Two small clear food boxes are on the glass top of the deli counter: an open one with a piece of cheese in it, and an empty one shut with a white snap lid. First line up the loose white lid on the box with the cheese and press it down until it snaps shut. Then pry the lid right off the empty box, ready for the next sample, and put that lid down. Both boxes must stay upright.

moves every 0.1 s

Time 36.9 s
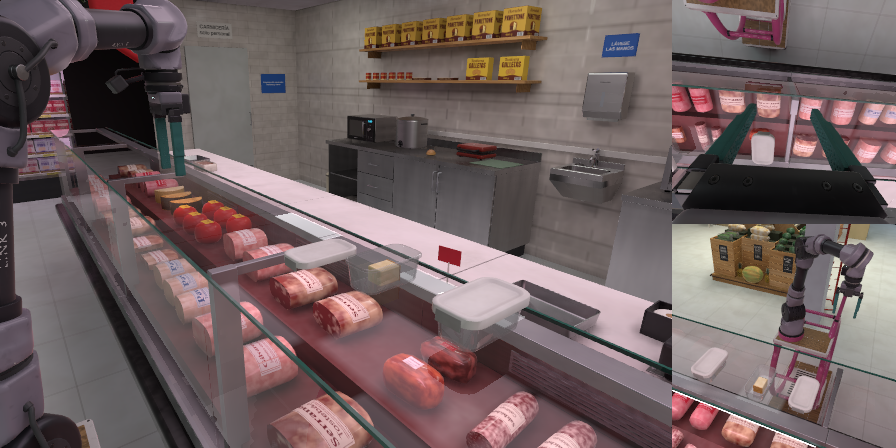C518 R419543465500600500441500581080e404498371

R499499499500500500460
R505502501501500500460
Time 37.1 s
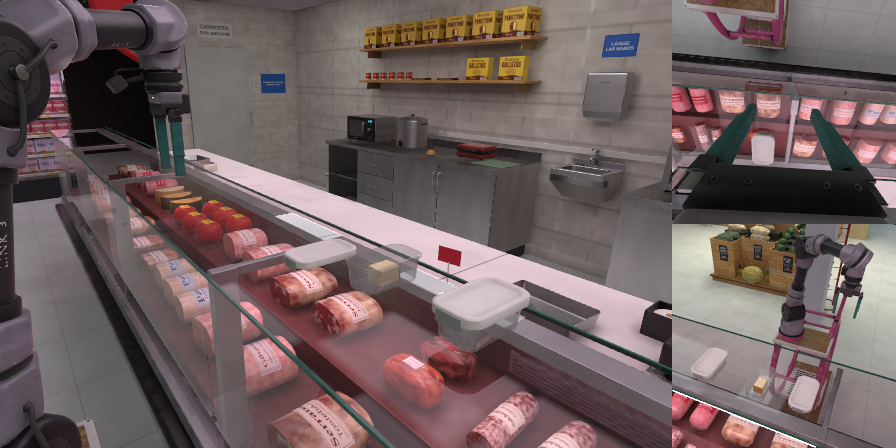C518 R419543465500600500441500581080e404498371

R516506504501500501460
R528511508502500502500
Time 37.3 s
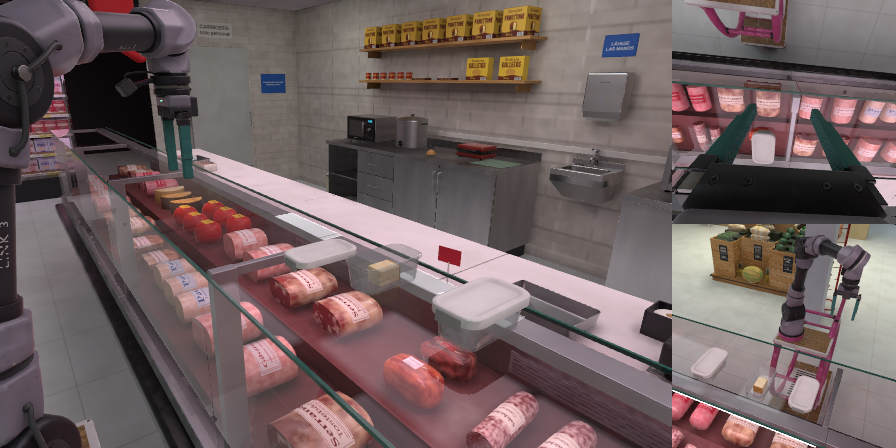C518 R424545467499600501441498581079e405498372

R537515511503500502500
R541517512503500501460
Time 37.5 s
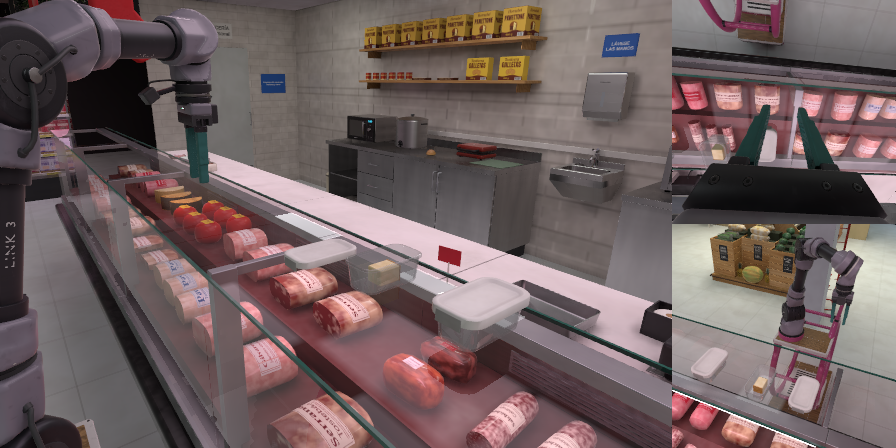C518 R432549469497600503441496581027e407499374

R543519512503500501500
R543519512503500502500
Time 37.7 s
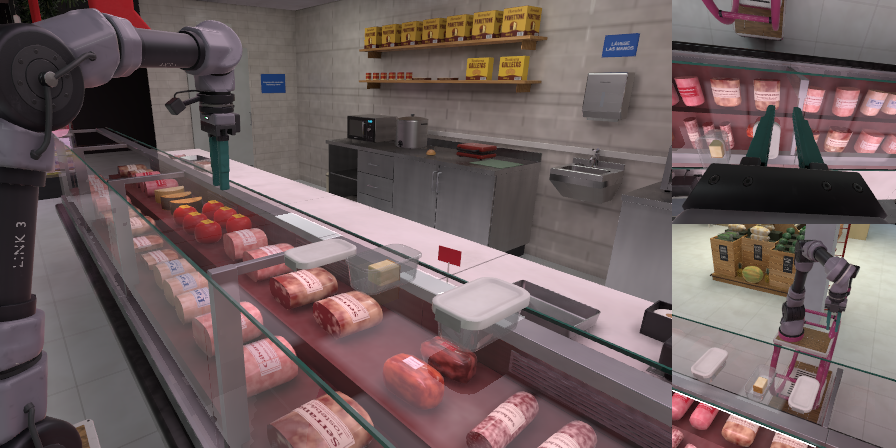C518 R442553472496600505441493580025e410500377

R542519512503500502500
R542520512503500502500
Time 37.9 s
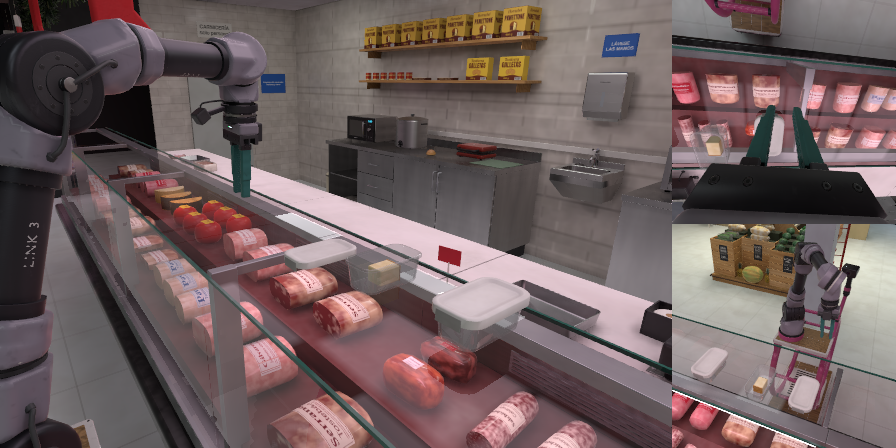C518 R449556474494600507441491580025e413501382

R542520512503500502500
R542521512504500502500
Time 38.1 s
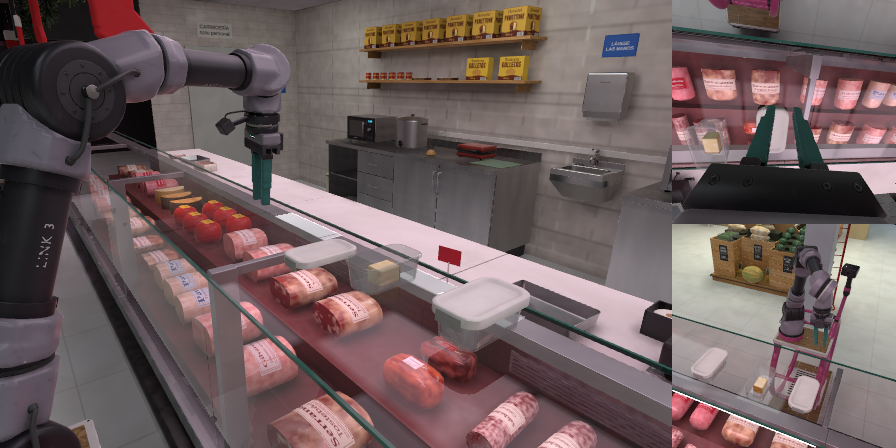C518 R459561477493599509441489580025e417504386

R541521512504500501500
R540522512503500501500
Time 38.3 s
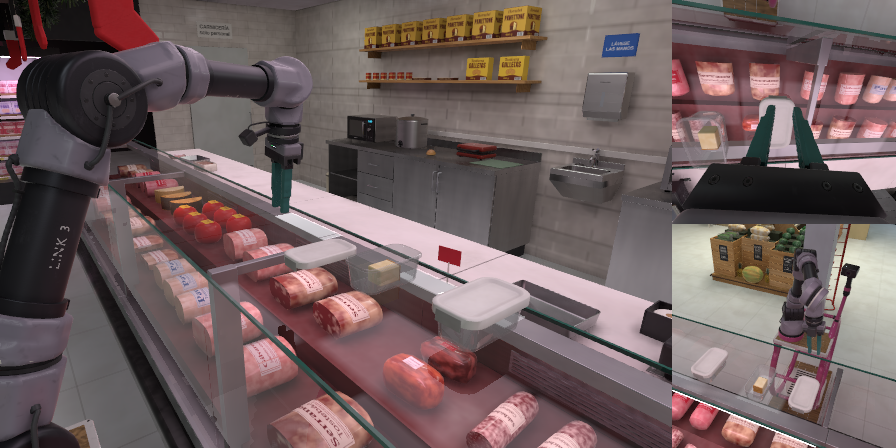C518 R470567480491599512441485580025e422506390

R539524512503500502500
R539525511503500502500
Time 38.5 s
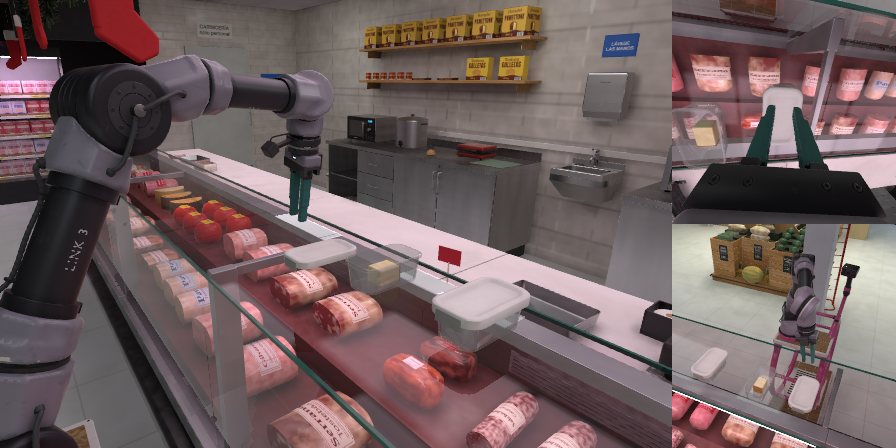C518 R479573483489598514442482579025e428509395

R538525511504500502500
R533524510
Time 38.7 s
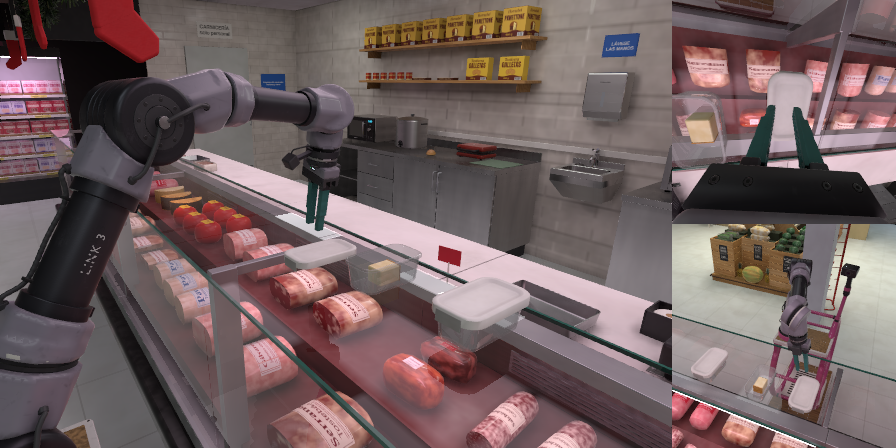C518 R488579485487598516442480579025e434513399

R526520507
R518515505
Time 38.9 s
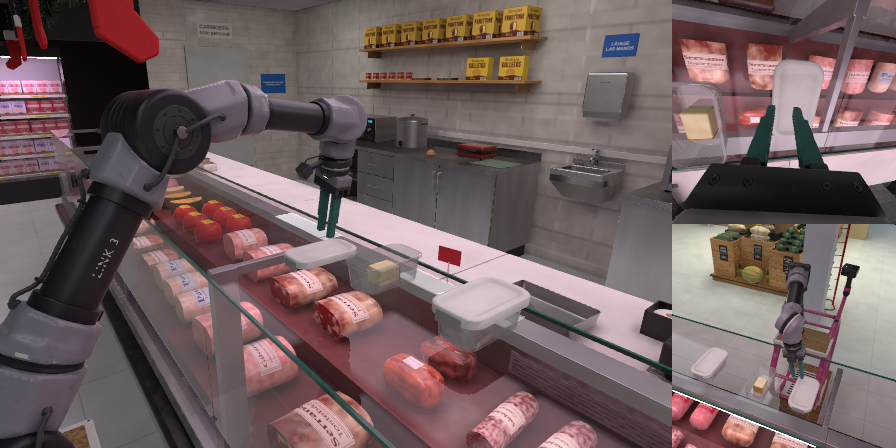C518 R493583487487598516442479579025e438516402

R511510502
R505504501
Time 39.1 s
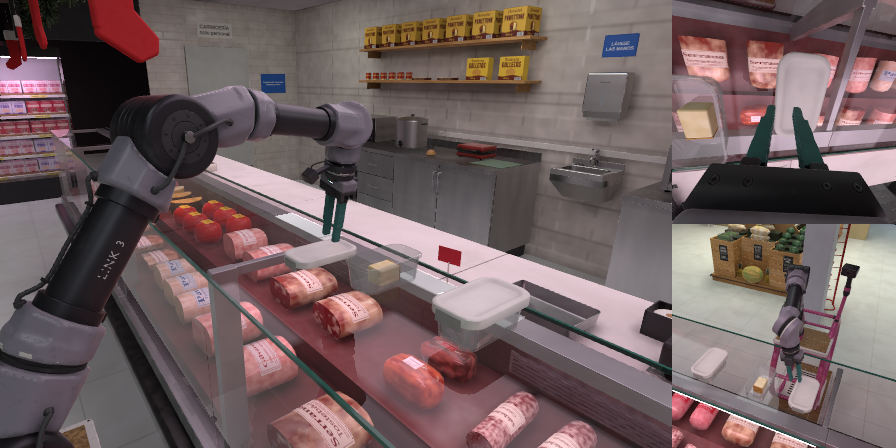C518 R495585487487598517442479579025e440518403

R502502500
hold
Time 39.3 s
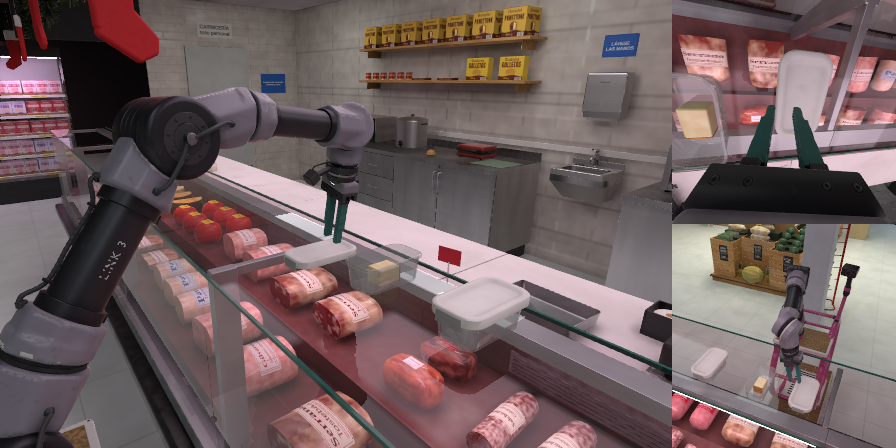C518 R496586488488598517442479579025e440519403

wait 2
R499499500
R499501500
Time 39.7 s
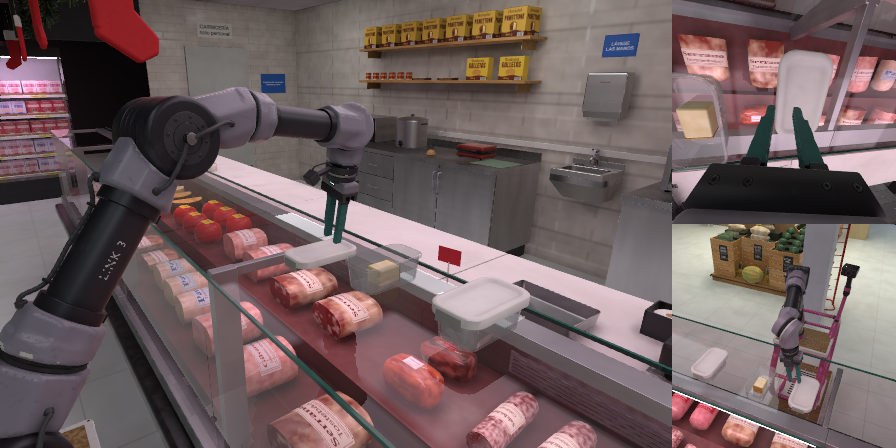C518 R496586488488598517442479579025e440519403

R499512500
R498522501
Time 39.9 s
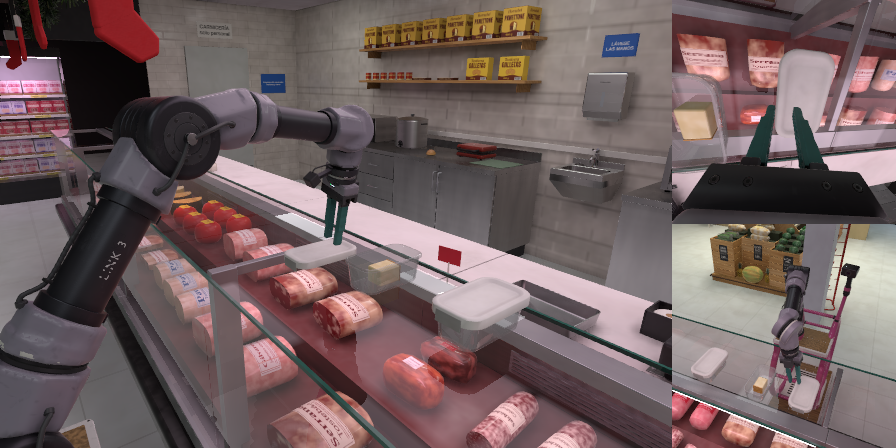C518 R496587488488598517442479579025e440519404

R498523501
R499517500
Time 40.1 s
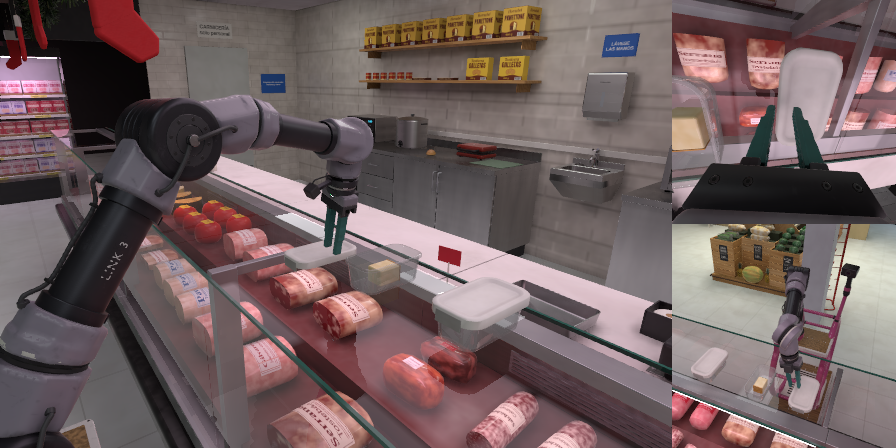C518 R496593488488598516442479579025e441519404

R499511499
R499505499
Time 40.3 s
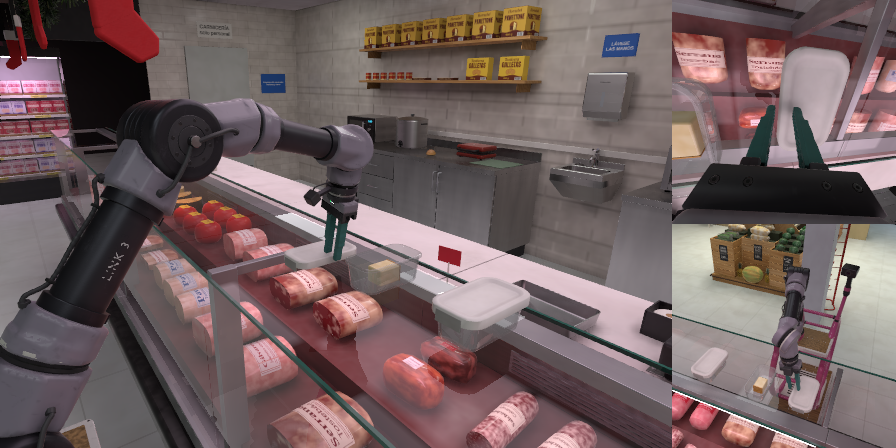C518 R496596488488598517442479579025e441520405

R499501499
hold
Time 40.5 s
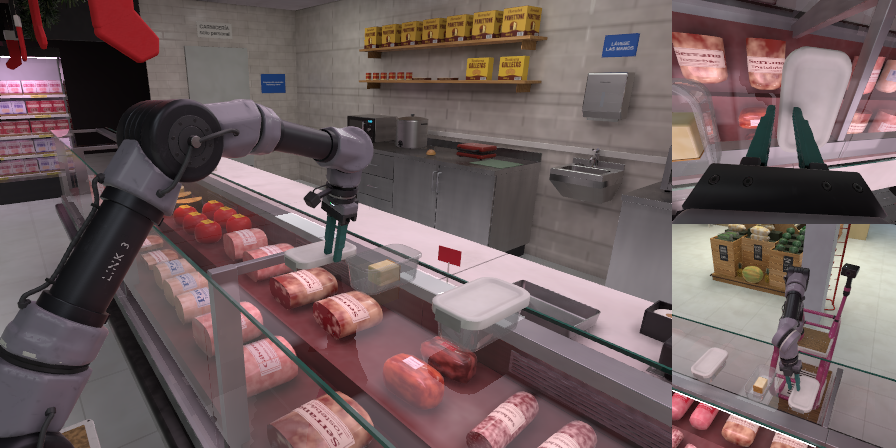C518 R496597488488598517442479579025e441520405

hold
R499498500500500500475
hold
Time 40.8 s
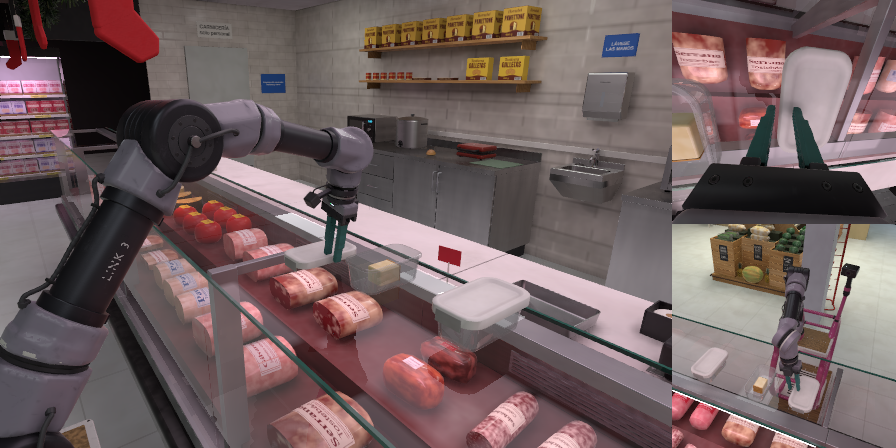C518 R496597488488598517442479579025e441520405

R499499499
hold
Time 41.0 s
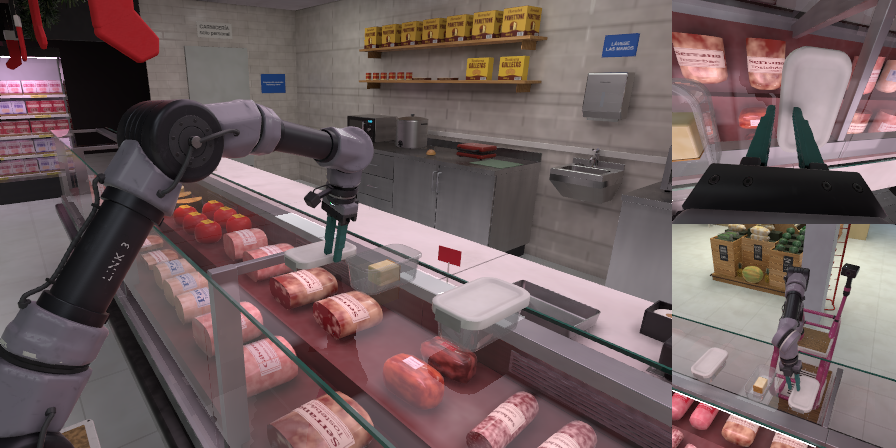C518 R496598488488598517442479579025e441520405

hold
hold
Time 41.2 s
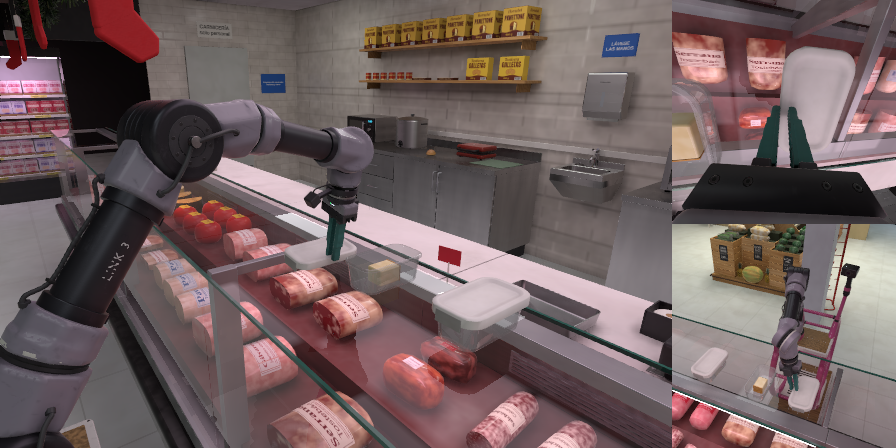C518 R496598488488598517442479579011e441520405

R498497500
R499491499
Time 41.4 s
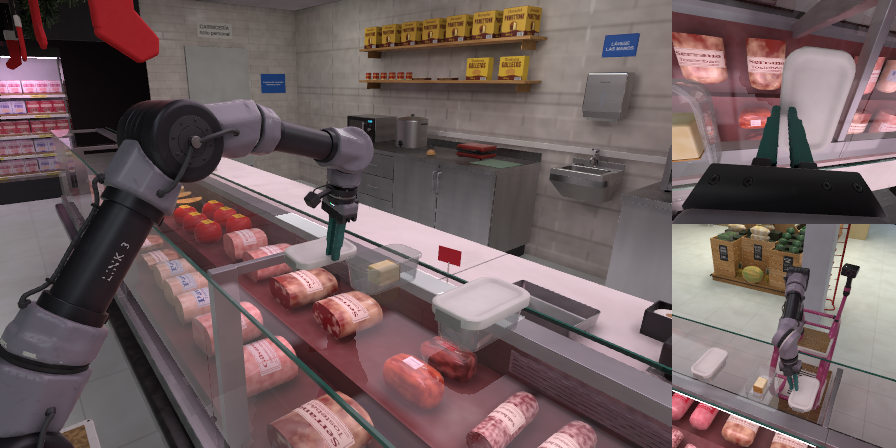C518 R496597488488598517442479579011e441520405

R500483499
R502473497
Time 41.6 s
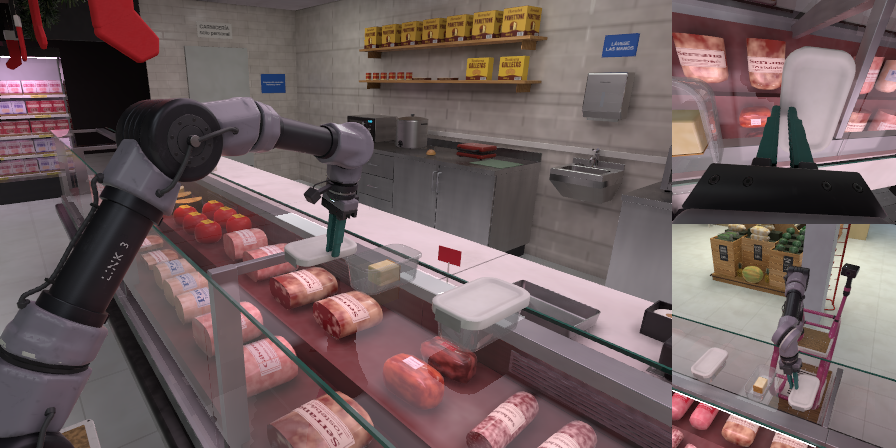C518 R496594488488598517442479579011e441519404

R505466494
R514461488
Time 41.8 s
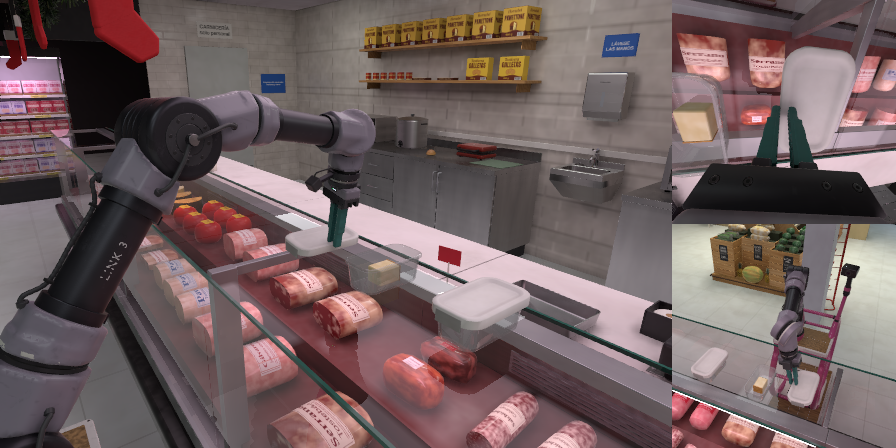C518 R497587487488598517442479579011e441519403

R521464483
R523476480
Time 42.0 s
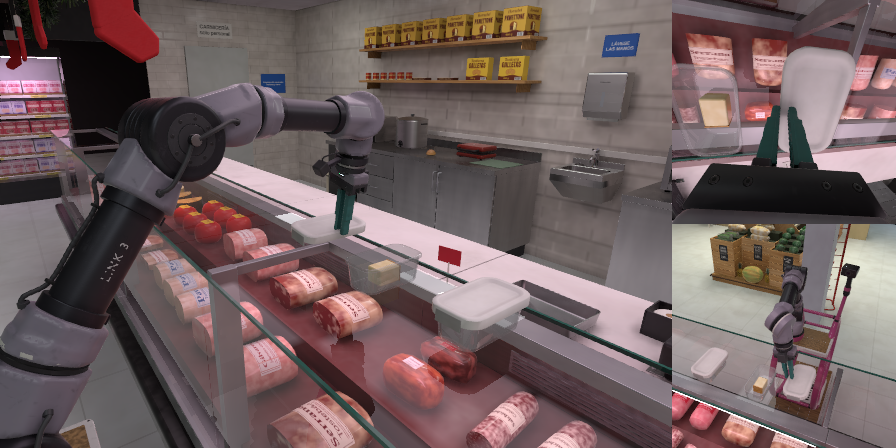C518 R501581484488598517442479579011e443519402

R521488481
R516496486
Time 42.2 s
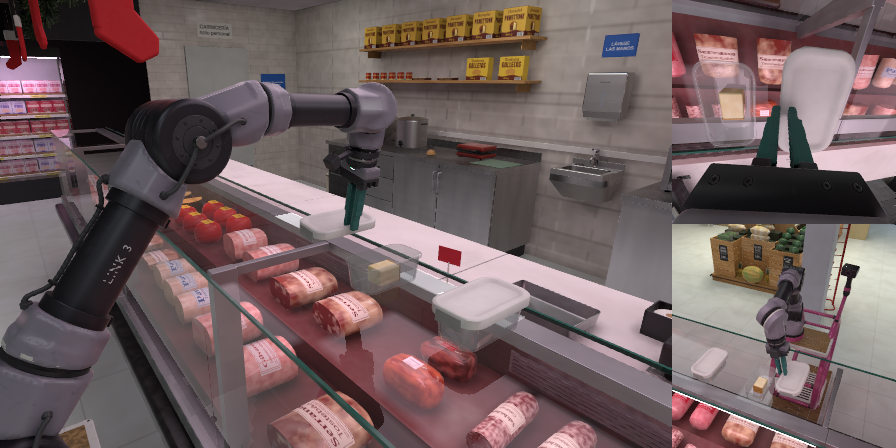C518 R506577480488598517442479579011e446519400

R510499491
R504499495
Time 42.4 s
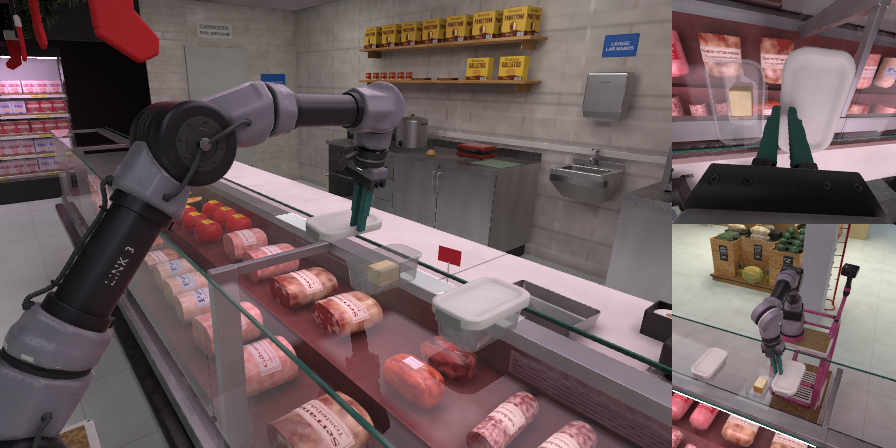C518 R509576478488598517442479579011e447520400

hold
R499499499
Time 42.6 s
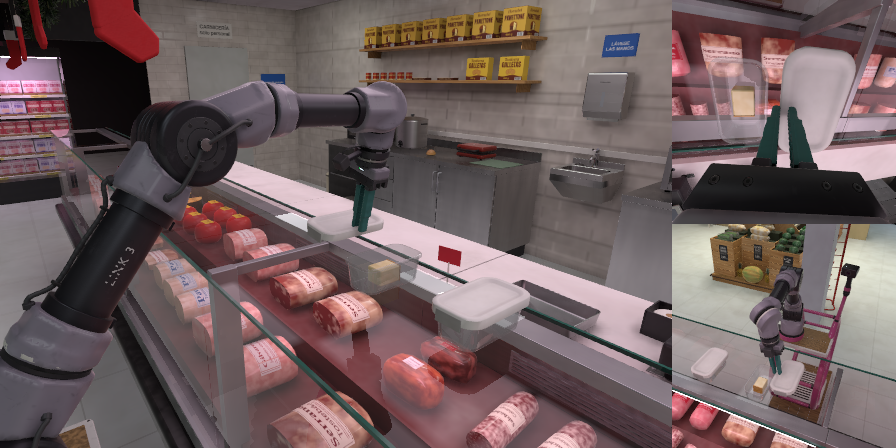C518 R510576477488598517442479579011e447520400

hold
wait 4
R497497500
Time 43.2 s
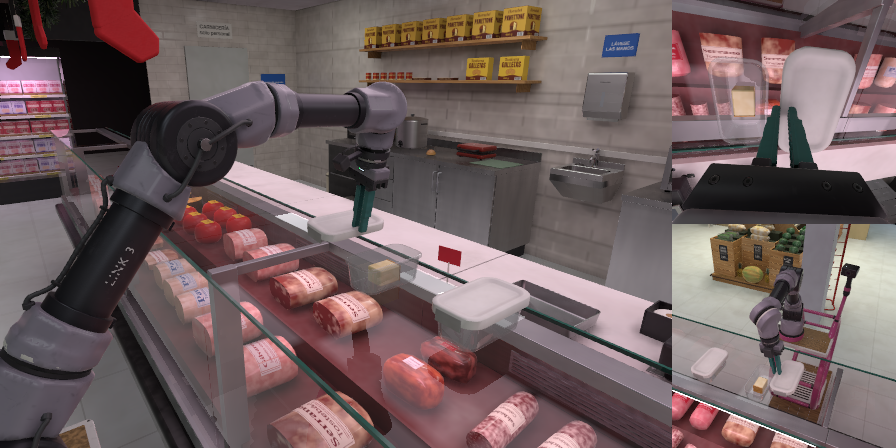C518 R510576477488598517442479579011e447520400

hold
hold
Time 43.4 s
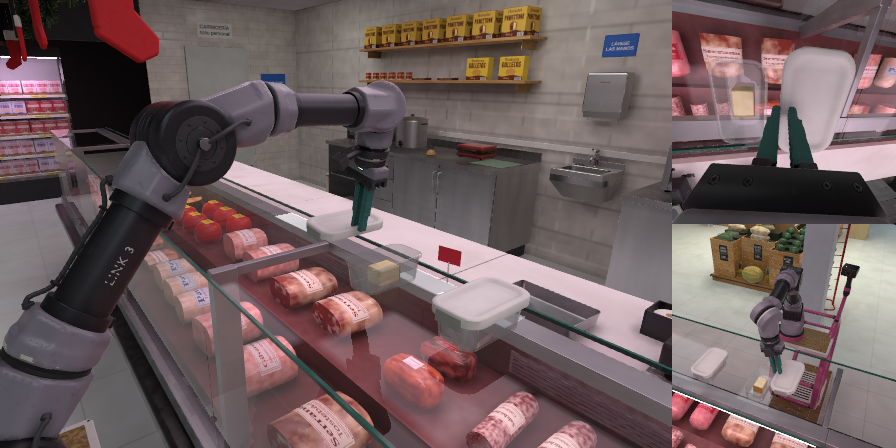C518 R510576477488598517442479579011e447520400

hold
R506500491502500501500
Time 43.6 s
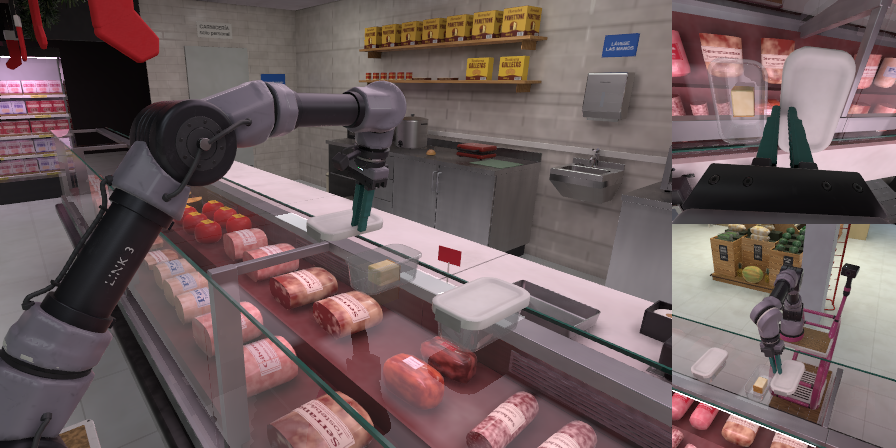C518 R510576477488598517442479579011e447520400

R514501483505500502500
R521501475507501502500
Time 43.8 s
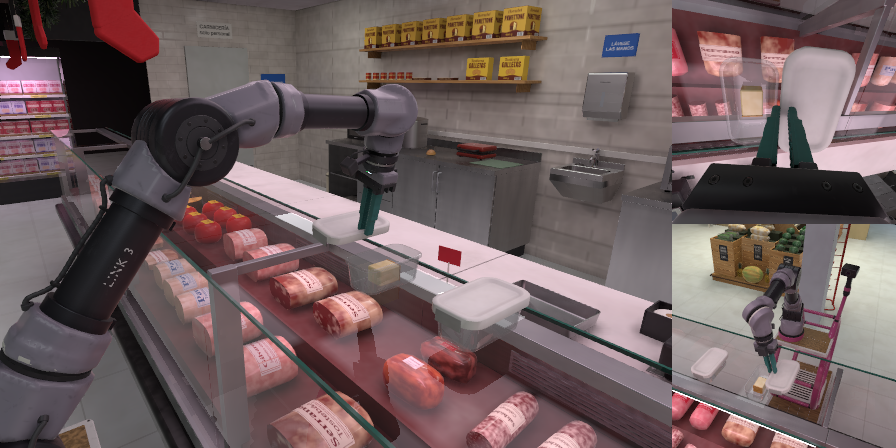C518 R514577472486597521442475578011e449519397

R524501471507501502500
R527502469508500503500
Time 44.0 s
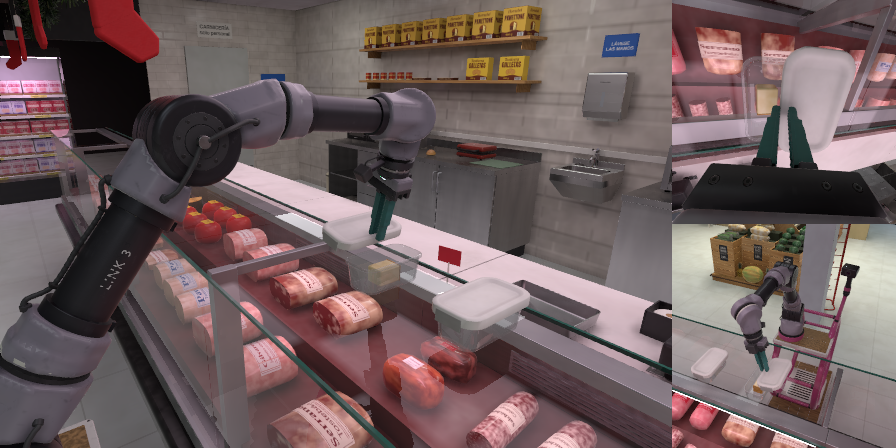C518 R520577465484595527443469577011e451518392

R526504471508500503500e514501485
R522504475506501503500
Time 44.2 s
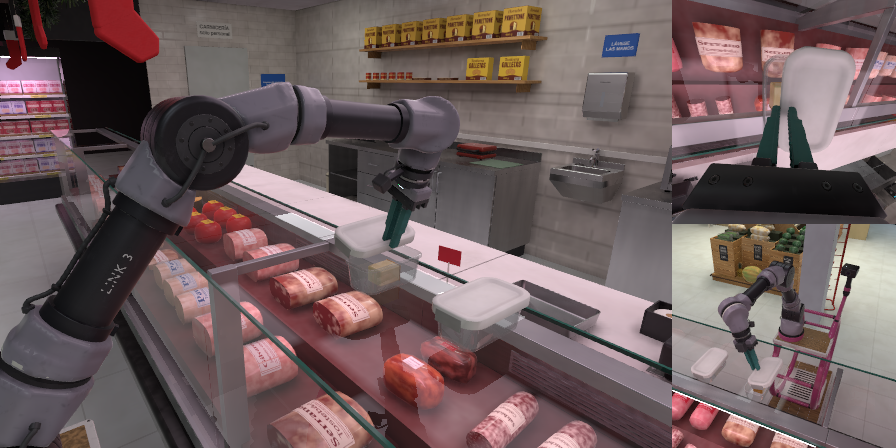C518 R526579459482593532444463575011e454518389

R516504481505501502500
R510504487504500501500
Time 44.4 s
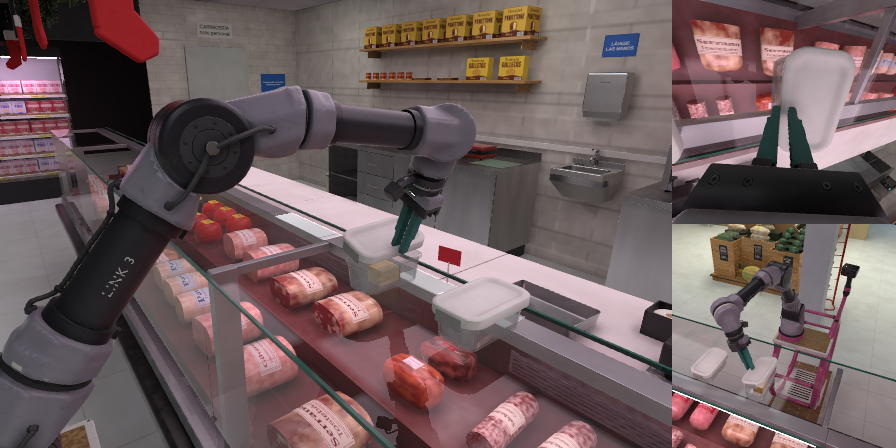C518 R530580455481591535446460574011e456518386

R505503492
R501505498501500500500
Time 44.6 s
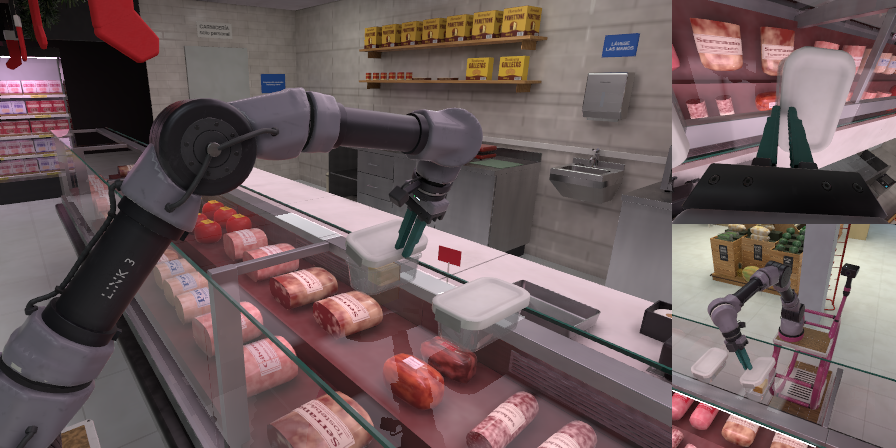C518 R531581454480591536445459573011e457519385

R499508501
R497507502
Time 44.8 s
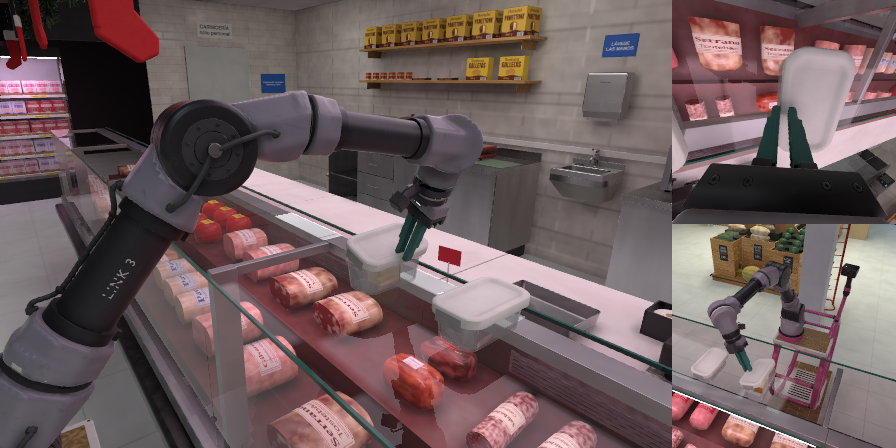C518 R531583454480591537446459573011e458519385

R497505502
R501502503
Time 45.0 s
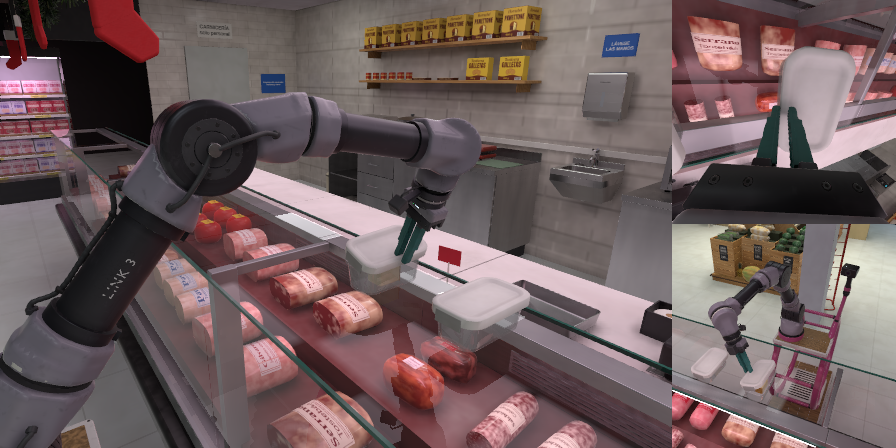C518 R531584455480591537445459573011e457519385

R503500504
R501502504498499503500
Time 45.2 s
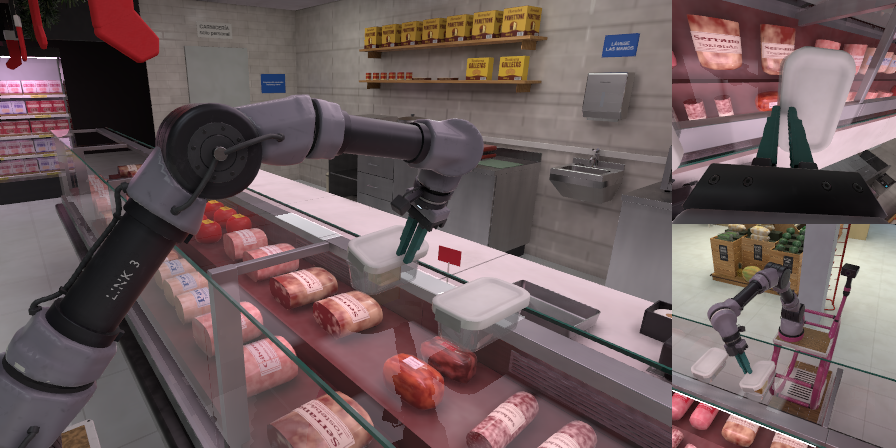C518 R532585456480591537445459573011e459520386

R498505503497499505500
R497504504498499503500
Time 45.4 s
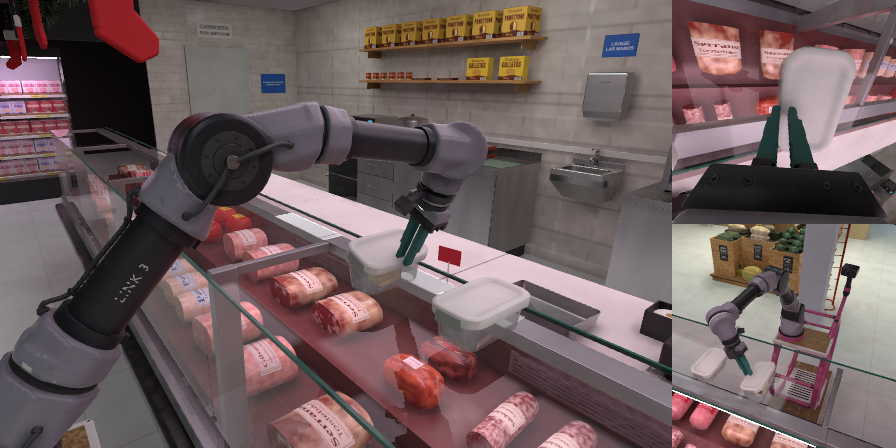C518 R531586456476591534446458573011e461523388

R495499505498499500500
R494499504494500496500
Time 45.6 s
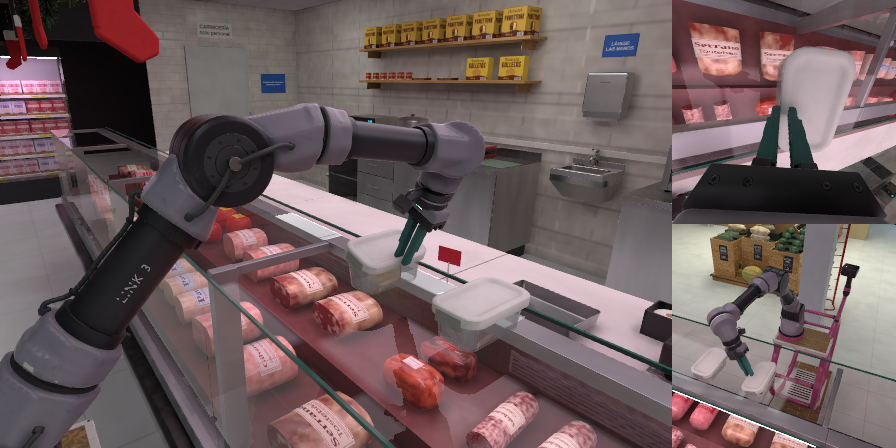C518 R531586458476592532446461574011e462523389

R496499502489500492500
R497498502488500491500
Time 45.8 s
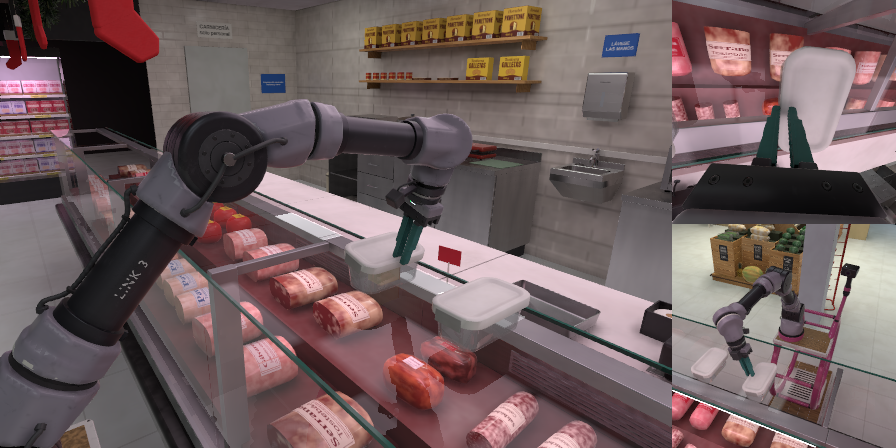C518 R530586458481595526444468576011e459523392

R497499502488500491500
R498500501490500492500
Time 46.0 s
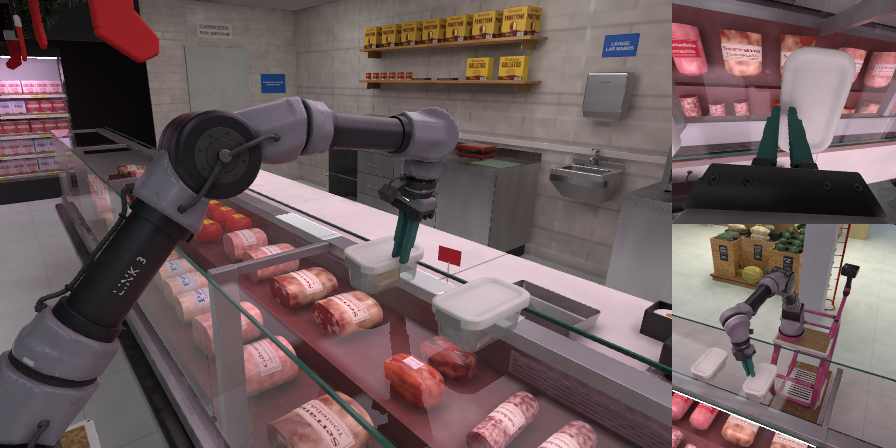C518 R530587459489598515442481579011e457523395

R498500501492500493514
R498501501495500496500
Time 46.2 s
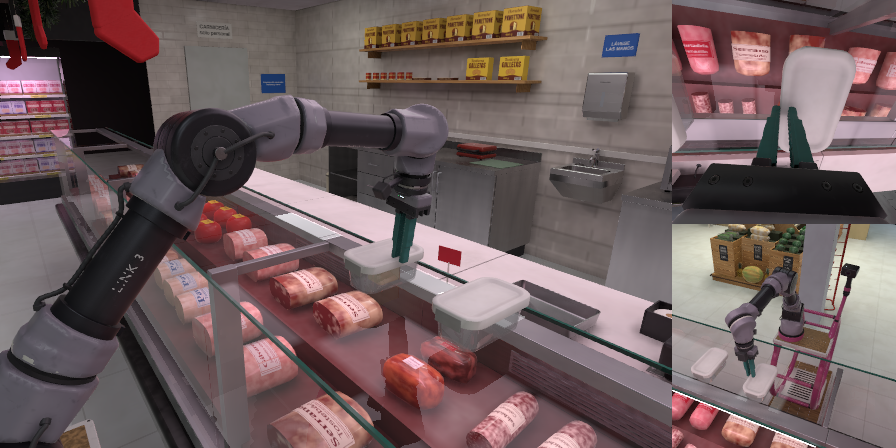C518 R530586459493599510441488580011e454522397

hold
hold
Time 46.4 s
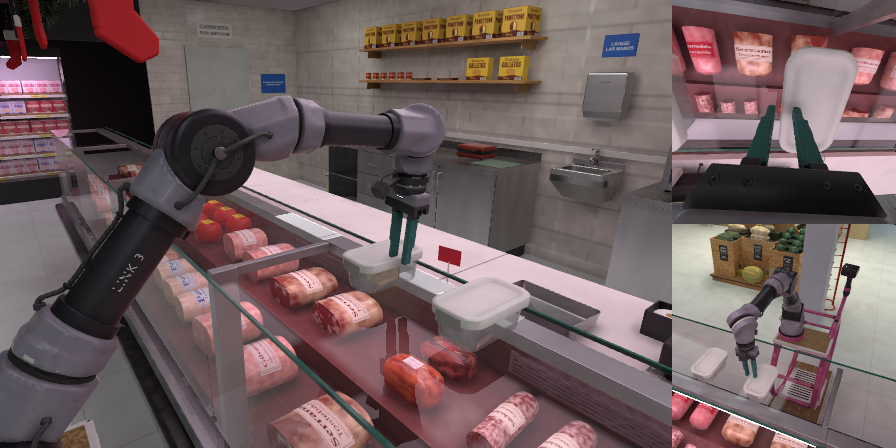C518 R530587459494599509441489580025e454522397

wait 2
R498499500
R498494500
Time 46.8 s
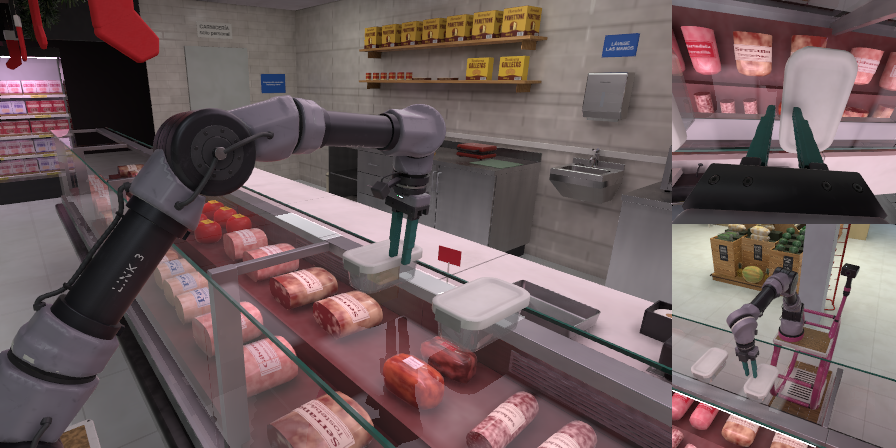C518 R530587459494599509441489580025e454522397

R498490500
R499491499
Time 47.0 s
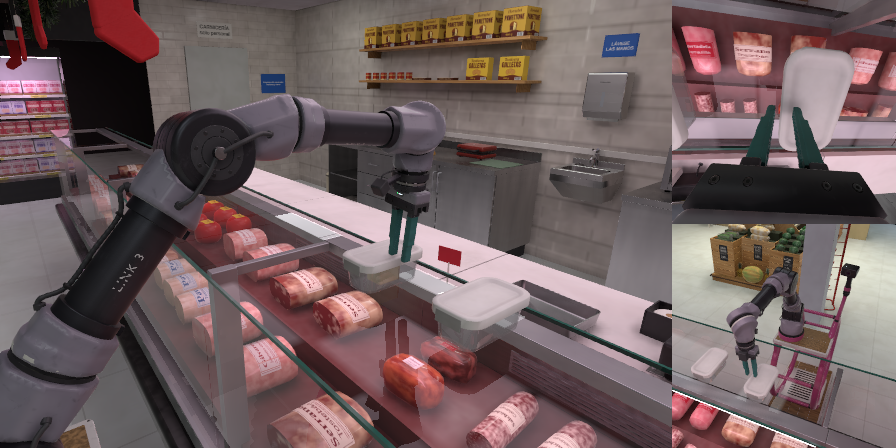C518 R530585459494599509441489580025e454522397

hold
hold
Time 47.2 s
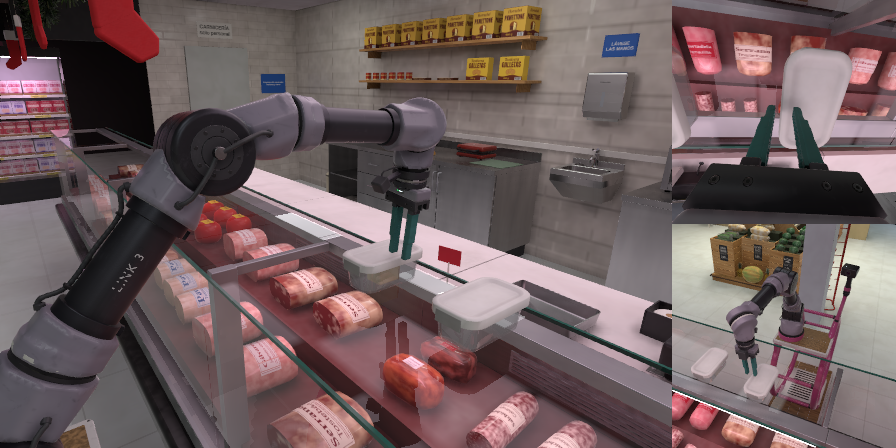C518 R530584459493599509441489580025e454522397

hold
R491497510497500498500
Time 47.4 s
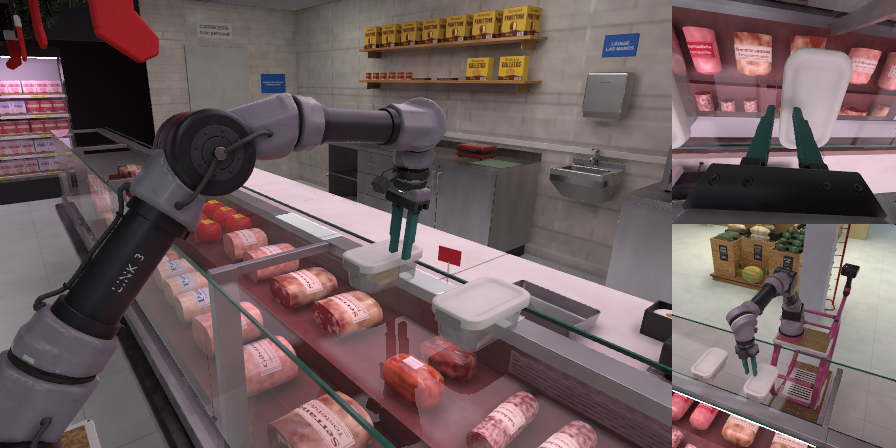C518 R530584459494599508442490580025e454522397

R483496520494500496500
R481499522494500495500
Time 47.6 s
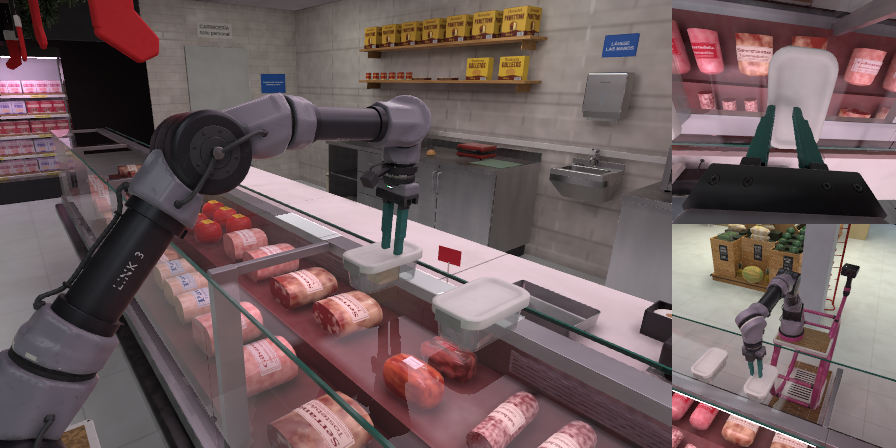C518 R526584463496600505441494581025e452523401

R486503516495500496500
R492507508
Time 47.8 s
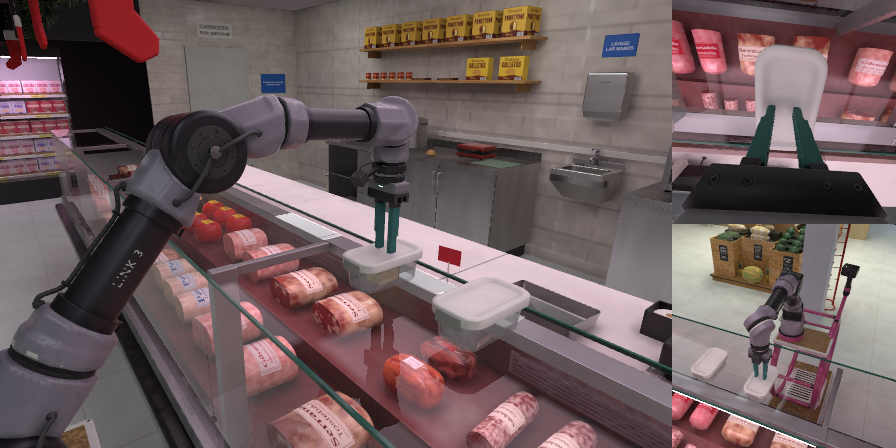C518 R524585467499600501441499581025e450524404

R496509502499500499500
R499507499
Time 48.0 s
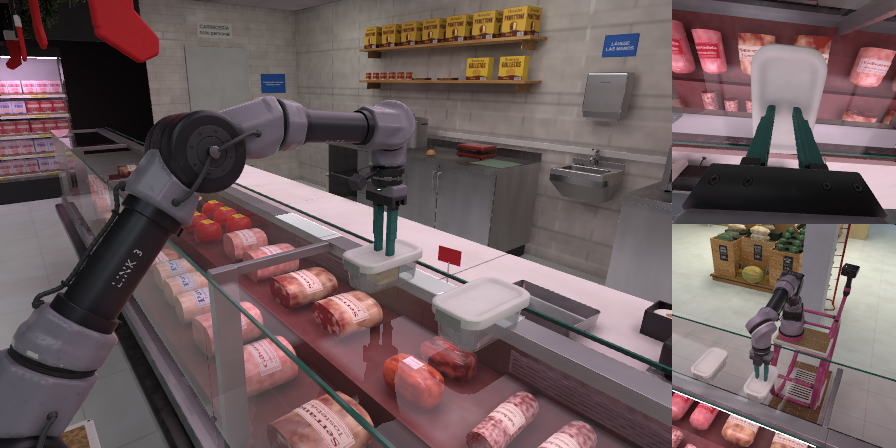C518 R523586467500600500441500581025e449524404

R499507499
R499509500
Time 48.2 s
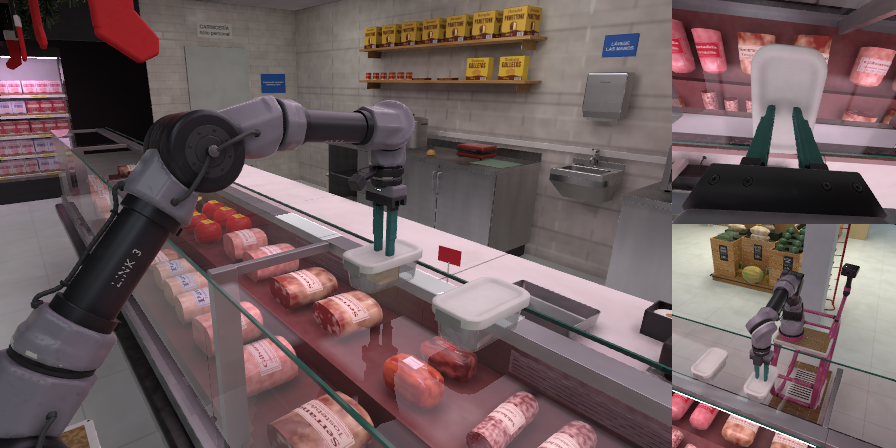C518 R523586467501600500441500581025e449523404

hold
R498502500
R499494498501500501500
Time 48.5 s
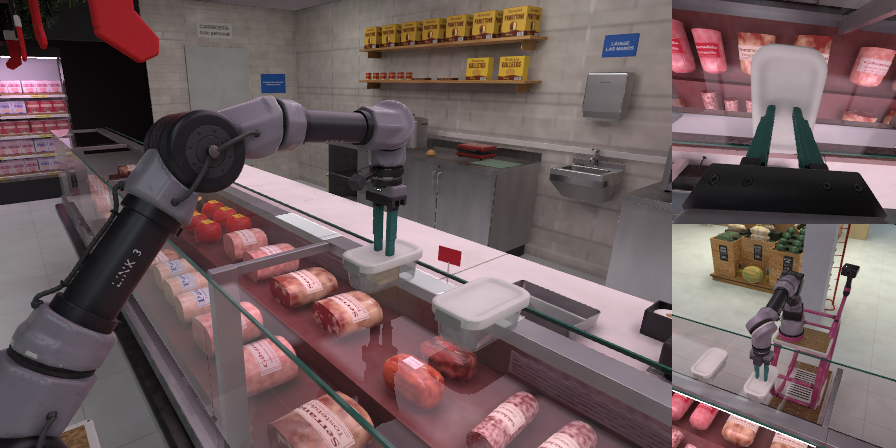C518 R523586467501600500441500581025e449524404

R505490491505500504500
R512490482510500507500
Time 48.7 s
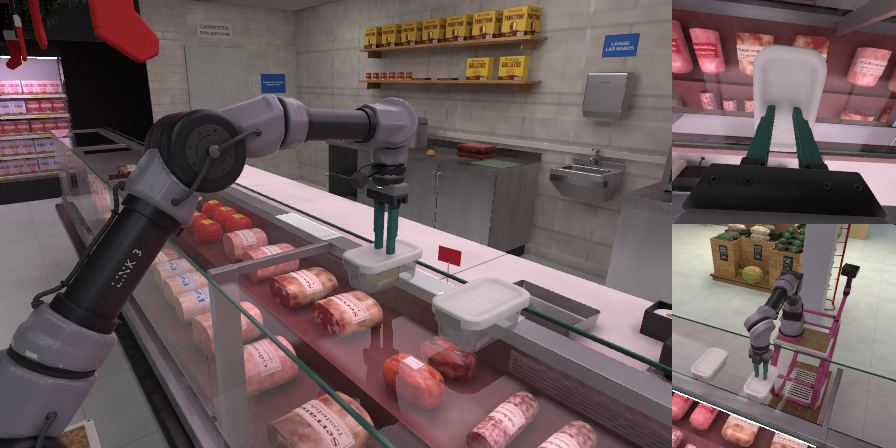C518 R524585466498600503441496581025e450523402

R514496479511500508500
R511500482510500507500
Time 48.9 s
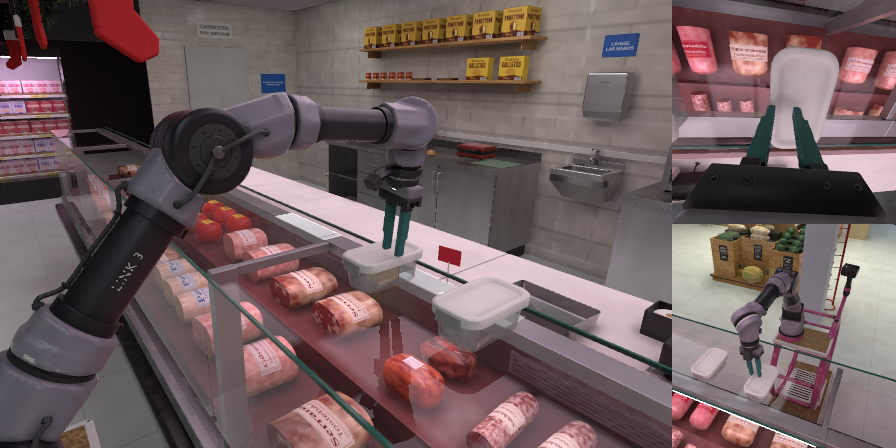C518 R527584461492599512442486580025e454522397

R506506490506500505500
R501507496
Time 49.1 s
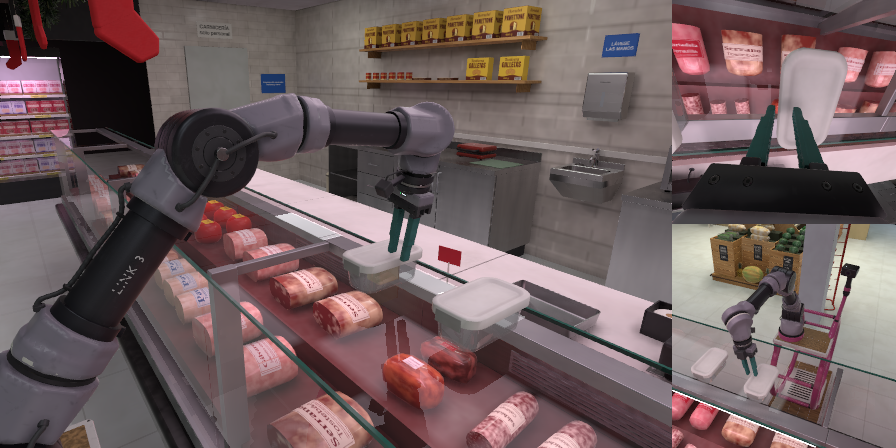C518 R529585459489598516442480579025e456522395

R498506500
R498503500
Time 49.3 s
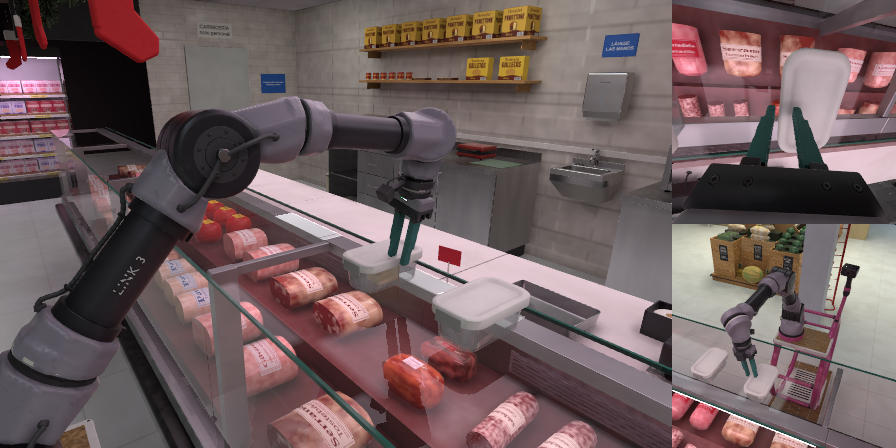C518 R529587459487598517442479579025e456522395

R499501500
hold
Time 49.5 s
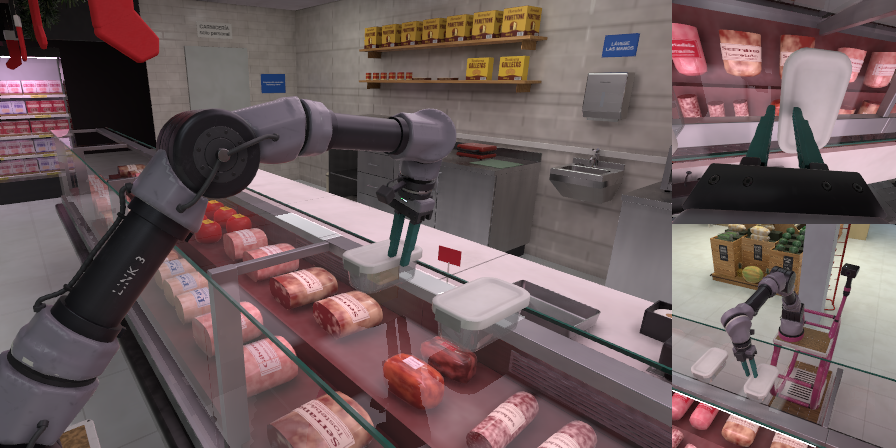C518 R529587459487598517442479579025e456522394

hold
R499500499500500499475
hold
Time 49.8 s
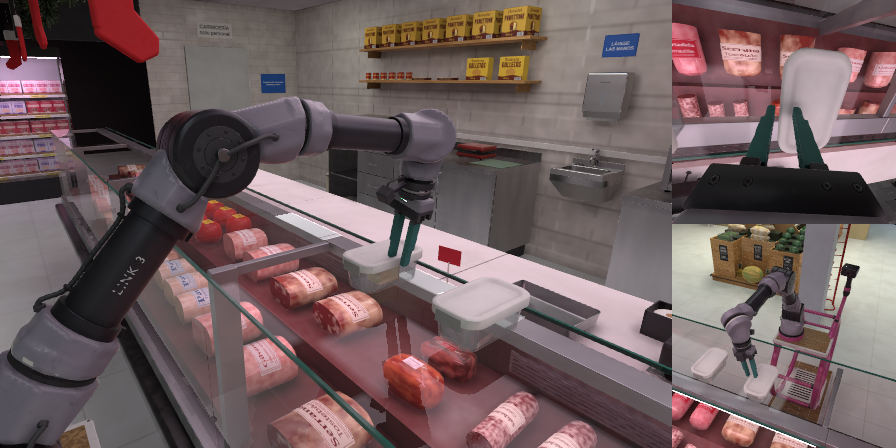C518 R529587459488598517442479579025e456522394

hold
hold
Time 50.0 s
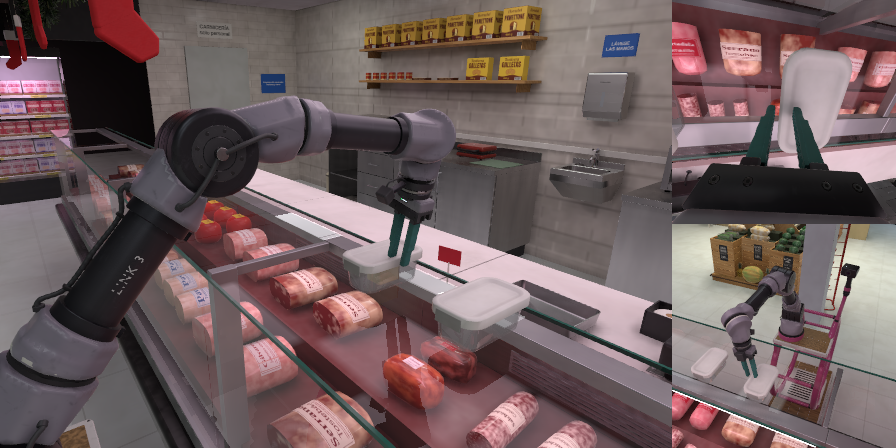C518 R529587459488598518442479579016e456522394

hold
hold
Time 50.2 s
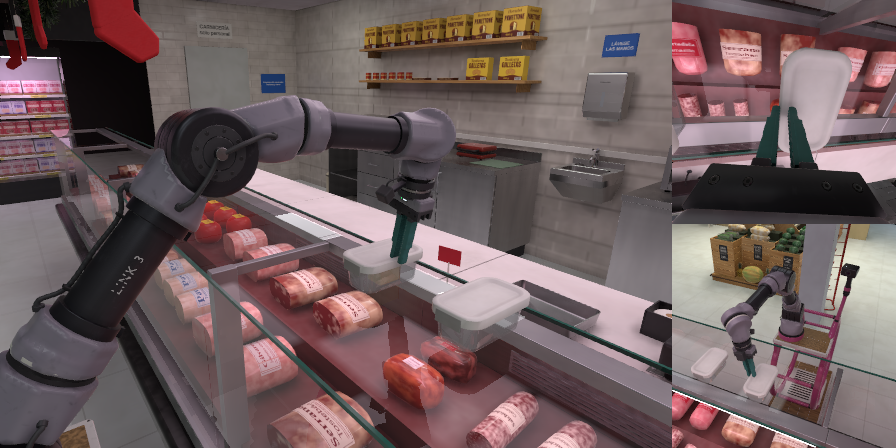C518 R529587459488598517442479579011e456522394

R499501500
R499497500
R499494500
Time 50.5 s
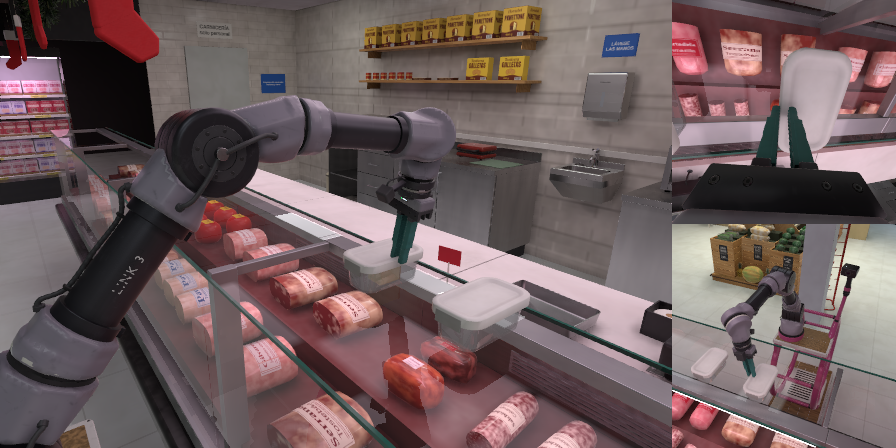C518 R529586459488598517442479579011e456522394

R498493500
hold
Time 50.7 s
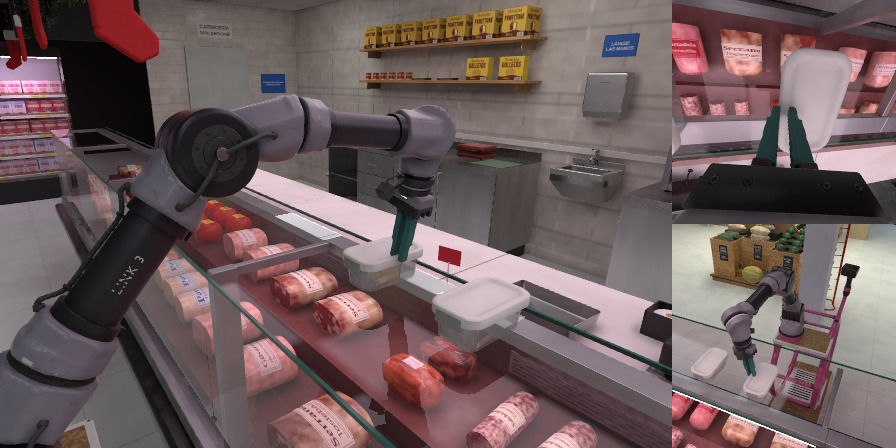C518 R529586459488598517442480579011e456522394

R499497500
hold
hold
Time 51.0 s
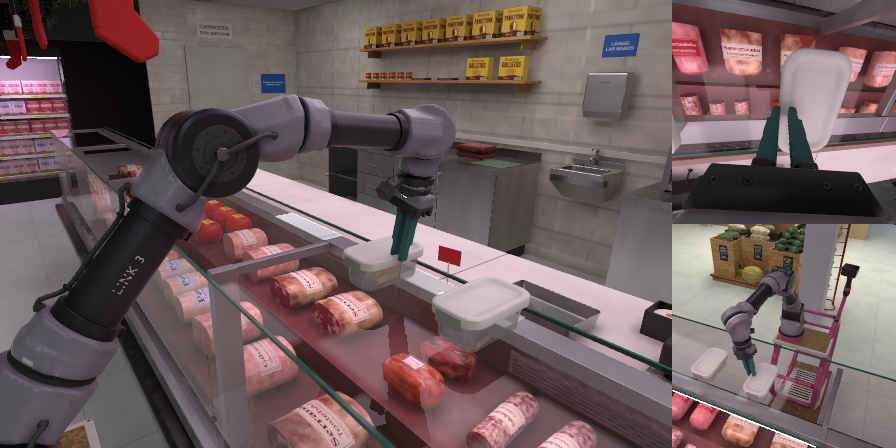C518 R529585459488598517442480579011e456522394

hold
R498501500
R498505500500500500514
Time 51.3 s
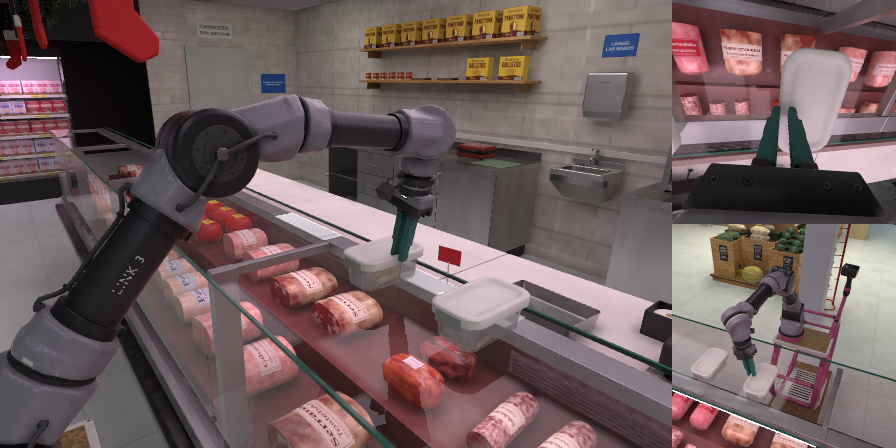C518 R529586459488598517442480579011e456522394

R498504500
hold
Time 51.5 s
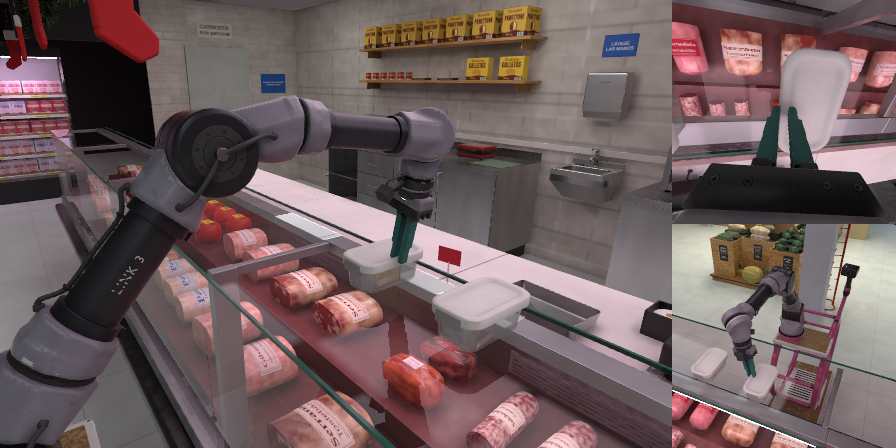C518 R529587459488598517442480579011e456522394

hold
hold
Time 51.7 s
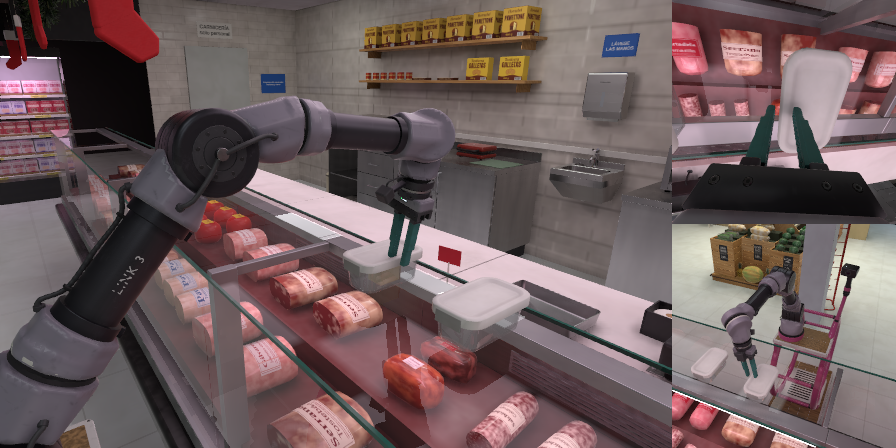C518 R529587459488598517442480579026e456522395

hold
R499498499
R499491497
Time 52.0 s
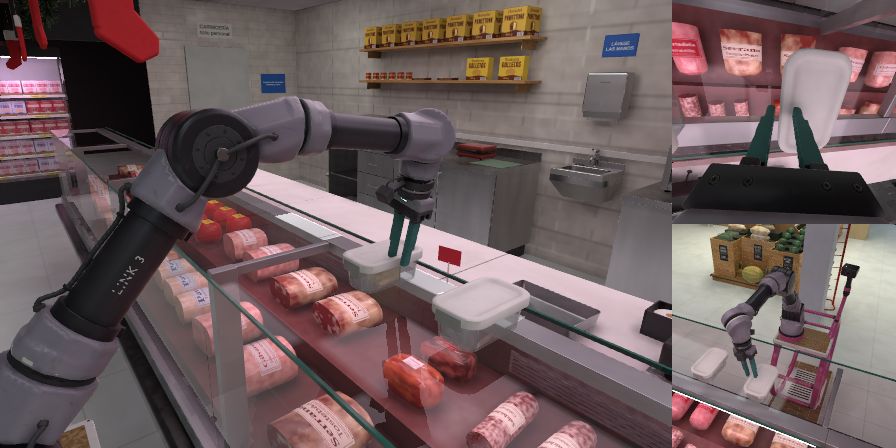C518 R529587459488598517442479579026e456522394

R499483492500500500540
R501478479501501496540
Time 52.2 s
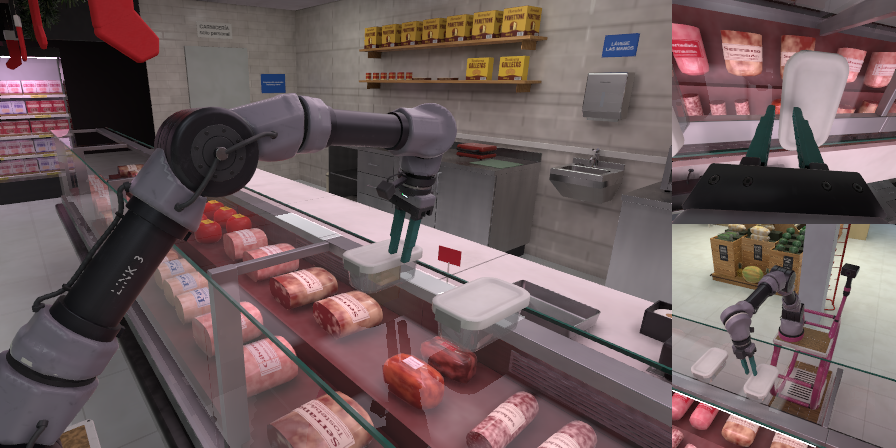C518 R529584457488598517442479579025e456521393

R503478466502501491540
R504482458502501488540
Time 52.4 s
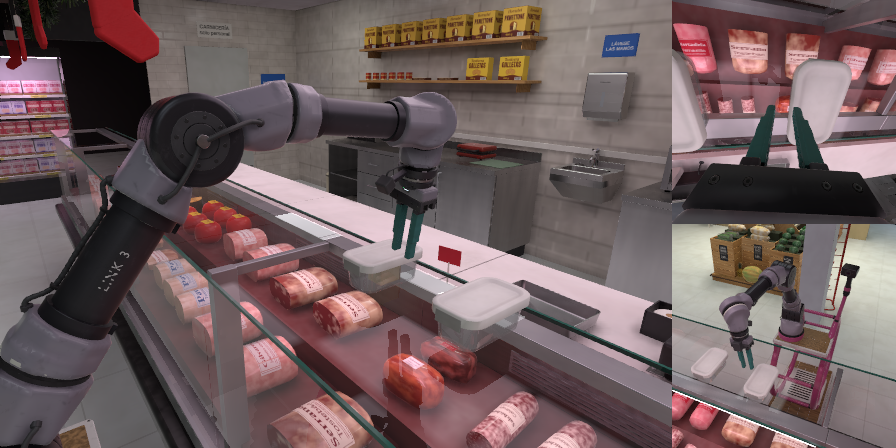C518 R530579450494598518442482579037e451516388

R505489456502501488540
R505494455503501488515
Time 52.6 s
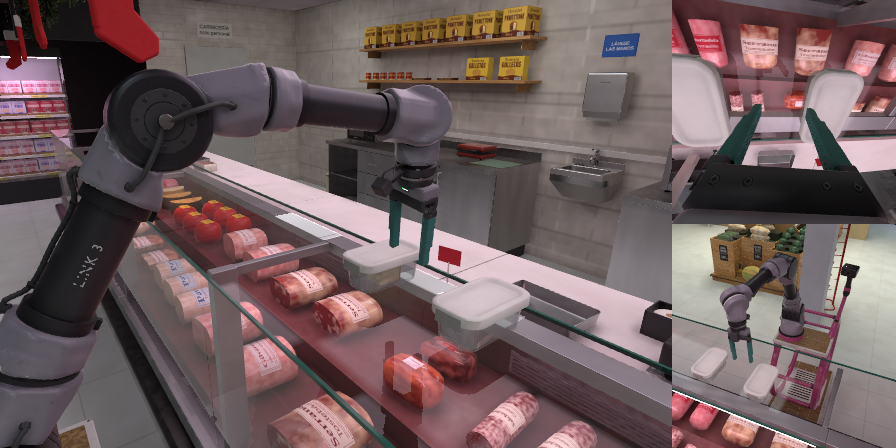C518 R532577440504598520441486579065e444510381

R505496455503502487500
R505499455502502487500
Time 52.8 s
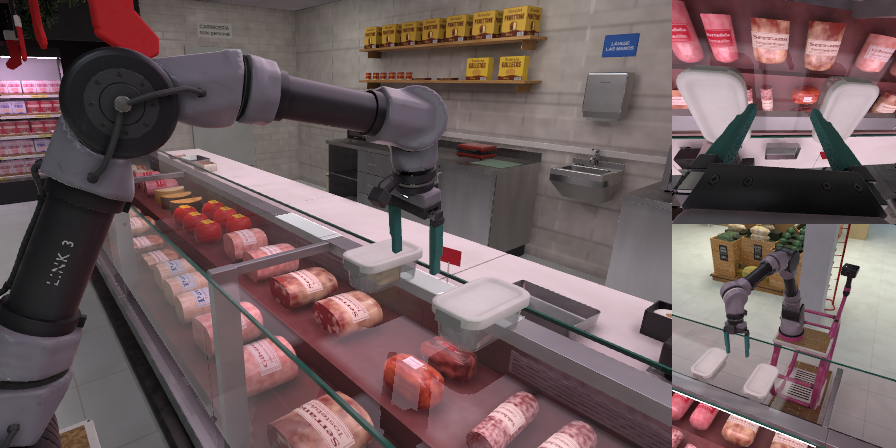C518 R533577433511597522440488580080e438505374

R505501455502501487500
R505504455502501487500
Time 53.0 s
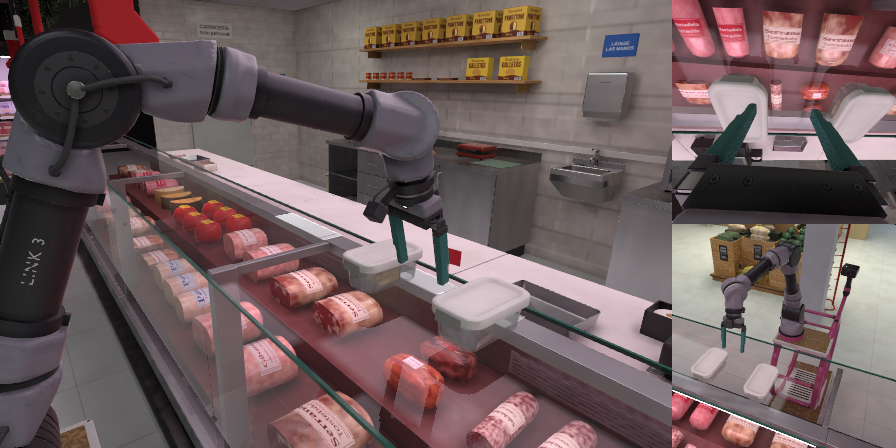C518 R535577421523594524440494580080e432502368

R505506457502502488500
R503507464501501492500
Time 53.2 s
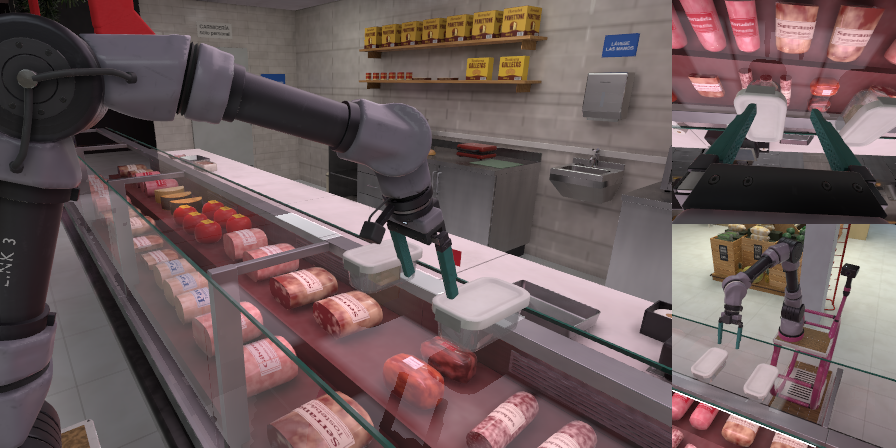C518 R536579411532591525441498581080e426500363

R501507472501500495500
R501506482
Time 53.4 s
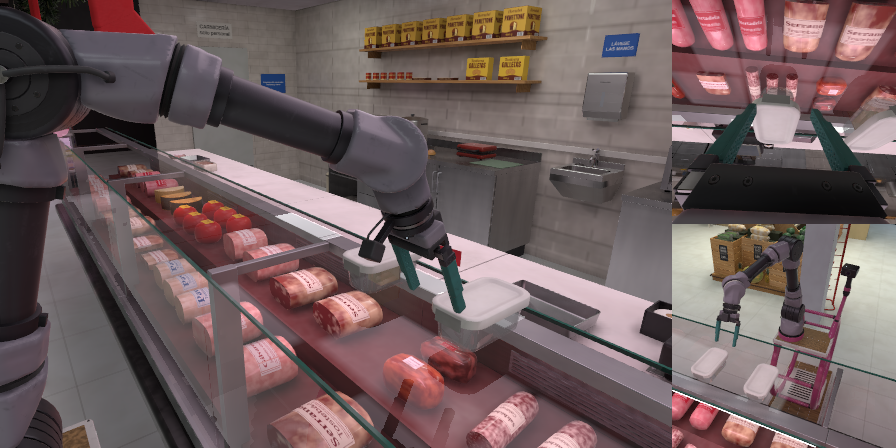C518 R537581404535590526441500581080e424499361

R500504489
R499503494
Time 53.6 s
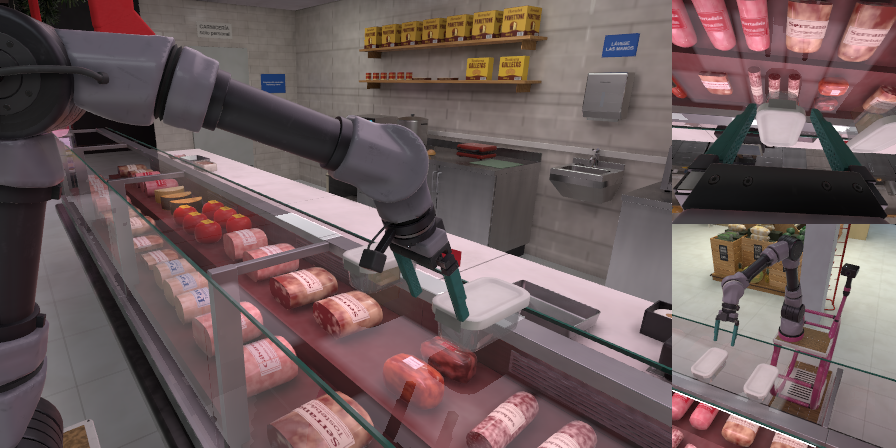C518 R537582402536590526441500581080e424499360

R499500497
hold
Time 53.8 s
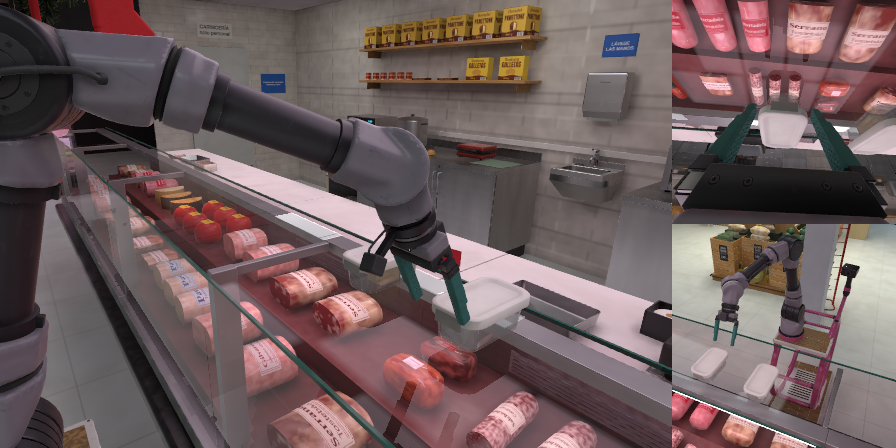C518 R537582401536590526441500581080e424499360

hold
R498499501
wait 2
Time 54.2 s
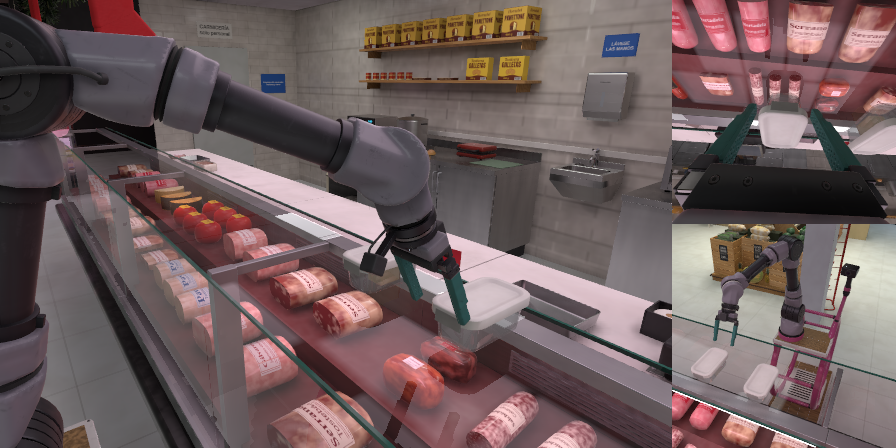C518 R537582401535590526441500581080e424499360

hold
R500505501501500499500
R502511503502500498500
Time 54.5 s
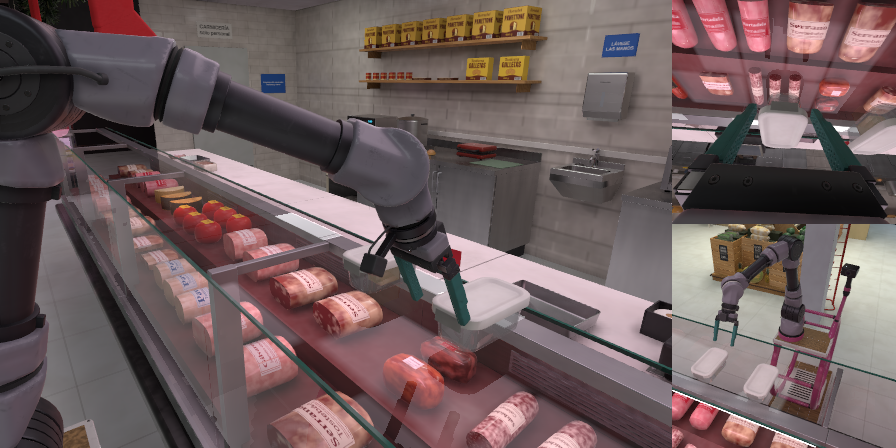C518 R537583401536589527441500581080e424499360

R503517504502500496500
R504520505503500495500
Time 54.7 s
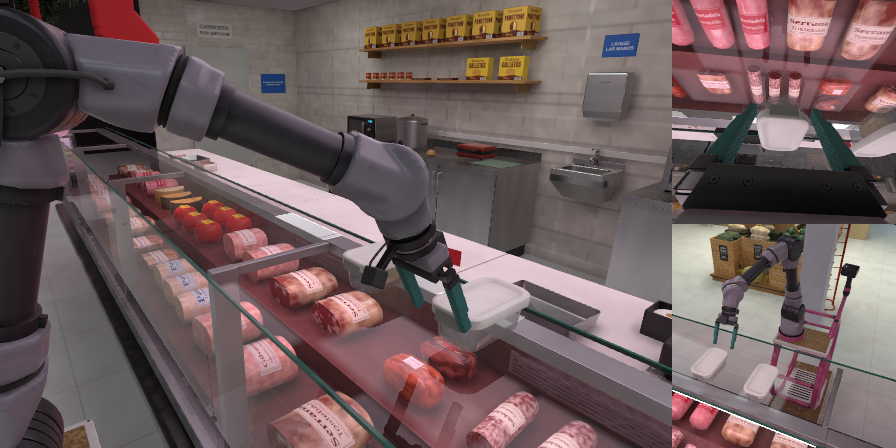C518 R538587402538588528441500581080e425499361

R506521507505500494500
R508519509506500492500
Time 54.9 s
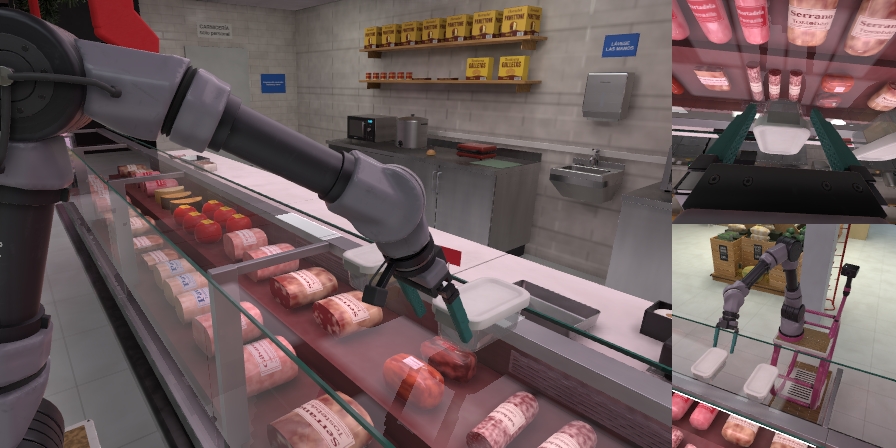C518 R540592404542585531441499581080e427500361

R510516510506500491500
R512513510507500490500
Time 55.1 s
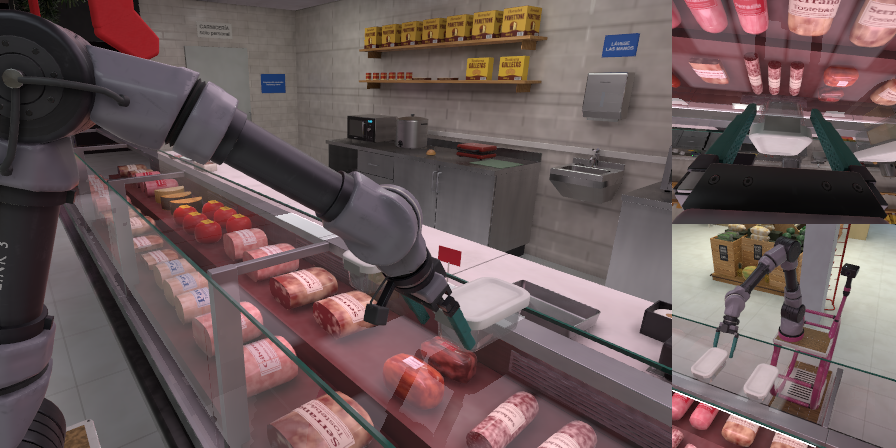C518 R542595405546582534441500581080e429500361

R512508510507500491500
R512503509506500491500
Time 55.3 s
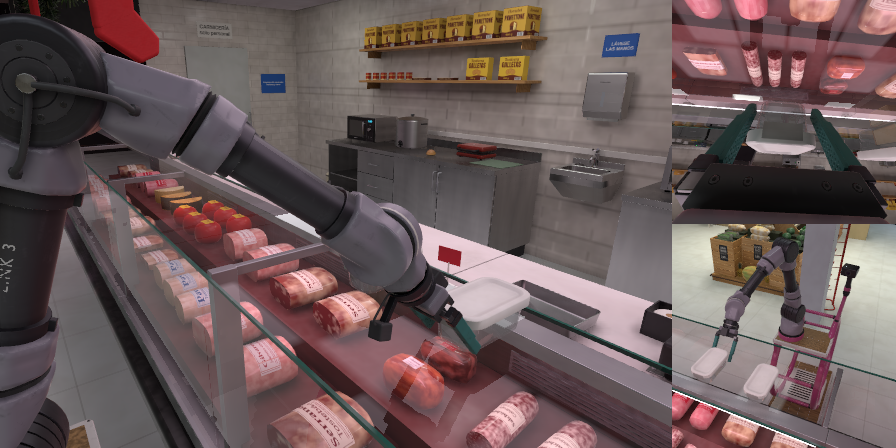C518 R545598408552577538441500581080e431501360

R512501510506499491500
R510499508505500493500
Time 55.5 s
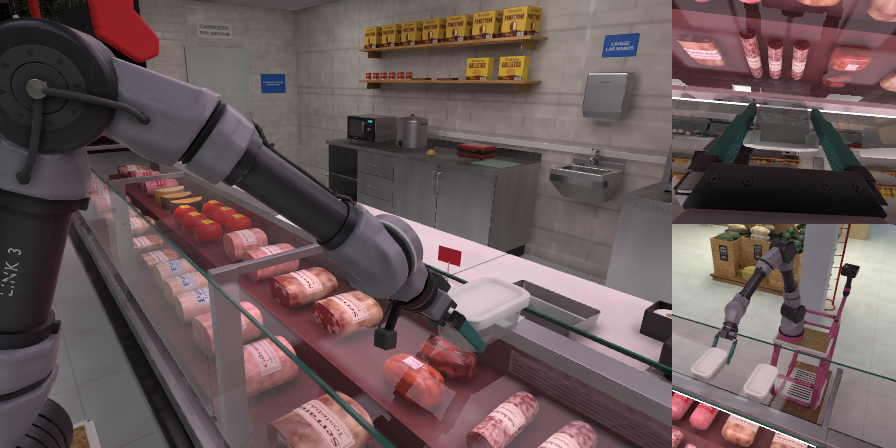C518 R549599410557570542440500580080e434502358

R505498504503501496500
hold
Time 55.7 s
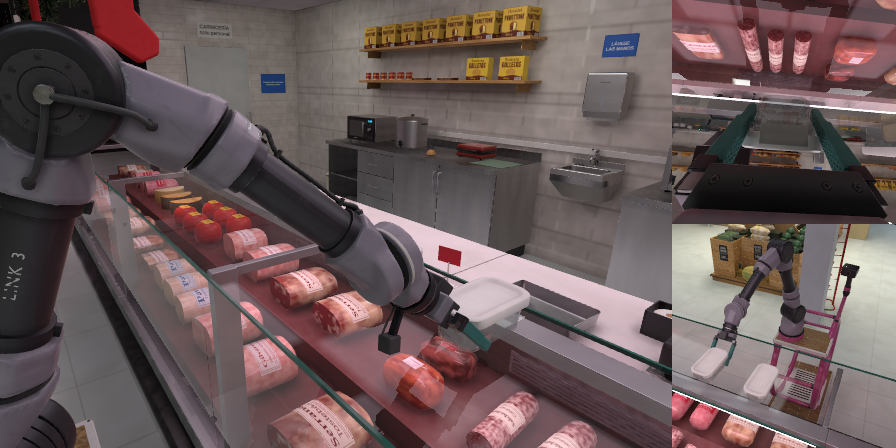C518 R550599411559568543441500581080e436502357

hold
R499498500501500500460
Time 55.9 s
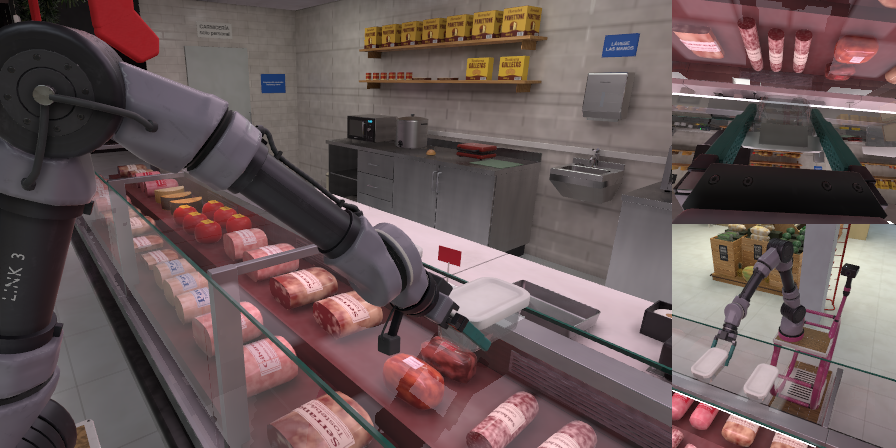C518 R550599411560567544441500581080e436502357

R499498500501500500460
R499498501500500500460
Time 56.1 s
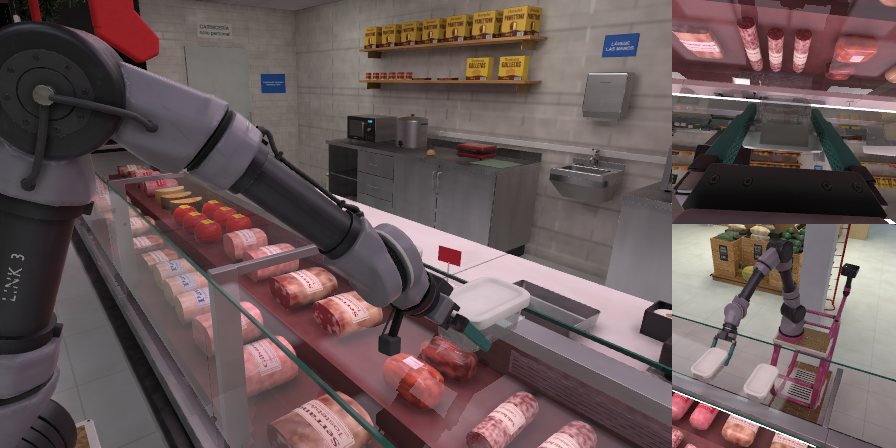C518 R550599411560567544441499581080e436502356

hold
R498499500500500499460
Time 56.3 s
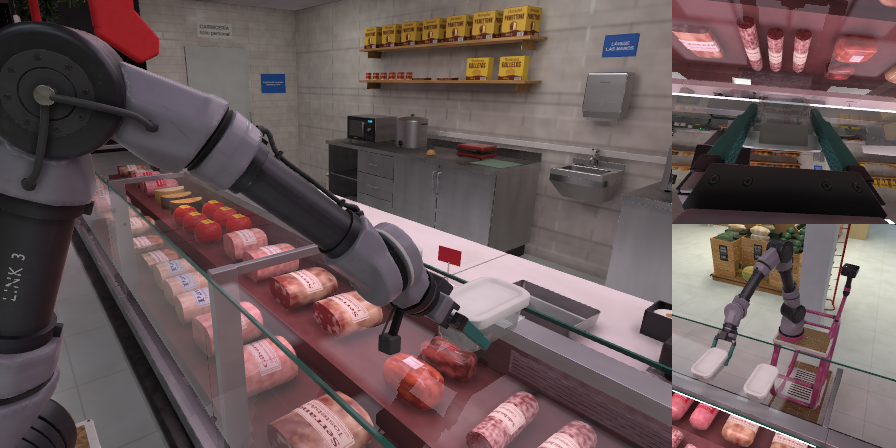C518 R550599411560567544441500581078e436502357

R498499499500500499490
R498499500499500501490
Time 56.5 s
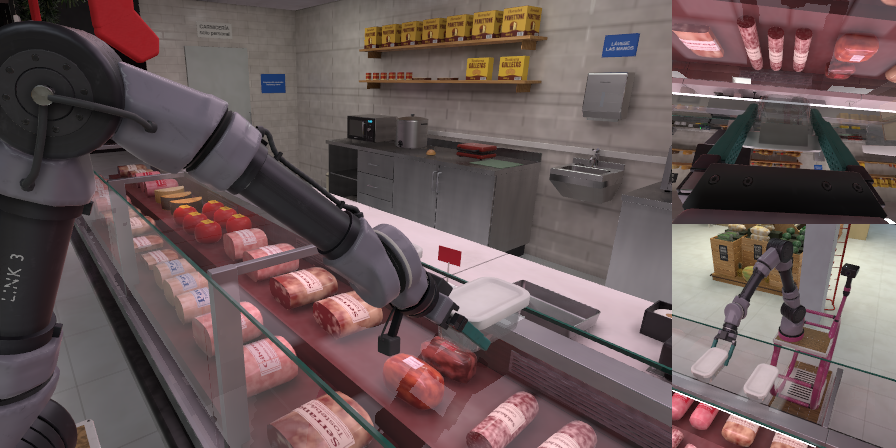C518 R550599411560567544441500581077e436502356

R498499501497499504490
R497500501495499507500
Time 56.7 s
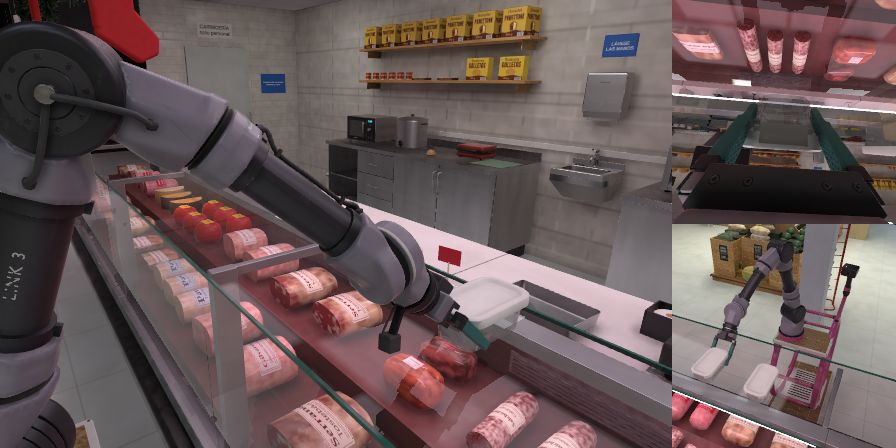C518 R550599411558569543441500580077e436502358

R497501499493500509500
R497500498492500510500
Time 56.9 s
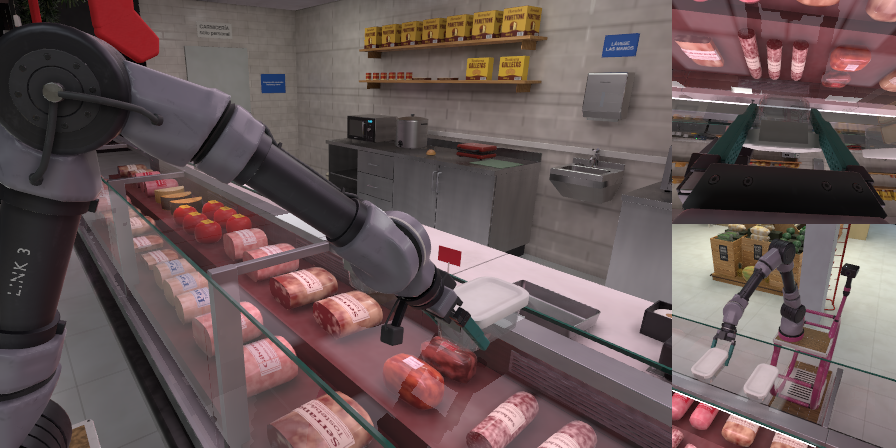C518 R550599411553574540440500580077e436502362

R497500498492500511500
R497500498492501510500
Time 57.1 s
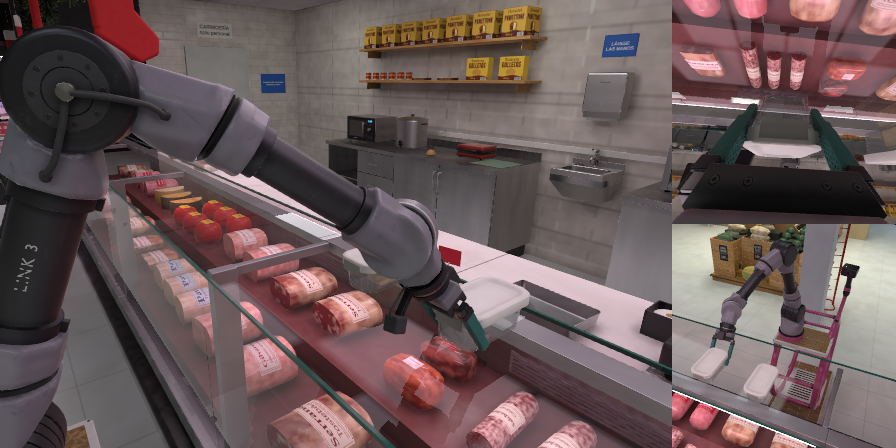C518 R549600411547581536440499580077e436503365

R497500499493500509500
R497500499494500509500
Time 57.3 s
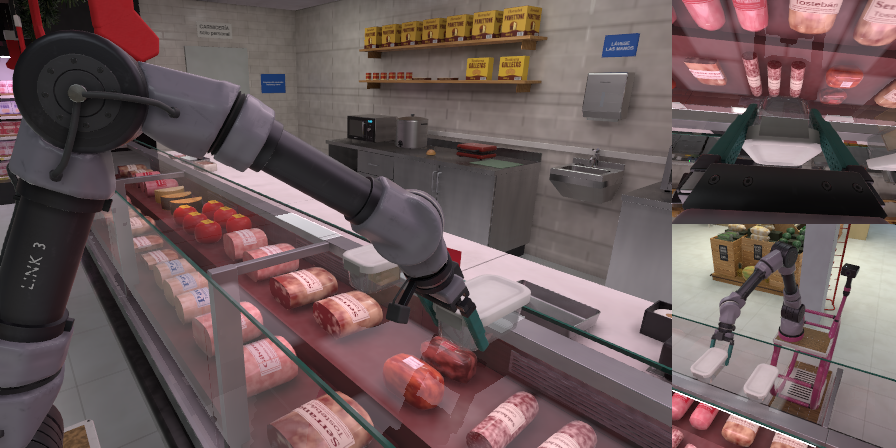C518 R549600410542585531441500580077e437504368

R497500499495500507510
R498501499
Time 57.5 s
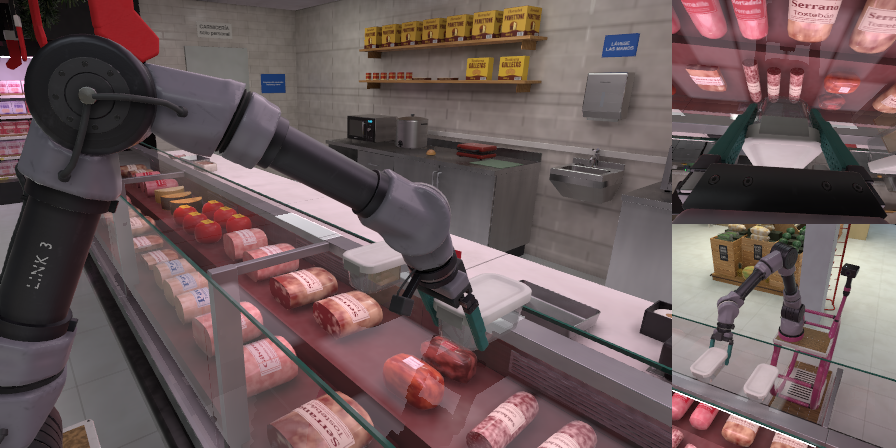C518 R549599410538588528441500581077e438504369

R494498497498500502500
R487490491
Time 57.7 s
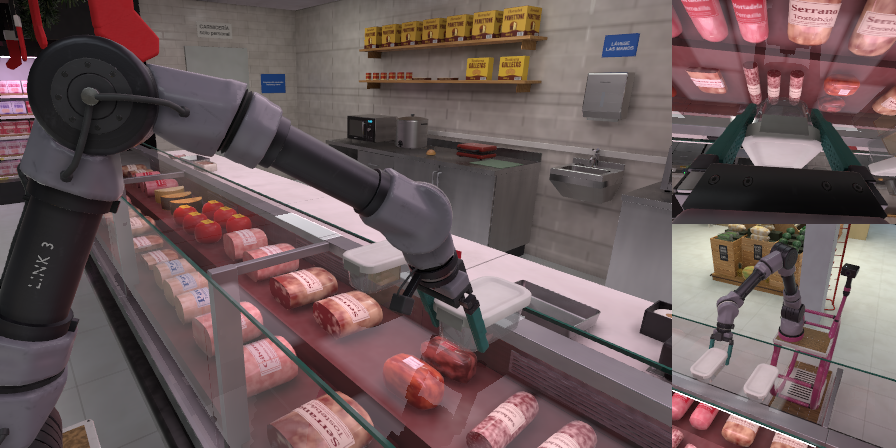C518 R548599410537589527441500581080e438504369

R483479489
R487470493
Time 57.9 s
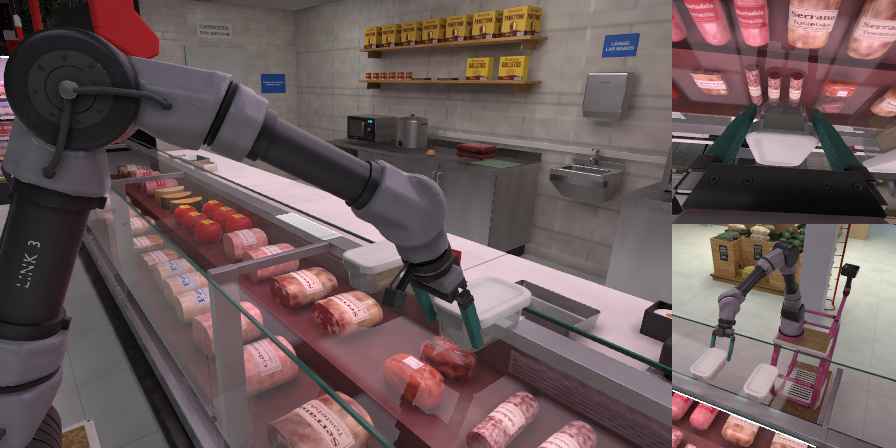C518 R545595407537589527441500581080e434503367

R493467499497500502500
R496471503492501505500
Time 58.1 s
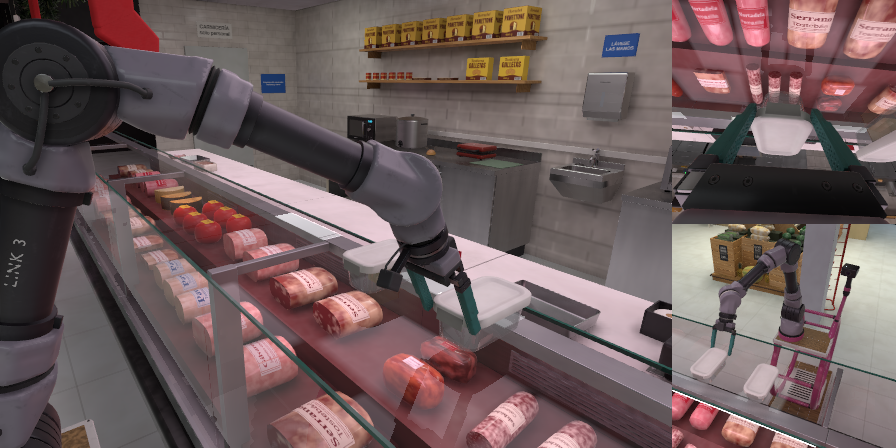C518 R543588407536590525441501581080e431502366

R498476506488501507460
R501479509486501508460e514509525
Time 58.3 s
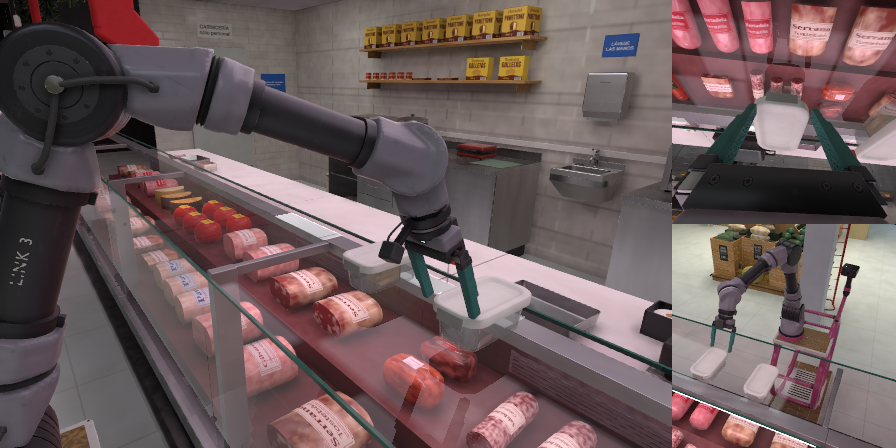C518 R543584407533592520441504581080e432502369

R504482513486502508460
R505487518486502508500
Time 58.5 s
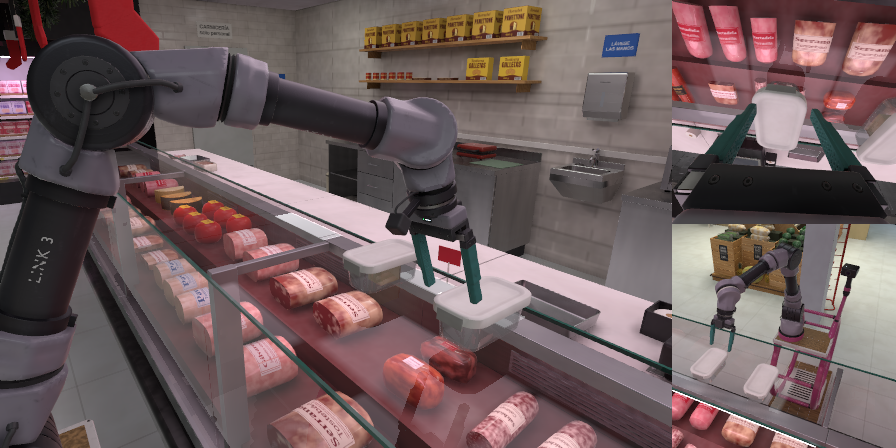C518 R544579411526596507442510581080e436505375

R507491518486502508500
R508495519487501508475
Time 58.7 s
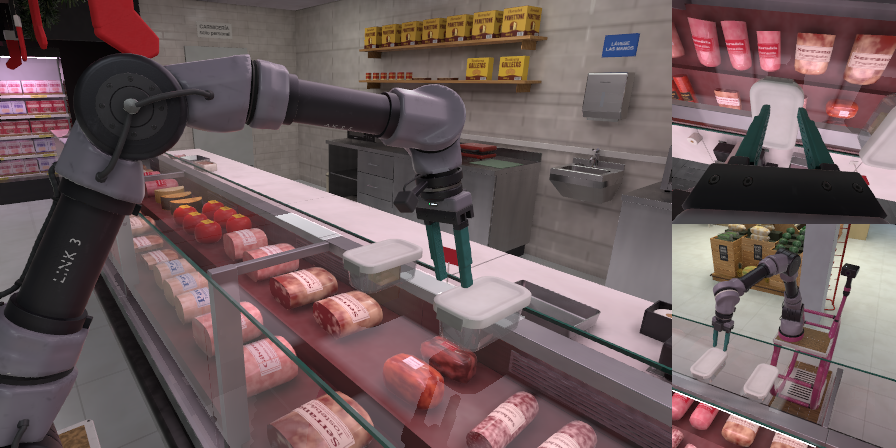C518 R545577413521598499442514581040e443510382

R508498520489501506500
R508500520492501504500
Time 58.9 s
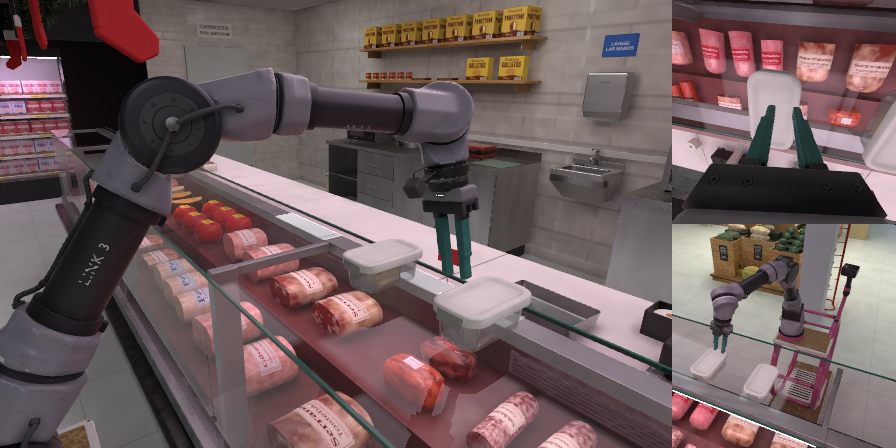C518 R548577419515598487442519579025e449515389

R506500517496501502500
R504501512498500501500
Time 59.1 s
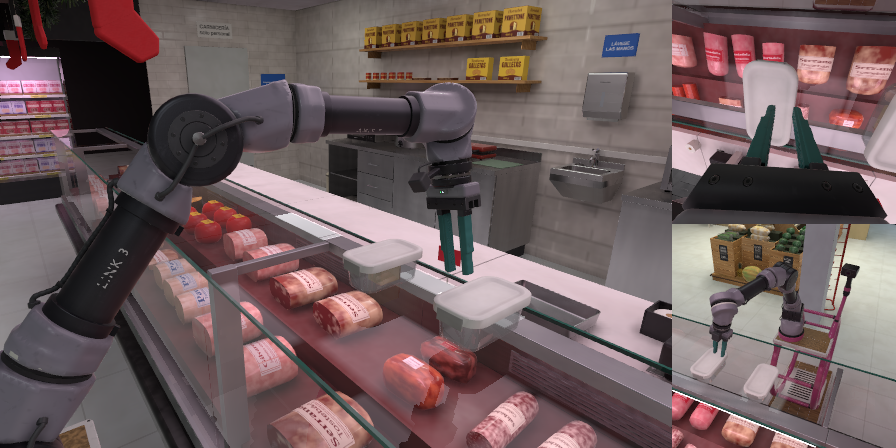C518 R550577423513598484442521579025e453520393

R503500508
hold
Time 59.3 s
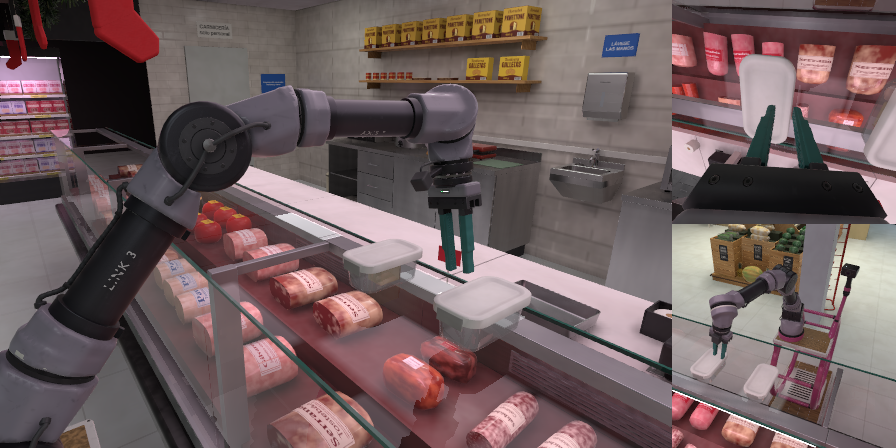C518 R551578425512598483442521579025e455522395

R499498501
hold
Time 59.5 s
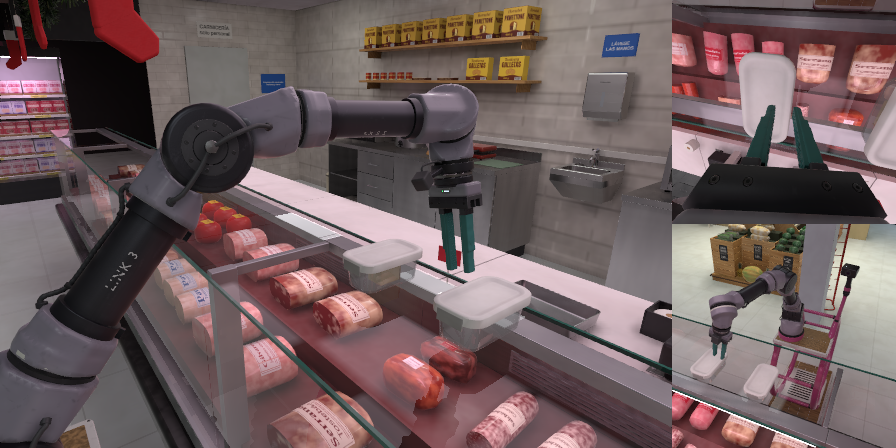C518 R551577425512598483442521579025e455522395

R499499501
R499499500
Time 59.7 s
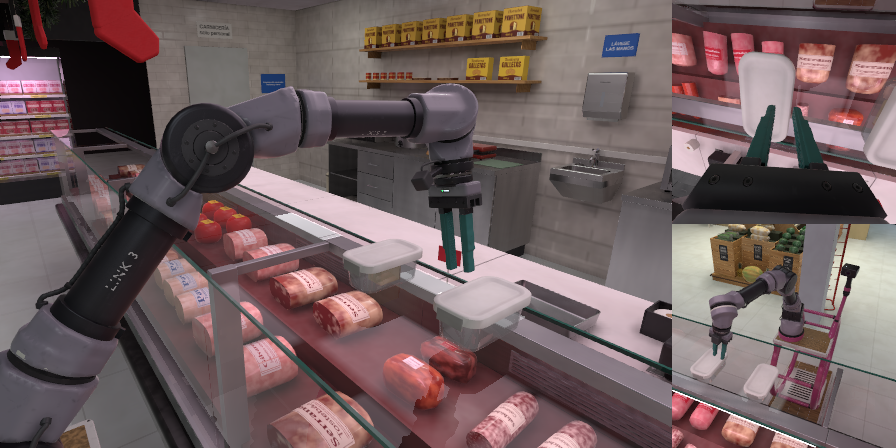C518 R551577425512598483442521579025e455522395

hold
R500502500
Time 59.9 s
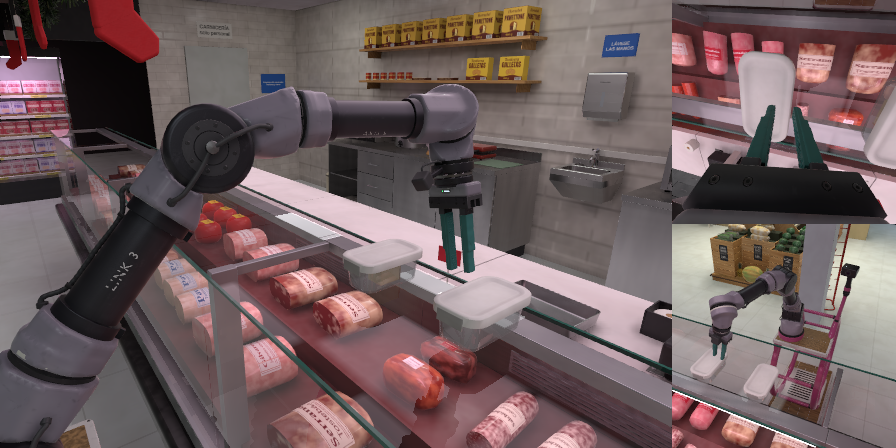C518 R551578425512598483442521579025e455522395

R504510503
R505516504
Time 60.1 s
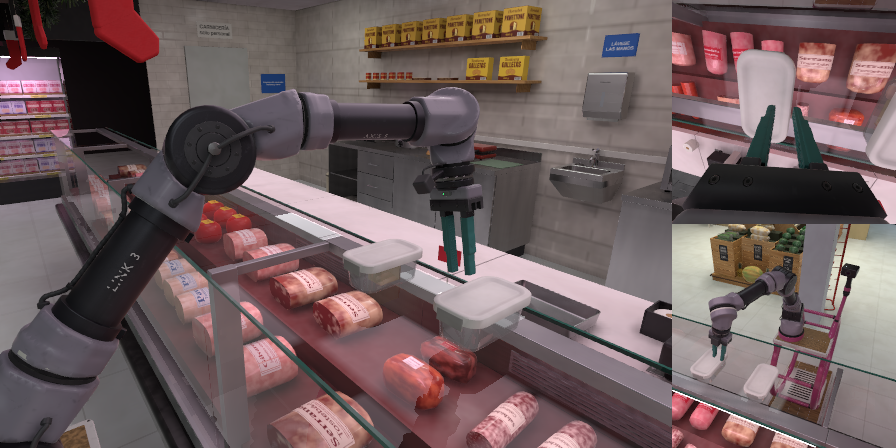C518 R552579426512598483442521579025e456523396

R503516502
R500513500
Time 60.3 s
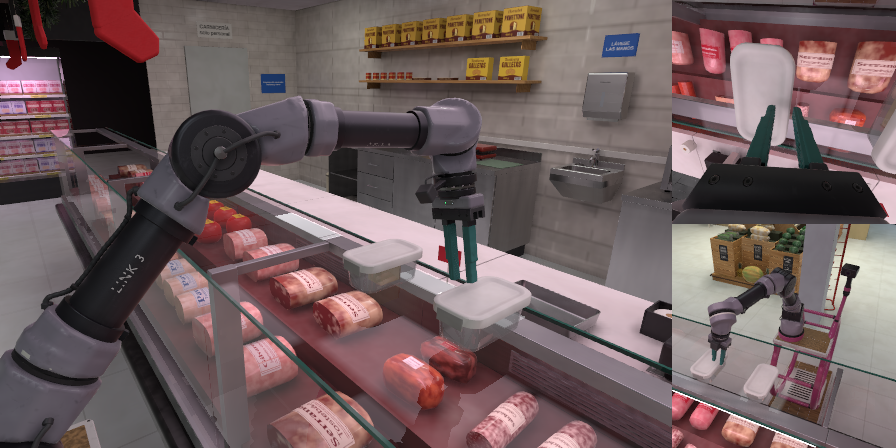C518 R553584427512598483442521579025e457524396

R498508500
R498503500
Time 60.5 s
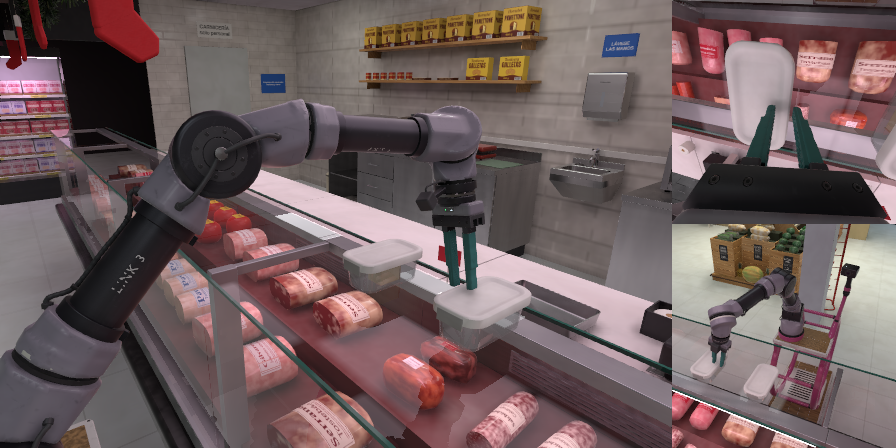C518 R553586427512598483442521579025e457524397

hold
hold
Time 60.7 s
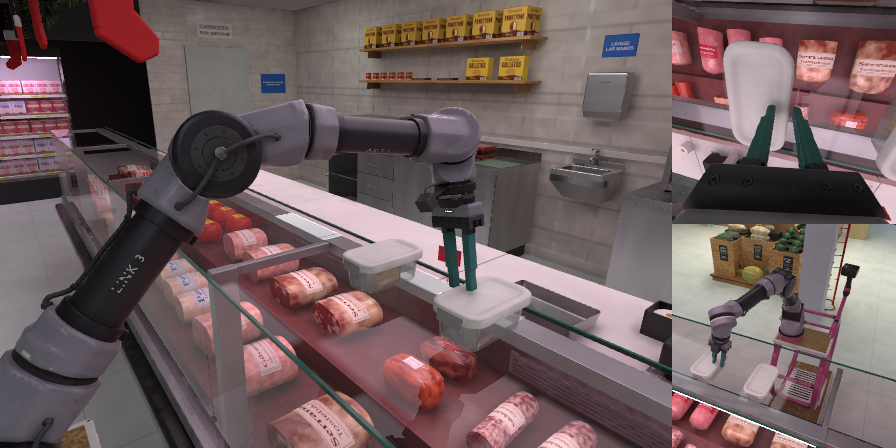C518 R553587427512598483442521579025e457524397

R499499500500500500475
hold
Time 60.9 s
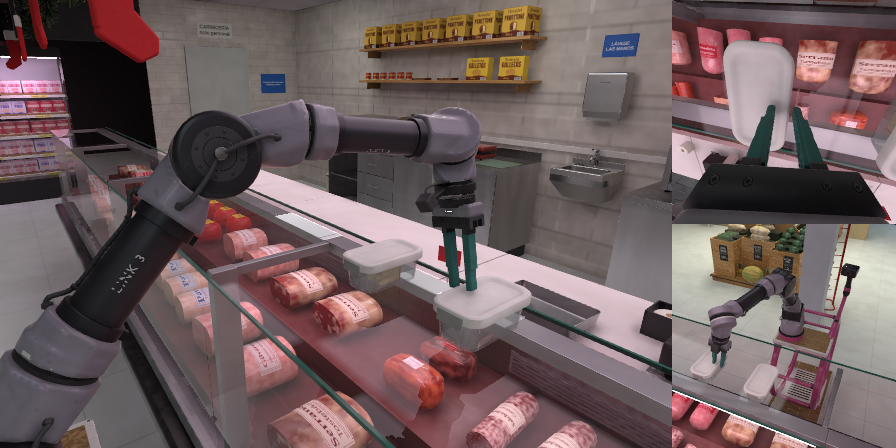C518 R553587427512598483442521579025e457524397

hold
hold
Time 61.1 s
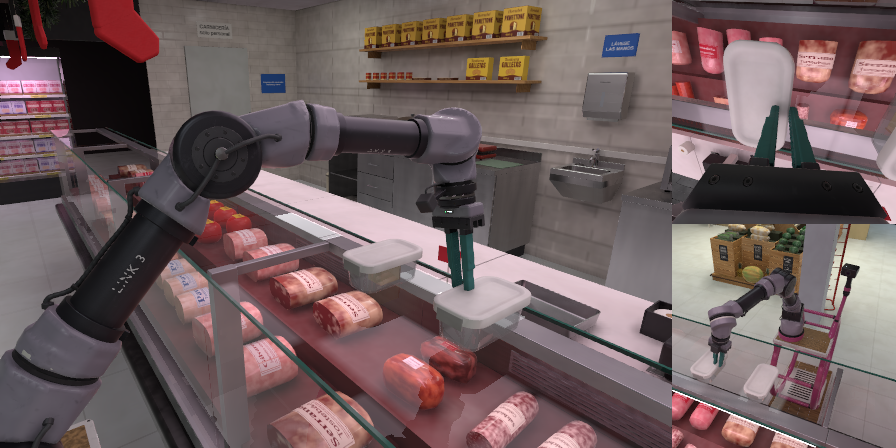C518 R553587427512598483442521579012e457524397

R498498500
hold
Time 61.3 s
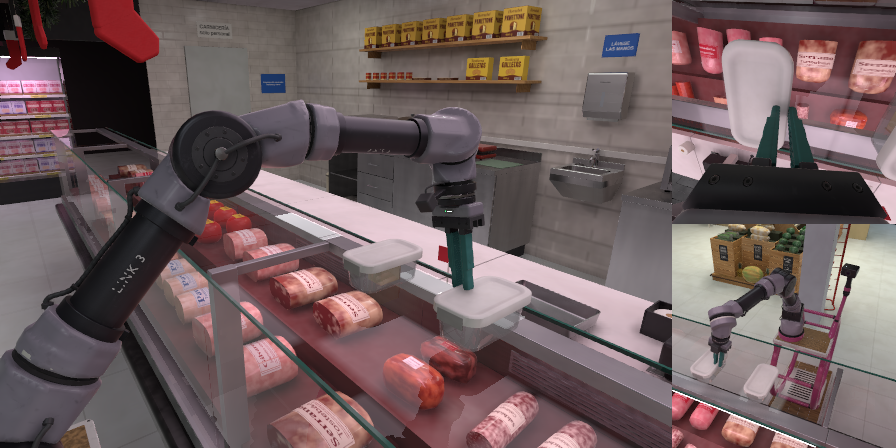C518 R553587427512598483442521579012e457524397

R498498499
R498494499
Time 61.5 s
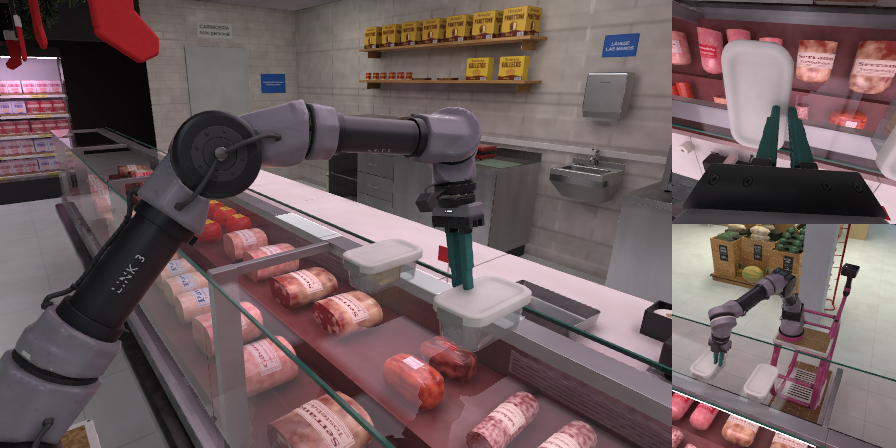C518 R553587427512598483442521579012e457524397

R499488499
R500480497
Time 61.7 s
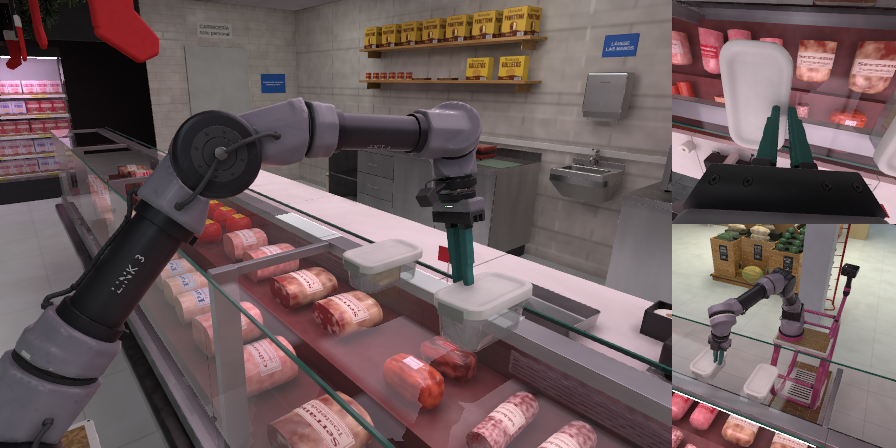C518 R553584426512598483442521579011e457524396

R502475492
R507479477
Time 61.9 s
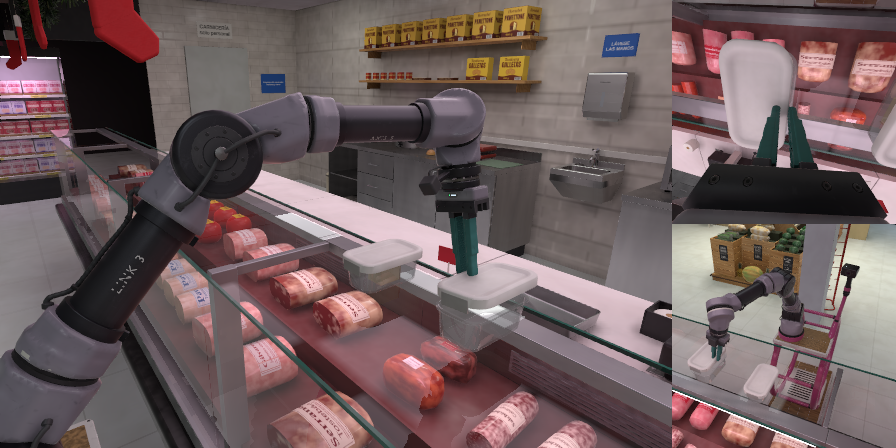C518 R554578424512598483442521579011e458524395

R514488461
R517496453
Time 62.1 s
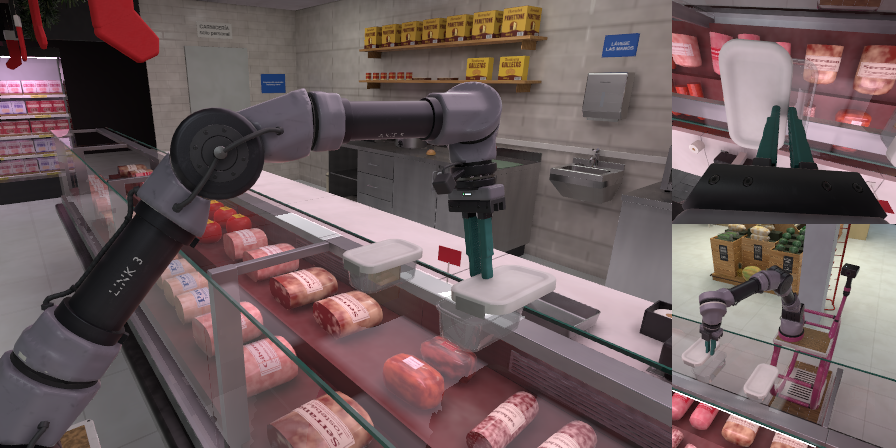C518 R558577414512598483442521579011e459523392

R517501453
R513502461
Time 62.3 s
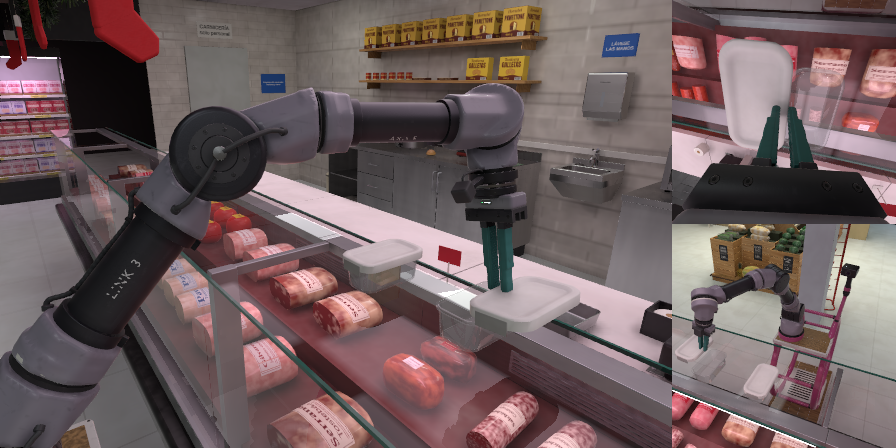C518 R562577404512598483442521579011e461522388

R510502470
R506501481
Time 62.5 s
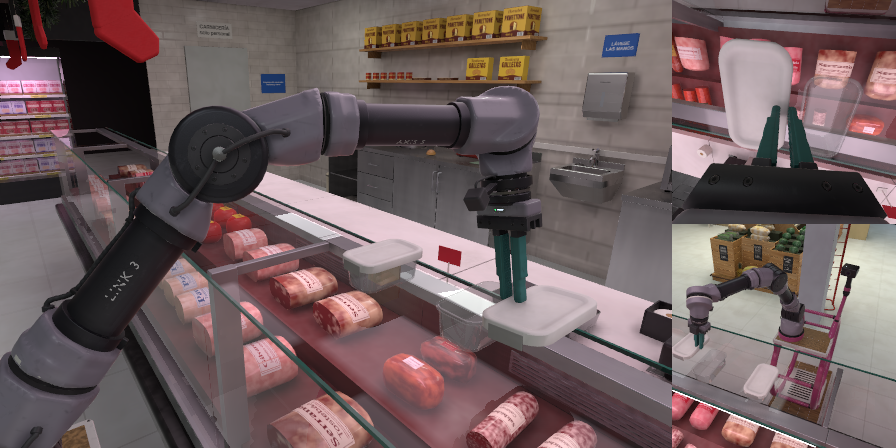C518 R564578398512598483442521579011e462522385

R503500489
hold
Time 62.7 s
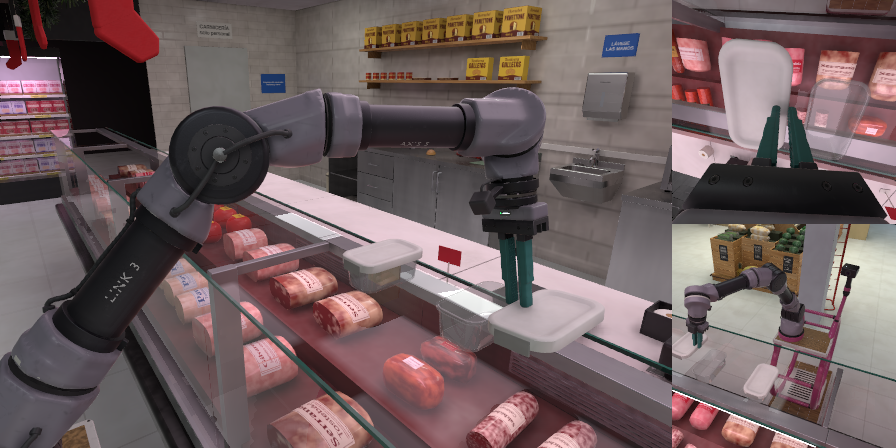C518 R565578397512598483442521579011e463522384

hold
R498498500
hold
R498499499
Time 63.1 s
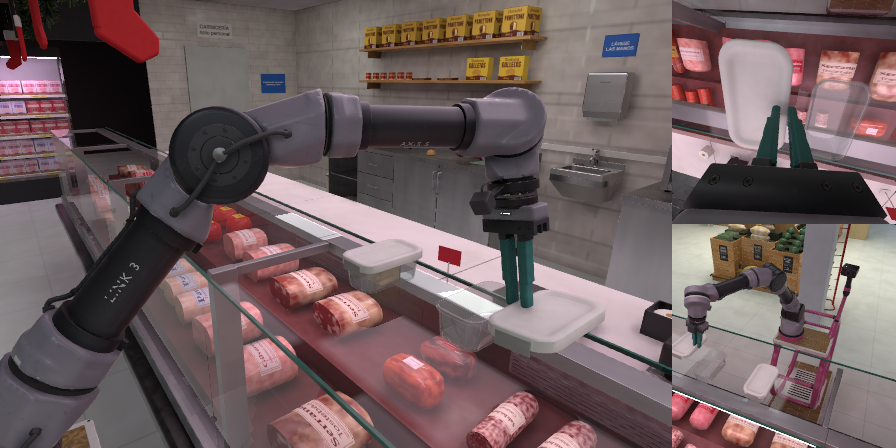C518 R565578397512598483442521579011e463522384

R497507496502500500500
R496516492504500500500
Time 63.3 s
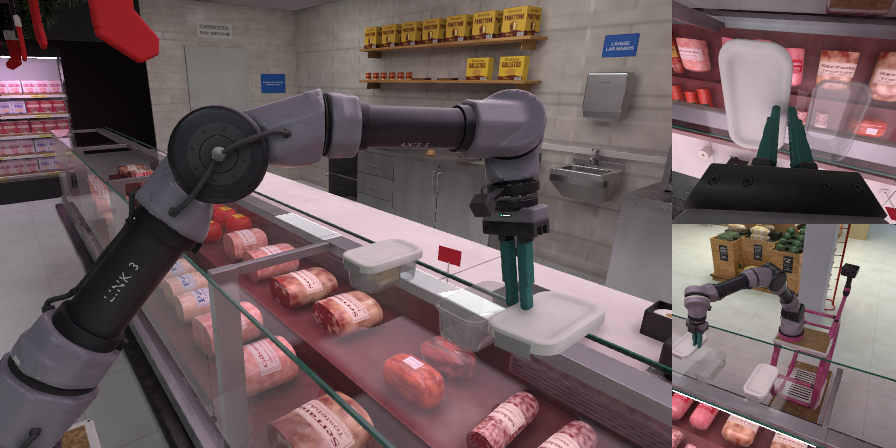C518 R565579396512598483442521579011e463522383

R496526491505500500500
R497533494505500499500
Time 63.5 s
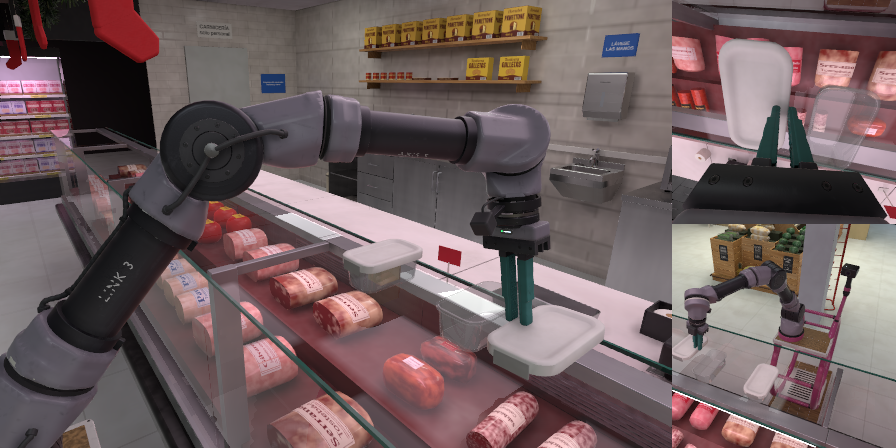C518 R564586394512599488442517580011e462520381

R498532497505500499500
R498524499504500500500
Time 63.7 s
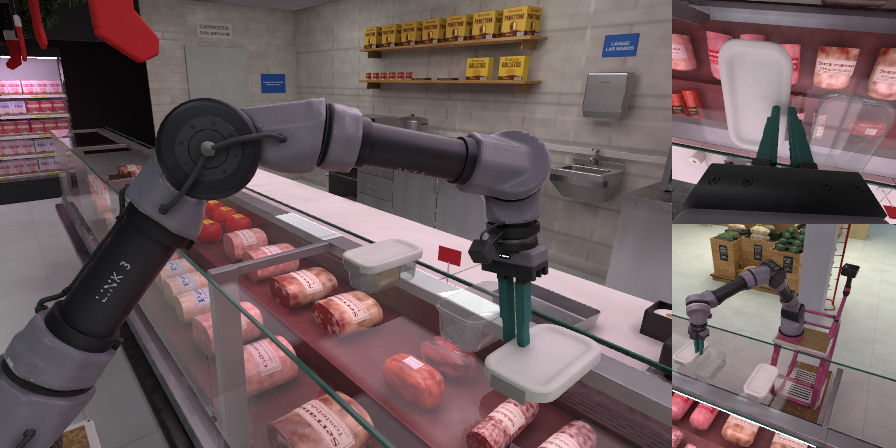C518 R564594393512599491442514580011e461519380

R498515500
R498508501
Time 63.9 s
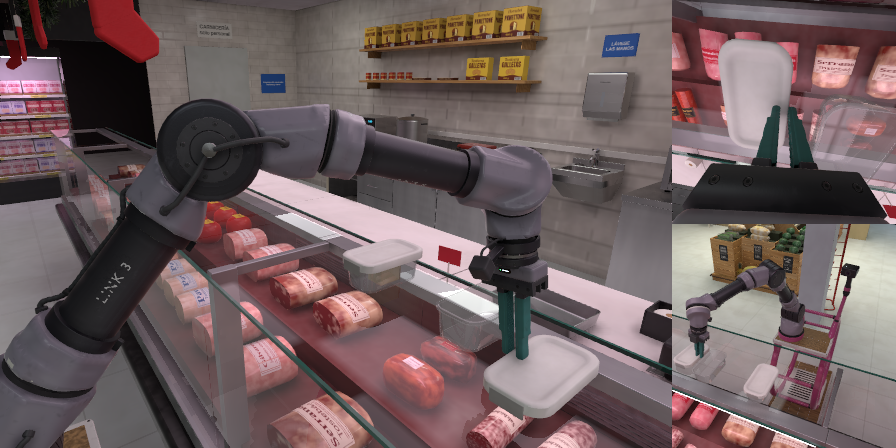C518 R564598393512599493442513580011e462520380

hold
hold
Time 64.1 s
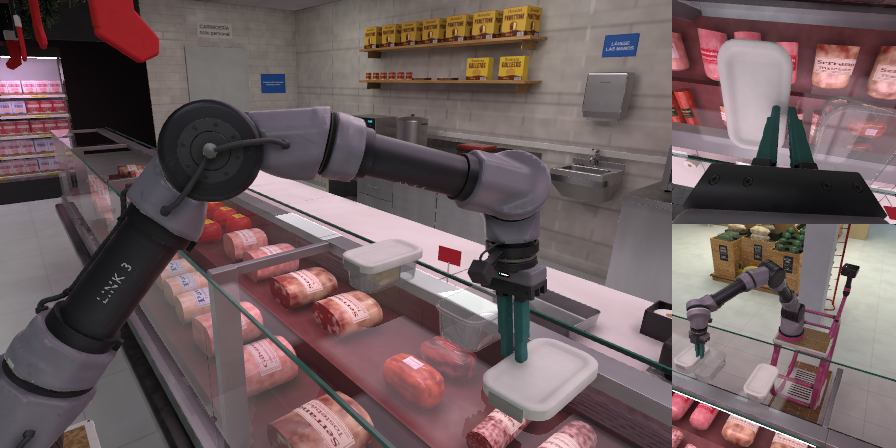C518 R564599393512599493442513581011e462520380

R498499500500499500514
hold
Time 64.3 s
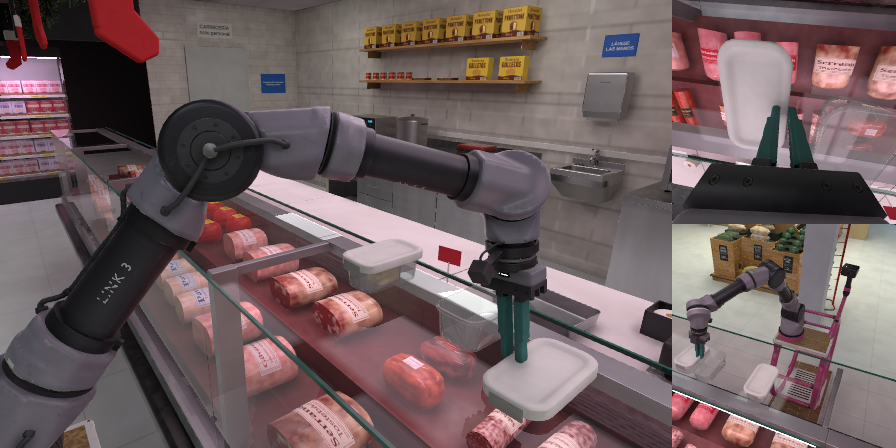C518 R564599393512599493442513580011e462520380

hold
hold
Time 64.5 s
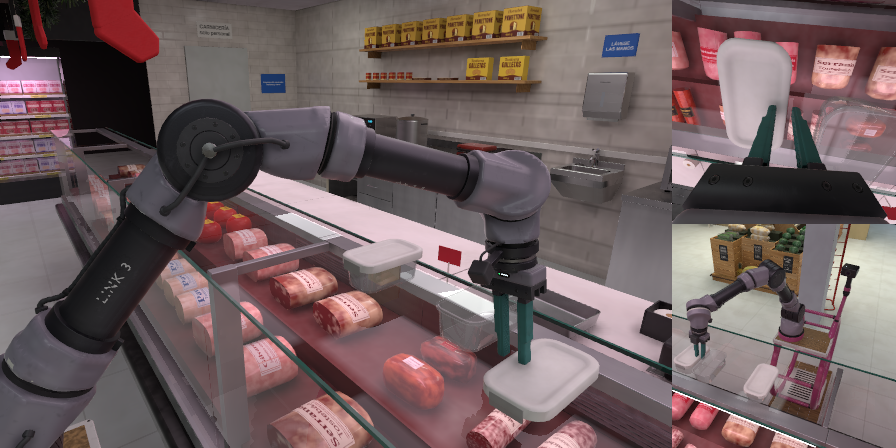C518 R564599393512599493441513580022e462520380

R499498500
R499492500
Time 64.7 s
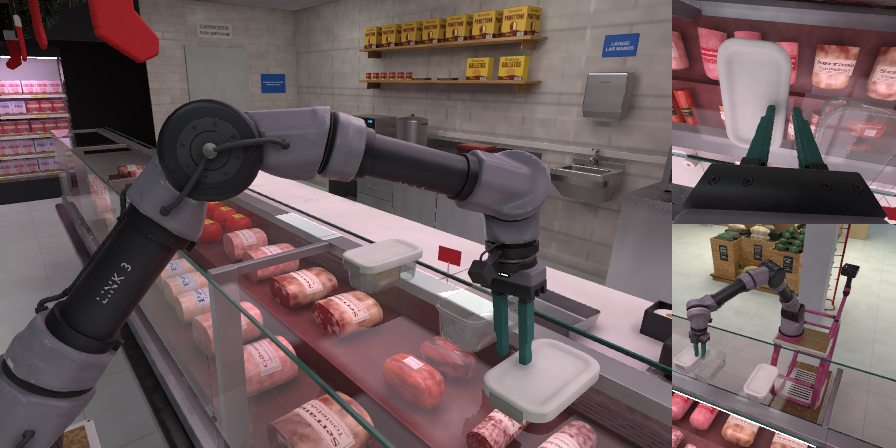C518 R564599393512599493441513580025e462520380

R498484500
R496472500
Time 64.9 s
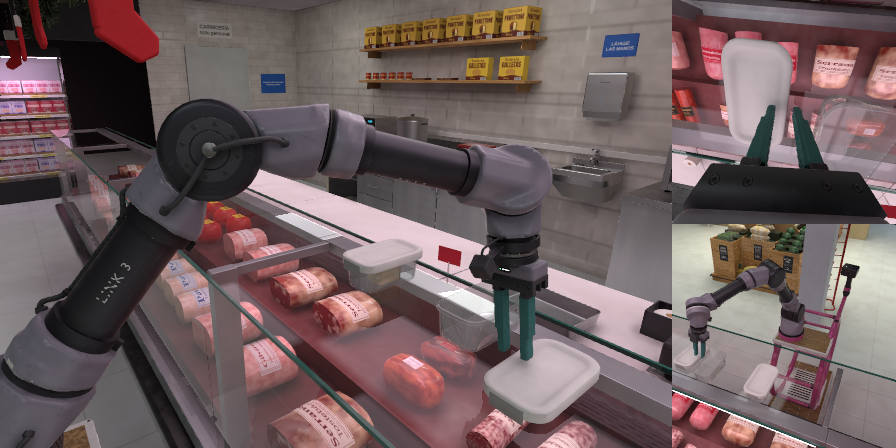C518 R564596393512599493441513580025e462519379

R495463499
R493458498
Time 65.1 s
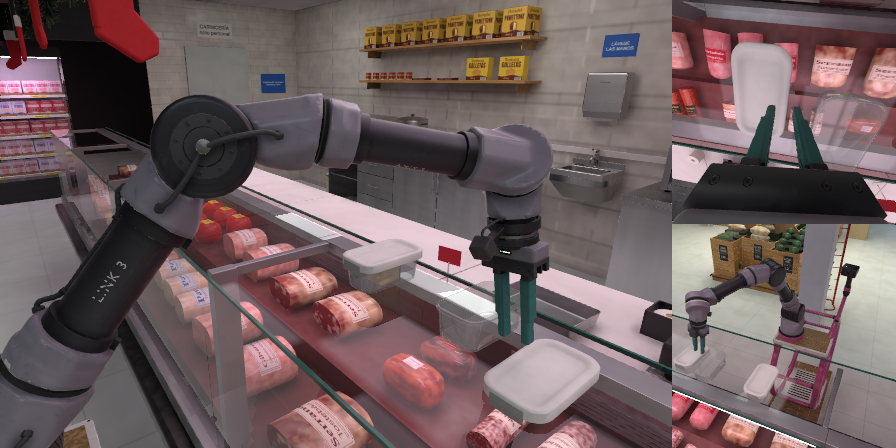C518 R563588393512599493441513580025e460518379

R491458498500501500540
R487459497500500500540
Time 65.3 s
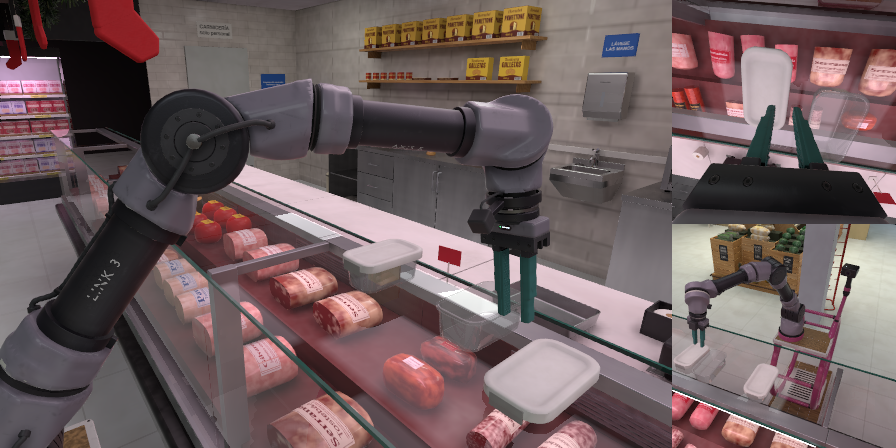C518 R562581392512599493441513580025e459517377

R484461496500500500540
R485468496500500500540
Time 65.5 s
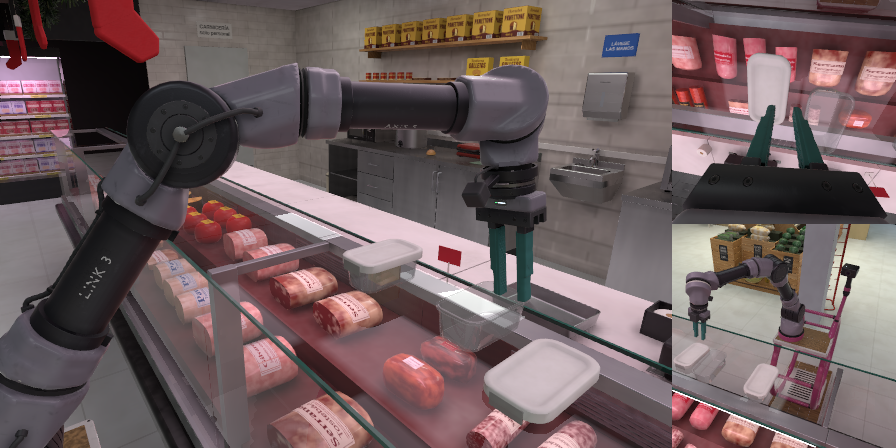C518 R559570391512599493442513580025e456515376

R488478498500500500540
R492488499500500500534
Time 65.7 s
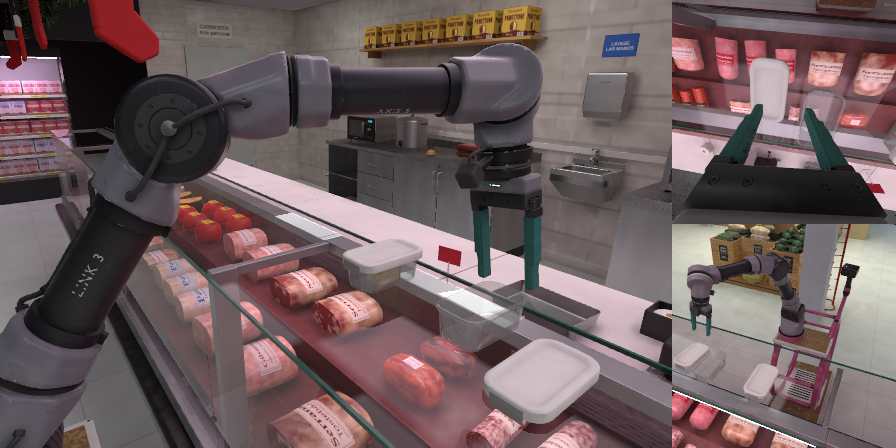C518 R556566391512599493442513580065e454513375

hold
hold
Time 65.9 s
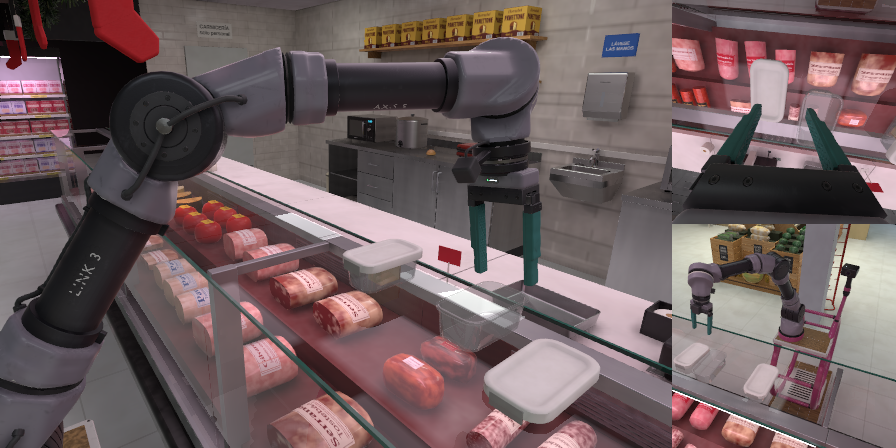C518 R556565391512599493441513580065e453513375

hold
hold
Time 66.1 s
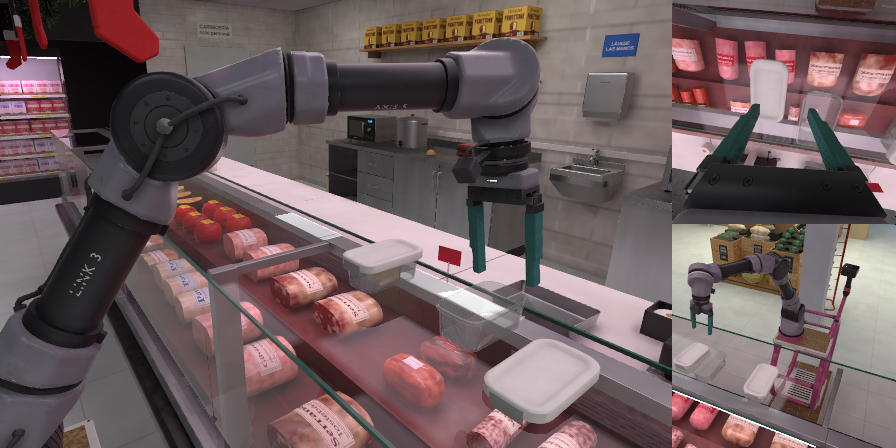C518 R556565391512599493441513580080e453513375

hold
hold
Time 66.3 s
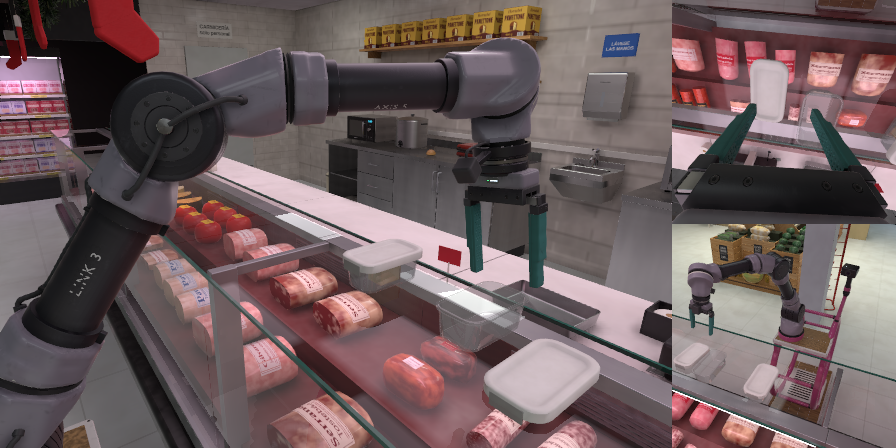C518 R556565391512599493441513580080e454513375

R498498500
hold
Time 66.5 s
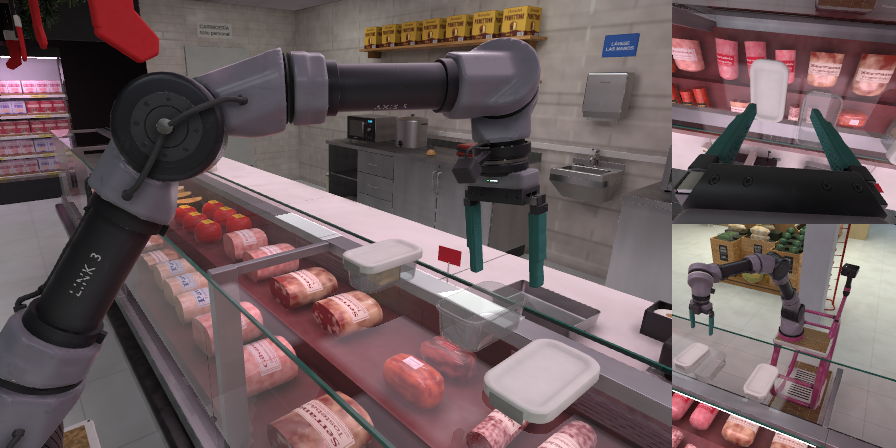C518 R556565391512599493441513580080e454513375

hold
hold
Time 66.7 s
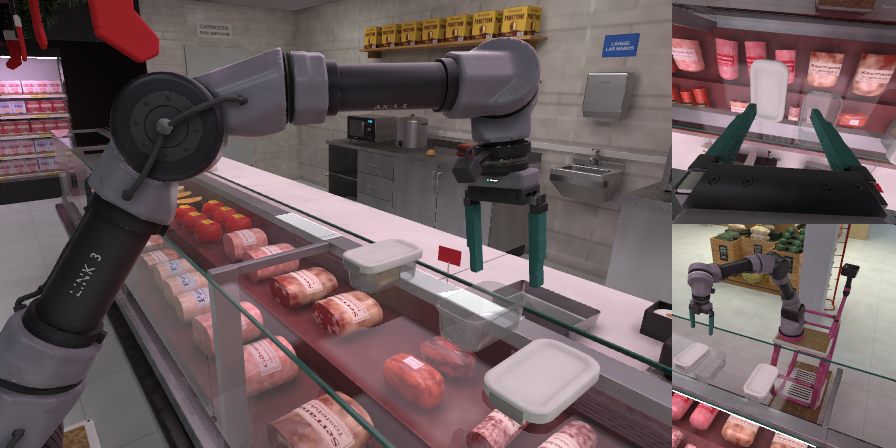C518 R556565391512599493441513580080e453513375

hold
hold
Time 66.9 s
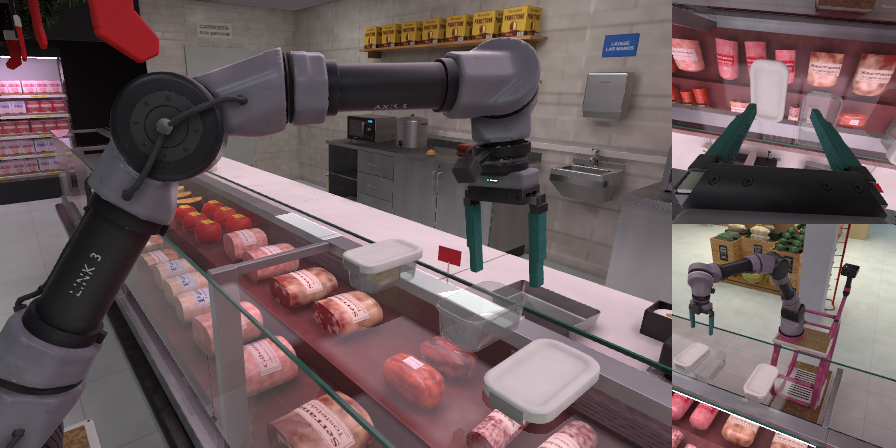C518 R556565391512599493441513580080e453513375

done
